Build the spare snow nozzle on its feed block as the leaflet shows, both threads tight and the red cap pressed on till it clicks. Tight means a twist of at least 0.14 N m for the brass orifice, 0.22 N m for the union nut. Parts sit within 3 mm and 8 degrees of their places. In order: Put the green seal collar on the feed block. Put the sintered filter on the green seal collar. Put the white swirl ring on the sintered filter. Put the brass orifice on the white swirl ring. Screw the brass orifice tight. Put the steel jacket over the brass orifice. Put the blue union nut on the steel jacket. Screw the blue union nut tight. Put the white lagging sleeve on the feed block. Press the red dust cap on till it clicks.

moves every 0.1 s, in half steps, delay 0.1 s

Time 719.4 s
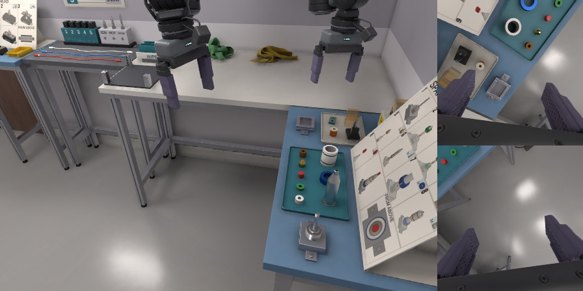C537 R482579398512599493433502426094e461549487 L574594444493599491401492485094e599548526

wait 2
R497502500498498501500
R494502500497494503500
R492504499495490504500
R487506498494486505500
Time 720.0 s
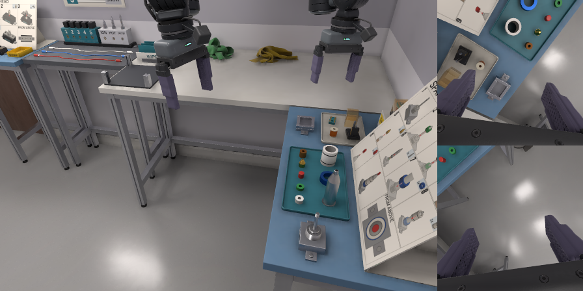C537 R481579398511599491436500424094e461549487 L574594444493599491401492485094e599548526

R483508499495482507500
R480510499492478509500
R479510500491474511500e477506510
R477512501491470513500e472506508
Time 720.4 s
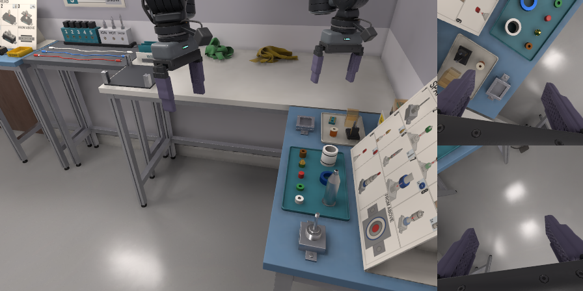C537 R477581398506599487448492415094e458550489 L574594444493599491401492485094e599548526

R472512498489468515500e474506512
R470514499490464516500e473508518
R469514501490458519500e470508518
R469514503490454522500e467508520
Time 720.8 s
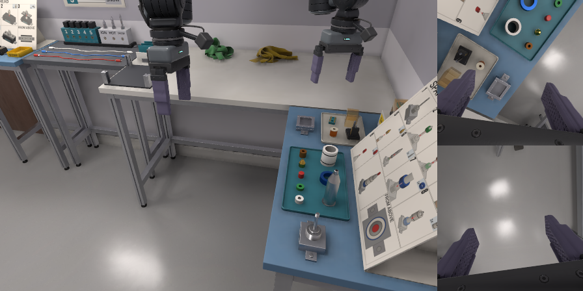C537 R471584397499598480474481405094e452552492 L574594444493599491401492485094e599548526

R467514505491452523500e464508523
R467516505491448526500e463506524
R466516506492446528500e461506526
R465514509493442532500e458504528
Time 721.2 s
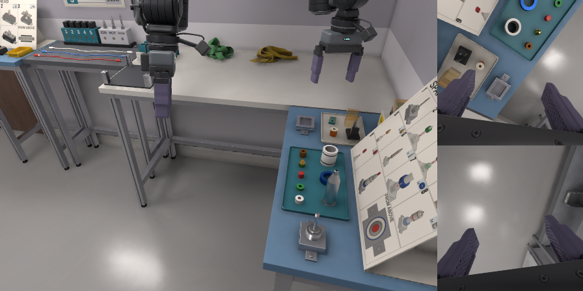C537 R464587398489595471517473405094e444553497 L574594444493599491401492485094e599548526

R467514510495438534500e457502529
R468514512496438535500e457502532
R471516515499436538500e455500534
R470514518500432540500e455498534
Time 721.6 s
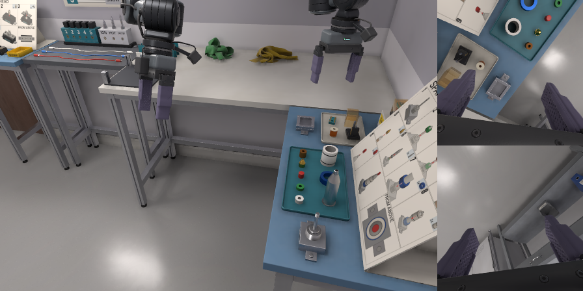C537 R456590401481590460564481426094e435554503 L574594444493599491401492485094e599548526

R473514521501432541500e455496536
R476514524502430546500e452492536
R478514527504428547500e452488536
R481514530506430547500e452488536
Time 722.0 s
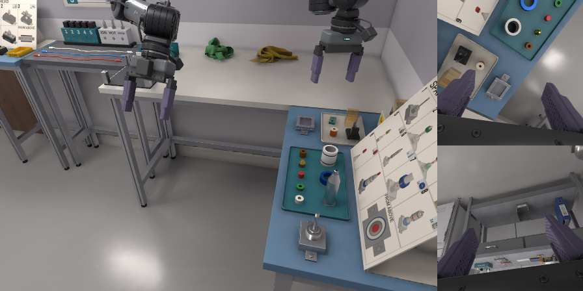C537 R450594406476583449595509470094e424553511 L574594444493599491401492485094e599548526

R483514533508430549500e452486536
R487512537506428550500e453482538
R490512540506428550500e453478541
R490514543509430550500e455476536
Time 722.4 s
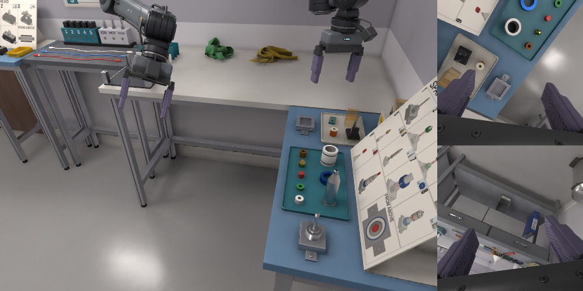C537 R447596413476576440586545524094e414550519 L574594444493599491401492485094e599548526

R491512545509432550500e456476535
R495510546508432552500e456472535
R496512551508432552500e459470535
R496510551509434550500e461468534
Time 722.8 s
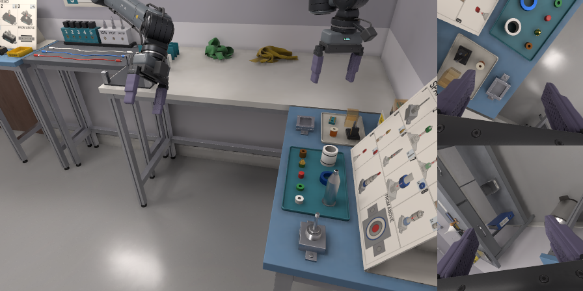C537 R446599424481572433539568562094e403544527 L574594444493599491401492485094e599548526

R496508554508436549500e462468533
R497508555506438547500e464466531
R500506555505440546500e465464527
R500504555504442544500e468464525
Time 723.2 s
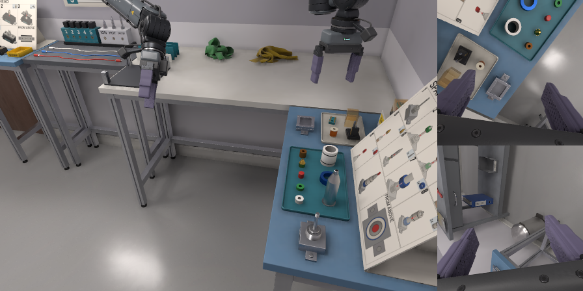C537 R445601436488570429479568570094e395537534 L574594444493599491401492485094e599548526

R499504557505444543500e471464525
R499502554504448541500
R500500552501450538500
R500498552502452536500
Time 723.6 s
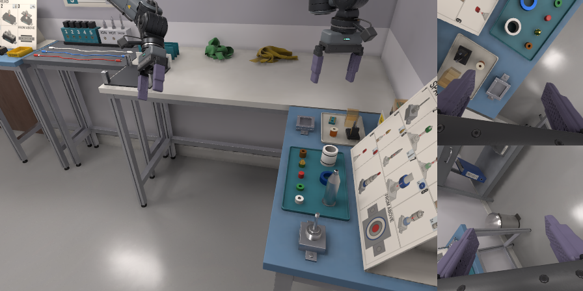C537 R445601448496569428432551553094e388528540 L574594444493599491401492485094e599548526

R498498549502454533500
R500498545501458531500
R500496543499462530500
R501494541499464527500
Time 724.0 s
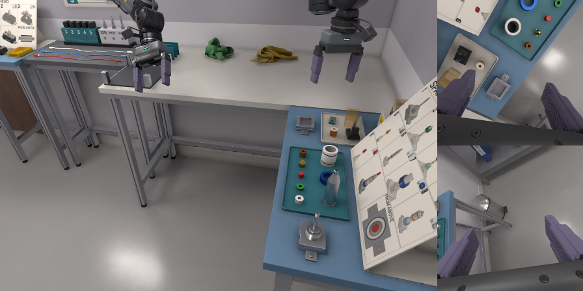C537 R445601459503569428408530525094e383520543 L574594444493599491401492485094e599548526

R499496538500468524500
R499496533500472521500
R499494530500474518500
R499494527500476516500
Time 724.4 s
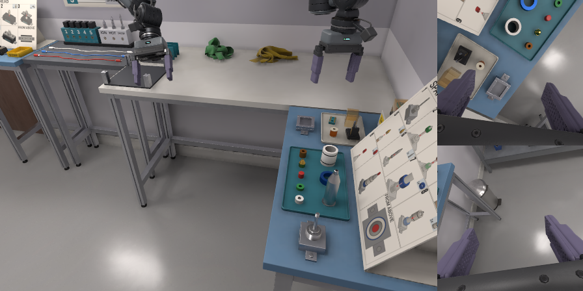C537 R444599467507570429401512502094e380514546 L574594444493599491401492485094e599548526

R498496523499480514500
R500496518499486511500
R500496516499488508500
R501498510500492506500
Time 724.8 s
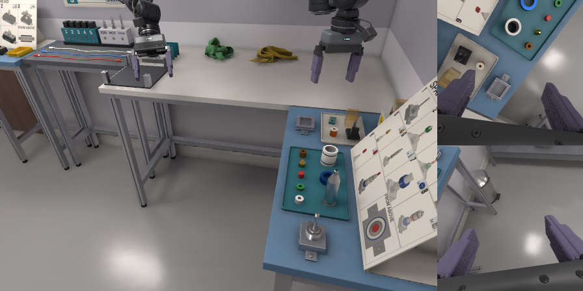C537 R444598472510571430401502488094e378510547 L574594444493599491401492485094e599548526

R500500506500496503500
hold
hold
hold
B501499503
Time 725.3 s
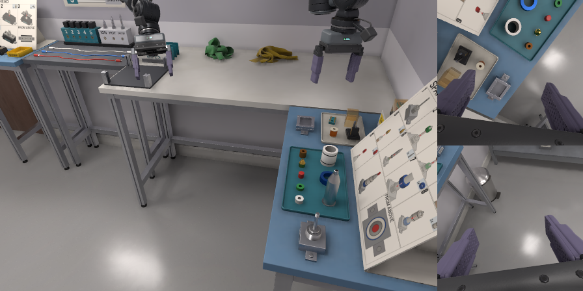C537 R444598473511571430401500485094e377509547 L574594444493599491401492485094e599548526

B502498509
R499498498 B503497517
B505495525
B507494533
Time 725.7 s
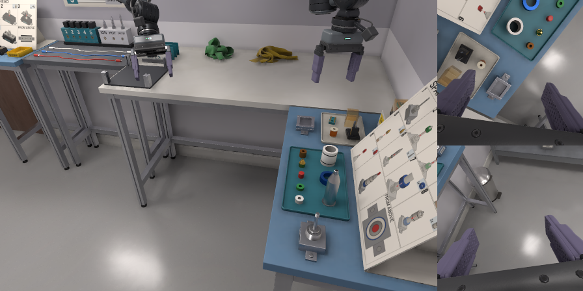C537 R445598471513571431402500482094e376509543 L575594445494599491402492483094e598548528

B509492540
B511491547
B512490553
B513489559
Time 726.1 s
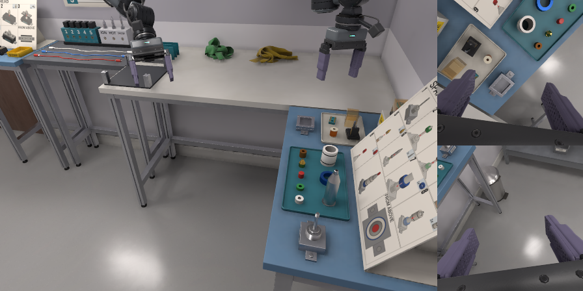C537 R447598460521571433404500471094e370509523 L580594450495599490405492471094e592548535

B514488564
B515487569
B516487573
B517486576
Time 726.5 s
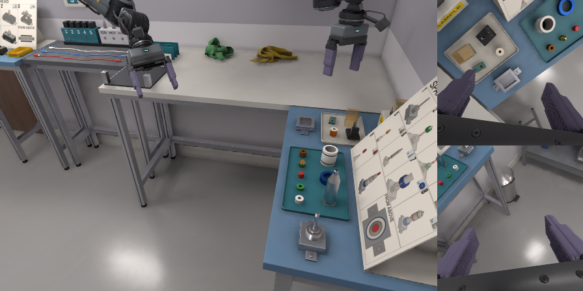C537 R453598443534571438412500452094e366509490 L586594459497599489412492453094e581548545

B518486578
B518486580
R500500500500498500500 B518485581
B518485581
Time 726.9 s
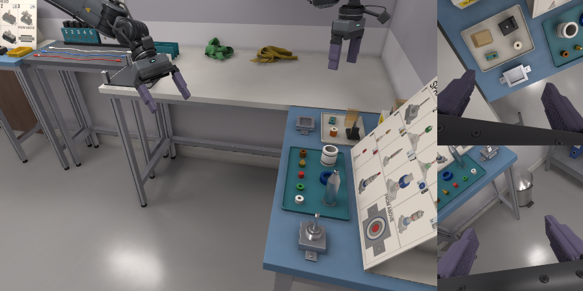C537 R466598424548571448426500433094e370509449 L591594472499599489426492433094e565548554

B518485580
B518486578
B517487575
B516487572
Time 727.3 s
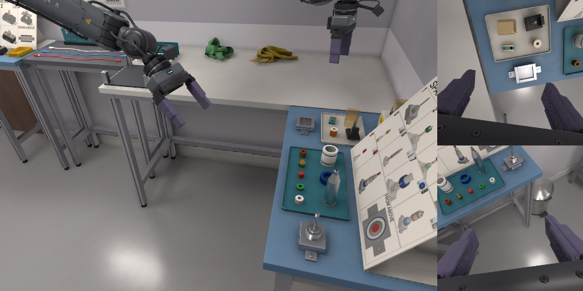C537 R483598408559571462446500416094e383509409 L592594486502599489445492417094e547548559

B515487568
R500500500 B514488564
B513489559
B511490552
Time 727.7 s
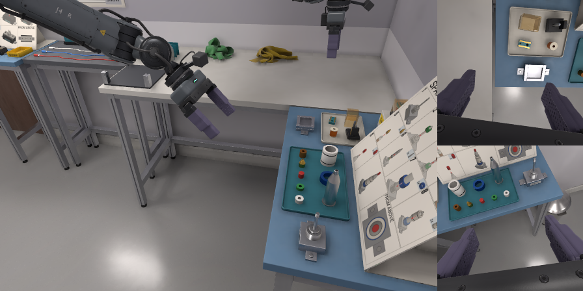C537 R501598399566571475465500406094e403509378 L590594498504599490464492407094e531548560

B510491545
B509493539
B507494532
B505496524
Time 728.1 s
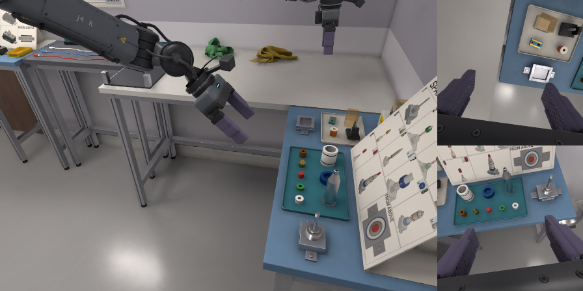C537 R514598395569571485479500402094e420509360 L588594505506599490478492403094e520548559

B503497516
B501498508
hold
hold
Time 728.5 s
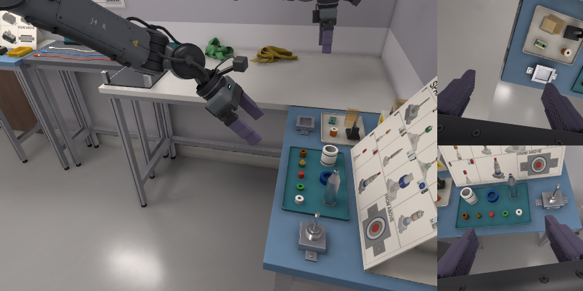C537 R519598394570571489484500401094e427509354 L587594508507599491483492402094e516548558

hold
hold
R503504500500500500460
R517526501500498500460
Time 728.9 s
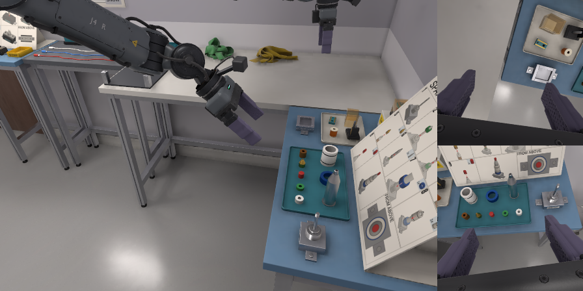C537 R518598394570571489484500401094e427509354 L587594508506599491483492402094e517548558

R535550504500494500460
R551570507500492500500
R559582504500490503500
R562588505500490503460
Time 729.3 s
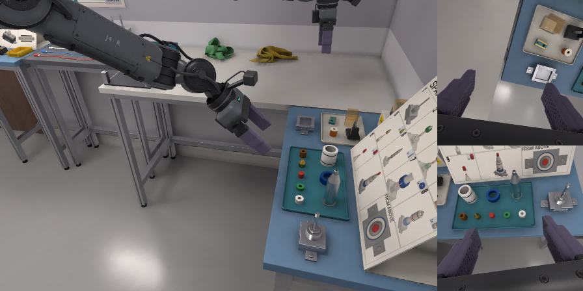C537 R525608395570571491488500401080e431517356 L587594508506599491483492402094e517548558

R562590505501490502472
R561588506501490502500
R559584504498490501500
R551568504498490501500
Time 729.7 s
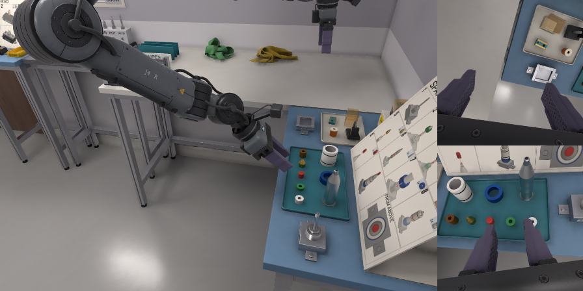C537 R539628396570571497495500400038e442532362 L587594508507599491483492402094e517548558

R538548504
R520524499501498502500
hold
hold
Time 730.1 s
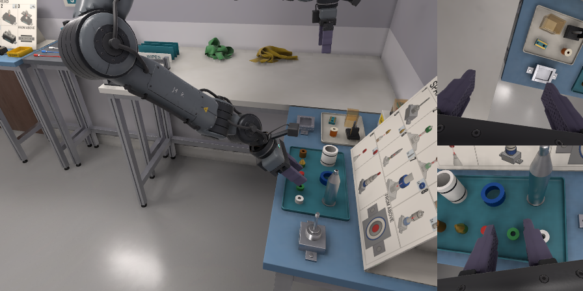C537 R548640397570572500500500400038e451539367 L587594509507599491483492402094e517548558

hold
R511518501
R520534501
R518534503
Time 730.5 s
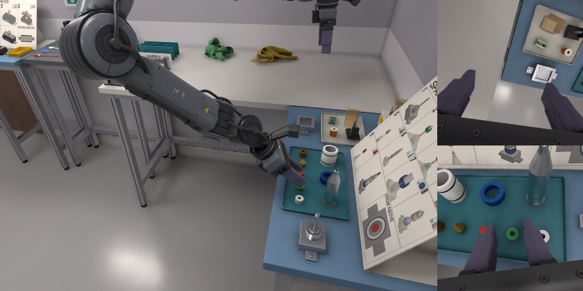C537 R549641396569572500500500400038e452540367 L587595508506599491483492402094e517548558

R507528499500500500472
R500518500
R500508500
hold
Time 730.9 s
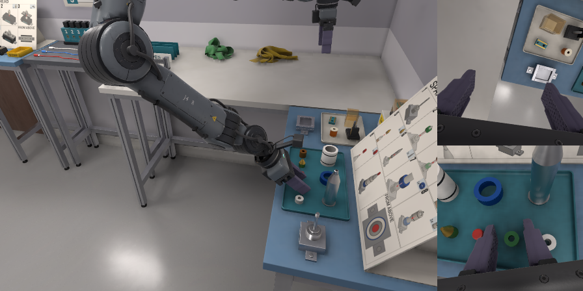C537 R551647396570572500500500400038e456543371 L587594508506599491483492402094e517548558

R500500500
hold
hold
hold
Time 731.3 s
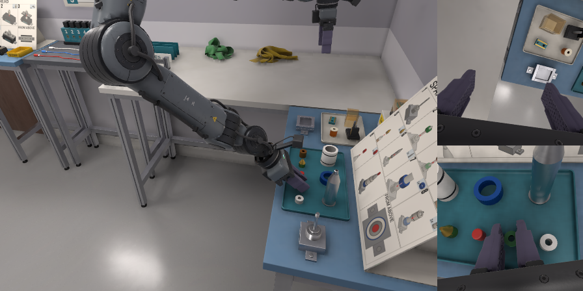C537 R551648396570572500500500400020e456543371 L587594508506599491483492402094e517548558

hold
R499480498
R499458493500504500500
R498436483500510500500
R499422477500514500500
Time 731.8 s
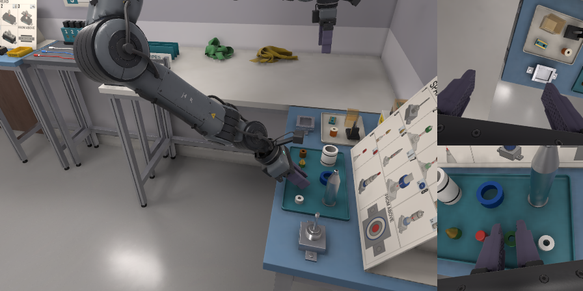C537 R551643396569572499499500400020e454541369 L587594508506599491483492402094e516548558

R499418462500518500500
R498424446499522498500
R498442428499522498500
R498464415500520500500
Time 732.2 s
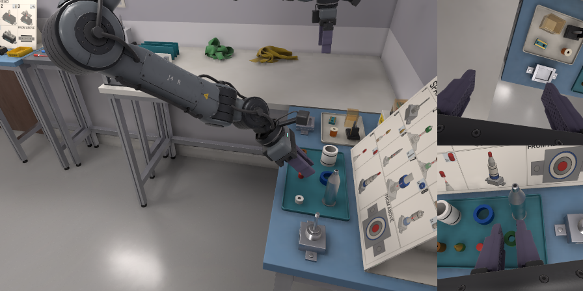C537 R551626388569572490485500401020e447533362 L587594508506599491483492402094e516548558

R497480405500518500500
R496492403500518500500
R494500407500516500500
R495504417500514500500
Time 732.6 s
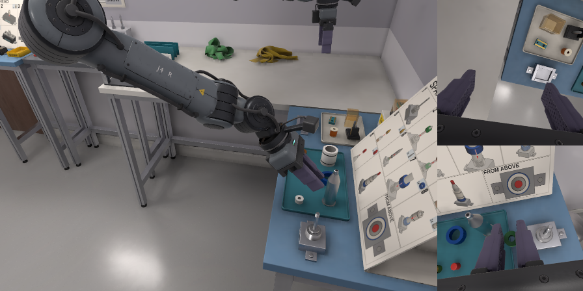C537 R550620367567572480471500404020e445527357 L587594508506599491483492402094e516548558

R496512443500510500500
R498520470498506501500
R499516490
hold
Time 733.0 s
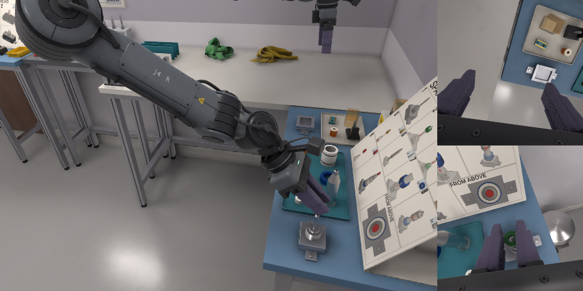C537 R549623354565572475464500407020e445526355 L587594508506599491483492402094e517548558

hold
hold
hold
R501504502
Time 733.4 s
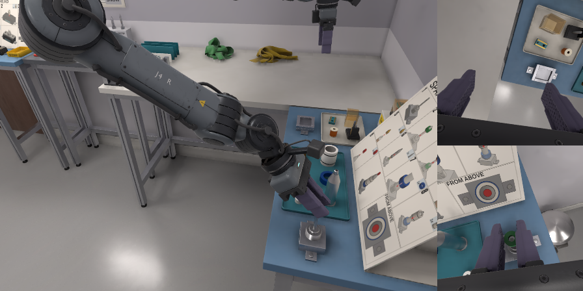C537 R549624354564572474463500407020e446526356 L587594508506599491483492402094e517548558

R501510502
R498510501
R498510501
R502498499
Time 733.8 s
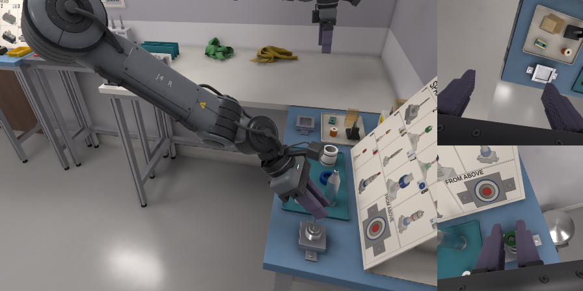C537 R549625354564572474463500407020e446527356 L587594508506599491483492402094e517548558

R502492499
hold
hold
hold
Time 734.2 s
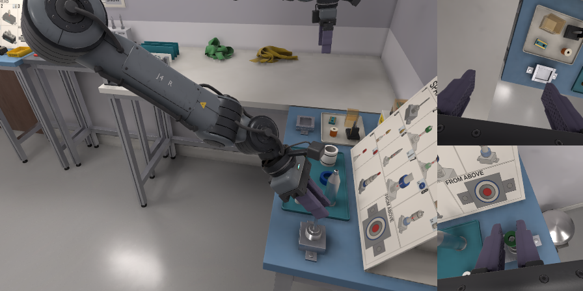C537 R549625354565572474463500407020e446527356 L587594508506599491483492402094e517548558

hold
R498502501
R497506500
R499510498
R500510500
R500510500
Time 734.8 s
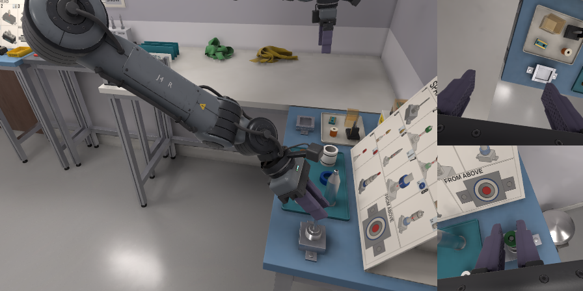C537 R549626354565572474463500407020e446527357 L587594508506599491483492402094e517548558

R500510500
R500510500
R500512500
R500510500
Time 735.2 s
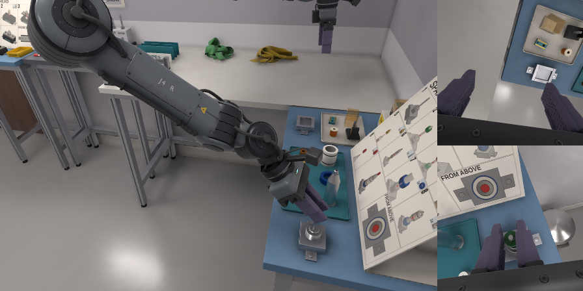C537 R549628354565572474464500407020e447529357 L587594508506599491483492402094e517548558

R500510500
R500510500
R500510500
R500510500
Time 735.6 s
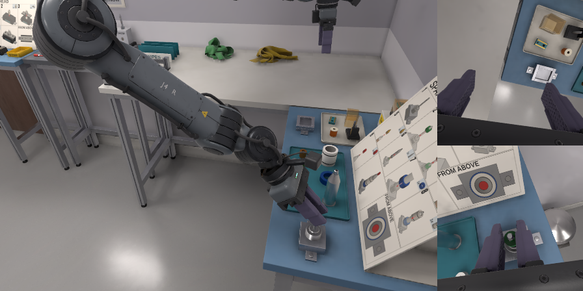C537 R549631354565572474464499407020e448530358 L587594508506599491483492402094e517548558

R500510500
R500510500
R500510500
R500510500
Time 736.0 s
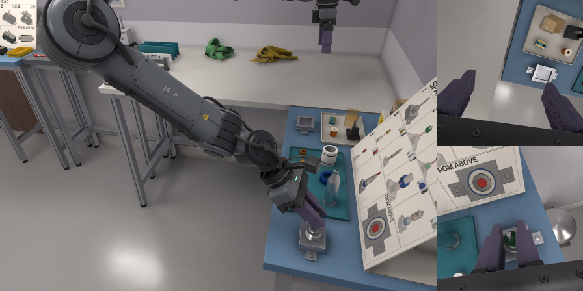C537 R549633354565572474464500407020e449531359 L587594508506599491483492402094e517548558

R500512500
R500512500
R500510500
R500510500
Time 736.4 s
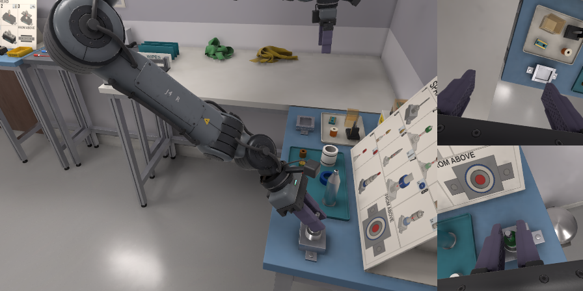C537 R549635354565572474463500407020e450533360 L587594508506599491483492402094e517548558

R500510500
R500508500
hold
hold
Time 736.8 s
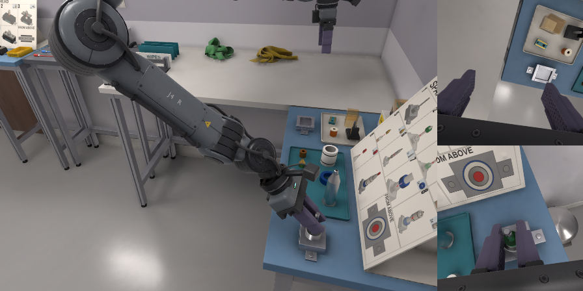C537 R549637354565572474463500407020e450534361 L587594508506599491483492402094e517548558

hold
hold
R498502501500500500518
hold
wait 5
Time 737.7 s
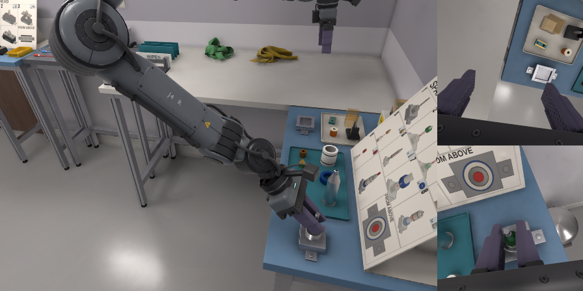C537 R549637354565572474463500407020e450534361 L587594508506599491483492402094e517548558

R500500500
hold
hold
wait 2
R479480510500496500500
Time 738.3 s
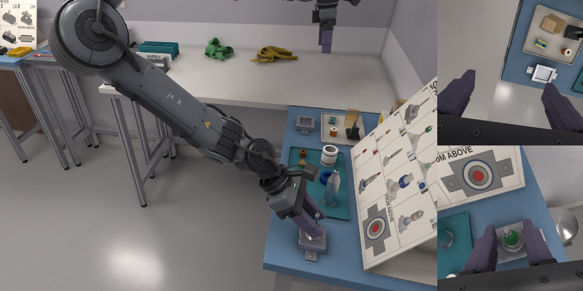C537 R549638354565572474463500407038e450534361 L587594508506599491483492402094e517548558

R461462526500492500500
R462462554500488500500
R481472585502486499500
R502488604502486499500
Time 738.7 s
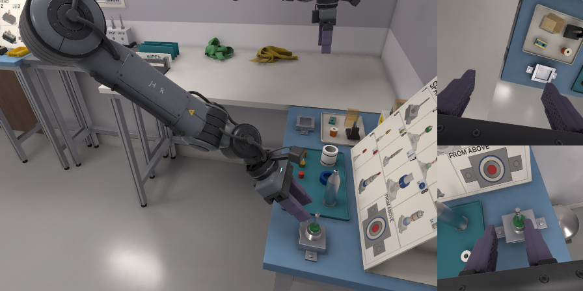C537 R542630363566572479470500405038e444529359 L587595508506599491483492402094e516548558

R515502606500486500500
R523506609500486500500
R523508609500488500500
R522508608500488500500
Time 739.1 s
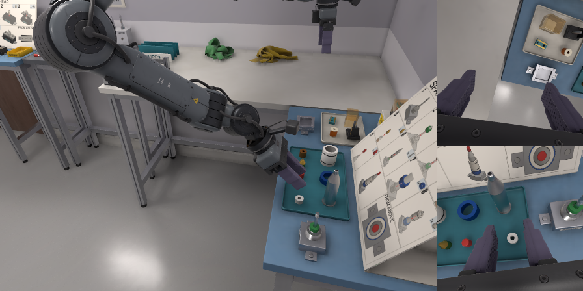C537 R546630387568572486480500402038e445534363 L587594508506599491483492402094e517548558

R522508608500486500500
R522508608499486498500
R522508608500488500500
R522508608500488500500
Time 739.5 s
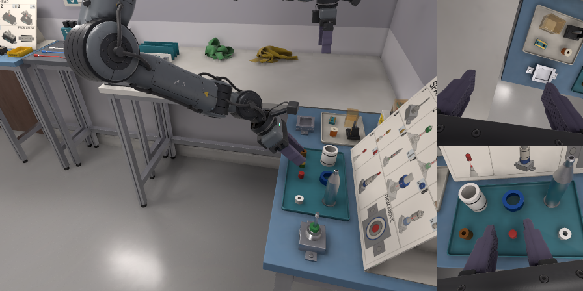C537 R550632411569572493490500400038e450543372 L587594508506599491483492402094e517548558

R524508601502488499500
R526516576500488500500
R527522543500490500500
R517514517
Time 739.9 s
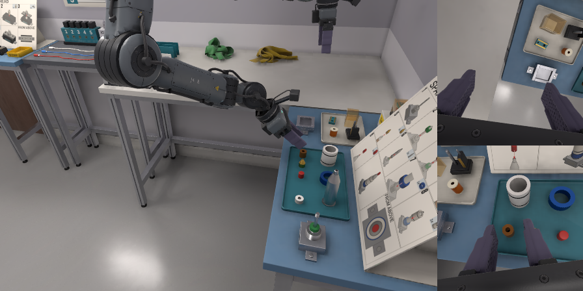C537 R556635430570571499499500400038e456550383 L587594509506599491483492402094e517548558

hold
hold
R502500499
R503504500
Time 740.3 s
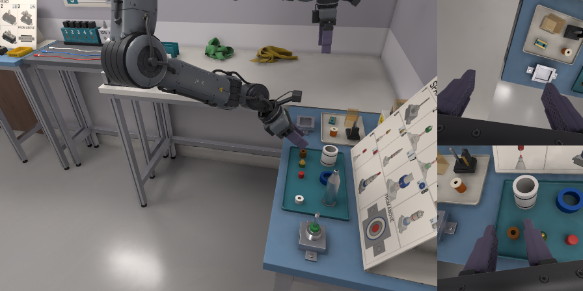C537 R557636431570572500500500400038e459551384 L587594508506599491483492402094e517548558

R510516499
R517528498
R517532498
R510532499
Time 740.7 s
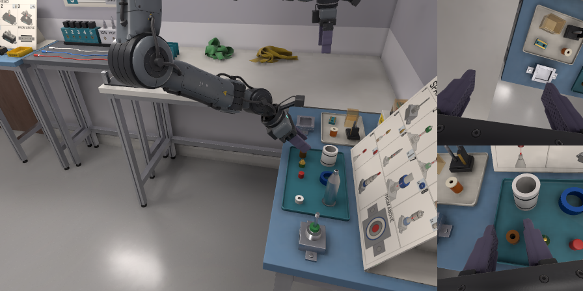C537 R560641431570571500500500400038e461552386 L587594508506599491483492402094e517548558

R506526500
R503520500500500500472
R500512500
R497506500
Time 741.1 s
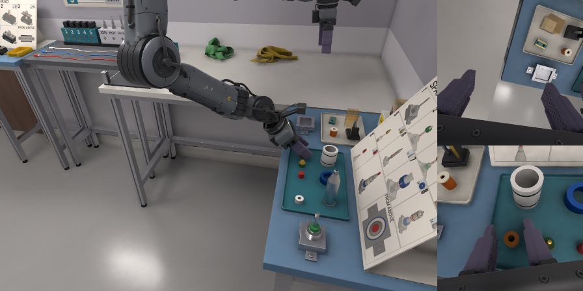C537 R561646431570571500500500400038e464554389 L587594508506599491483492402094e517548558

R498502501
hold
hold
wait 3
R498478494
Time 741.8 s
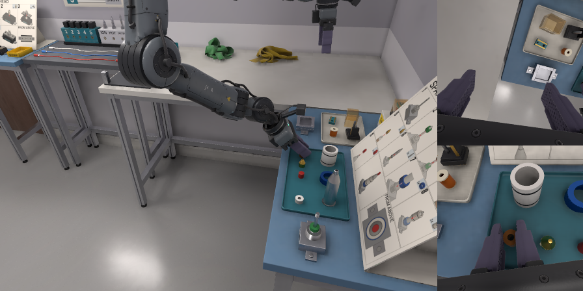C537 R561647431570571500500500400020e464554390 L587594508506599491483492402094e517548558

R498452486500504500500
R497428469500508500500
R495416457500512500500
R492418438500514500500
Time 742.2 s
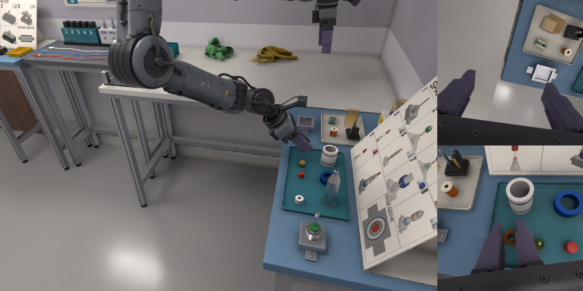C537 R560637428570572498498500400020e460551384 L587594509506599491483492402094e516548558

R490428424500514500500
R488448410499514498500
R486468398499514498500
R485486394500514500500
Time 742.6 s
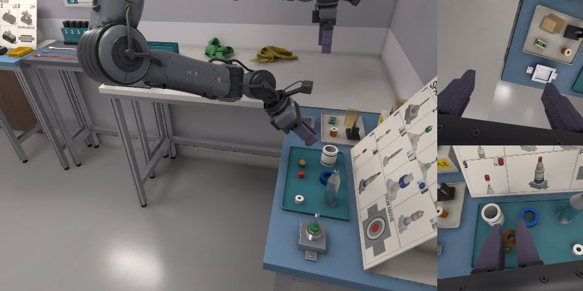C537 R558621412569572491487500401020e453544373 L587594508506599491483492402094e516548558

R484496392500514500500
R484498392500514500500
R484498392500512500500
R484500390500512500500
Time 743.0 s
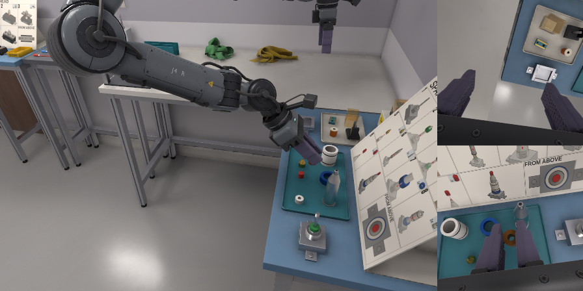C537 R554619388568572484476500403020e447535363 L587594508506599491483492402094e516548558

R484500392500514500500
R482500397500512500500
R483502404500510500500
R488512431500508500500
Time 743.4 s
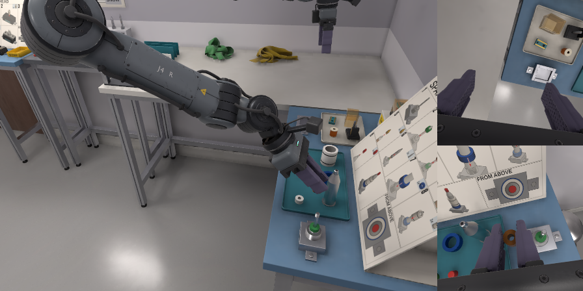C537 R551619364566571477467500405020e444527357 L587594508506599491483492402094e516548558

R496522464500506500500
R500516487
hold
R499500498
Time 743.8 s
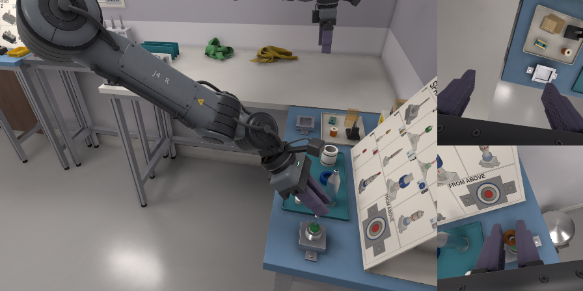C537 R549623354565571474463500407020e444526356 L587594509506599491483492402094e517548558

hold
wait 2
R500502500
R500506500
R501510502
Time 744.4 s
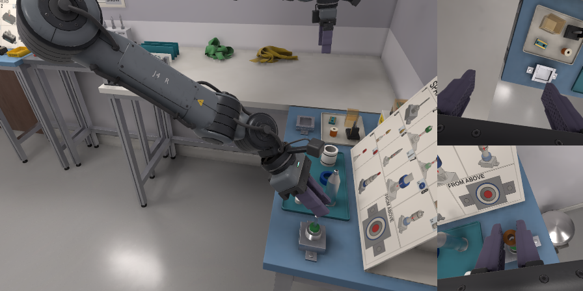C537 R549623354565572474463500407020e444526356 L587594508506599491483492402094e517548558

R498512501
R500510500
R500510500
R500510500
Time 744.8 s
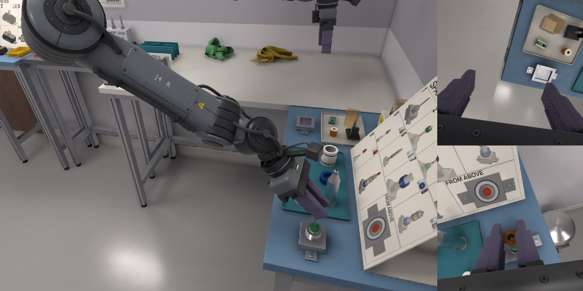C537 R549625354565572474463500407020e445528357 L587594508506599491483492402094e517548558

R500510500
R500500500
hold
hold
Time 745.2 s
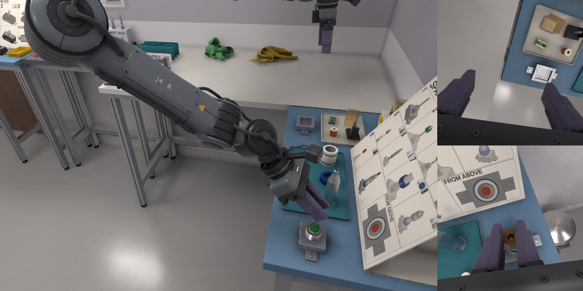C537 R549626354565571474463500407020e445528358 L587594508506599491483492402094e516548558

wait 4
R498504501
R500508503
R500512503
R500500500
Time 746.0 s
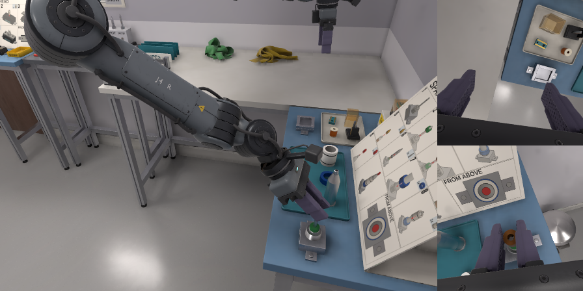C537 R549626354565571474463500407020e446528358 L587594508506599491483492402094e517548558

R498500501
hold
hold
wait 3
R500504500
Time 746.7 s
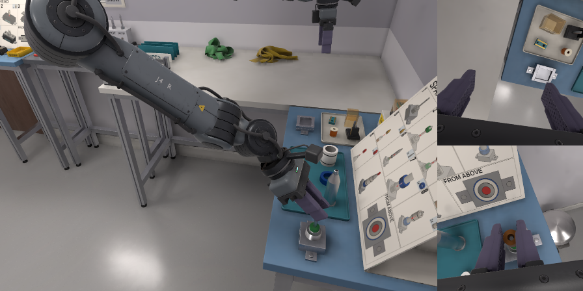C537 R549626354565572474463500407020e445528358 L587594508506599491483492402094e517548558

R500508500
R501510502
R500510500
R499510498
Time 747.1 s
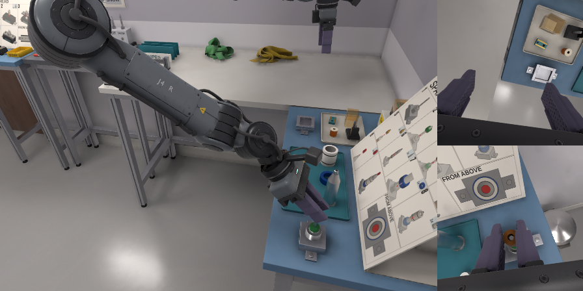C537 R549628354565571474463500407020e446529358 L587594508506599491483492402094e517548558

R500512500
R498512501
R500510500
R500510500
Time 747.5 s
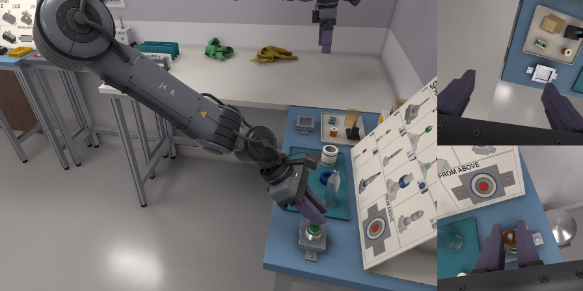C537 R549630354565572474463500407020e447530359 L587594508506599491483492402094e517548558

R500510500
R500510500
R500510500
R500510500
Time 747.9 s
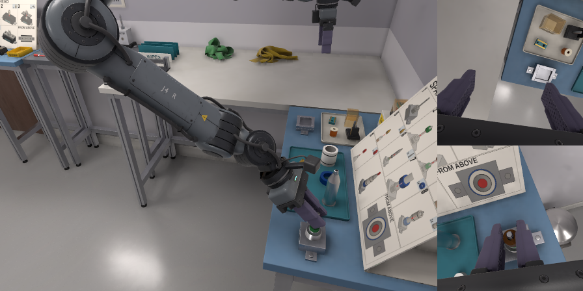C537 R549633354565572474463500407020e448532360 L587594508506599491483492402094e517548558

R500508500
R500504500
hold
hold
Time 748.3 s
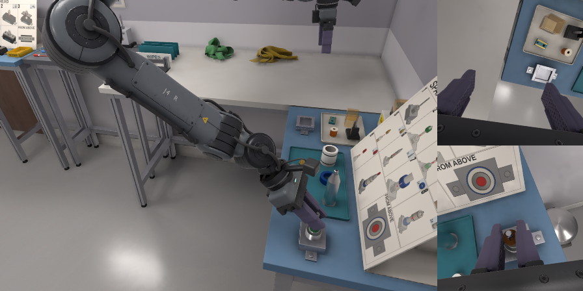C537 R549634354565571474463500407020e448533361 L587594508506599491483492402094e517548558

R500502500500500500518
hold
R500500500
hold
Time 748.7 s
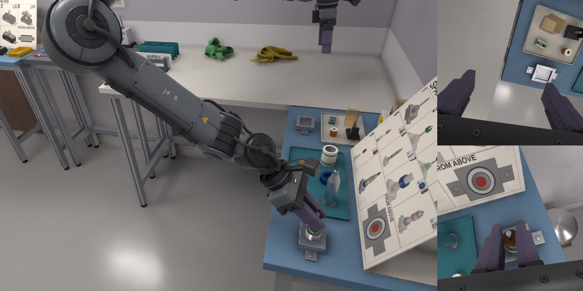C537 R549634354565571474463500407020e448533361 L587594508506599491483492402094e517548558

hold
hold
hold
hold
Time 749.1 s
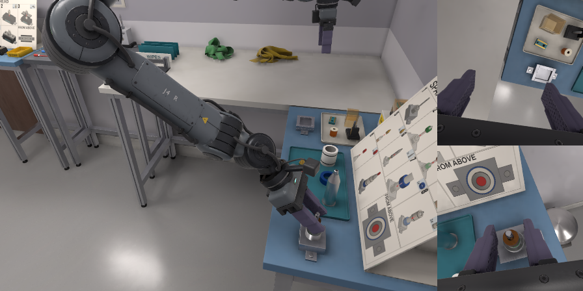C537 R549634354565571474463500407038e448533361 L587594508506599491483492402094e517548558

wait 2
R485486507500496500500
R469470519500492500500
R457470539500486500500
R463482564500480500500
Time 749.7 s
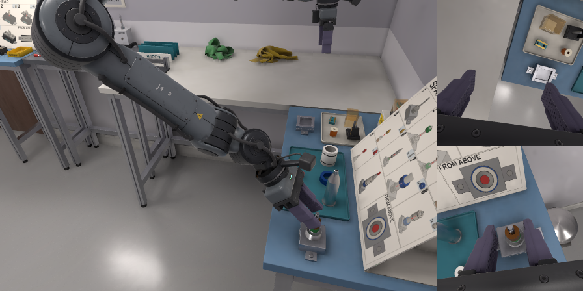C537 R546631356566571476466500406038e445530359 L587594508506599491483492402094e517548558

R480504581500480500500
R498522586500484500500
R509532587500486500500
R513536579500486500500
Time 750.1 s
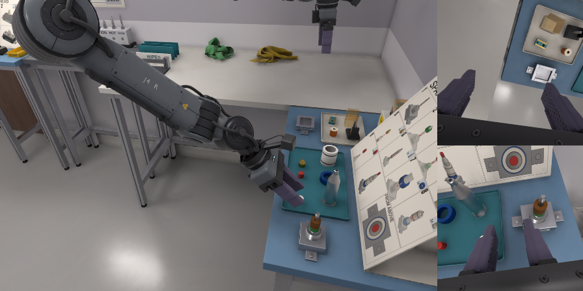C537 R541631372568572485479500402038e442529360 L587594508506599491483492402094e517548558

R517534554500486500500
R519528526500490500500
R512516508501494502500
hold
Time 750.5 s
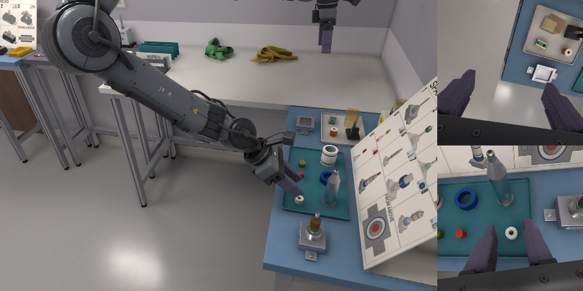C537 R544638385569571492489500401038e446536365 L587594509506599491483492402094e517548558

R499500498500500500500
hold
hold
R510512499
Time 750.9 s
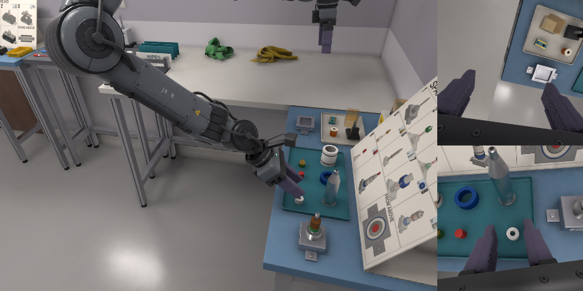C537 R545639385569572493490500401038e447537366 L587594508506599491483492402094e517548558

R519526497
R518528500
R510526499
R503522500
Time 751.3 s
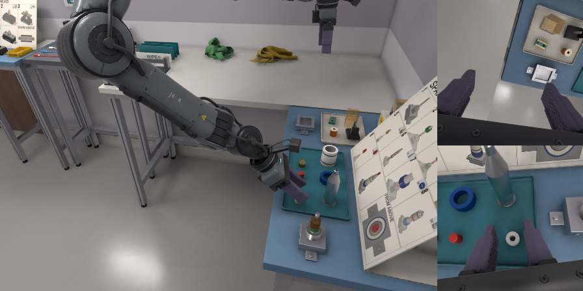C537 R548643385569572493490500401038e450539368 L587594508507599491483492402094e517548558

R502518499500500500472
R500512500
R500506500
hold
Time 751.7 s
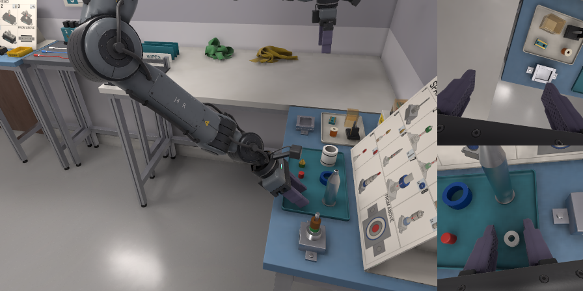C537 R548647385569572493490500401038e452542370 L587594508506599491483492402094e517548558

hold
hold
hold
hold
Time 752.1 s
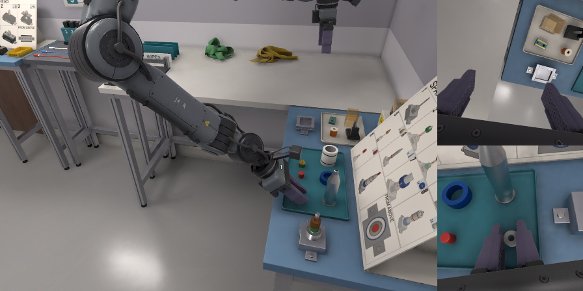C537 R548647385569572493490500401020e452542370 L587594508506599491483492402094e517548558

hold
R500480497500502500500
R500456494500504500500
R500434487500508500500
R500418482500512500500
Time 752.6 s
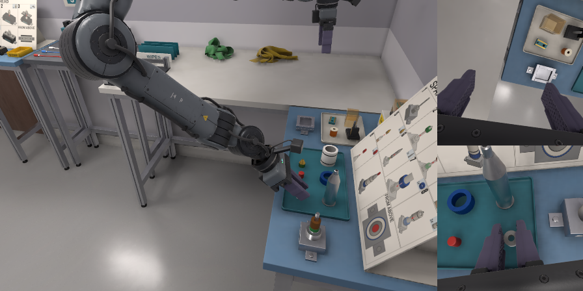C537 R548641384569572491487500401020e450540368 L587594508506599491483492402094e517548558

R499414469500516500500
R501420452500518500500
R504444431500518500500
R505468414500518500500
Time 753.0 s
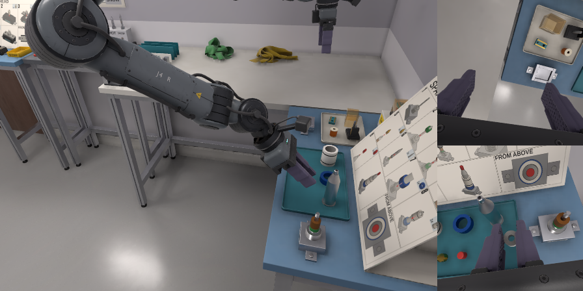C537 R548623375567572483475500403020e444531361 L587594508506599491483492402094e516548558

R504486410500516500500
R501498415500512500500
R502512441500508500500
R499522469500506500500
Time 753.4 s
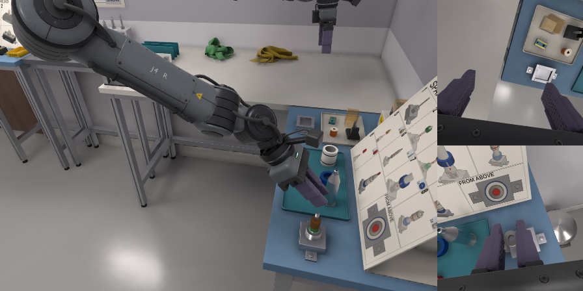C537 R549620356565572476465500406020e443526356 L587594508506599491483492402094e516548558

R501516492
hold
hold
R500500500
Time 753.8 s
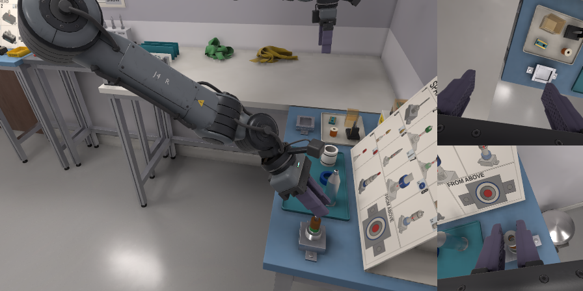C537 R549623354565572474463500407020e444527357 L587594508506599491483492402094e517548558

R500504500
R500508500
R500510500
R500510500
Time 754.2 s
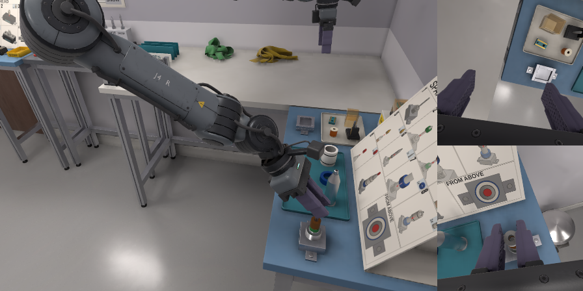C537 R549624354565572474463500407020e445527357 L587594508506599491483492402094e517548558

R500510500
R499510498
R500510500
R500510500
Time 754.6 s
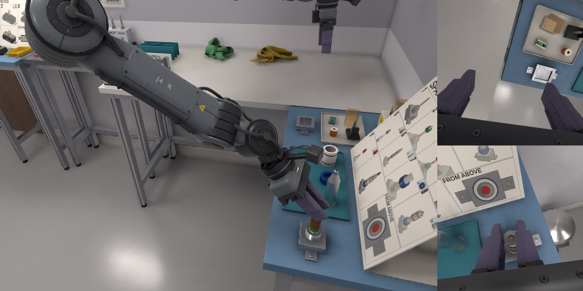C537 R549627354565572474463500407020e445528358 L587594508506599491483492402094e517548558

R500510500
R500512500
R500510500
R500508500
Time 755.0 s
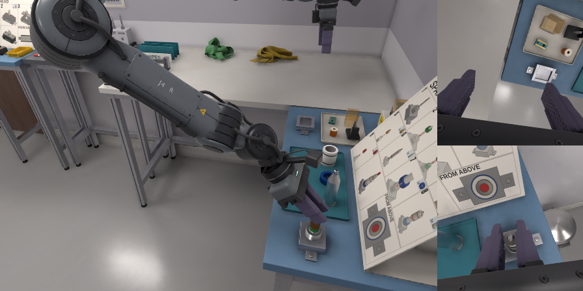C537 R549629354565572475463500407020e446530359 L587594508506599491483492402094e517548558

hold
R500502500
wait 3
R500500500500500500518
hold
hold
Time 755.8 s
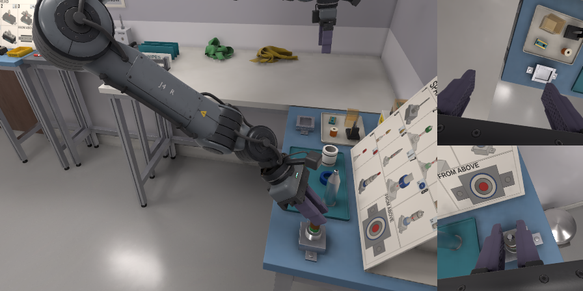C537 R549630354565572474463500407020e447530359 L587594508506599491483492402094e517548558

hold
hold
hold
hold
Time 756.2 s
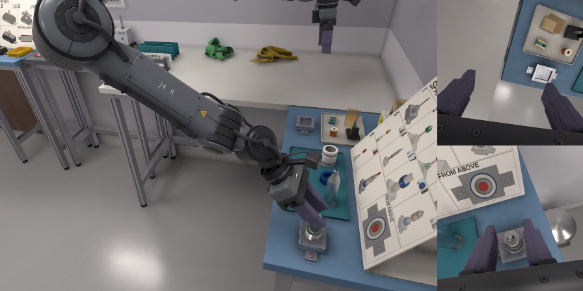C537 R549630354565572474463500407038e447530359 L587594508506599491483492402094e517548558

hold
R481484509501496507500
R463468521503492516500
R460470542504490523500
R472482566505486527500
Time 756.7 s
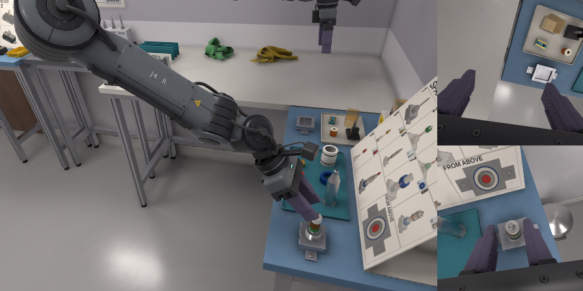C537 R544625357559577478467498406038e444526356 L587594508506599491483492402094e517548558

R494500585506486529500
R512516593506486529500
R521524601506486529500
R523524599505488527500
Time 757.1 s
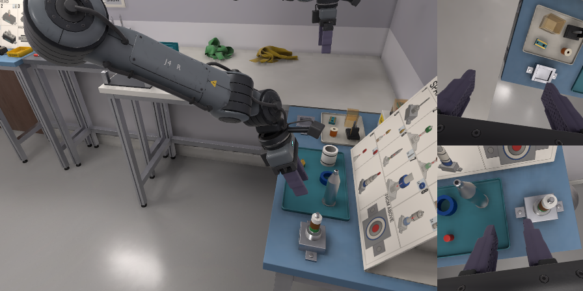C537 R543626376544589487478496403038e447527356 L587594508506599491483492402094e517548558

R521522595505488527500
R521522595506486529500
R523522597506486529500
R523524597505488527500
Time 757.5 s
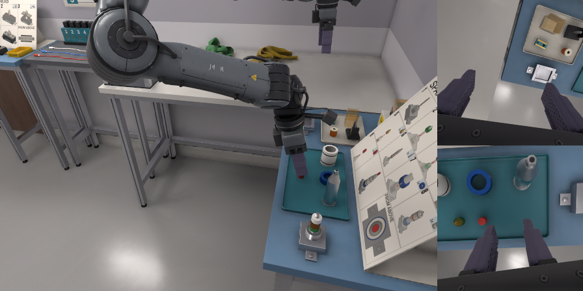C537 R548631397525597494488497401038e461539364 L587594508506599491483492402094e517548558

R521524595505488527500
R523524588505488527500
R525526560506490522500
R521524530503492516500
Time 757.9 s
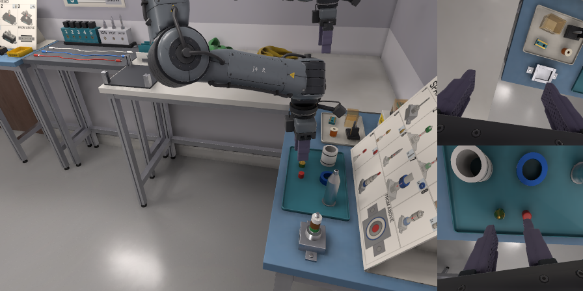C537 R553637418506600499498499400038e480550380 L587594509507599491483492402094e517548558

R511514506501496510500
hold
hold
hold
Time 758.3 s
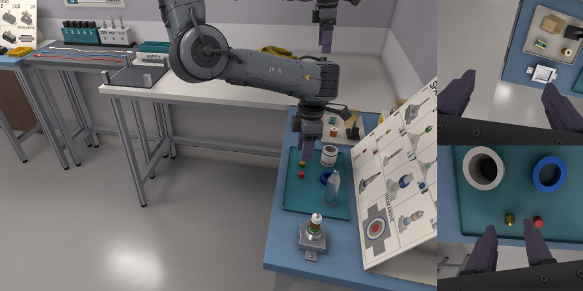C537 R555640419500600500501500400038e488551386 L587594508506599491483492402094e517548558

R501516502
R501532502
R500536500
R500530500
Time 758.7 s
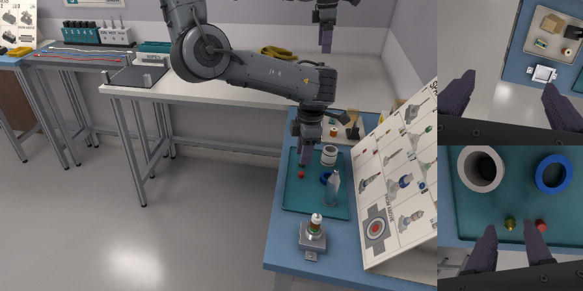C537 R555644420499600500501500400038e489551386 L587594508506599491483492402094e517548558

R500524500
R500518500500500500470
R499512498
R500506500
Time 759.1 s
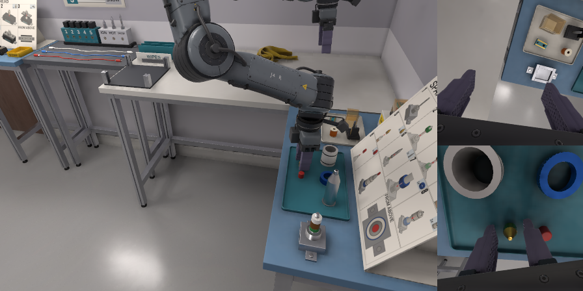C537 R555649420499600500501500400038e490551387 L587594508506599491483492402094e517548558

R500502500
hold
hold
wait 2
R499476496500498500500e485502495
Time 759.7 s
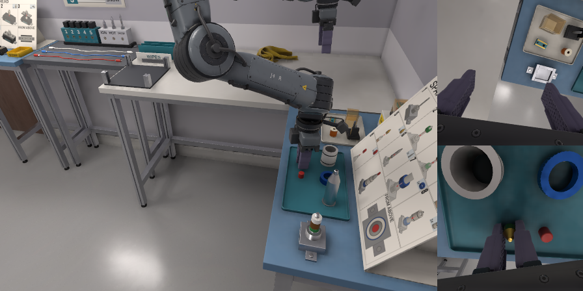C537 R555650420500600500501500400017e491551387 L587594508506599491483492402094e517548558

R498450489500492500500e478500487
R496426474500482500500
R496412461500474500500
R493414440500470500500
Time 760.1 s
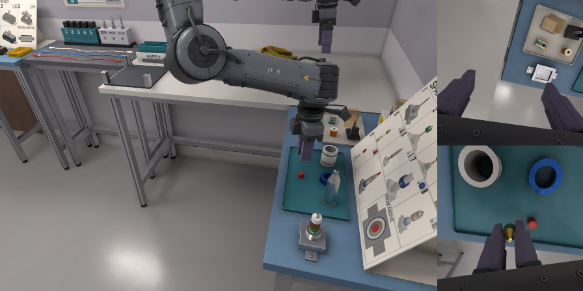C537 R554637416501600500510500401017e487550384 L587594509506599491483492402094e517548558

R490428424500468503500e501468443
R490452408500468503500e504450422
R489472399501470502500e500434408
R485486391501472502500e489434417
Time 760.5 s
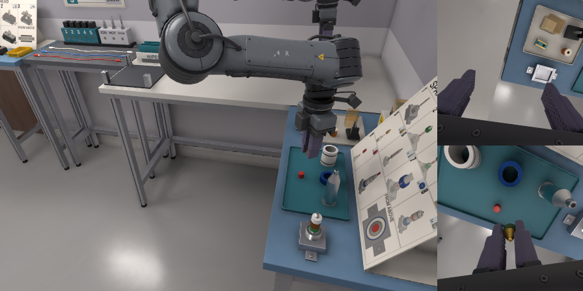C537 R553624398500600500534500406017e486543371 L587594509506599491483492402094e516548558

R485494391500474500500
R485500394500472500500
R485500394500472500500
R487498393500474500500
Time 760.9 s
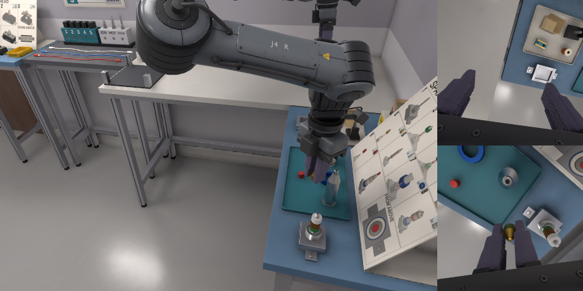C537 R549622374500600500553500415017e482531357 L587594509506599491483492402094e516548558

R487502403500476500500
R491512431500482500500
R494522463500490500500
R498516486499496498500
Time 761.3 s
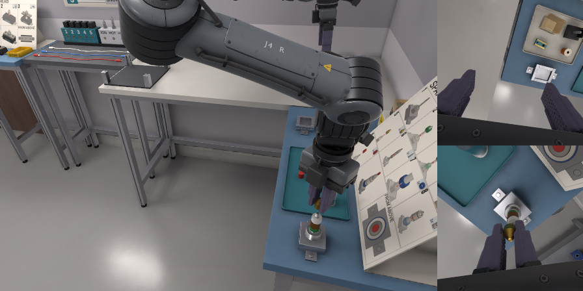C537 R547624356500600500565501424017e480525351 L587594508506599491483492402094e516548558

R500506497
hold
hold
hold
R500502500
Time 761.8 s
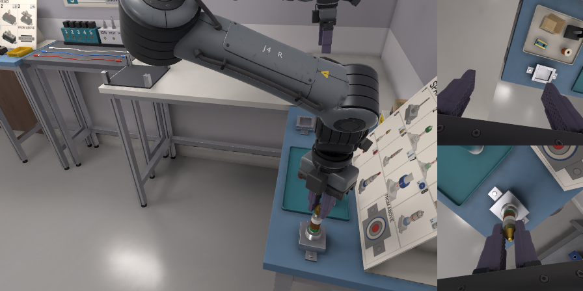C537 R547626355500600500566500425017e479525351 L587594508506599491483492402094e516548558

R500506500
R498508501
R498508501
R500508500
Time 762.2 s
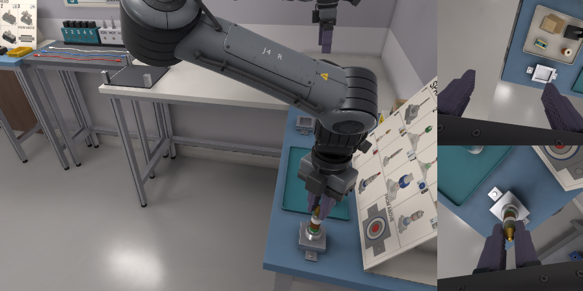C537 R547627355500600500566500425017e480526352 L587594508506599491483492402094e516548558

R502508499
hold
R500500500
hold
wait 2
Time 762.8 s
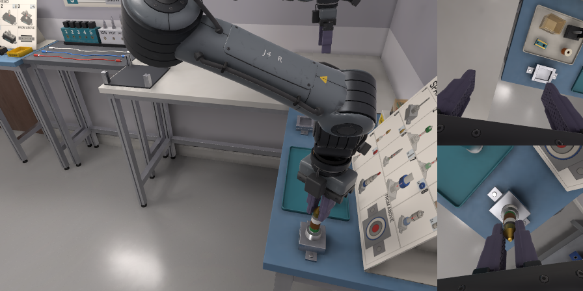C537 R547628355500600500566500425017e480526352 L587594508506599491483492402094e516548558

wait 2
R500500500500522500500
R500500500500548500500
R500500500500574500500
R500500500500594500500
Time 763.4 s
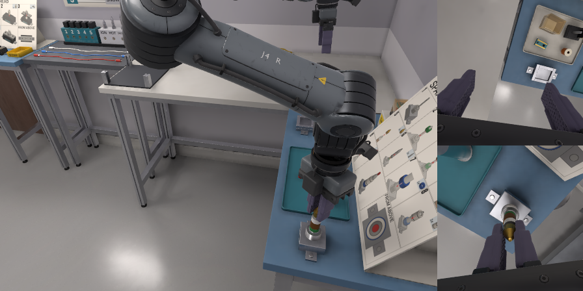C537 R547628355500600500545500411017e479527353 L587594508506599491483492402094e516548558

R500500500500602500500
R500500500500604500500
R500500500500606500500
R498500501500606500500
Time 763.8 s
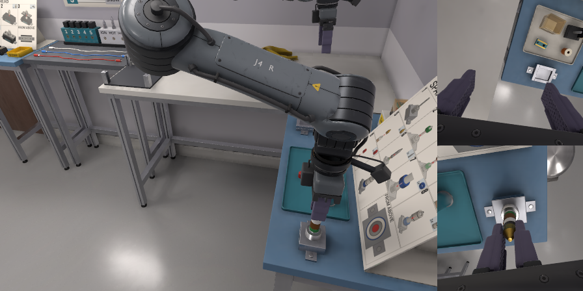C537 R547628355500600500469500405017e478531356 L587594508506599491483492402094e516548558

R498500501500604500500e490526525
R498500501500604500500
R498500501500604500500
R498500501500604500500
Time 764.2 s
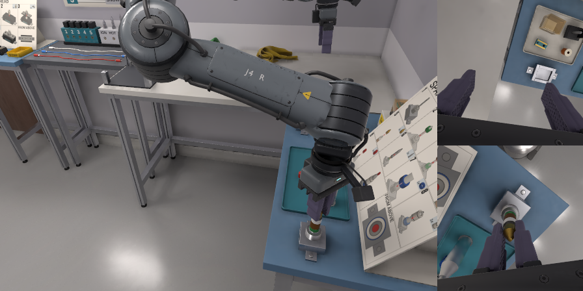C537 R547628355500600500410500457017e476536361 L587594508506599491483492402094e516548558

R500500503500604500500
R500500503500606500500
R500500503500604500500e498526534
R500500503502604499500
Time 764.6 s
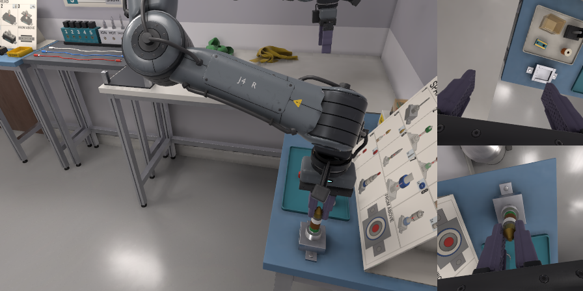C537 R547628355500600500407500535017e475541366 L587594508506599491483492402094e516548558

R501500502502604499500
R501500502500604500500
R501500502500606500500
R501500502500606500500e505528549
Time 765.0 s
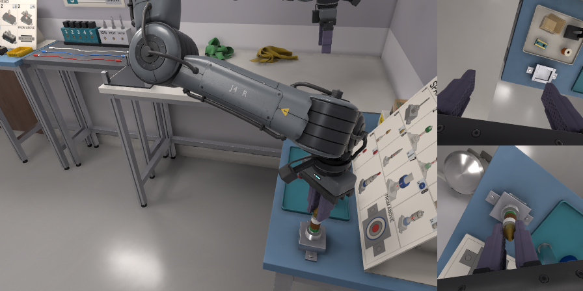C537 R547628355500600500461500592017e475547374 L587594508506599491483492402094e516548558

R501500502500604500500
R501500502502604499500
R501500502502604499500
R503500500500604500500
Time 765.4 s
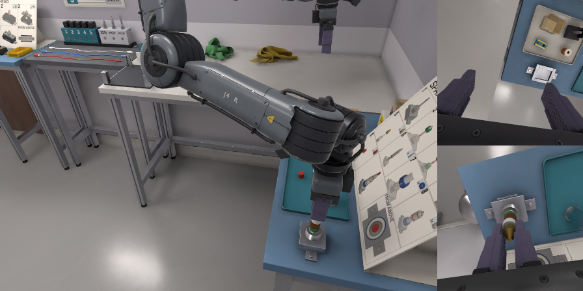C537 R547628355500600500539500592017e476552385 L587594508506599491483492402094e517548558

R503500500500604500500
R503500500500604500500
R503500500500604500500
R503500500499606498500
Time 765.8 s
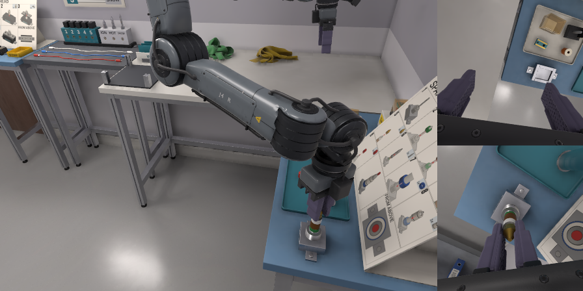C537 R547628355499600500593501536017e477556397 L587594509506599491483492402094e517548558

R500500500500606497500
R500500500502604499500
R500500500500604500500
R500500500500604500500
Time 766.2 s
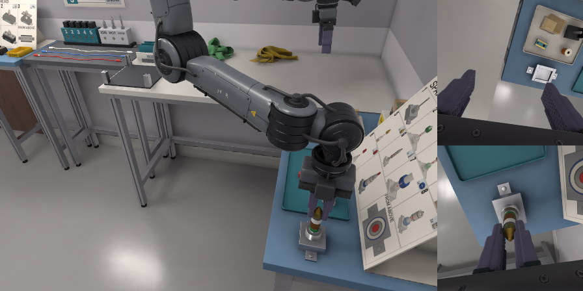C537 R547628355500600500590500457017e477558406 L587594509506599491483492402094e517548558

R500500500500604500500
R500500500500602500512
R500500500500582500500
R500500500500558500500
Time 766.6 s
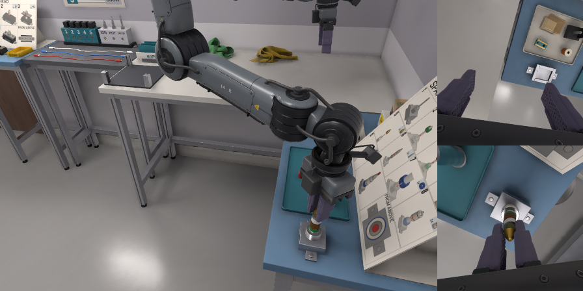C537 R547628355500600500534500406017e477559411 L587594508506599491483492402094e517548558

R500500500500530500500
hold
R503500500499500498500
hold
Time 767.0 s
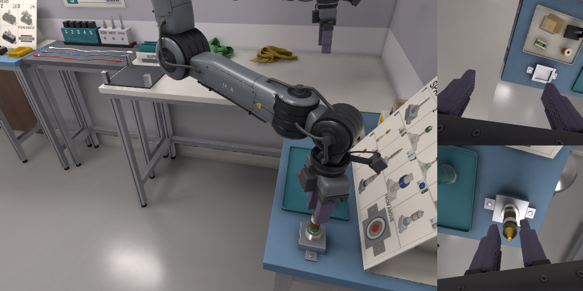C537 R546628355500600500515500401029e478559412 L587594508506599491483492402094e517548558

R500500500500500500500
hold
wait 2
R500500500500478500500
R501500502500452500500
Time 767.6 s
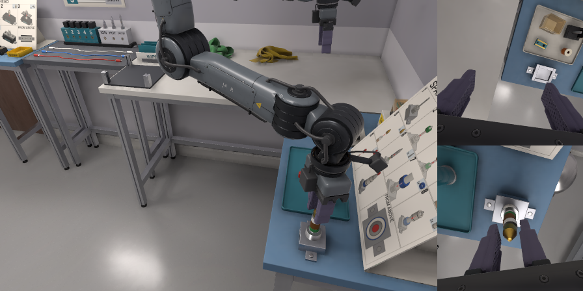C537 R547628355500600500515500401029e478559412 L587594508506599491483492402094e517548558

R500500500500426500500
R500500500500404500500e496496477
R500500500500396500500
R499500498500396500500
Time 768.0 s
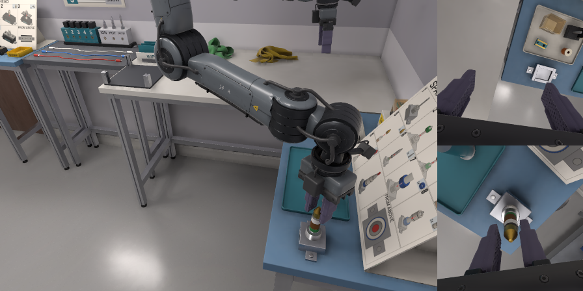C537 R547628355500600500564500423029e477558409 L587594509506599491483492402094e516548558

R500500500500396500500
R501500502501396502500
R502500499501396502500
R502500499502396499500
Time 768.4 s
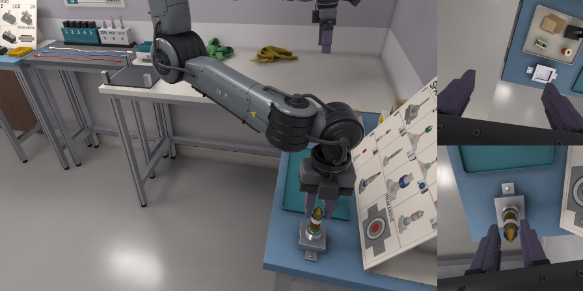C537 R547628355500600499600500493029e476558403 L587594508506599491483492402094e516548558

R500500500502398499500e502490453
R500500500501398502500
R500498497501396502500
R500500500500396500500
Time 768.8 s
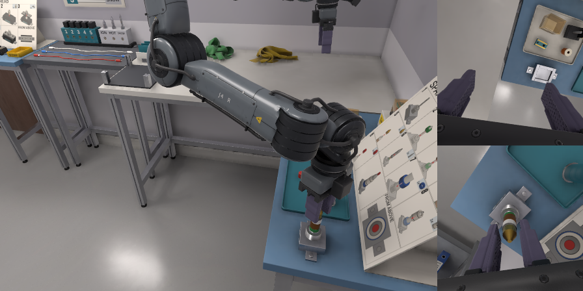C537 R547628355500600499574500567029e477555393 L587594508506599491483492402094e516548558

R498502501500396500500
R500500500501396502500
R502498499501398502500
R500500500502398499500
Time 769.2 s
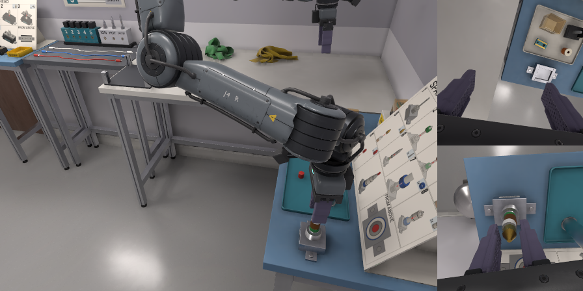C537 R547628355500600499502501600029e475550381 L587594508506599491483492402094e516548558

R498500501502396499500
R500500500500396500500
R502500499500396500500
R500500500501396502500
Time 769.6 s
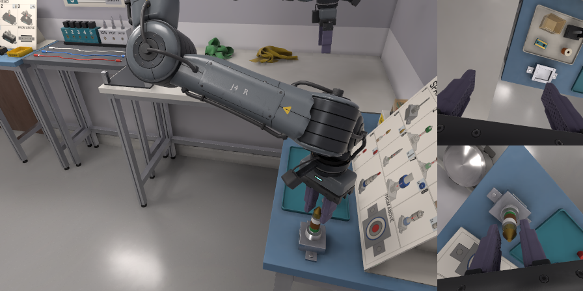C537 R547628355500600500430501571029e475545371 L587594508506599491483492402094e516548558

R500500500500396500500
R502500499500396500500
R500500500500396500500e504480478
R500498500500396500500
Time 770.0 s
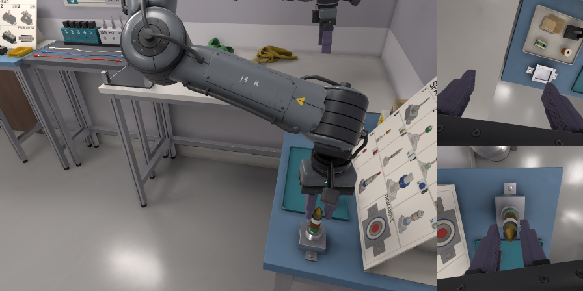C537 R547629355500600500400500499029e476539364 L587594508506599491483492402094e517548558

R498500501500396500500
R502500499500396500500
R502498499500394500500
R500498500500394500500
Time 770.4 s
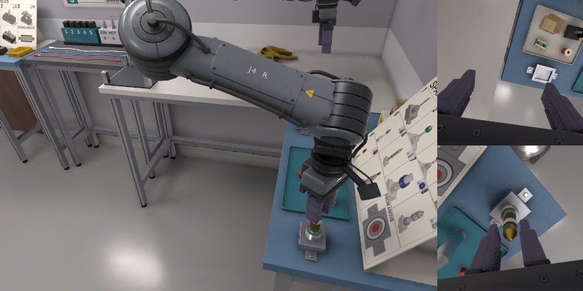C537 R547629355500600500431500427029e477534359 L587594508506599491483492402094e516548558

R500500500500396500500
R500500500501396502500
R500500500501396502500e508484488
R500500500502400499479
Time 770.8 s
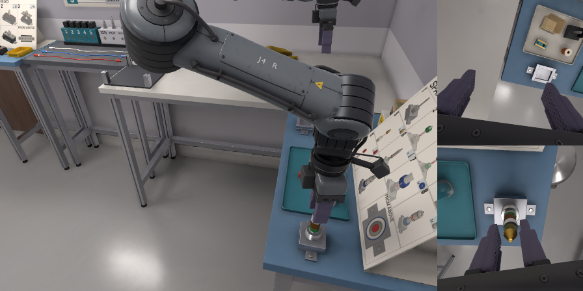C537 R547628355500600500505500400029e479529354 L587594508506599491483492402094e516548558

R498500501500418500500
R500500500500440500500
R502500499500468500500
R500500500
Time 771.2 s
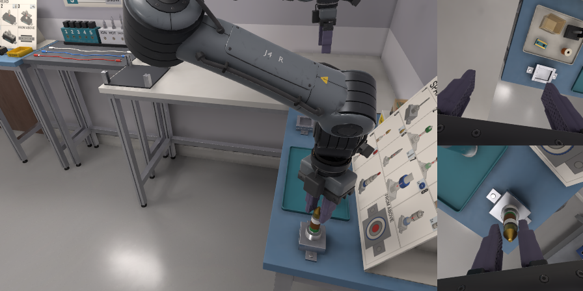C537 R547628355500600500563500423018e481526352 L587594508506599491483492402094e516548558

hold
hold
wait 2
R500500500500522500500
R500500500500548500500
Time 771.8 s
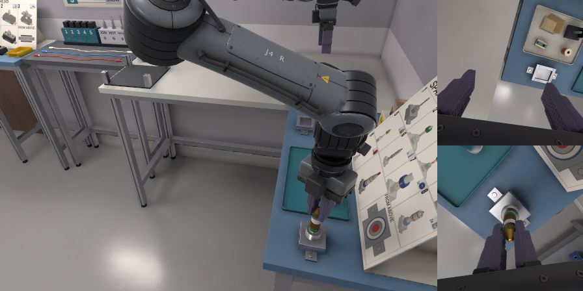C537 R547628355500600500566500425017e481526352 L587594508506599491483492402094e516548558

R500500500500574500500
R500500500500594500500
R500500500500604500500
R500500500500604500500
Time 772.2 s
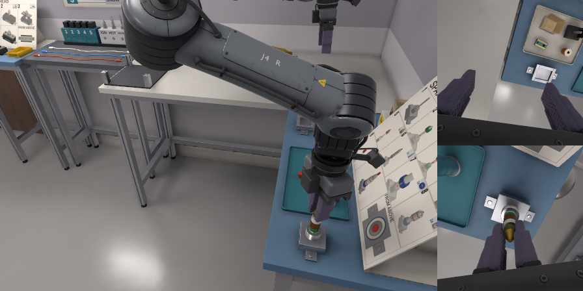C537 R547628355500600500519500402017e479529354 L587594508506599491483492402094e516548558

R500500500500604500500
R500500500500606500500e488526523
R498500501500604500500
R498500501500604500500
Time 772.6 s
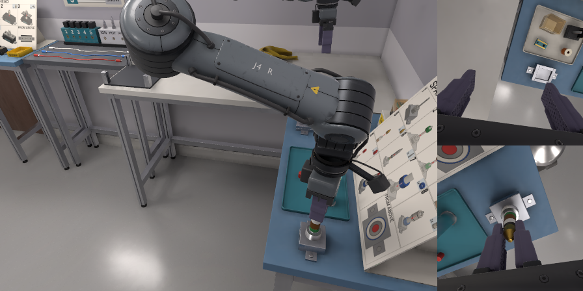C537 R547628355500600500442500419017e477534358 L587594508506599491483492402094e516548558

R500500503500604500500
R501500502500604500500
R501500502500604500500
R501500502500604500500
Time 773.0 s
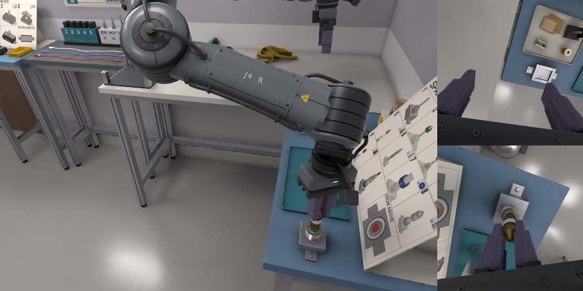C537 R547629355500600500401500486017e476538363 L587594508506599491483492402094e517548558

R501500502500606500500e495526534
R501500502500606500500
R501500502500604500500
R501500502499604498500
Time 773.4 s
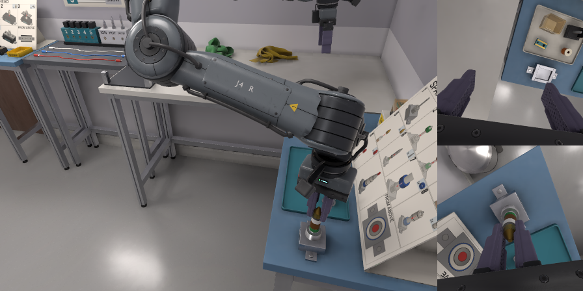C537 R547629355499600500421500562017e475544370 L587594508506599491483492402094e516548558

R501500502499604498500
R501500502502604499500e502528548
R501500502502604499500
R503500500500604500500
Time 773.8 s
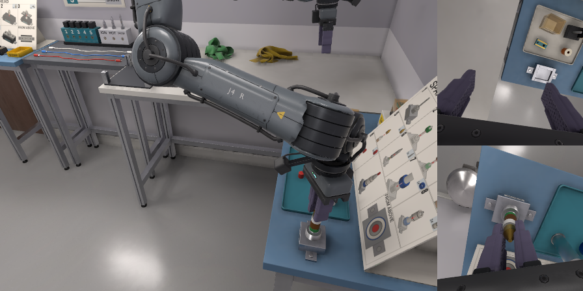C537 R547629355500600500490500599017e475549379 L587594508506599491483492402094e516548558

R503500500500604500500
R503500500499604498500
R503500500499606498500
R503500500500606500500
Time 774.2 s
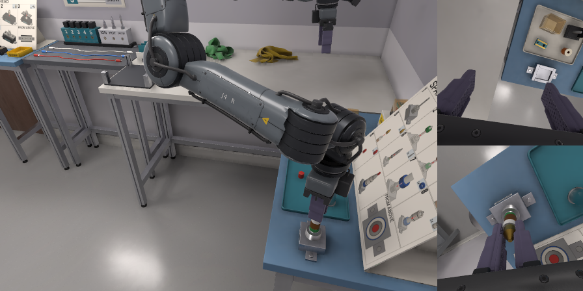C537 R547629355500600500565500576017e477554390 L587594508506599491483492402094e516548558

R502500499502604499500
R502500499500604497500
R502500499500604500500
R500500500500604500500
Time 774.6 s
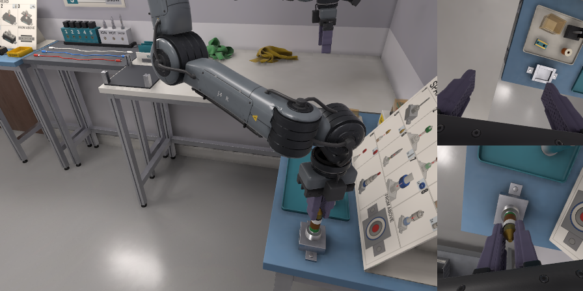C537 R547629355500600500600500505017e477557402 L587594509506599491483492402094e516548558

R500500500499604498500
R500500500500604500500
R500500500500604500500
R500500500500600500512
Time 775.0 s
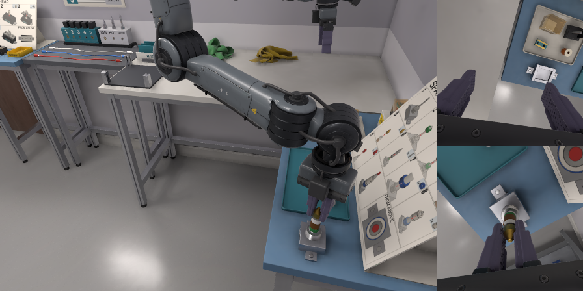C537 R547629355500600500573500432017e477558408 L587594509506599491483492402094e516548558

R500500500500582500500
R500500500500558500500
R500500500500530500500
R500500500500510500500
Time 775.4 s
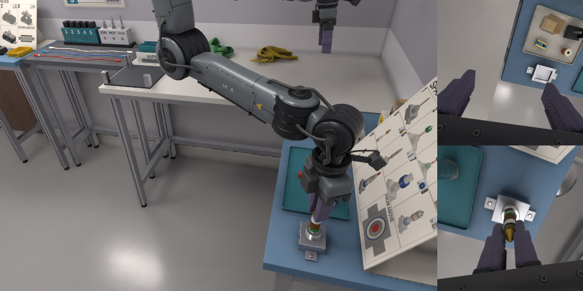C537 R547629355500600500519500402017e478559412 L587594508507599491483492402094e516548558

hold
hold
hold
hold
R500500500499476498500
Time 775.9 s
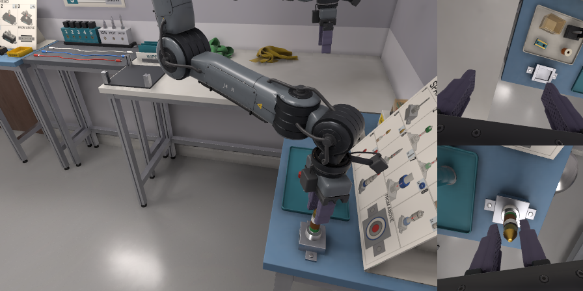C537 R547629355500600500514500401029e478559412 L587594508506599491483492402094e516548558

R500500500499450498500
R500500500500426500500e493498482
R500500500500406500500
R499500498500398500500
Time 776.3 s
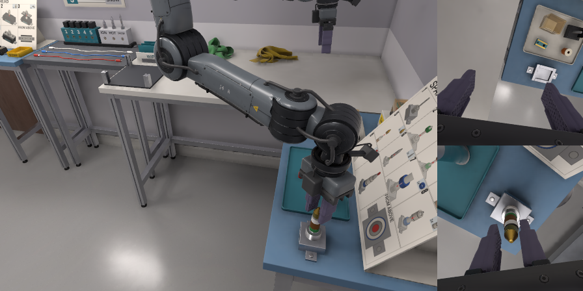C537 R547629355500600500555500417029e477559410 L587594509506599491483492402094e516548558

R500500500501396502500
R502500499501396502500
R502500499502396499500
R500500500502396499500e501492462
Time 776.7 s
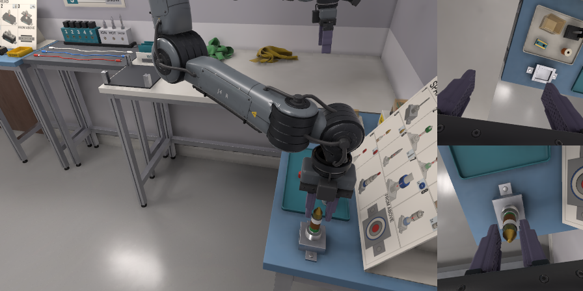C537 R547629355500600500598500483029e477558405 L587594508506599491483492402094e516548558

R500500500500396500500
R500498497500396500500
R500500500501396502500
R500500500501396502500
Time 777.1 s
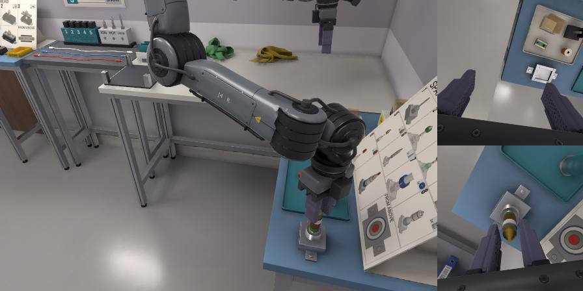C537 R547629355500600499580500559029e476556396 L587594508506599491483492402094e516548558

R500500500500396500500
R500500500500398500500
R500500500501398502500
R500500500501396502500
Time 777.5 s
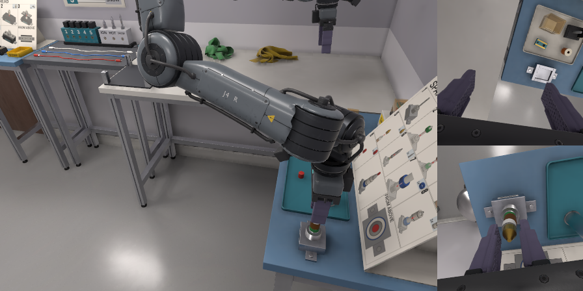C537 R547629355500600499513501599029e475551384 L587594508506599491483492402094e516548558

R500500500503396500500
R500500500502396499500
R500498500500396500500
R500500500500396500500
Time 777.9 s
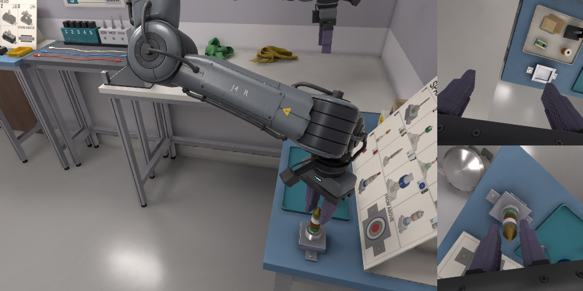C537 R547629355500600500437500578029e475546373 L587594508506599491483492402094e516548558

R502500499500396500500
R499500498500396500500
R500498500500396500500
R500500500500396500500e504482478
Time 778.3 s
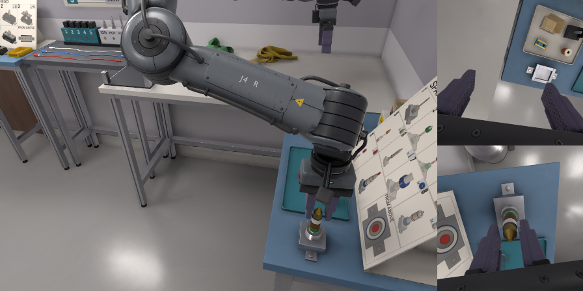C537 R547629355500600500400500509029e475540365 L587594508506599491483492402094e516548558

R500500500501396502500
R501500502501396502500
R502498499500396500500
R500500500502396499500
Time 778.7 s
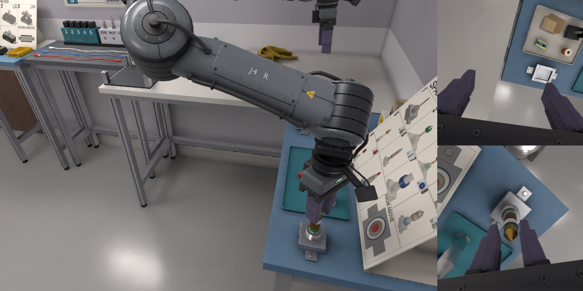C537 R547629355500600500425499434029e477535360 L587594508506599491483492402094e516548558

R499500498502396499500
R500500500500396500500
R500500500500396500500
R500500500500394500500
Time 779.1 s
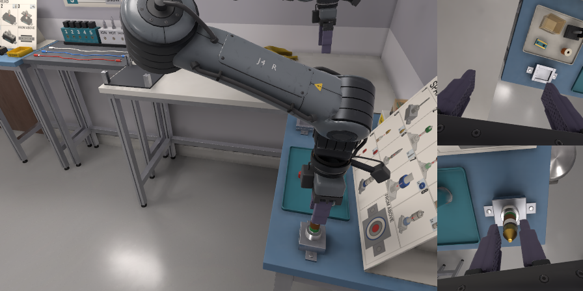C537 R547629355500600500495500400029e479530355 L587594508506599491483492402094e516548558

R500498500500398500479
R500498500500418500500e506488492
R500500500500442500500
R498502501500470500500
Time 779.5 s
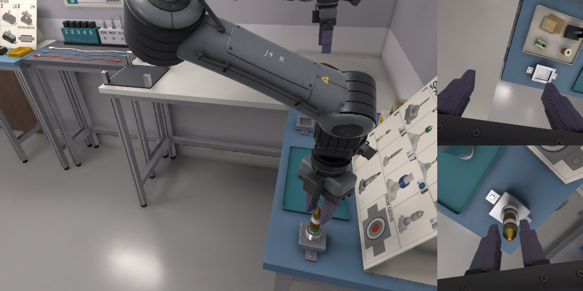C537 R547629355500600500560500420029e481526352 L587594508506599491483492402094e516548558

R500500500500490500500
hold
hold
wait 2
R500500500500524500500
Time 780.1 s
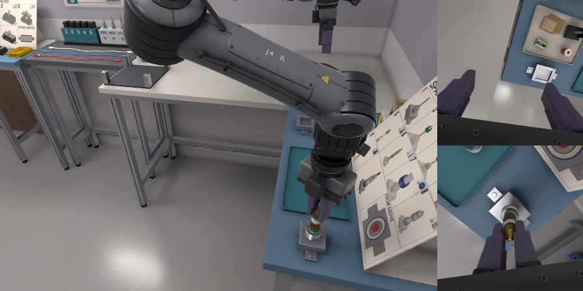C537 R547629355500600500567500425017e481525351 L587594508506599491483492402094e516548558

R500500500500550500500
R500500500500574500500
R500500500500594500500
R500500500500602500500
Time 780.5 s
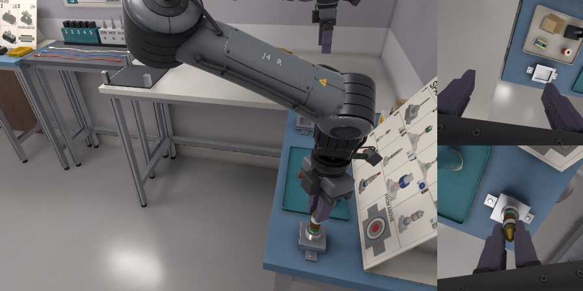C537 R547629355500600500528500404017e480527353 L587594508506599491483492402094e516548558

R500500500500604500500
R500500500500604500500
R500500500500604500500
R500500500500606500500e488526523
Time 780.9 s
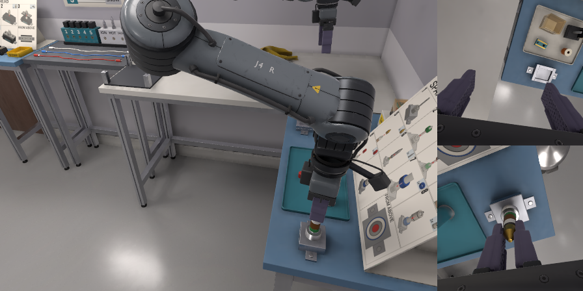C537 R547629355500600500451500413017e478531356 L587594508506599491483492402094e516548558

R500500500500606500500
R500500500500604500500
R500500500499604498500
R501500502499604498500
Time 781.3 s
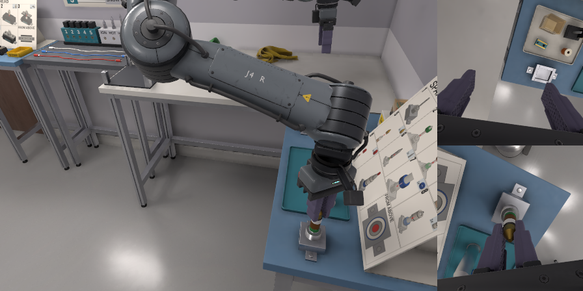C537 R547629355500600500403500476017e476537361 L587594508506599491483492402094e516548558

R501500502500604500500
R501500502502604499500e498526534
R501500502502606499500
R501500502500606500500
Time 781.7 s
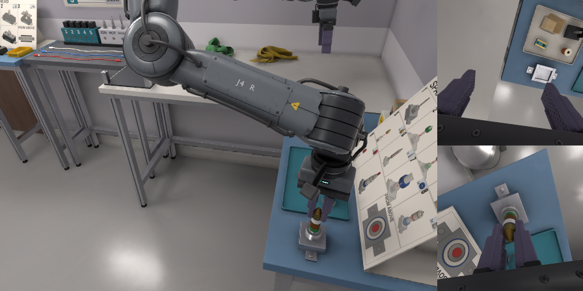C537 R547629355500600500415500553017e475542368 L587594508506599491483492402094e516548558

R501500502500604500500
R501500502500604500500
R501500502500604500500
R501500502500604500500e503528550
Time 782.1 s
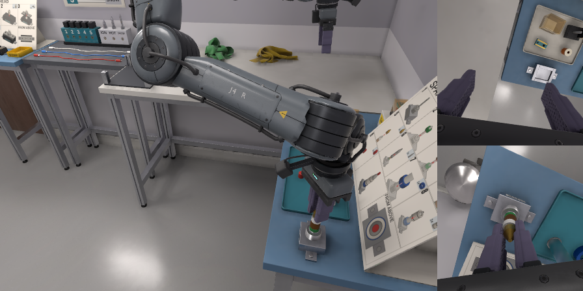C537 R547629355500600500480500598017e475547375 L587594508506599491483492402094e516548558

R501500502499604498500
R501500502499604498500
R501500502502604499500
R501500502502604499500
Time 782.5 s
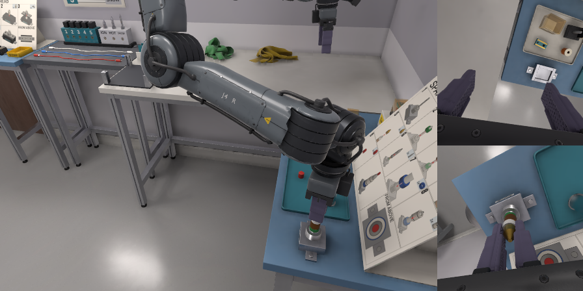C537 R547629355500600500557501582017e476553387 L587594508506599491483492402094e517548558

R501500502500606500500
R501500502500606500500
R500500500500604500500
R500500500500604500500
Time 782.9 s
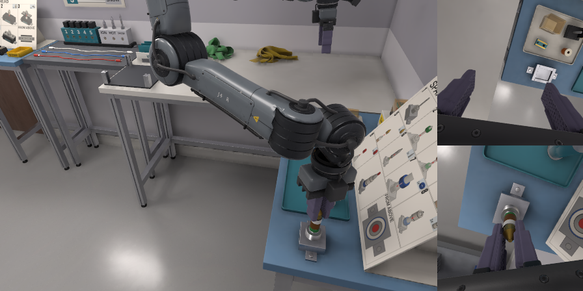C537 R547629355500600500599500515017e477557399 L587594508506599491483492402094e516548558

R500500500500604500500
R500500500502604499500
R500500500499604498500
R500500500500604500500
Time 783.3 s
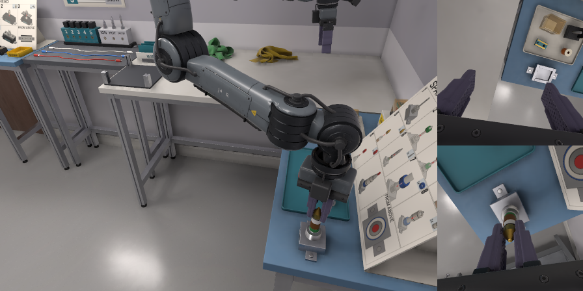C537 R547629355500600500580500440017e477558407 L587594509507599491483492402094e516548558

R500500500500602500512
R500500500500584500500
R500500500500558500500
R500500500500530500500
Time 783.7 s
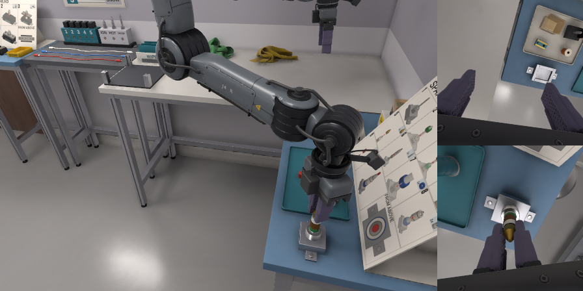C537 R547629355500600500523500403017e478559411 L587594508506599491483492402094e516548558

hold
hold
hold
hold
R501500502500478500500
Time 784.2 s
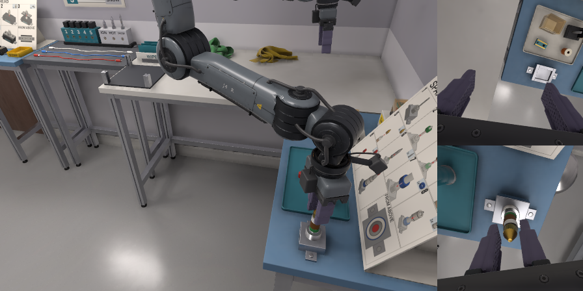C537 R547629355500600500515500401029e478559412 L587594508506599491483492402094e516548558

R500500500500452500500
R499500498500426500500e493498482
R500500500500406500500
R502498499500396500500
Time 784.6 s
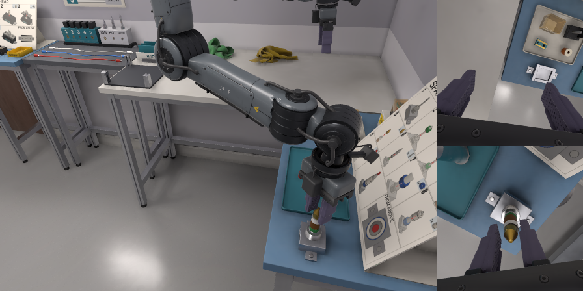C537 R547629355500600500555500417029e477558410 L587594509506599491483492402094e516548558

R500500500502396499500
R499500498502396499500
R500500500500396500500e501494465
R503500500500396500500
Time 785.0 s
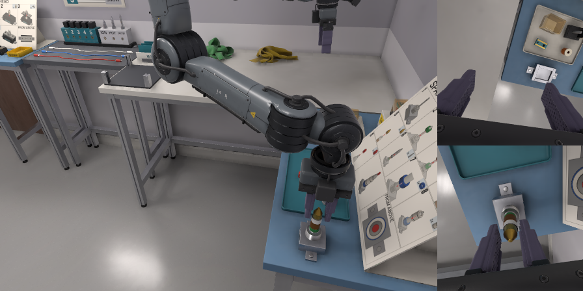C537 R547629355500600500599500483029e476558405 L587594509506599491483492402094e516548558

R500500500501396502500
R500500500501396502500
R500500500502398499500
R500500500502398499500e497480442
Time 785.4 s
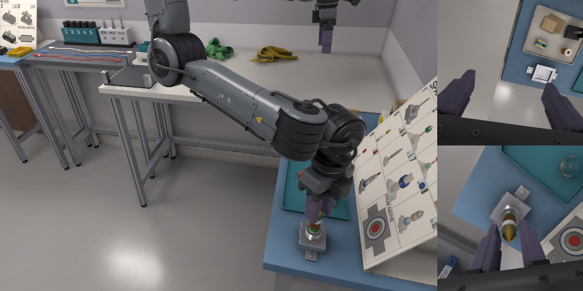C537 R547629355500600499580500560029e476556395 L587594508506599491483492402094e516548558

R500500500501396502500
R500500497501396502500
R500500500500396500500
R500500500500396500500
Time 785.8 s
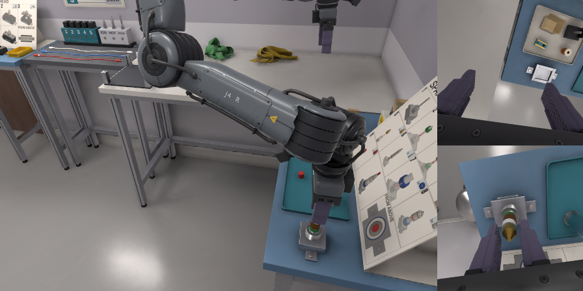C537 R547629355500600500513500599029e476551383 L587594508506599491483492402094e516548558

R500500500501396502500
R502498499502398499500
R500500500502398499500
R498500501500396500500
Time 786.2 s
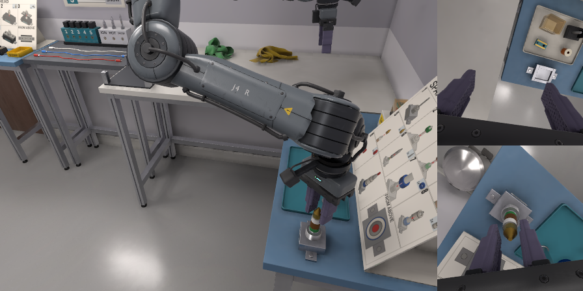C537 R547629355500600500438500578029e475545372 L587594508506599491483492402094e516548558

R500498500500396500500
R502498499500396500500
R500500500500396500500e506480476
R500500500500396500500
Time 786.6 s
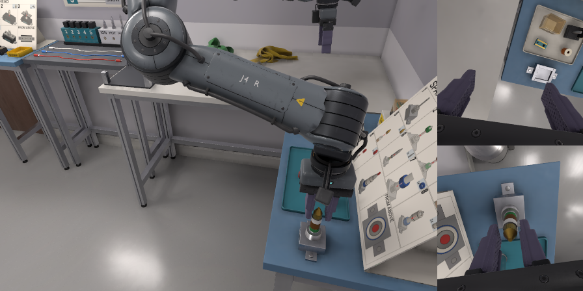C537 R547629355500600500400500509029e475539364 L587594508506599491483492402094e516548558

R500500500500396500500
R502500499500396500500
R500500500500394500500
R500500500500394500500
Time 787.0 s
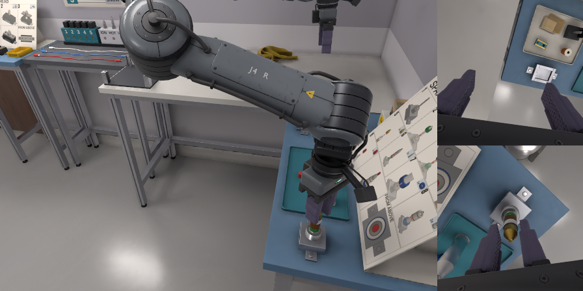C537 R547629355500600500425500434029e477535359 L587594508506599491483492402094e516548558

R500500500501396502500
R501500502501396502500
R500500500500396500500e505484485
R497500500500396500500
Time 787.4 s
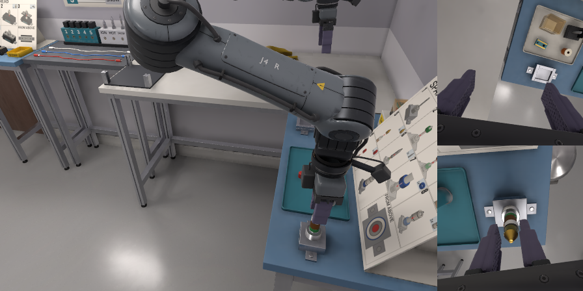C537 R547629355500600500495500400029e480529355 L587594508506599491483492402094e516548558

R500498500502398499479
R503498500502418499500
R500500500500442500500
R498500501500468500500
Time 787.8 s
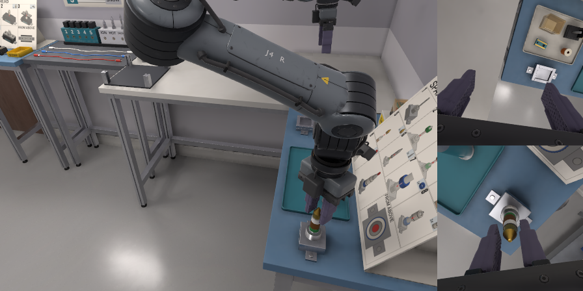C537 R547629355500600500560500420029e481526352 L587594508506599491483492402094e517548558

R500500500
hold
hold
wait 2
R500500500500522500500
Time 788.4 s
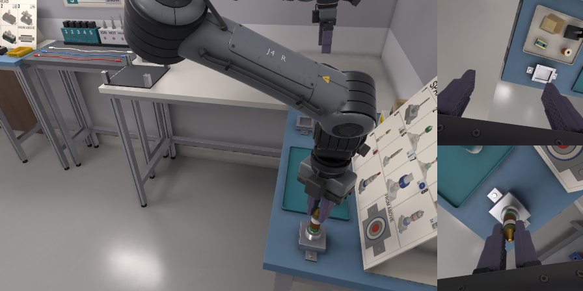C537 R547629355500600500567500425017e481525351 L587594508506599491483492402094e517548558

R500500500500548500500
R500500500500576500500
R500500500500596500500
R500500500500602500500
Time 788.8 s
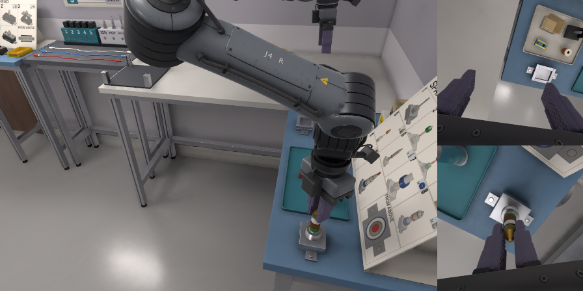C537 R547629355500600500537500407017e480527352 L587594508506599491483492402094e517548558

R500500500500604500500
R498500501500604500500e488526523
R498500501500604500500
R498500501500604500500
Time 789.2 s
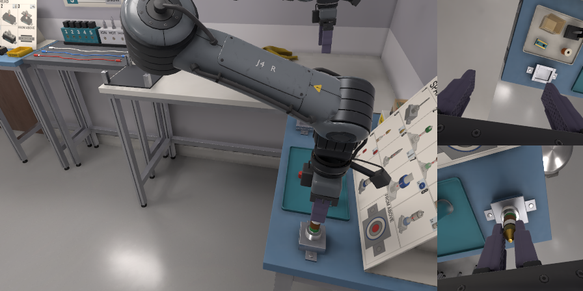C537 R547629355500600500459500409017e478532356 L587594508506599491483492402094e517548558

R500500503500604500500
R500500503500606500500
R500500503502606499500
R500500503502604499500
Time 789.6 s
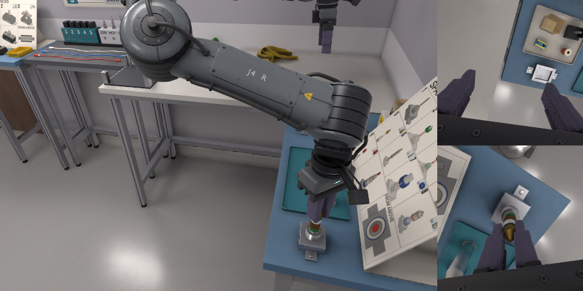C537 R547629355500600499406500466017e476536361 L587594508506599491483492402094e516548558

R500500503500604500500
R501500502500604500500e498528534
R501500502500604500500
R501500502502604499500
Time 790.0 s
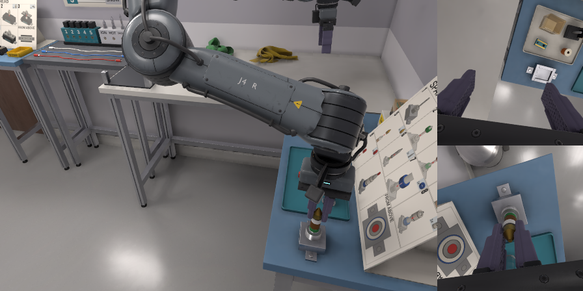C537 R547629355500600499411500545017e475542367 L587594508506599491483492402094e517548558

R503500503502604499500
R503500503500604500500
R501500502500604500500
R503500500500606500500e503526550
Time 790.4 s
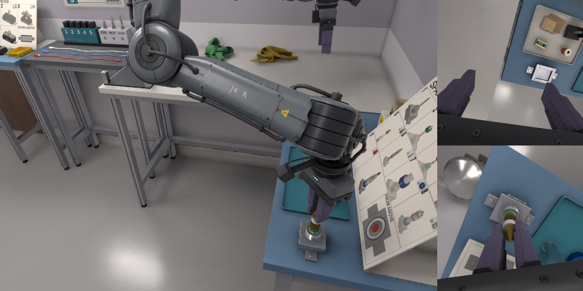C537 R547629355500600500470500595017e475547375 L587594508506599491483492402094e517548558

R503500500500606500500
R503500500499604498500
R503500500499604498500
R503500500500604500500
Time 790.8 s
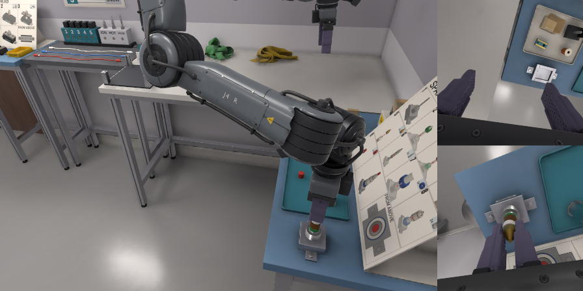C537 R547629355500600500548500588017e476552386 L587594508506599491483492402094e516548558

R503500500502604499500
R503500500499604498500
R503500500499606498500
R502500499500606500500
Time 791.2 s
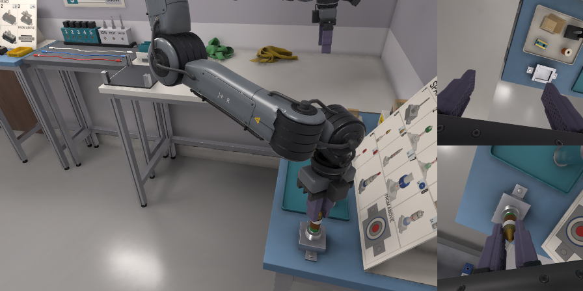C537 R547629355500600500597500526017e477556398 L587594509506599491483492402094e516548558

R501500502500604500500
R500500500499604498500
R500500500499606498500
R500500500498606501500
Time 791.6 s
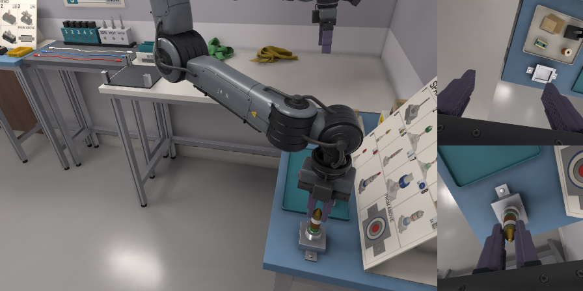C537 R547629355500600500586500448018e477558407 L587594508506599491483492402094e516548558

R500500500498600501500
R501500502498582501500
R501500502500560500500
R501500502500530500500
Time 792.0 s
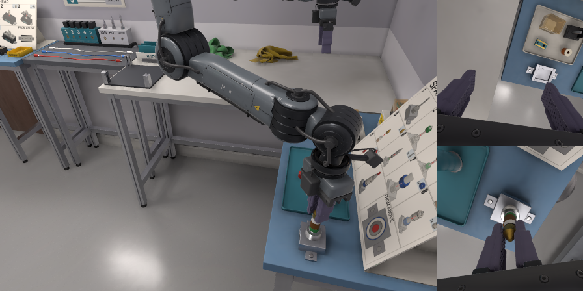C537 R547629355500600500528500404017e478558411 L587594508506599491483492402094e516548558

hold
R500500500500502500500
hold
hold
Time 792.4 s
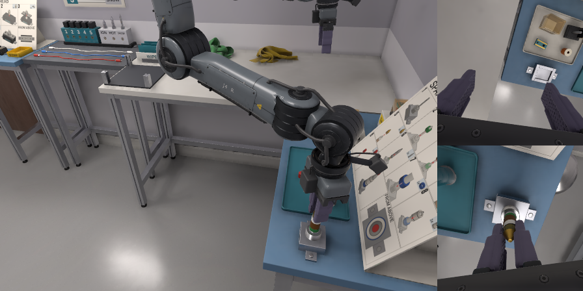C537 R547629355500600500515500401017e478559412 L587594508506599491483492402094e516548558

R500500500500510500500
R500500500500518500500
R501500502500522500500
R501500502500522500500
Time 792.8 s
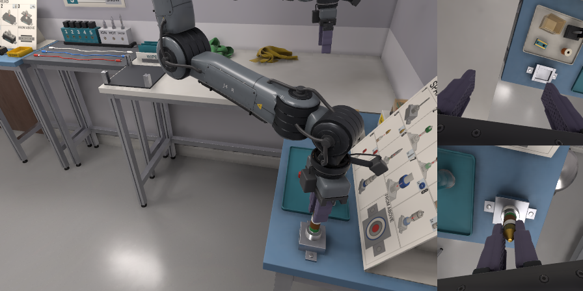C537 R547629355500600500508500400017e478559412 L587594508506599491483492402094e516548558

R500500500500514500500
R498500501500506500500
hold
hold
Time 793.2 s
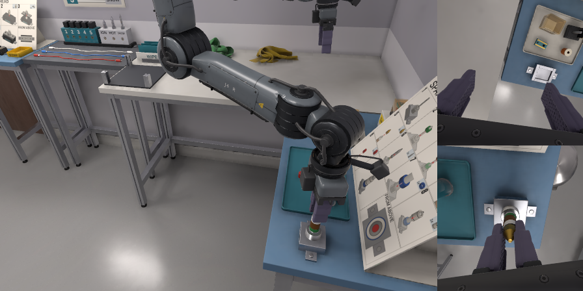C537 R547629355500600500498500400017e478559412 L587594508506599491483492402094e516548558

R498500501500500500515
hold
hold
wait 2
R502500499
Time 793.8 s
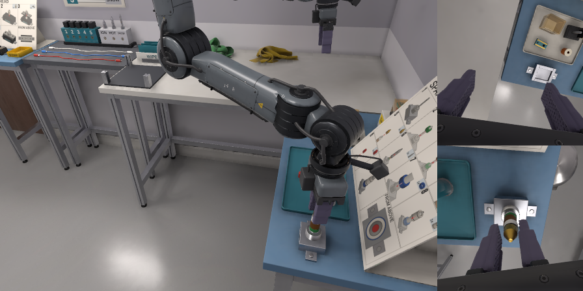C537 R547629355500600500498500400032e478559413 L587594508506599491483492402094e516548558

hold
hold
hold
R500492500500478500500
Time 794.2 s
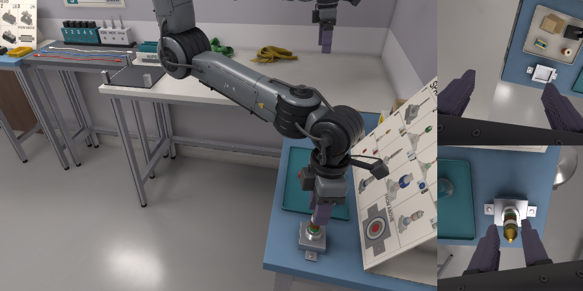C537 R547629355500600500498500400032e478559412 L587594508506599491483492402094e516548558

R500484500500454500500
R500476500500428500500
R500468500500408500500
R500466500500400500500
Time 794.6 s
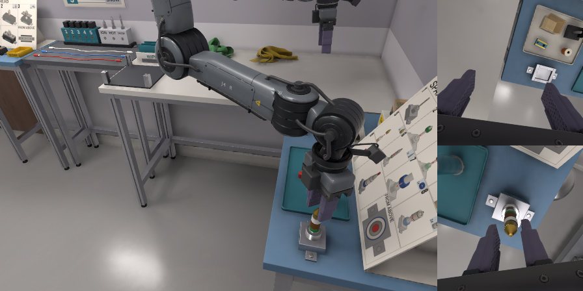C537 R547625355500600500539500408032e477559412 L587594508506599491483492402094e516548558

R500468500501400502500e512498492
R500478500501400502500e518498490
R500486500500400500500e516498491
R498496507500398500500
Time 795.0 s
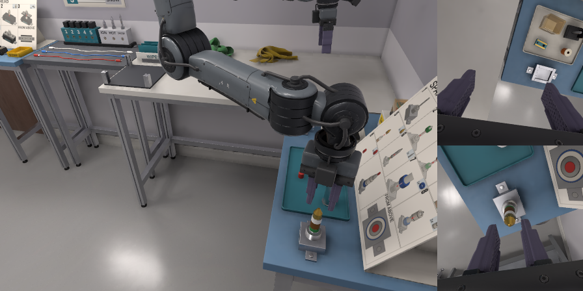C537 R547619355500600500593500462032e479558411 L587594508506599491483492402094e516548558

R499498508500398500516
R498500510501400502500
R496500514501400502500
R497500518501400502500
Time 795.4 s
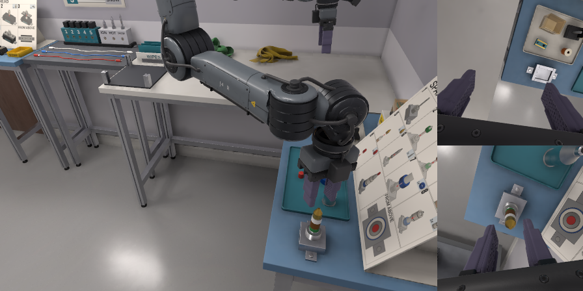C537 R546619357500600499592500539044e480558409 L587594508506599491483492402094e516548558

R496500520501400502500
R497500521502400499500e502502511
R495502525502400499500e493504522
R495502528500400500500e490504522
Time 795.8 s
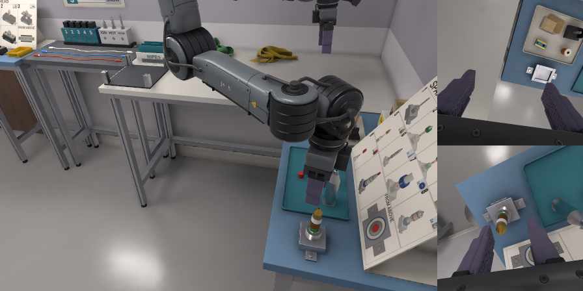C537 R545619362501600500538500592048e482558409 L587594508506599491483492402094e516548558

R498500525499398498500e486504520
R497502527498398494500e473504515
R498504528495398488500e458504507
R502506527490400482500e430500471
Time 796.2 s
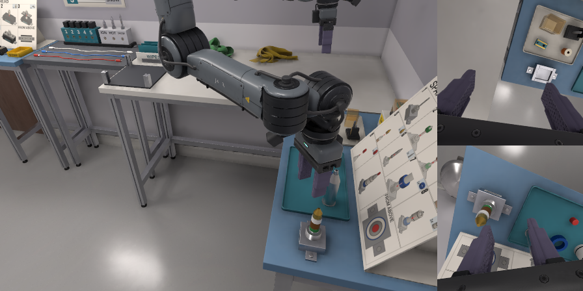C537 R545619368504600500462502592048e478559414 L587594508506599491483492402094e517548558

R505510524488400476500e400490428
R504514526482400473500e380474400
R504518529478400471500e380458400
R508522530473402468500e397448412
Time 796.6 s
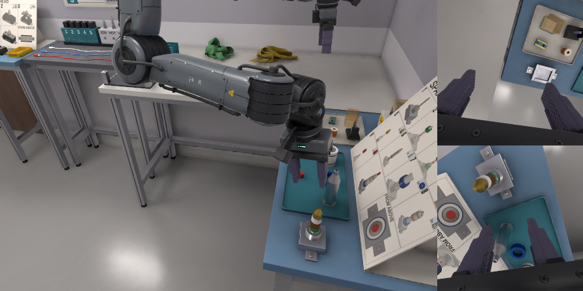C537 R546622374523597498410522539048e458556400 L587595508506599491483492402094e517548558

R512522526466404466500e418446423
R514520522459406464500e441452438
R514518519453410467500e461460452
R514518517446414468500e479470463
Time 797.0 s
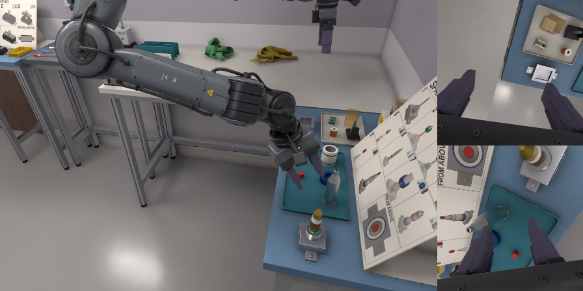C537 R548627380547588498418543462048e441546383 L587594508506599491483492402094e516548558

R515518514441416472500e491480471
R512514511437418476500e502486477
R512510508435424480500e511488472
R508508506446440486500e515490474
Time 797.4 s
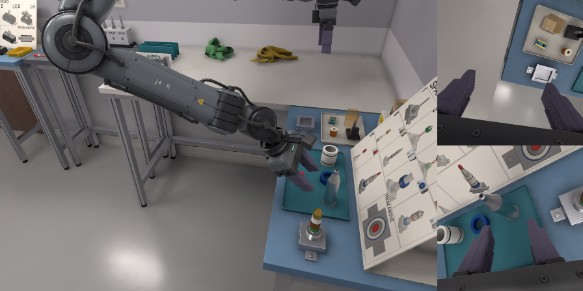C537 R551630383566575497470523408048e439541376 L587594508506599491483492402094e516548558

R505506503461460491500e511494485
R503504503478478496500
R500502500
hold
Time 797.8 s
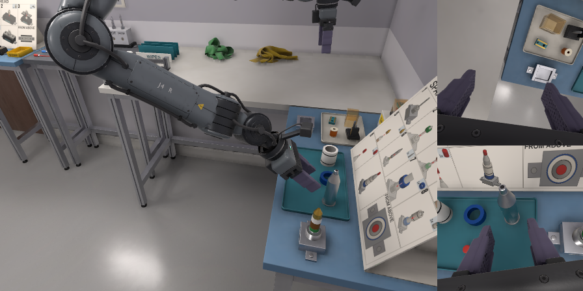C537 R552631384571571497496499400048e441539373 L587594509506599491483492402094e516548558

hold
R523514499
R546526498
R552522500
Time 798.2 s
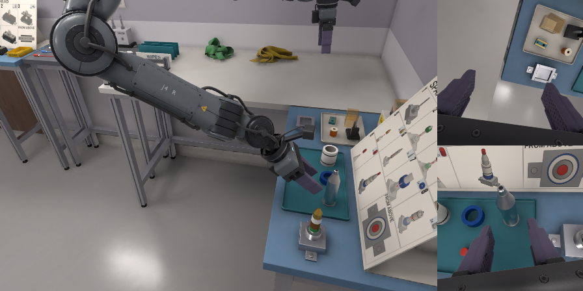C537 R555633384571571497496500400048e443541373 L587595508506599491483492402094e516548558

R541518499
R533514498
R527508498500500500469
R517504498
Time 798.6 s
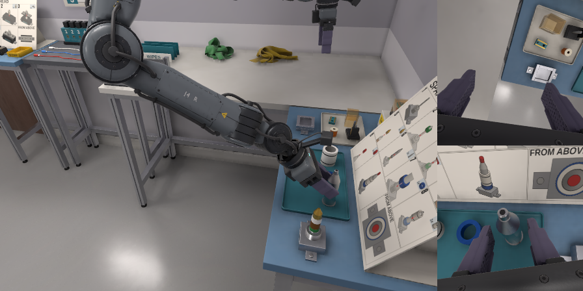C537 R564637384571571497496500400048e452545376 L587594508507599491483492402094e516548558

hold
hold
R500500500
hold
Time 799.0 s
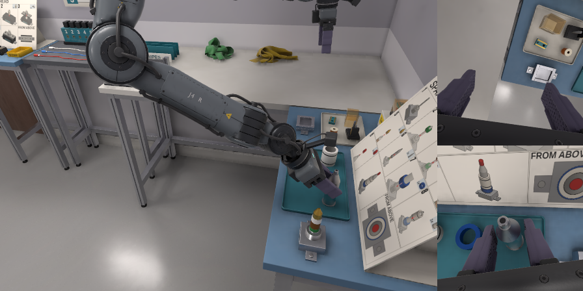C537 R566637383571571497496500400033e454546376 L587594508506599491483492402094e516548558

hold
hold
hold
R499478498500502500500
R496452495500506500500
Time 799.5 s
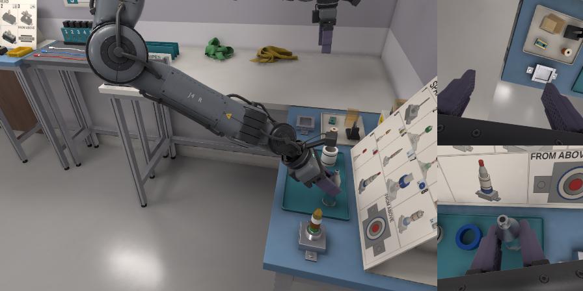C537 R566637383571571497496500400028e454546376 L587594508506599491483492402094e516548558

R495424488500512500500
R491406481500516500500
R485402471500518500500
R476410457500520500500e455466475
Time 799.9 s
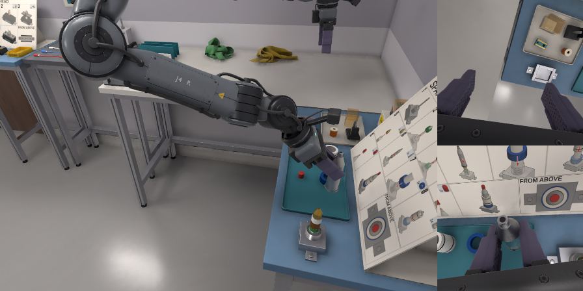C537 R564619380570571490486500401028e447541372 L587594509506599491483492402094e516548558

R462434438500522500500
R452460423499522498500
R448480413499518498500
R451496418500516500500
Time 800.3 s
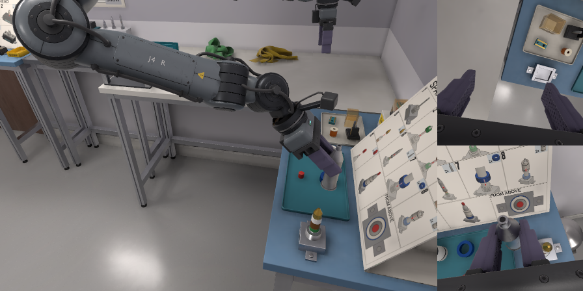C537 R555607365567571479470500405028e437532366 L587594508506599491483492402094e517548558

R463512442502512499500
R479522470500506500500
R492516488
hold
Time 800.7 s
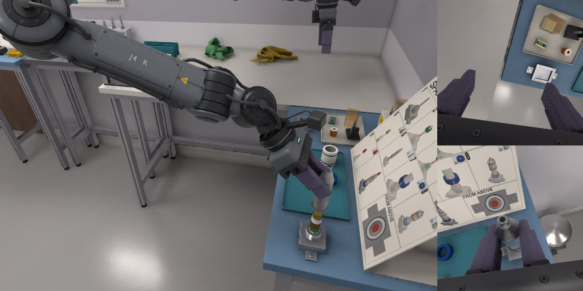C537 R548609355566571474464500407028e433527363 L587594509506599491483492402094e517548558

hold
R500500500
R500502500
R500506500500502497500
R498510501499502496500
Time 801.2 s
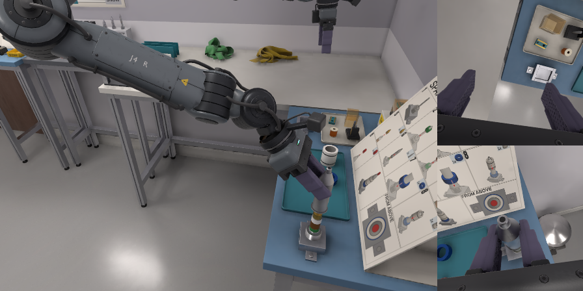C537 R548610354566571474464500407028e433527363 L587594508506599491483492402094e517548558

R498512501
R500512500
hold
R498502501
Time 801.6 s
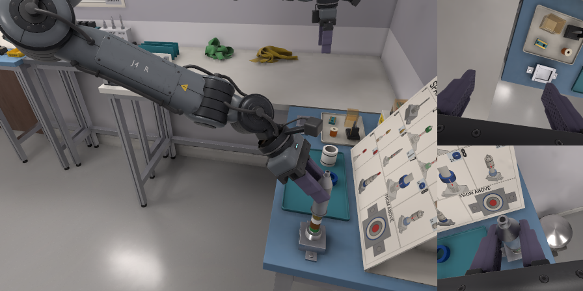C537 R548612354567570473463500407028e433529364 L587594508506599491483492402094e517548558

hold
hold
hold
R500504500
R500508500
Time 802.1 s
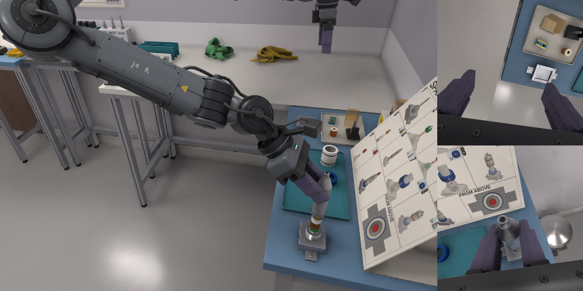C537 R548613355567570473463500407028e433529364 L587594508506599491483492402094e517548558

R500510500
R502510499
R500510497
R500510500
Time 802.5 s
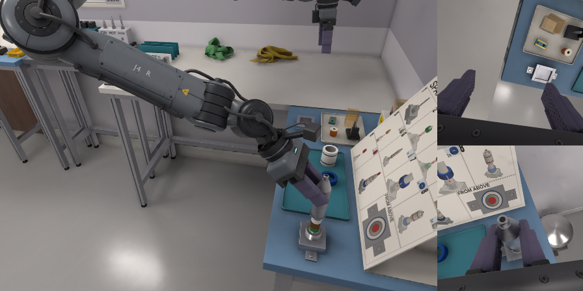C537 R548615355567570473463500407028e434530365 L587594508506599491483492402094e517548558

R500510500
R500510500
R500510500
R500510500
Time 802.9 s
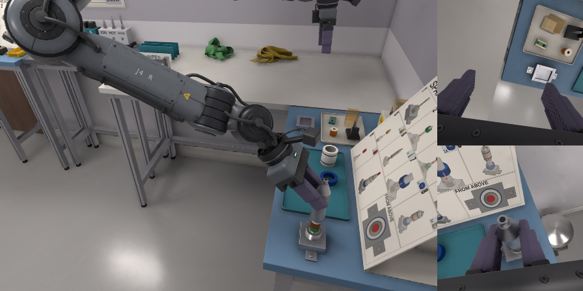C537 R548617354567570473463500407028e435531366 L587594508506599491483492402094e517548558

R500510500
R500510500
R500510500
R500510500
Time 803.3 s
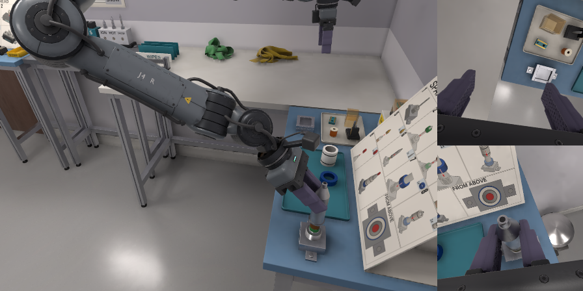C537 R548620354567570473463500407028e435532367 L587594508506599491483492402094e517548558

R500510500
R500510500
R500510500
R500510500
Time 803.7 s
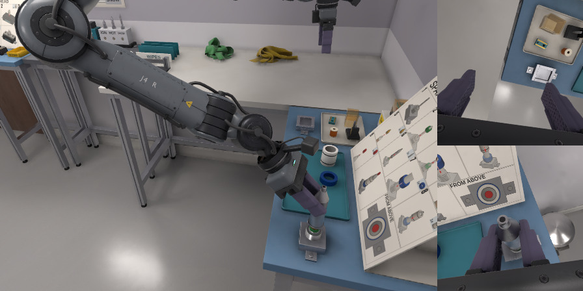C537 R548622355567570473463500407028e436534368 L587594508506599491483492402094e517548558

R499510498
R499510498
R500510500
R501510502
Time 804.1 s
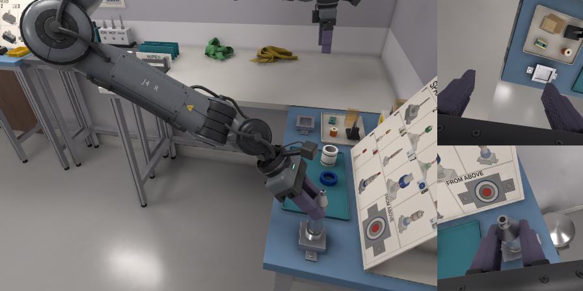C537 R548625354567570473463500407028e437535369 L587594508506599491483492402094e517548558

R500510500
R499510498
R500510500
R500510500
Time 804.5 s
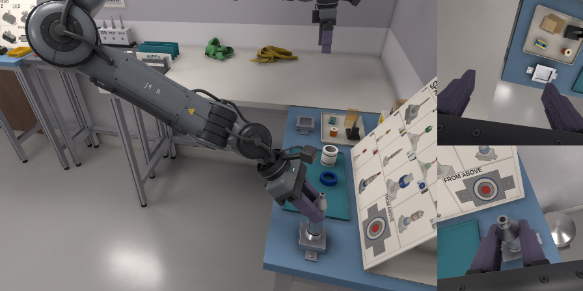C537 R548627354567570473463500407028e438536370 L587594508506599491483492402094e517548558

hold
hold
R500502500500500500520
hold
hold
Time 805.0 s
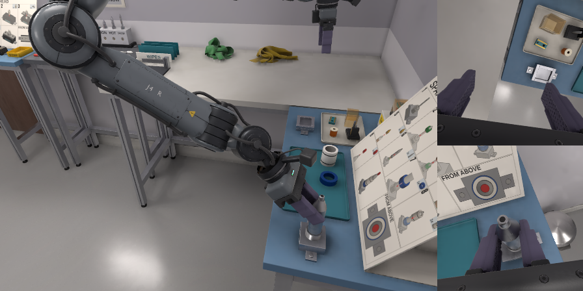C537 R548628354567569473463500407028e438537370 L587594508506599491483492402094e517548558

hold
hold
hold
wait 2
R475492511501496502500
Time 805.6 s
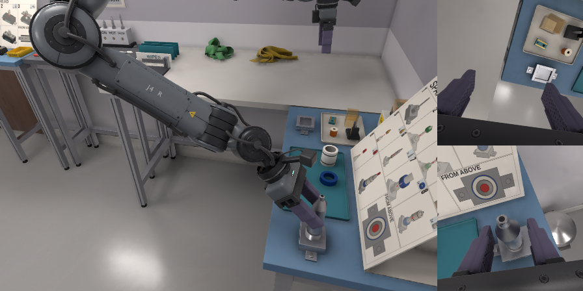C537 R548629354567570473463500407048e439537370 L587594508506599491483492402094e517548558

R454486526500490503516
R451490547501484504500
R471496570501482504500
R510504579501482504500
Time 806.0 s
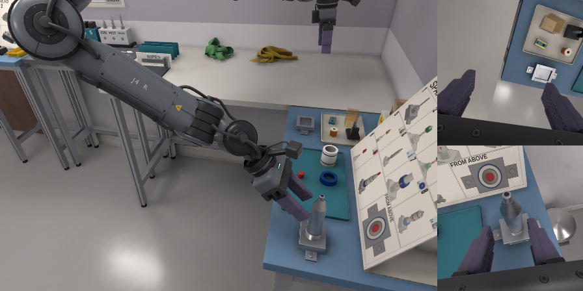C537 R540627360567571478469500405055e433532368 L587595508506599491483492402094e517548558

R544516581501484504500
R562518578500484503500
R562518581501484504500e543546534
R559518581501484504500
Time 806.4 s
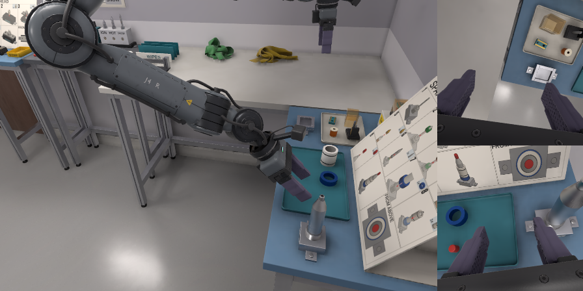C537 R547629378567573487482499402064e437537372 L587594508507599491483492402094e517548558

R558518579501486504500
R560518578501486504500
R560520572501486504500
R549524550501488504500
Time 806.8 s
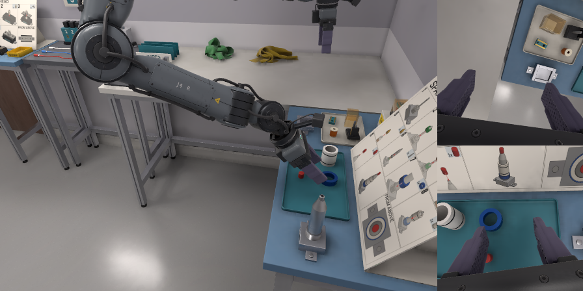C537 R561633396566575495493500400064e448546379 L587594508506599491483492402094e516548558

R536524527500490503500
R519514510
hold
hold
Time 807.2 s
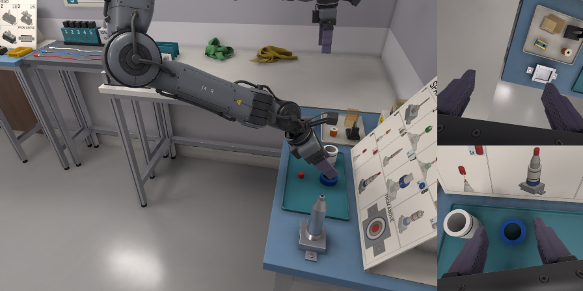C537 R569638403564577500500499400064e458550383 L587594508507599491483492402094e516548558

hold
hold
hold
R507516499
R517530498
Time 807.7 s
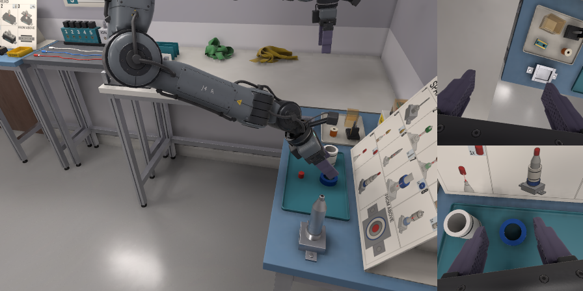C537 R569638403564577500500500400064e458550383 L587594508506599491483492402094e516548558

R518532500
R511528501
R504524502
R501520502500500500468
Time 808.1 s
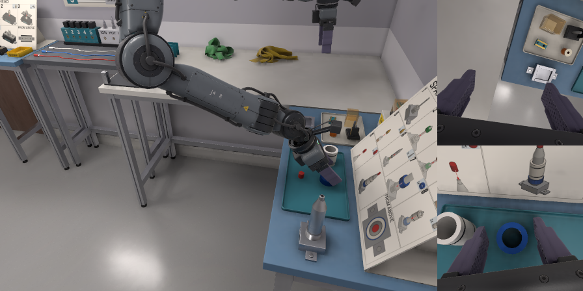C537 R572644403564577500500500400064e463552386 L587594508506599491483492402094e517548558

R502512499
R502506499
hold
hold
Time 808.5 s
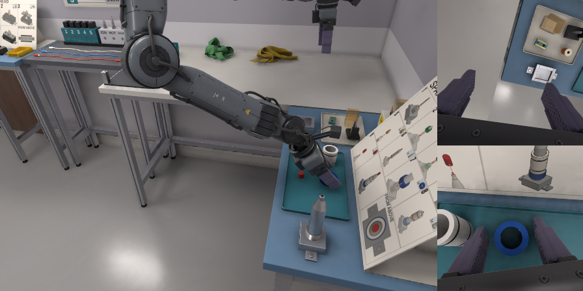C537 R572647403564577500500500400064e465553387 L587594508506599491483492402094e516548558

hold
hold
hold
hold
R499478498500498500500
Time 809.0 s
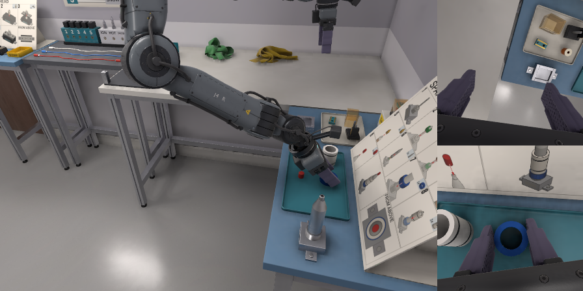C537 R572647403564577500500500400045e465553387 L587594508506599491483492402094e516548558

R496454495500494500500
R494434490500488500500e469480464
R494418487501484502500e465472453
R493408485501480502500
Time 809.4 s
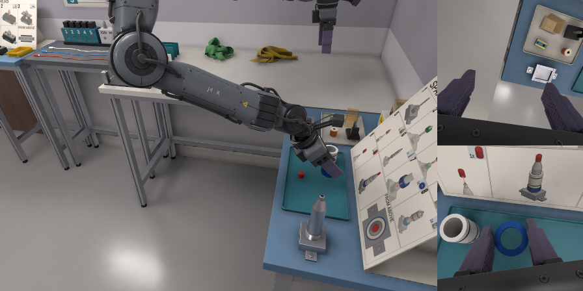C537 R571636402564577504507500400045e460550382 L587594508506599491483492402094e516548558

R490406482502478499500
R485410471502478499500
R479418460500476500500
R473436444500474500500
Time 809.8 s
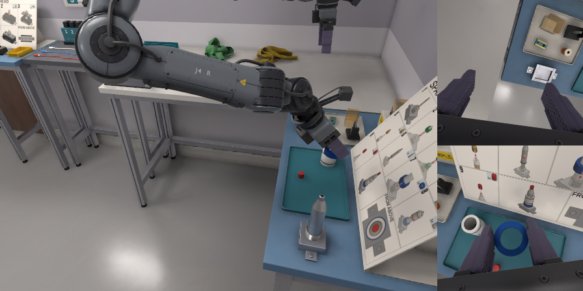C537 R568616396563576514523500403045e454541369 L587594509506599491483492402094e516548558

R465454429501474502500
R459474419501476502500
R458490415500478500500
R458498415502480499500
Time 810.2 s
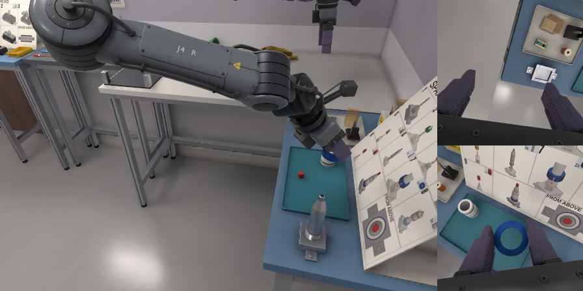C537 R561607381559577525541499409045e450528356 L587594508506599491483492402094e516548558

R460498413503480500500
R459500416501480502500
R463504424498482501500
R474514448500488500500
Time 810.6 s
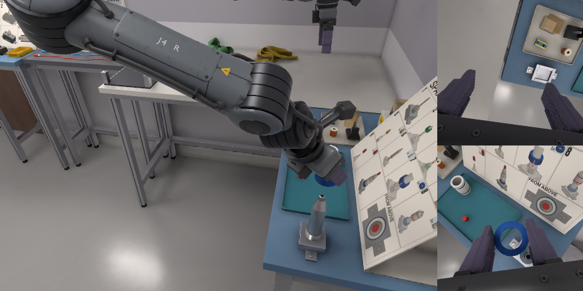C537 R552607362554577535554500416045e448519350 L587594508506599491483492402094e516548558

R488522474500494500500
R496518493
hold
hold
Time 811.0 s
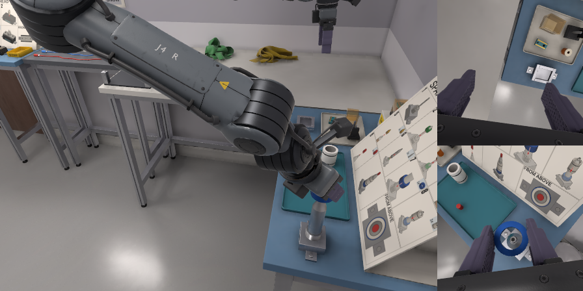C537 R549610357553577537558500418045e450519349 L587594509506599491483492402094e516548558

hold
R500514500
R500530500
R501536502
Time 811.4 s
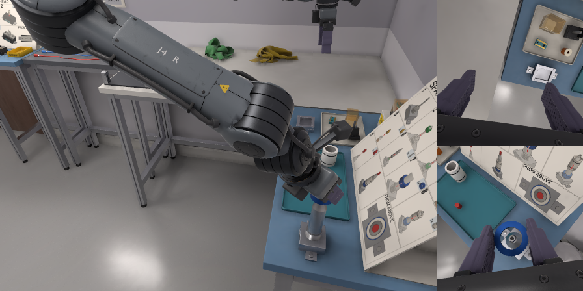C537 R549612356553577537557500418045e451519349 L587594508506599491483492402094e516548558

R501532502
R500526500
R500524500
R500528500
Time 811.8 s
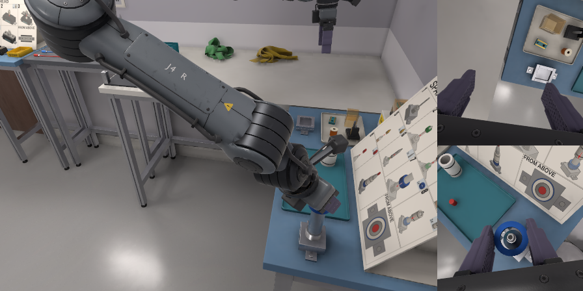C537 R549619357553577537558500418045e453523351 L587594508506599491483492402094e516548558

R500532500
R500536500
R498540501
R501538502
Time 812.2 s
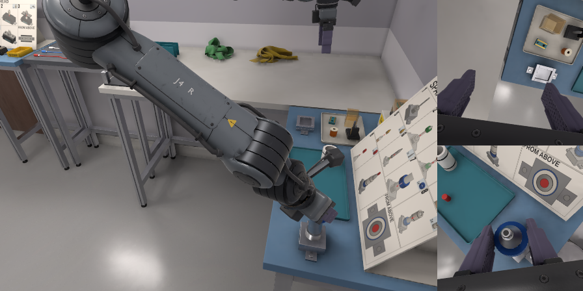C537 R549627357553577537557500418045e457526353 L587594508506599491483492402094e516548558

R500538500
R500538500
R500534500e525506502
R500520500
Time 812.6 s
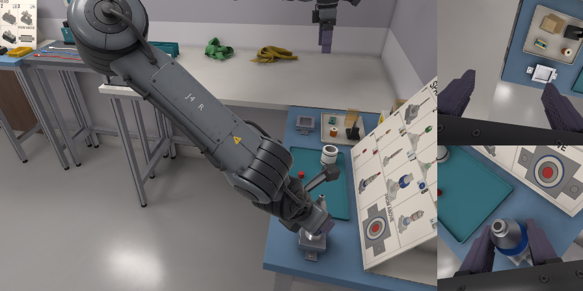C537 R549635357553577537557500418045e461530355 L587594508506599491483492402094e516548558

hold
hold
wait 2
R500504500
R500508500
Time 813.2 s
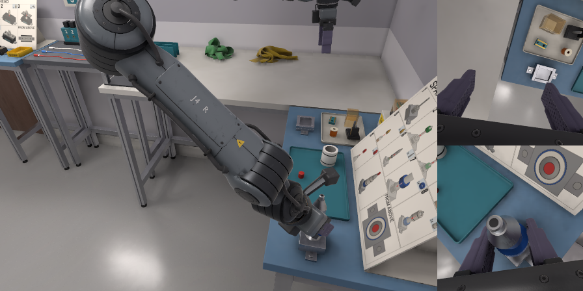C537 R549637357553577537557500418045e463530355 L587594508506599491483492402094e516548558

R500508500e510498496
R500512500e512496495
R500512500e511500498
R500508500e509500498
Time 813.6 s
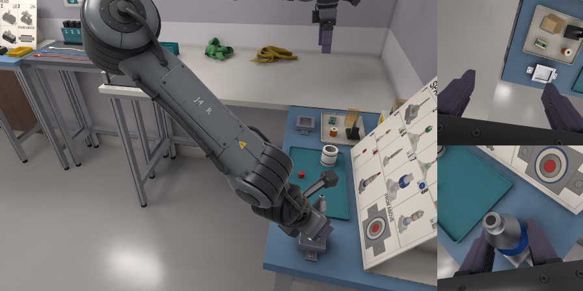C537 R549639357553577537557500418045e465530355 L587594508506599491483492402094e516548558

R500504500
R500504500
hold
hold
R502504499500520500500
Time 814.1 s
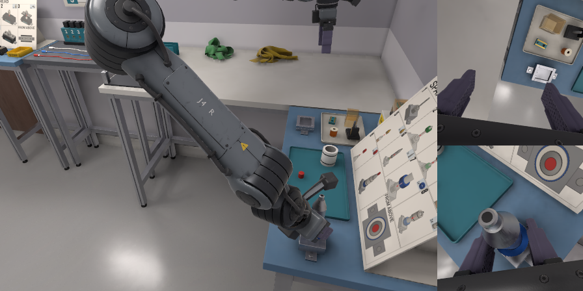C537 R549639357553577537558500418045e466530354 L587594508506599491483492402094e516548558

R503504497500542500500
R503504495500566500500
R502504493500586500500
R501504492500594500500
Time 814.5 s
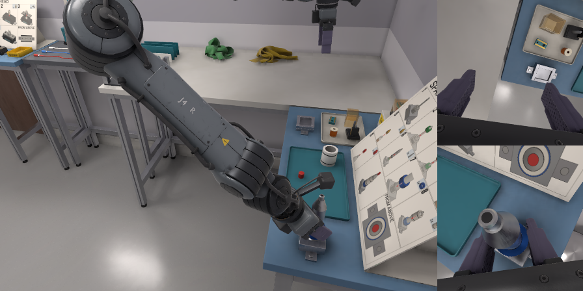C537 R549639356561577520531500405045e456532358 L587595508506599491483492402094e516548558

R501504492500594500500
R498504491500596500500
R498504491502596499500
R496504493502594499500
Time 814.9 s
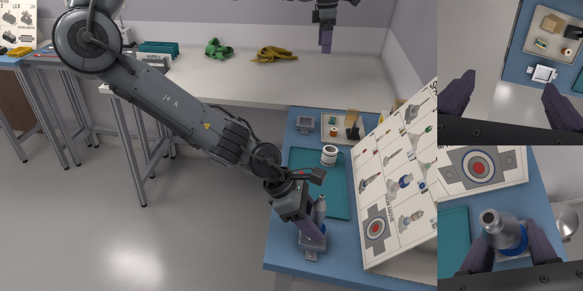C537 R549639354559577474460499408045e447540371 L587594508506599491483492402094e516548558

R493504492502594499500
R492504494502596499500e578554584
R492504497502596499500e602544576
R490504498502594499500e622528564
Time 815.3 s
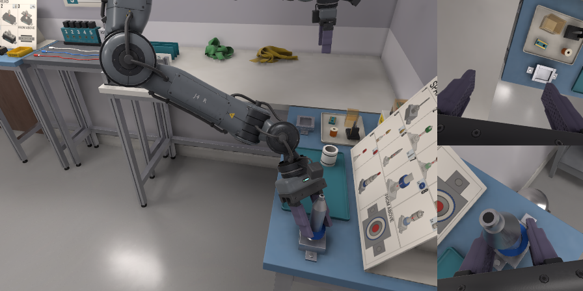C537 R548640353527576441409499458045e458553388 L587594509506599491483492402094e516548558

R492504499500594497500e634512554
R490504501500596497500
R491504502500592497512
R493504504502574499500
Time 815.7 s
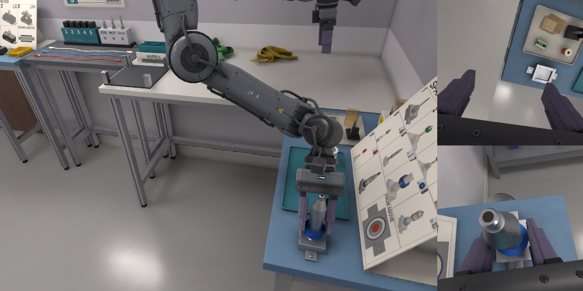C537 R546640352481576438404499528045e487555400 L587594509507599491483492402094e516548558

R495504504502554499500
R497502503500528497500
R500500503500508497500
hold
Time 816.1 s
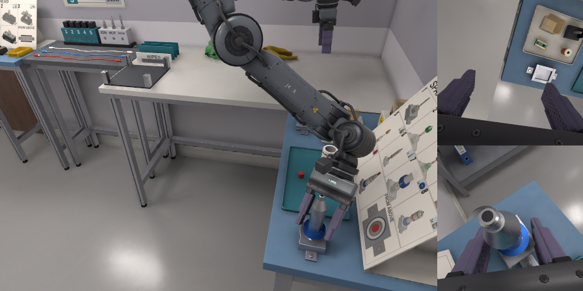C537 R545640353458576451424500565057e506550404 L587594508507599491483492402094e516548558

hold
hold
hold
R502500499500476500500
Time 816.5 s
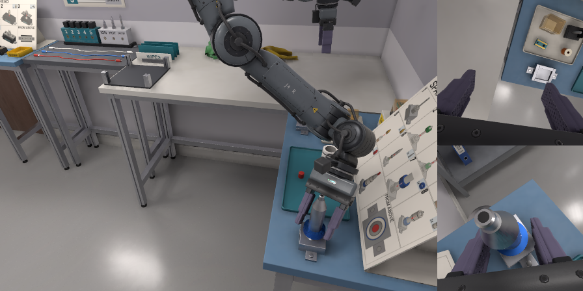C537 R545640353458577451424501565057e506550404 L587594508506599491483492402094e517548558

R505498496500450500500
R502502496501424502500
R506500495500404500500
R506500498500392500500
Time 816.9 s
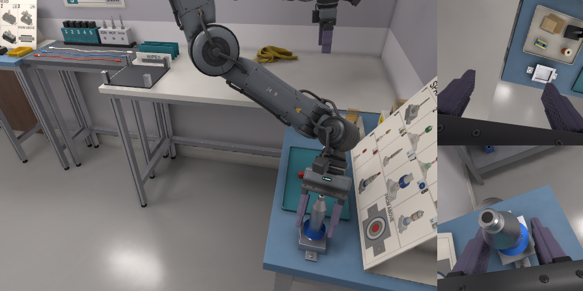C537 R546640353477577440406500535057e490555401 L587594509506599491483492402094e517548558

R508500501500388500500
R513498502499388498500
R512496505500386497500
R509498508502386499500
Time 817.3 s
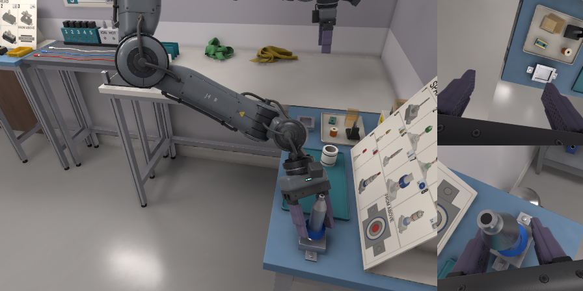C537 R548640352528576442411499455057e457553388 L587594509506599491483492402094e516548558

R505500509502386499500
R505502512503386500500
R501502510504388502500
R498500507503388500500
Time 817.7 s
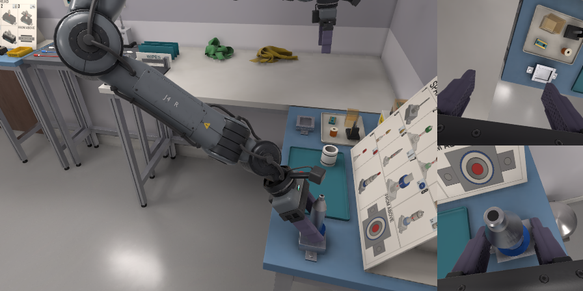C537 R550640355562576484476498403057e447538368 L587594508506599491483492402094e516548558

R495500507503390500500
R497498503503414500500
R500496500501440502500
R497500503501450502500
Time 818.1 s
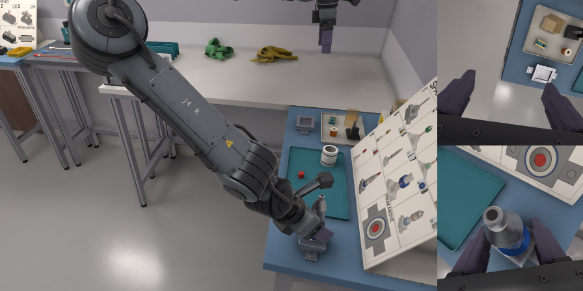C537 R549640357556576532551499414057e462531355 L587594508507599491483492402094e516548558

R498500501501454502500
R501498502501456502475
R500498503500454500500
R497498500500452500500
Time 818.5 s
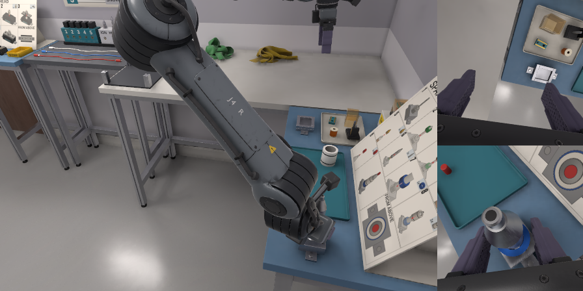C537 R548640358540576550578500437057e480528353 L587594508506599491483492402094e517548558

R498498494498466501500
hold
hold
hold
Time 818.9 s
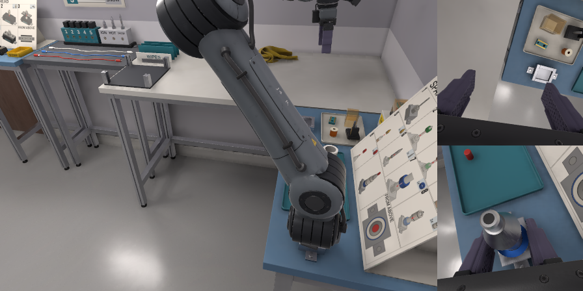C537 R548640358527577558591500458045e494524354 L587594509506599491483492402094e517548558

hold
hold
R499500496500518500500e467492483
R502500496500540500500
R502502496498564501500e396494474
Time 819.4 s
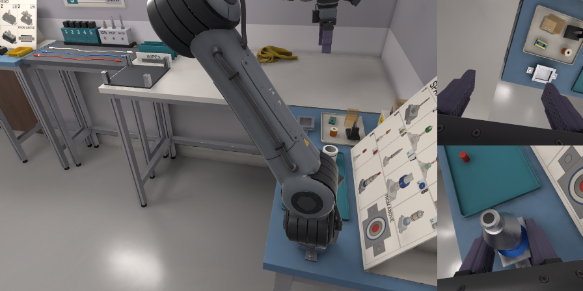C537 R548640358533576556586500450045e491524353 L587594508506599491483492402094e516548558

R503502495500582503500
R502500493500590500500
R501500492500592500500
R501500492500592500500
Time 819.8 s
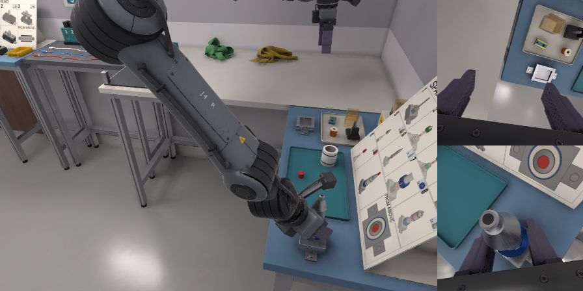C537 R549640356559577527542499409045e467524350 L587595508506599491483492402094e516548558

R498500491500590500500
R496498493502590499500
R496498493502590499500
R495498494503590500500
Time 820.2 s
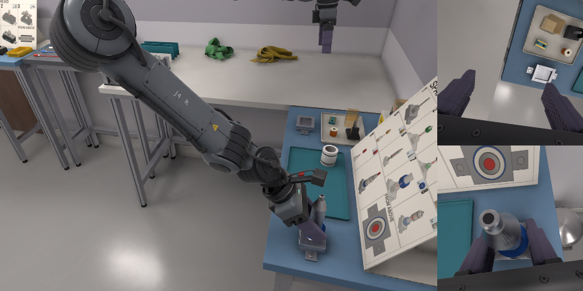C537 R550640354562576483475499403045e455530356 L587594508506599491483492402094e516548558

R495498494503590500500
R493498495502592499500
R492498497500592497500
R493498498500590497500
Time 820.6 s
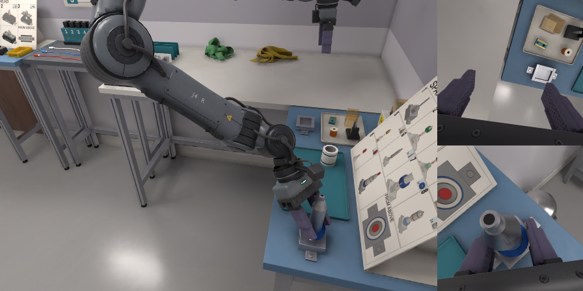C537 R548640353537576447419498441045e457541368 L587594508506599491483492402094e516548558

R492500499503590497500
R492500499503590497500
R491500502502592496500
R493498504500592497500
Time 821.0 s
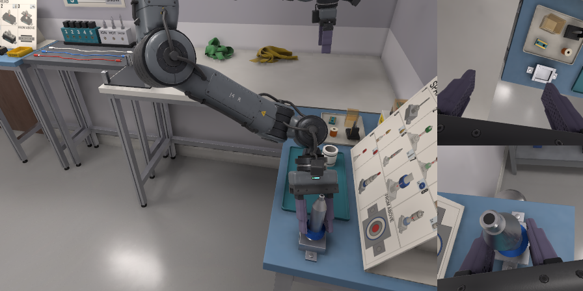C537 R547640352496576435400499504045e473550381 L587594509506599491483492402094e516548558

R494498505500588497513
R497498505500572497500
R497498505500552497500
R500498506500528497500
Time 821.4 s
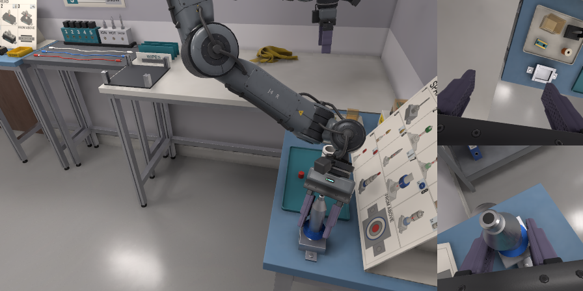C537 R545640353461576448419499559045e493552392 L587594508506599491483492402094e516548558

hold
R496502501
R497502500500502500500
hold
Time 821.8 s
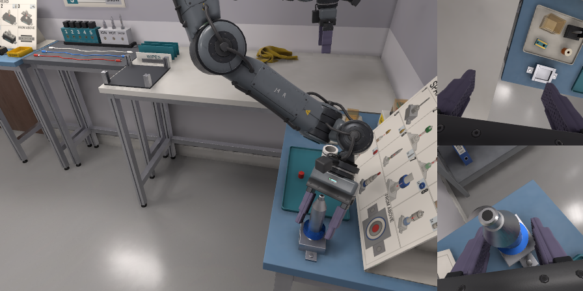C537 R545640353458576451424500565058e497551394 L587594508506599491483492402094e516548558

hold
hold
R500500497500476500500
R502500496500448500500
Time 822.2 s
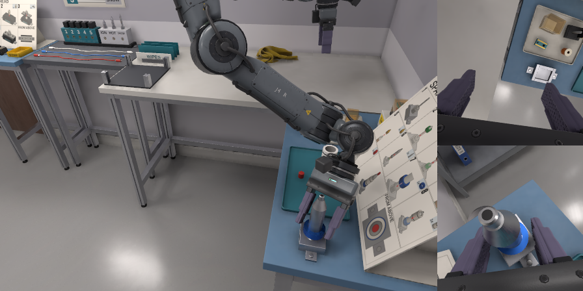C537 R546639353459576450423500563058e497551394 L587594508506599491483492402094e516548558

R500502494500422500500
R507502496500400500500
R507500499500390500500e380482435
R507500502500388500500
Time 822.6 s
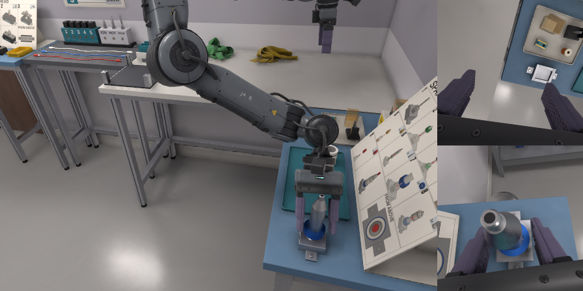C537 R547640352497576435400500504058e478551384 L587594508506599491483492402094e516548558

R510500505500388500500
R511500504502388499500
R510500505502388499500
R505500506503388500500
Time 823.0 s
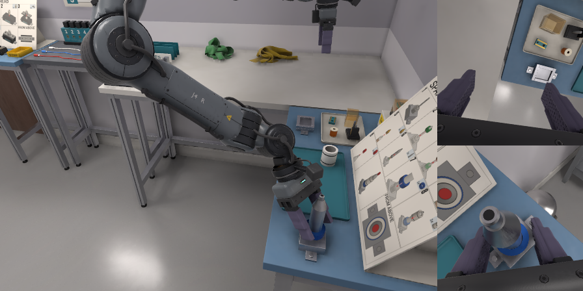C537 R549640353547576455431499427058e457541368 L587594508506599491483492402094e516548558

R504500510503386500500
R502498509502386499500
R501500507501388502500
R498500507501388502500
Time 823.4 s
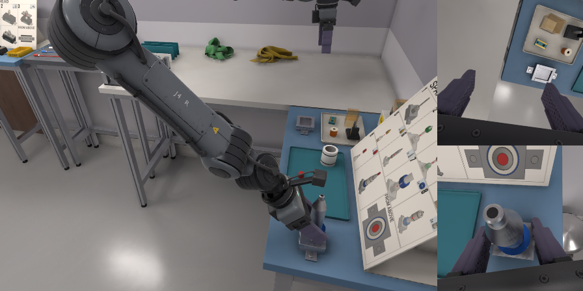C537 R549640356564577506510499401058e456528354 L587594508506599491483492402094e516548558

R498498507503388500500
R497498505503392500474
R500496500502412499500e643484506
R502494496500436500500
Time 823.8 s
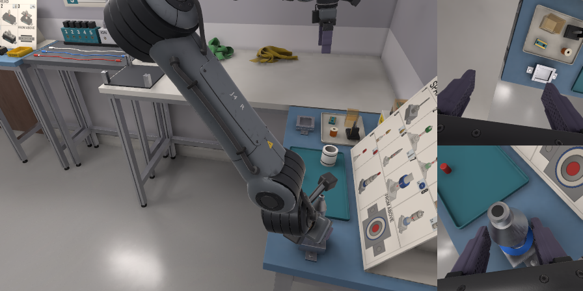C537 R548640358540576551579500439058e478524350 L587594508507599491483492402094e517548558

R500494494498464501500
hold
hold
R500500500
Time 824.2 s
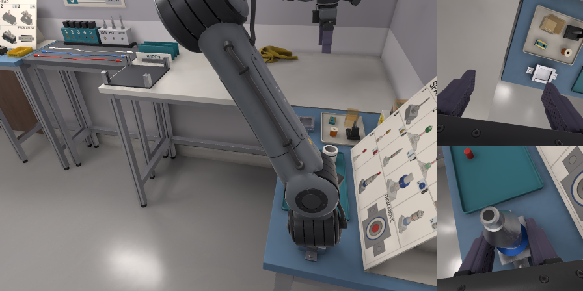C537 R548640357527577558591499458045e494522352 L587594508506599491483492402094e517548558

hold
hold
R500500500500520500500e474492483
R502502499501542502500
R503502500501562502500
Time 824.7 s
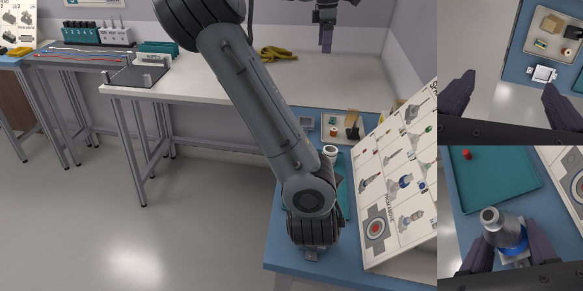C537 R548640357531577557588499453045e491521351 L587594508506599491483492402094e516548558

R503502497498580501500
R505502496500588500500
R503500495503590500500
R502500493503590500500
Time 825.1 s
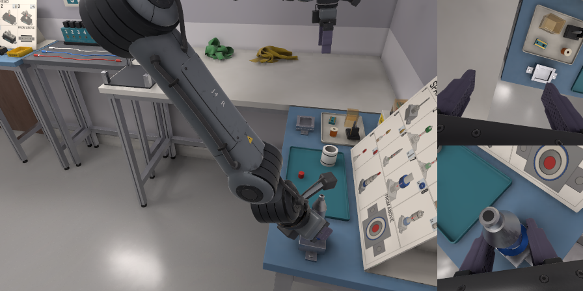C537 R549640356556577531549499413045e470522348 L587595508506599491483492402094e516548558

R501498492501590502500
R499498493503590500500
R499498493502590499500
R499498493502590499500
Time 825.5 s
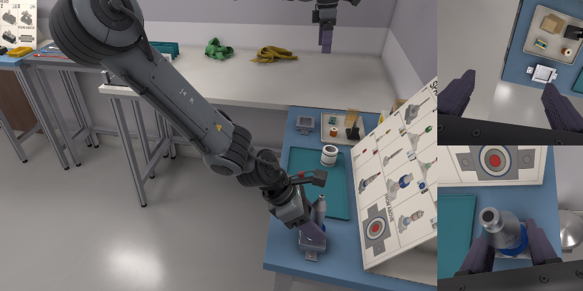C537 R549640355563577488483499401045e458527353 L587594509506599491483492402094e516548558

R498498494502590499500
R496498493502588499500
R496498493500588497500
R495498494500590497500
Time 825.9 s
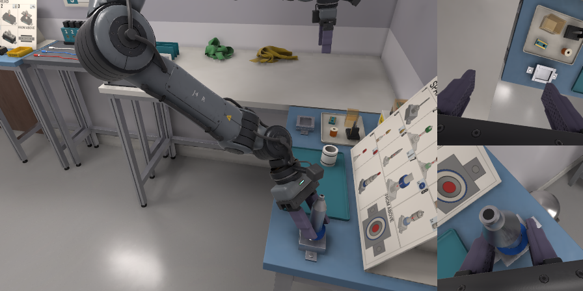C537 R548640353541577451425499434045e460538363 L587594509506599491483492402094e516548558

R495498494500590497500
R493498495500592497500
R493498495500592497500
R493498498500590497500
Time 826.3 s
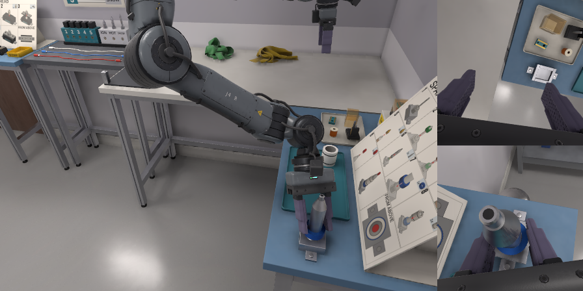C537 R547640353501577436400499496044e473548378 L587594509506599491483492402094e516548558

R493498498497586497513
R494498500497572497500
R496498501500552497500
R497498500500528497500
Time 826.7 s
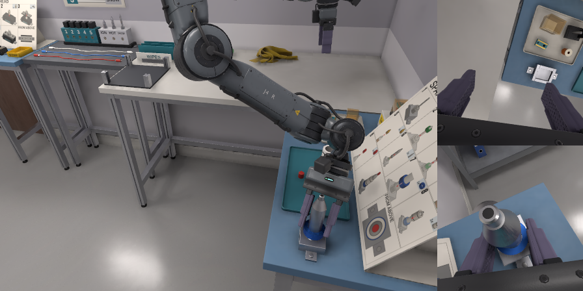C537 R546640353464576447417499556045e491551390 L587594509507599491483492402094e516548558

hold
hold
hold
hold
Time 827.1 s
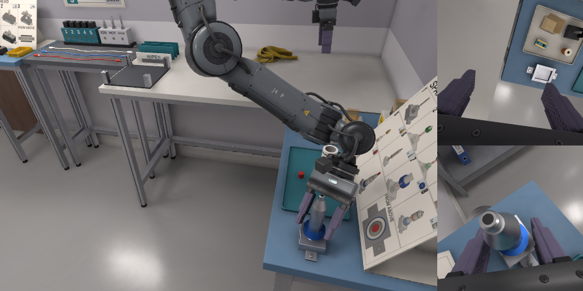C537 R545640353458577452424500565057e495551392 L587594508506599491483492402094e516548558

hold
R502500499500476500500
R503500497500448500500
R503502495498422501500
R507502496500400500500
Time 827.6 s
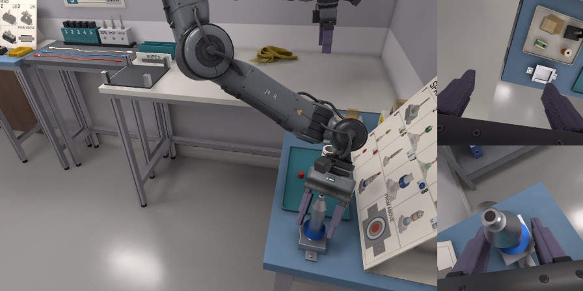C537 R546639353468577444413500550057e488551388 L587594509506599491483492402094e516548558

R507500499500390500500
R506500500500388500500e408456421
R511500501500388500500
R511500506502388499500
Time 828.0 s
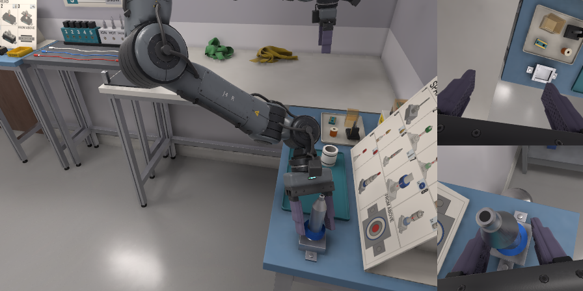C537 R547640352517576438404499472057e468545371 L587594508506599491483492402094e516548558

R510500505502388499500
R505500506502388499500
R507500508503386500500
R504500507501386502500
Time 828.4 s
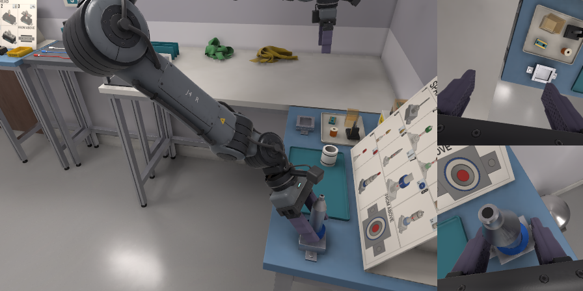C537 R549640354558576472458499409057e458531356 L587594508506599491483492402094e516548558

R502498506500388500500
R499498508502388499500
R499498508503386500500
R498498504501392502475
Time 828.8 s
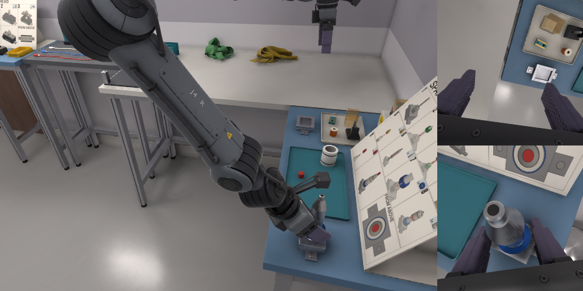C537 R548640357559577526541499409057e467522349 L587595508506599491483492402094e516548558

R502494499500412500500
R503494497500436500500
R503496497501466502500
hold
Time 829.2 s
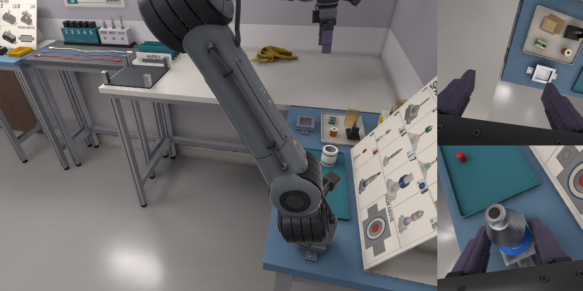C537 R547640358530577557589500454053e491521351 L587594508507599491483492402094e516548558

R500500500500498500500
hold
hold
hold
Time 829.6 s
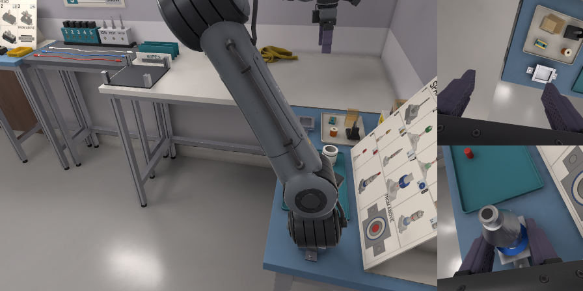C537 R548640357527577558591500458045e494521352 L587594508506599491483492402094e516548558

R501500502500520500500
R503502500500542500500
R503502500500562500500
R504502499500580500500
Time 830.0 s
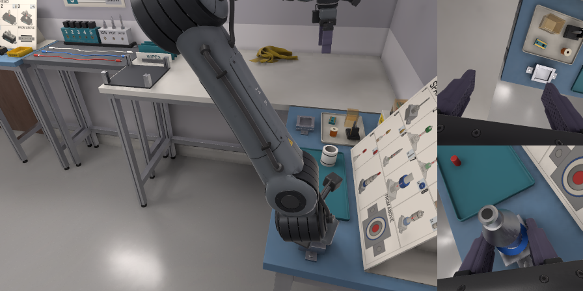C537 R548640357539577551580500440045e487521350 L587594508506599491483492402094e516548558

R505502496500588500500
R503500495500590500500
R503500495503590500500
R502500493502588499500e456522522
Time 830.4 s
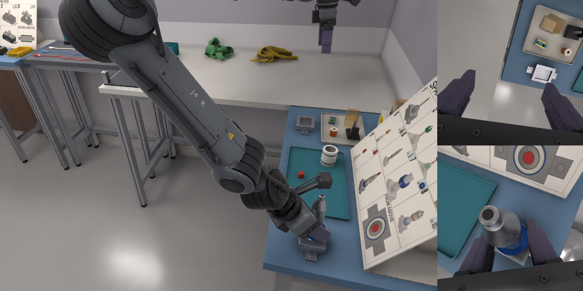C537 R549640356562577516525499403045e464523349 L587595508506599491483492402094e516548558

R502500493502588499500
R499500493502590499500
R499500493502590499500
R498500494502590499500
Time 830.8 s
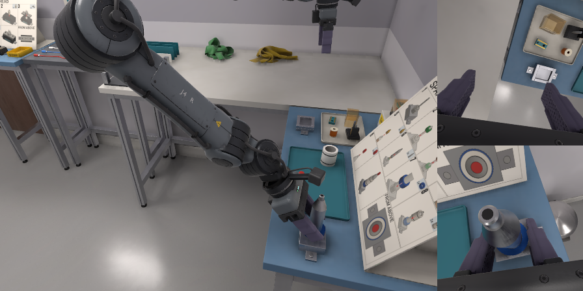C537 R549640354558577473459499409045e457530355 L587594509506599491483492402094e516548558

R498500494502590499500
R495500494500590497500
R495500494500590497500
R493500495500590497500
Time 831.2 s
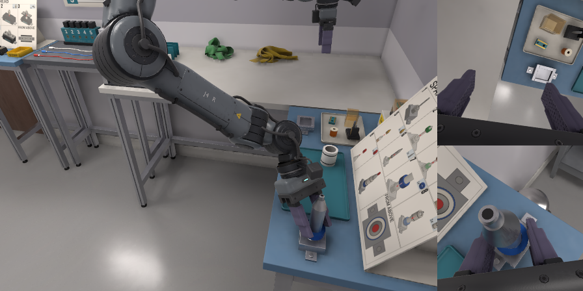C537 R548640353528576442410499455045e463542367 L587594509506599491483492402094e517548558

R495500497500590497500
R493500498500590497500
R493498498500590497500
R494498500500586497512
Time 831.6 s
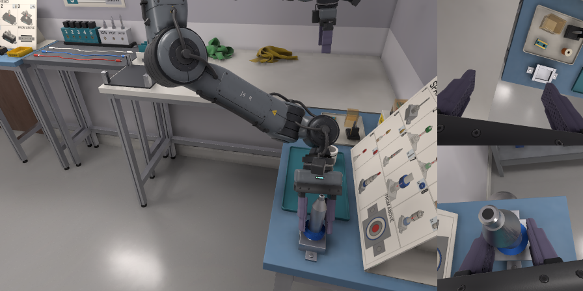C537 R546640353485576437402499522045e478550381 L587594509507599491483492402094e516548558

R496498501499572498500
R496498501499552498500
R498500501499528498500
R498500501
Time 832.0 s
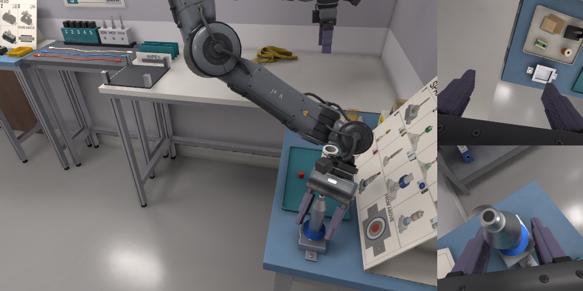C537 R545640353458576451423500564057e494551391 L587594508507599491483492402094e516548558

R498500501
hold
hold
hold
hold
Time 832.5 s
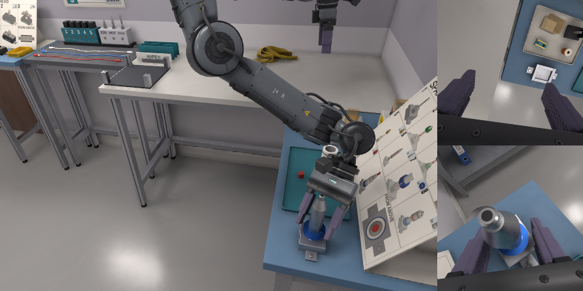C537 R545640353458576451424500565057e495551392 L587594508506599491483492402094e516548558

R502500499500476500500
R505500496500450500500
R503500495500422500500
R507500496502400499500
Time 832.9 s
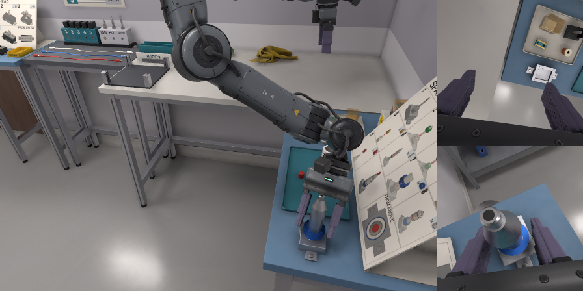C537 R546640353472576442410500543057e489551389 L587594509506599491483492402094e516548558

R507502499500390500500e393472426
R508502501500388500500
R511500504502388499500
R508500503502388499500
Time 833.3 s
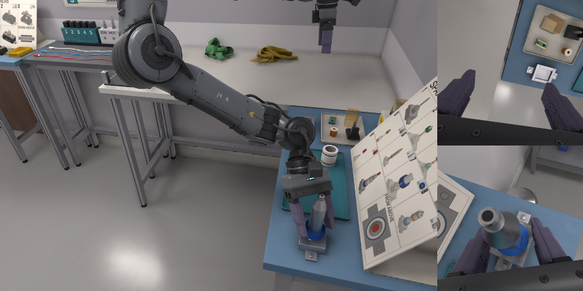C537 R548640353524576440407499462057e468546372 L587594509506599491483492402094e517548558

R508500506502388499500
R508500509502386499500
R505498509500386500500
R502498506501388502500
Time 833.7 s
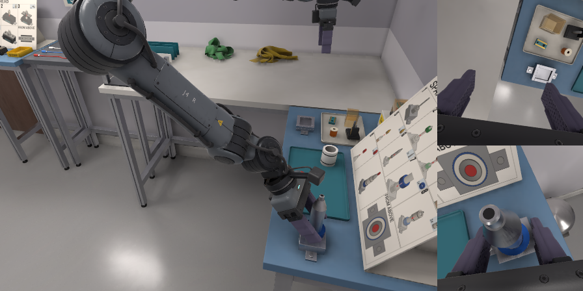C537 R549640355561577479468499405057e458531357 L587594508506599491483492402094e517548558

R501500507503388500500
R501500507503388500500
R499500508503386500500
R498496504502390499475
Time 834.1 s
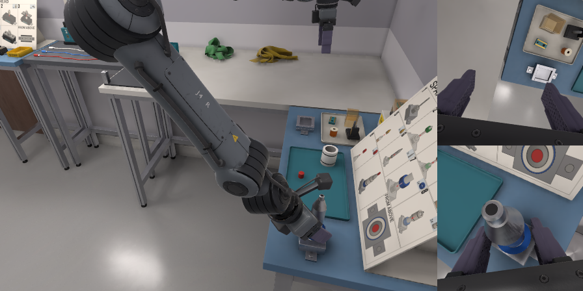C537 R548641357555577532551500414057e467523349 L587595508506599491483492402094e517548558

R500494500500412500500
R502494499500438500500
R503496497500466500500
hold
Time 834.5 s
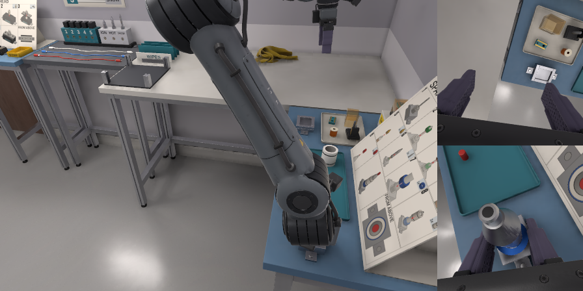C537 R548640357529577557590499456046e491522351 L587594508507599491483492402094e517548558

hold
hold
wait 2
R501500502501518502500
R503500500501540502500
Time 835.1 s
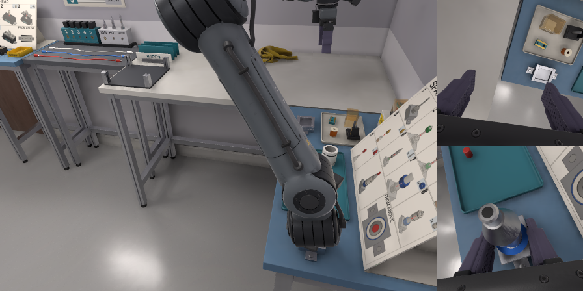C537 R548640357528577558591499458045e494522352 L587594508506599491483492402094e517548558

R504500499501562502500
R506500498501580502500
R506500498500588500500
R506500495500590500500
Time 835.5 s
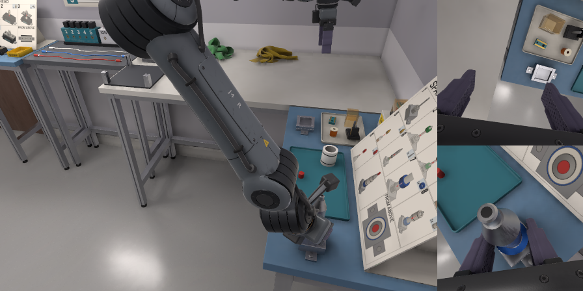C537 R548640356550577540564499423045e474522348 L587595508506599491483492402094e517548558

R505498493503590500500
R503498492502590499500
R502498493502590499500e474528528
R501498492502590499500
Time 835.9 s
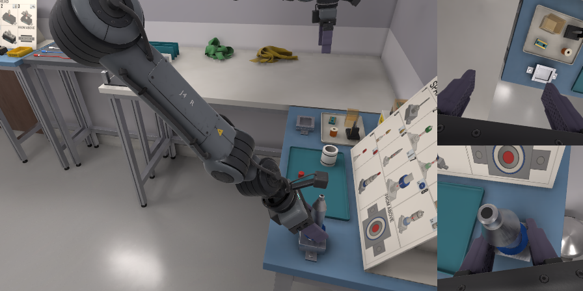C537 R549640355564577499500499400045e458526352 L587594509506599491483492402094e517548558

R501498492502588499500
R499498493502590499500
R498498491500590497500
R496498493500590497500
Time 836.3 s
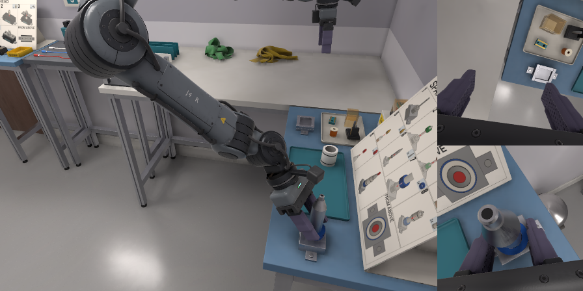C537 R548640354549577459437499422045e458536361 L587594509506599491483492402094e517548558

R496498493500590497500
R495498494500590497500
R495498494500592497500
R493498495500592497500
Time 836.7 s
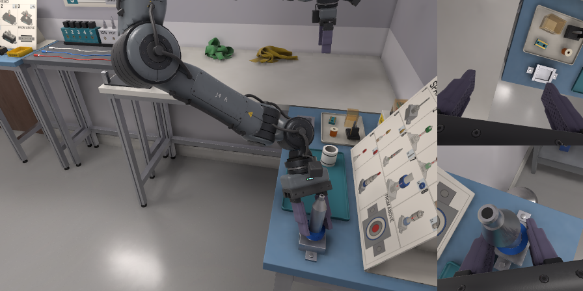C537 R547640353513577437402499479045e469547374 L587594509507599491483492402094e517548558

R495498497499590496500
R493498498497588497513
R494498500499572498500
R497498500499550498500
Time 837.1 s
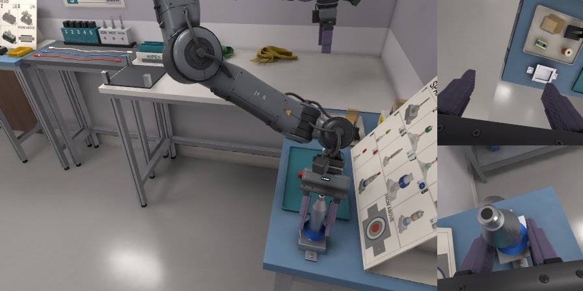C537 R546640353470577443411499545045e487552388 L587594509507599491483492402094e516548558

R498498501499526498500
hold
hold
hold
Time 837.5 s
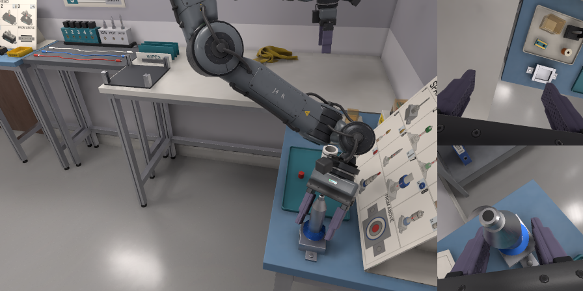C537 R545640353458577451424500565058e495551392 L587594508506599491483492402094e516548558

hold
hold
R502500499500478500500
R503500497500450500500
R503502495500420500500
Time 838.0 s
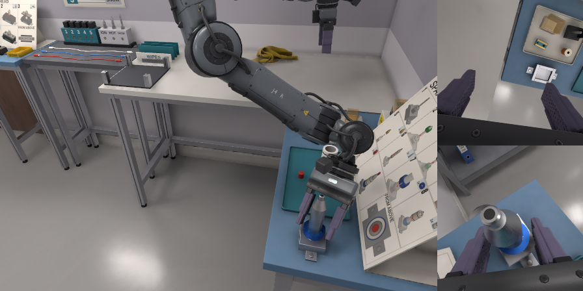C537 R546640353462577448420500560058e493551391 L587594508507599491483492402094e516548558

R507502496500400500500e395488437
R507502499500390500500e395474430
R510500502500388500500
R510500502500388500500
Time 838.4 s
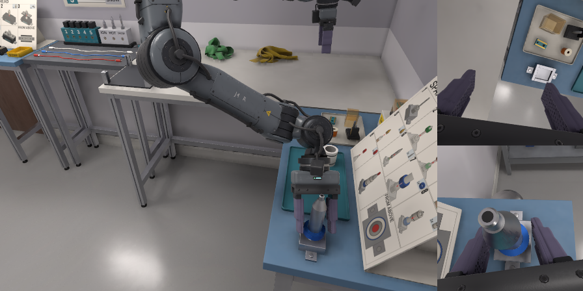C537 R547640352504576436400500493058e472549378 L587594509506599491483492402094e516548558

R510500505502388499500
R508500506502388499500
R507500508503386500500
R507500508503386500500
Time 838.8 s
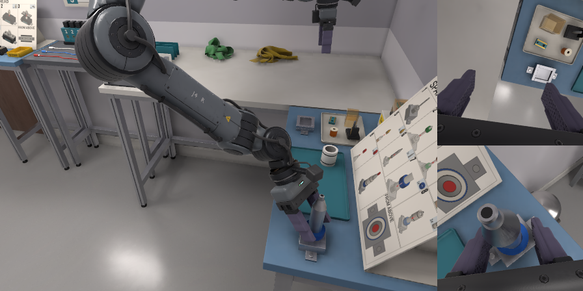C537 R549640354551576460439499421058e458535361 L587594508506599491483492402094e516548558

R504498507502388499500
R501498510502388499500
R499500508501386502500
R498500507501386502500
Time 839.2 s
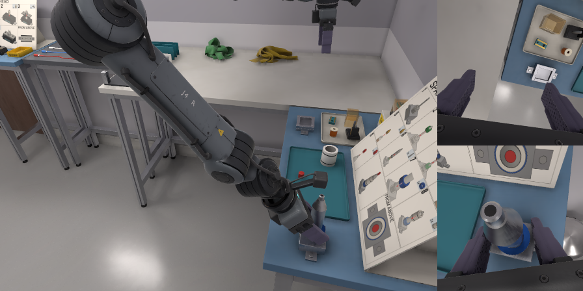C537 R549641356563577512521499402058e462524351 L587594508506599491483492402094e516548558

R498496504503392500474
R500494500503412500500
R503494497500436500500
R503496497498466501500
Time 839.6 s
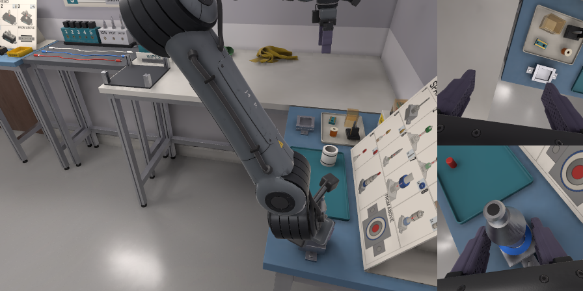C537 R547641358536576554583500445058e487522350 L587594508507599491483492402094e516548558

hold
hold
hold
hold
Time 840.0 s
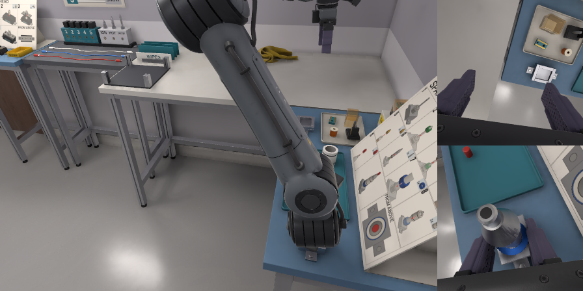C537 R548640357527577558591500458044e494522353 L587594508506599491483492402094e517548558

hold
R501500502500520500500
R503500500500542500500e437492476
R504502499500566500500
R506502498500584500500
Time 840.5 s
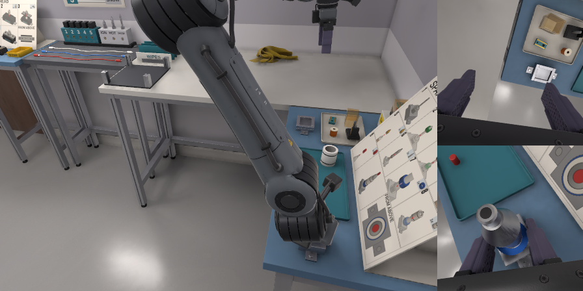C537 R548640357539577551579500439044e487521350 L587594508506599491483492402094e516548558

R505500496500592500500
R505500493502594499500
R505500493502594499500
R502500493500594500500
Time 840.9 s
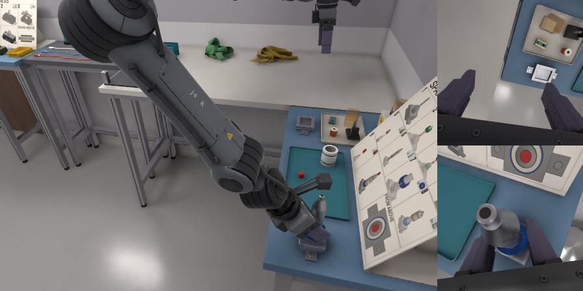C537 R549640355563577513521500402044e464523349 L587595508506599491483492402094e516548558

R502500493500594500500e478534530
R501498492500594497500
R499498493500594497500
R499498493500594497500
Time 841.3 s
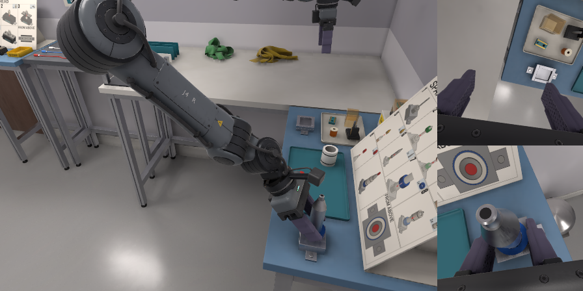C537 R549640354556577469452499412044e458531356 L587594509506599491483492402094e517548558

R496498493500594497500
R495498494500594497500
R495498494500594497500
R493498495500596497500
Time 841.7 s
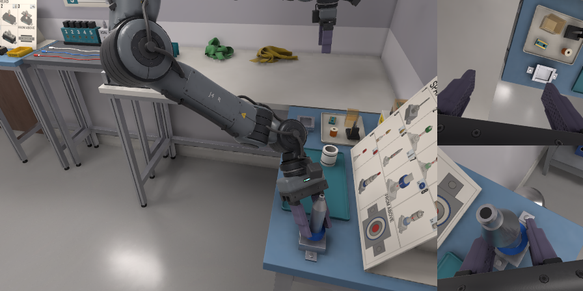C537 R548640353522577439406499465044e465543369 L587594509506599491483492402094e517548558

R493498498499596498500
R493498498499594498500
R493498498499594498500
R493498501499594498500
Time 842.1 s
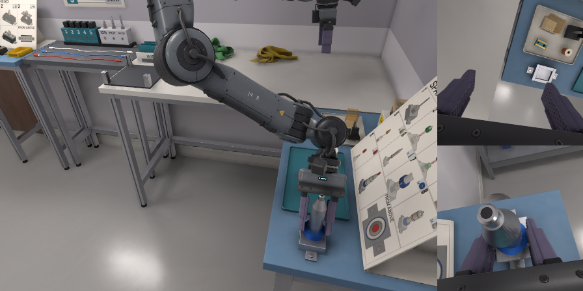C537 R546640353477577440406499535044e481551384 L587594509506599491483492402094e517548558

R494498502499578498500
R497498505499558498500
R500498506499532498500
hold
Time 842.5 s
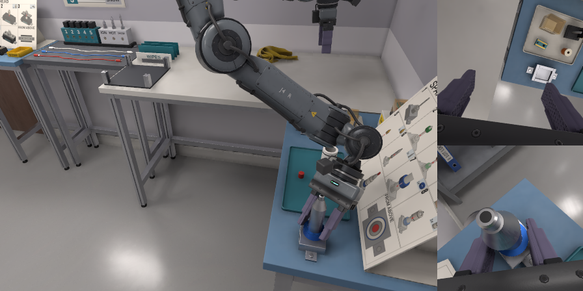C537 R545640353451577458434500576045e499550394 L587594508507599491483492402094e517548558

hold
hold
R500498500500504500515
hold
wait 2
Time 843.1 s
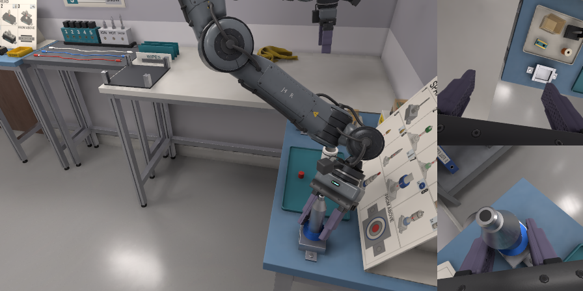C537 R545640353451577458435500576045e500550394 L587594509506599491483492402094e517548558

hold
hold
hold
hold
R503498500500482500500
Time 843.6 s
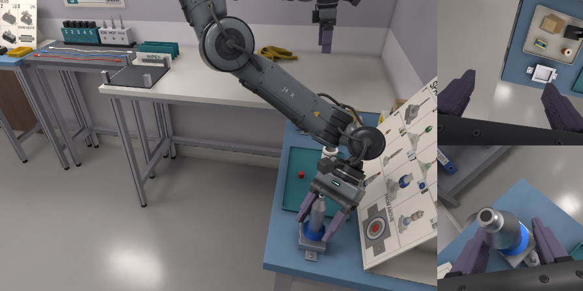C537 R545640353450577459436500577060e501550394 L587594508506599491483492402094e517548558

R507494502500458500500
R508486509500434500500
R513476521500418500500
R508470533500410500500
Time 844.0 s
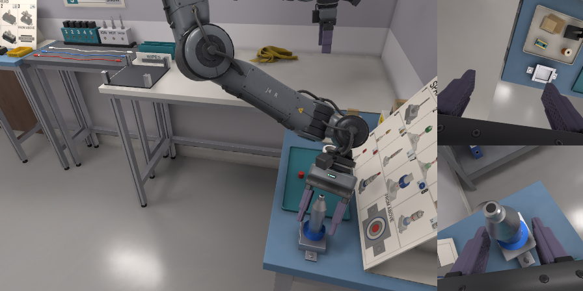C537 R547637355469577443412500548060e490551389 L587594509506599491483492402094e517548558

R497468539500408500500e415468417
R483470536500408500500e420452413
R474474528500408500500e428438411
R473482521500408500500
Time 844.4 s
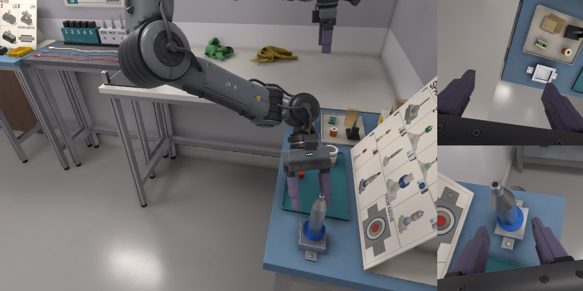C537 R545631363513576437402500480060e471544371 L587594509506599491483492402094e517548558

R479488521500410500500
R492494533500408497500
R505496549499408496500
R520496570499408496500
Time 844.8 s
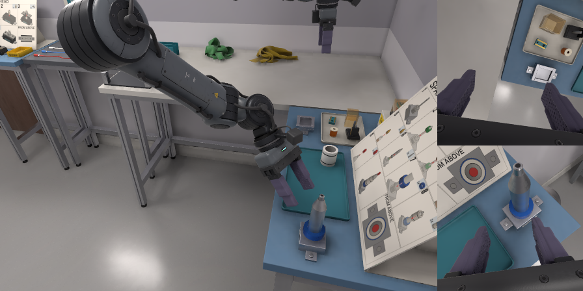C537 R541629370551576459438500422060e460530355 L587594508506599491483492402094e517548558

R536500591499410496500
R549504606499426496500
R559508618500448494500
R563512622500472494500
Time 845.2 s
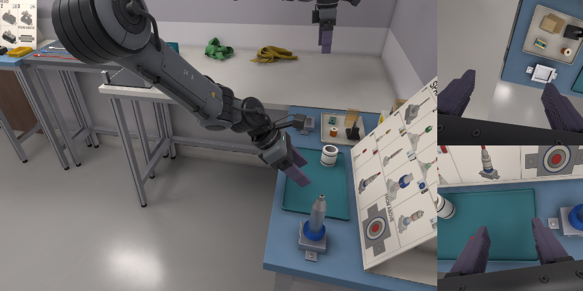C537 R549629390567574495493500400060e462526351 L587595508506599491483492402094e517548558

R562516618500490494500
R557518606500498494500
R552516587
R538512562
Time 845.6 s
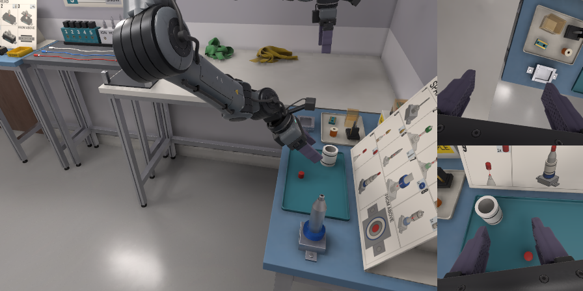C537 R562633416570571501501500400060e474538362 L587594509506599491483492402094e517548558

R524508540499500498500
R510506518
R501502504
hold
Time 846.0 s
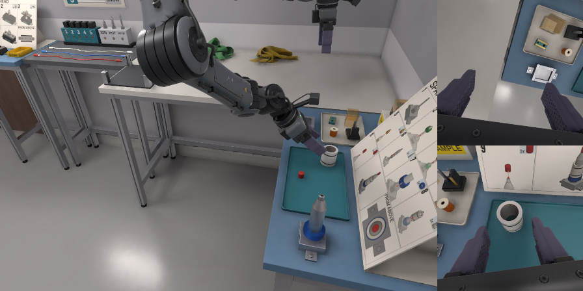C537 R567634423571571500501499400060e480543370 L587594509506599491483492402094e517548558

hold
R514520501
R527540501
R533536501
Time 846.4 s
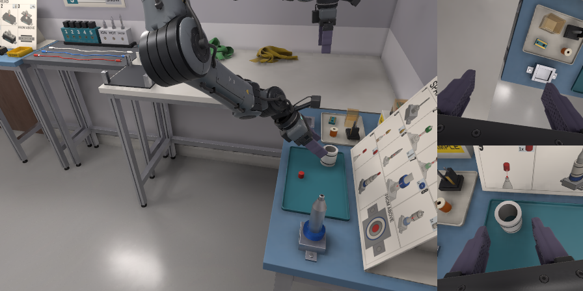C537 R568637423571571500501499400060e480544371 L587595508506599491483492402094e517548558

R528526499
R527516498
R525508502500500500471
R517504501
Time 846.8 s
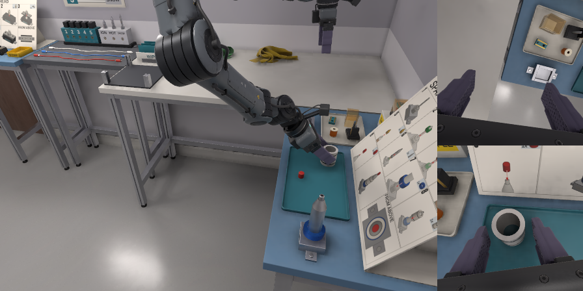C537 R575643423571570500501499400060e485546376 L587594508506599491483492402094e517548558

R507502499
hold
hold
hold
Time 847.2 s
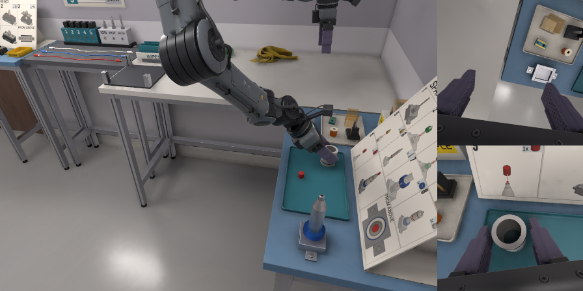C537 R577643423571570500501499400046e487547377 L587594508506599491483492402094e517548558

hold
hold
hold
R499478498500502500500
R496452493500504500500
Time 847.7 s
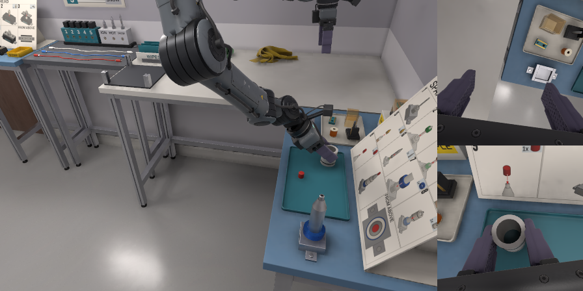C537 R576643423571571500501499400040e487547377 L587594509506599491483492402094e517548558

R493430482500506500500
R490414477500508500500e481466448
R489404472500510500500
R490404467500512500500
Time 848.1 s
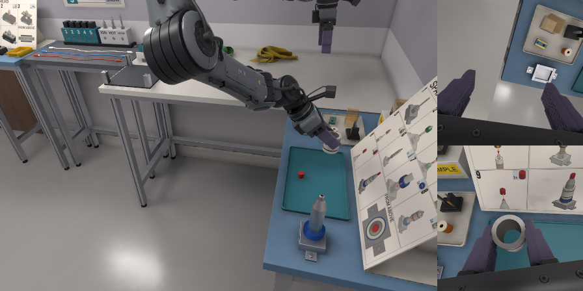C537 R575625419571571496495500400040e483541368 L587594508506599491483492402094e516548558

R483412456500514500500
R477422443500514500500
R470440425500514500500
R464460415500514500500
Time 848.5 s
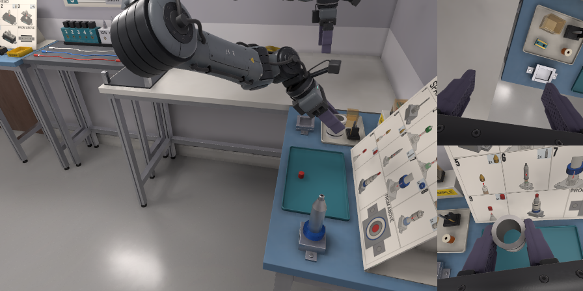C537 R570607408570571489485500401040e476533357 L587594508506599491483492402094e516548558

R461478406502512499500
R460492405500510500500
R459498403499512498500
R460500405499512498500
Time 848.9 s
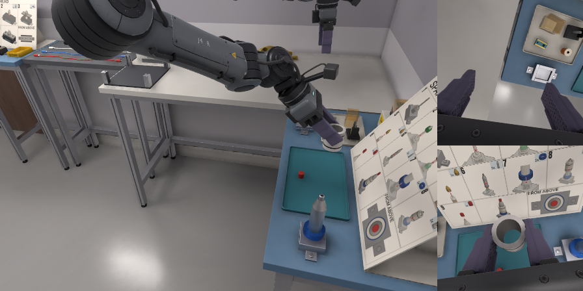C537 R562602387569571483476500403040e463522349 L587594508506599491483492402094e516548558

R459500403500512500500
R460500402500512500500
R461502406500510500500
R464504415500510500500
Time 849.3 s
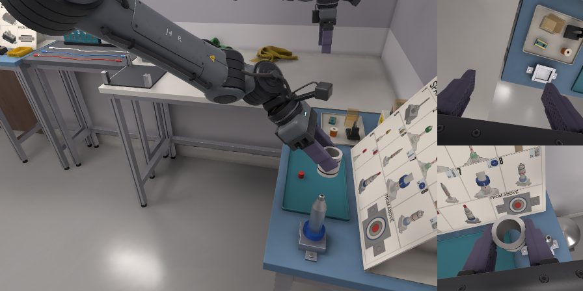C537 R553603366567570477467500405040e453513345 L587594508506599491483492402094e516548558

R475512440
R487522469500504500500e502494496
R495516491e509500498
R500504497e503502500
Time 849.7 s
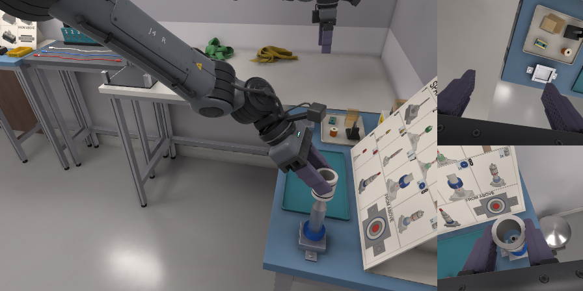C537 R548606355566570474463500407040e449508343 L587594508506599491483492402094e516548558

hold
hold
R501514502
R501528502
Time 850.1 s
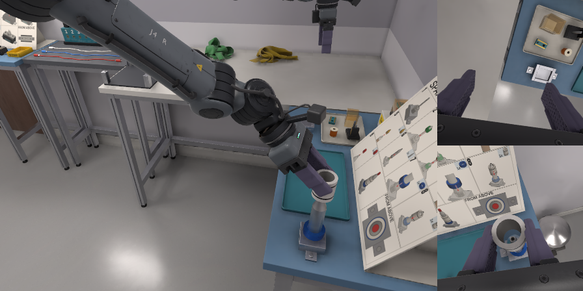C537 R548606354566570474463500407040e449508343 L587594508506599491483492402094e517548558

R498532501
R500532500
R500528500
R498522501
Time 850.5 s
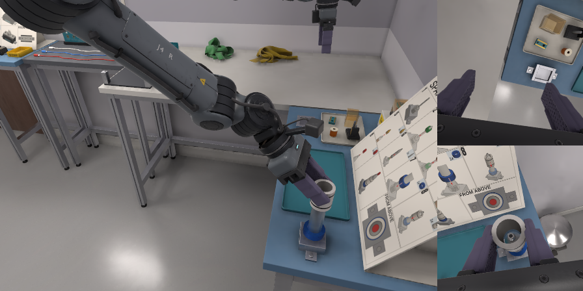C537 R548613354566570474463500407040e451512345 L587594508506599491483492402094e517548558

R498524501
R500526500
R502528499
R500530500
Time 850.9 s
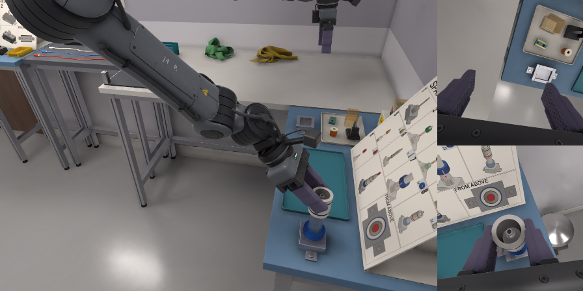C537 R548619355566570474463500407040e453516346 L587594508506599491483492402094e517548558

R498532501
R500532500
R500532500
R500530500
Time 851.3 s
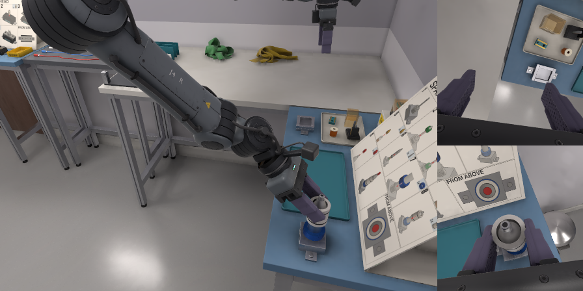C537 R548626355566570474463500407040e456520348 L587594508506599491483492402094e517548558

R500526500
R500520500
R500514500
R500510500
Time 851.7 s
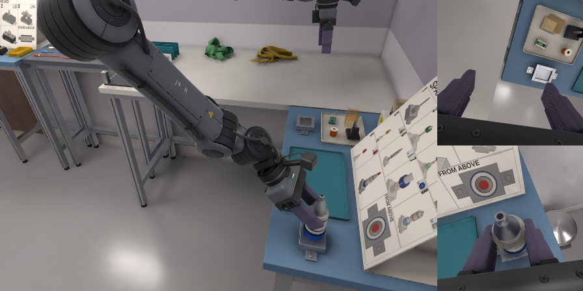C537 R548631355566570474463500407040e458524350 L587594508506599491483492402094e517548558

hold
hold
R499502498500500500520
hold
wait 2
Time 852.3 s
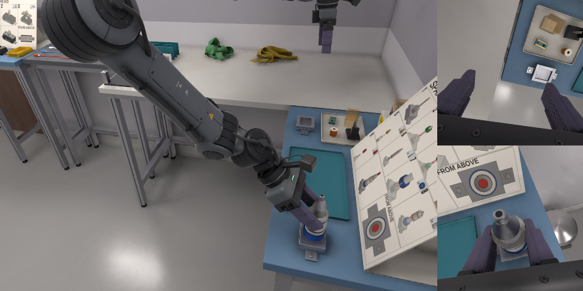C537 R548632355566570474463500407040e458524351 L587594508506599491483492402094e516548558

hold
hold
hold
hold
R479488510500496500500
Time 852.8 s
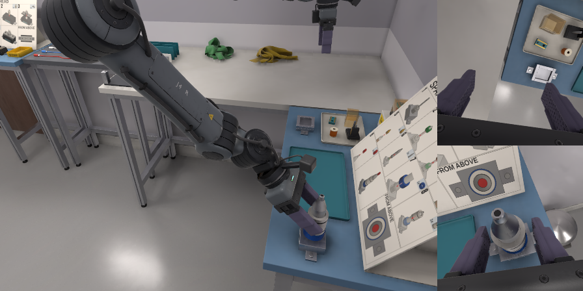C537 R548632354566570474463500407060e458524351 L587594508506599491483492402094e517548558

R459476523501490502474
R445472540500486503500
R450474559498484501500
R476492579500482500500
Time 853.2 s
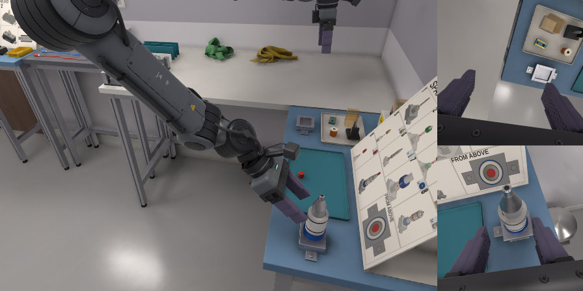C537 R539627361567571479471499404060e452520349 L587594508506599491483492402094e516548558

R508508591502482499500e518524511
R526518597501484502500
R529520594501486502500
R526520594500486500500
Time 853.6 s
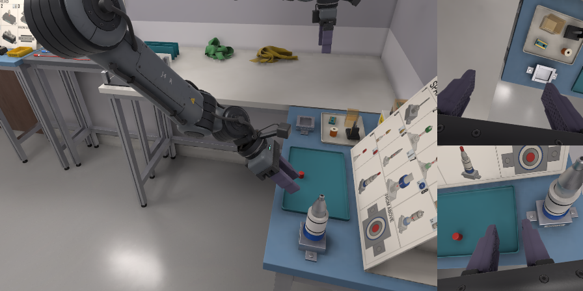C537 R541629381569571488483500401034e454523351 L587594508506599491483492402094e517548558

R526520594500484500500
R527520593500484500500
R531522584500486500500
R528524560501488502500
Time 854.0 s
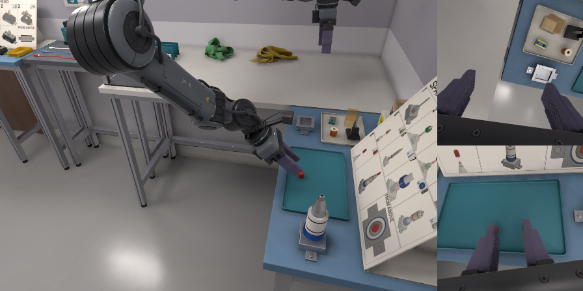C537 R546634402570571496495500400034e461533358 L587594508506599491483492402094e517548558

R527524532500490503500
R516516510
hold
R497500500
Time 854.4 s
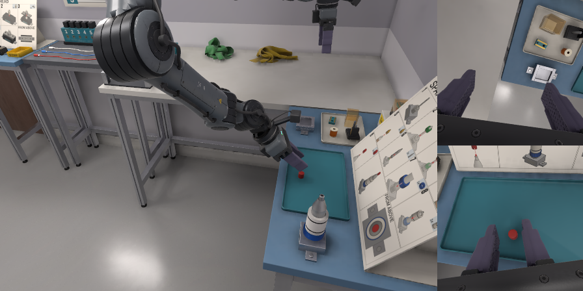C537 R551638408569572500500499400034e467538362 L587594508507599491483492402094e517548558

hold
hold
hold
R508516501
R518530500
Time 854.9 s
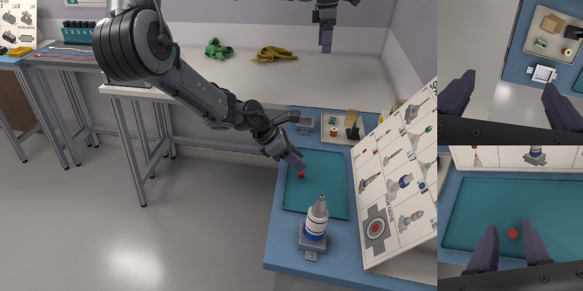C537 R551638408569572500500500400034e467538362 L587594508506599491483492402094e517548558

R520532501
R510530499
R503526500
R503520500500500500473
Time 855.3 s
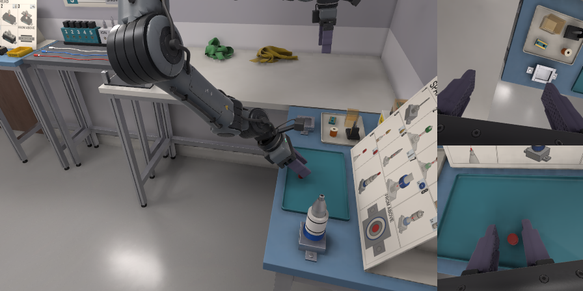C537 R554644408569572500500500400034e470541366 L587594508506599491483492402094e517548558

R503512500
hold
hold
R500500500
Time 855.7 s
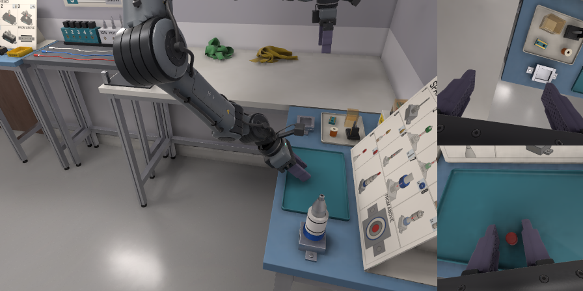C537 R555647408569572500500500400033e471543368 L587594508506599491483492402094e517548558

hold
hold
hold
hold
R499476496e498486483
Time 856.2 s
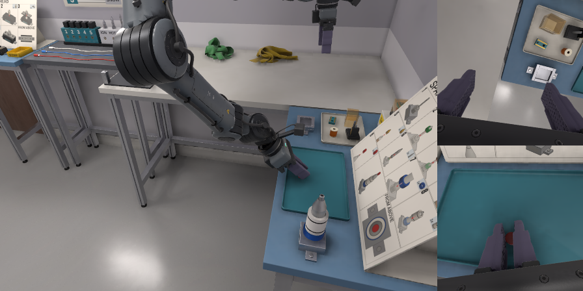C537 R555647408569572500500500400015e471543368 L587594508506599491483492402094e517548558

R499448493500504500500e491474468
R498424483500508500500
R497406479500512500500
R498398473500514500500
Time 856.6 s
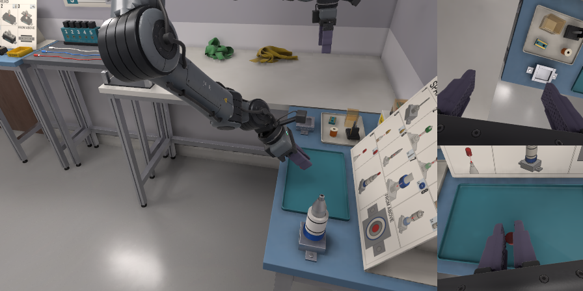C537 R554634406569572497496500400015e469538362 L587594509506599491483492402094e516548558

R498398467500516500500
R498406449500518497500
R495422430499518498500
R491446410500516500500
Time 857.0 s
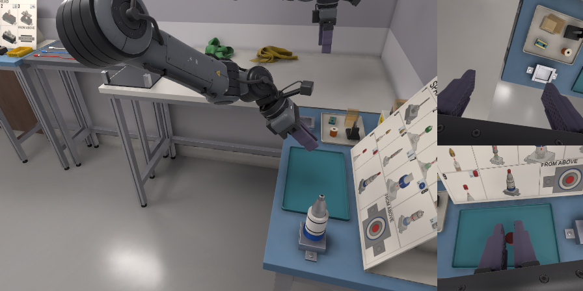C537 R553613396569572489484500401015e461528353 L587594509506599491483492402094e516548558

R490470397500516500500
R488486391500516500500
R488496391500514500500
R489500393500514500500
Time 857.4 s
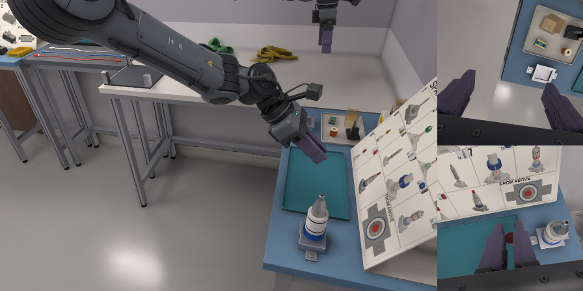C537 R551607374567572480472500404015e453516347 L587594508506599491483492402094e516548558

R490502400500514500500e488468486
R492512430500510500500e498482491
R496522461
R498518486500502500500
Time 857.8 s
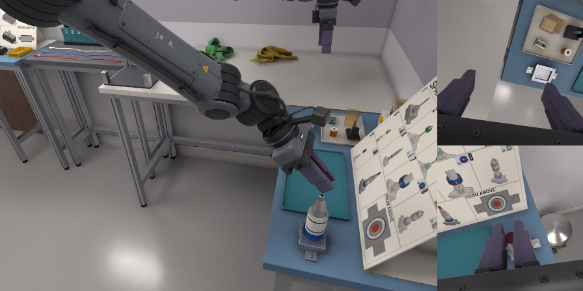C537 R549609355565572475464500407015e450510344 L587594508506599491483492402094e516548558

hold
hold
hold
R501504502
R501508502
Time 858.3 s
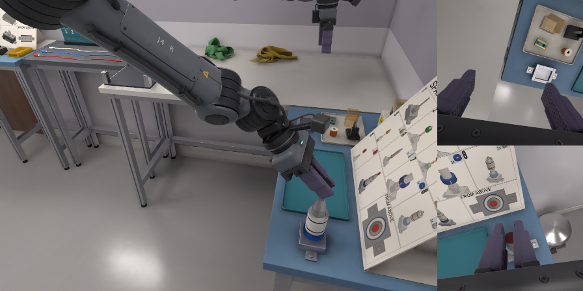C537 R549610354565572474463500407015e451511344 L587594508506599491483492402094e516548558

R501510502
R500510500
R500510500
R500510500
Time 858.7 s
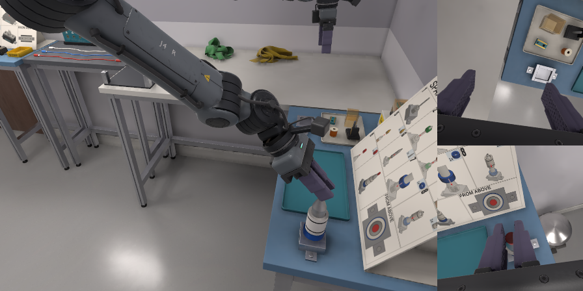C537 R549612354565572474463500407015e452512345 L587594508506599491483492402094e516548558

R500510500
R498512501
hold
hold
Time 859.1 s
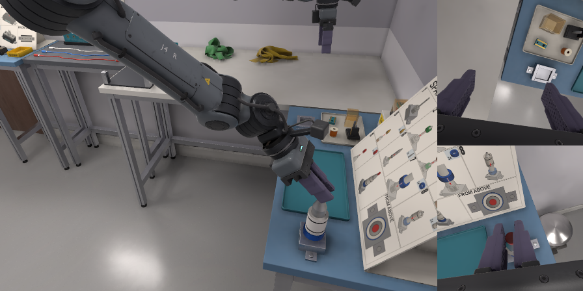C537 R549613354565571474463500407015e452513345 L587594508506599491483492402094e516548558

R501500502500500500500
hold
hold
hold
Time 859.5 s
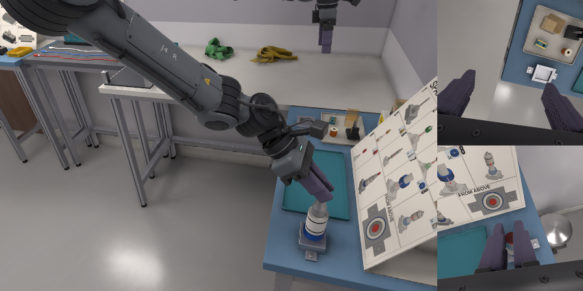C537 R549613354565571474463500407015e452513345 L587594508506599491483492402094e516548558

R500500500
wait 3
R500500500500500500519
R500502500
R500508500
R500510500
R498510501
hold
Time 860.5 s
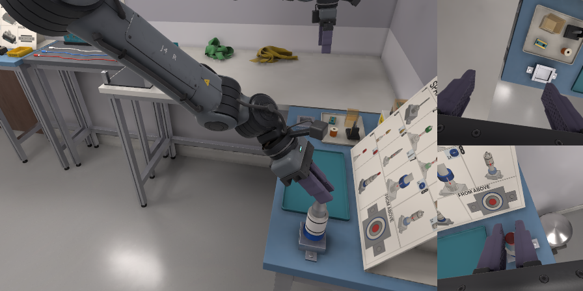C537 R549614354565571474463500407024e452513345 L587594508506599491483492402094e516548558

hold
hold
R498496501
R482482507
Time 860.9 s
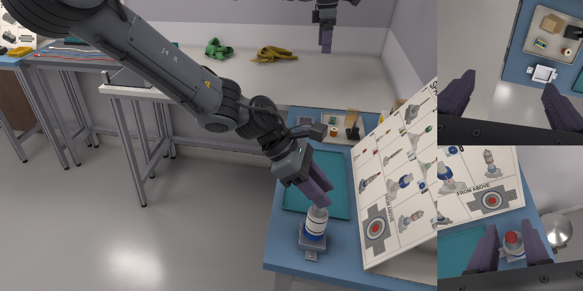C537 R549615354565571474463500407034e452514345 L587594508506599491483492402094e516548558

R465468514501500502536
R446454520
R439442524
R433440526
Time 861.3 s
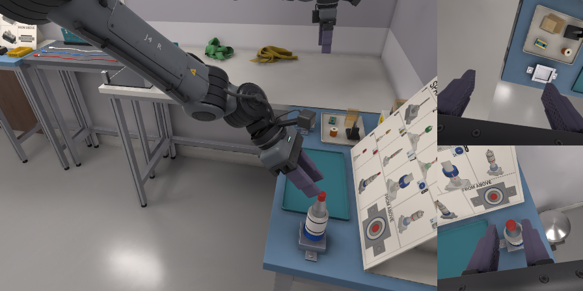C537 R542608357564572475463500407034e446508344 L587594508506599491483492402094e516548558

R436442527
R449452520
R465468514
R482484507499500498500
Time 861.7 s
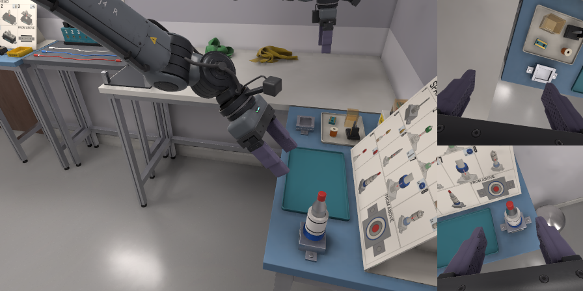C537 R528595362564572475463500407070e435496344 L587594508506599491483492402094e516548558

hold
hold
hold
hold
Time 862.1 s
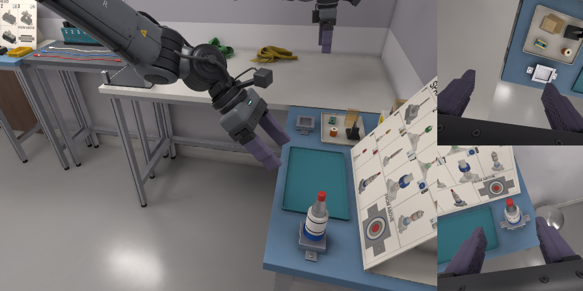C537 R526593363565572474463500407070e433495345 L587594508506599491483492402094e516548558

hold
hold
hold
hold
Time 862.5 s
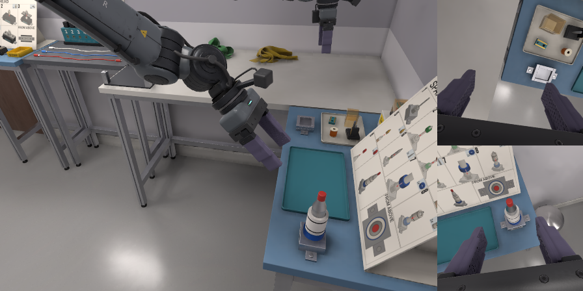C537 R526593363565572474463500407070e433495345 L587594508506599491483492402094e516548558

hold
hold
hold
hold
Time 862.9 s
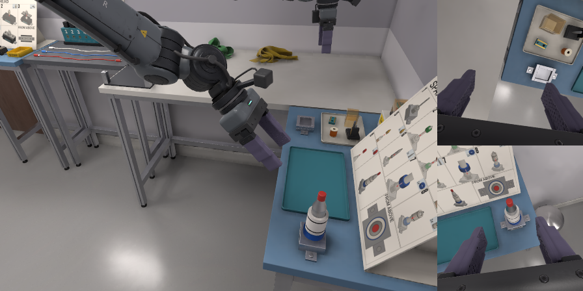C537 R526593363565572474463500407070e433495345 L587594508506599491483492402094e516548558

done
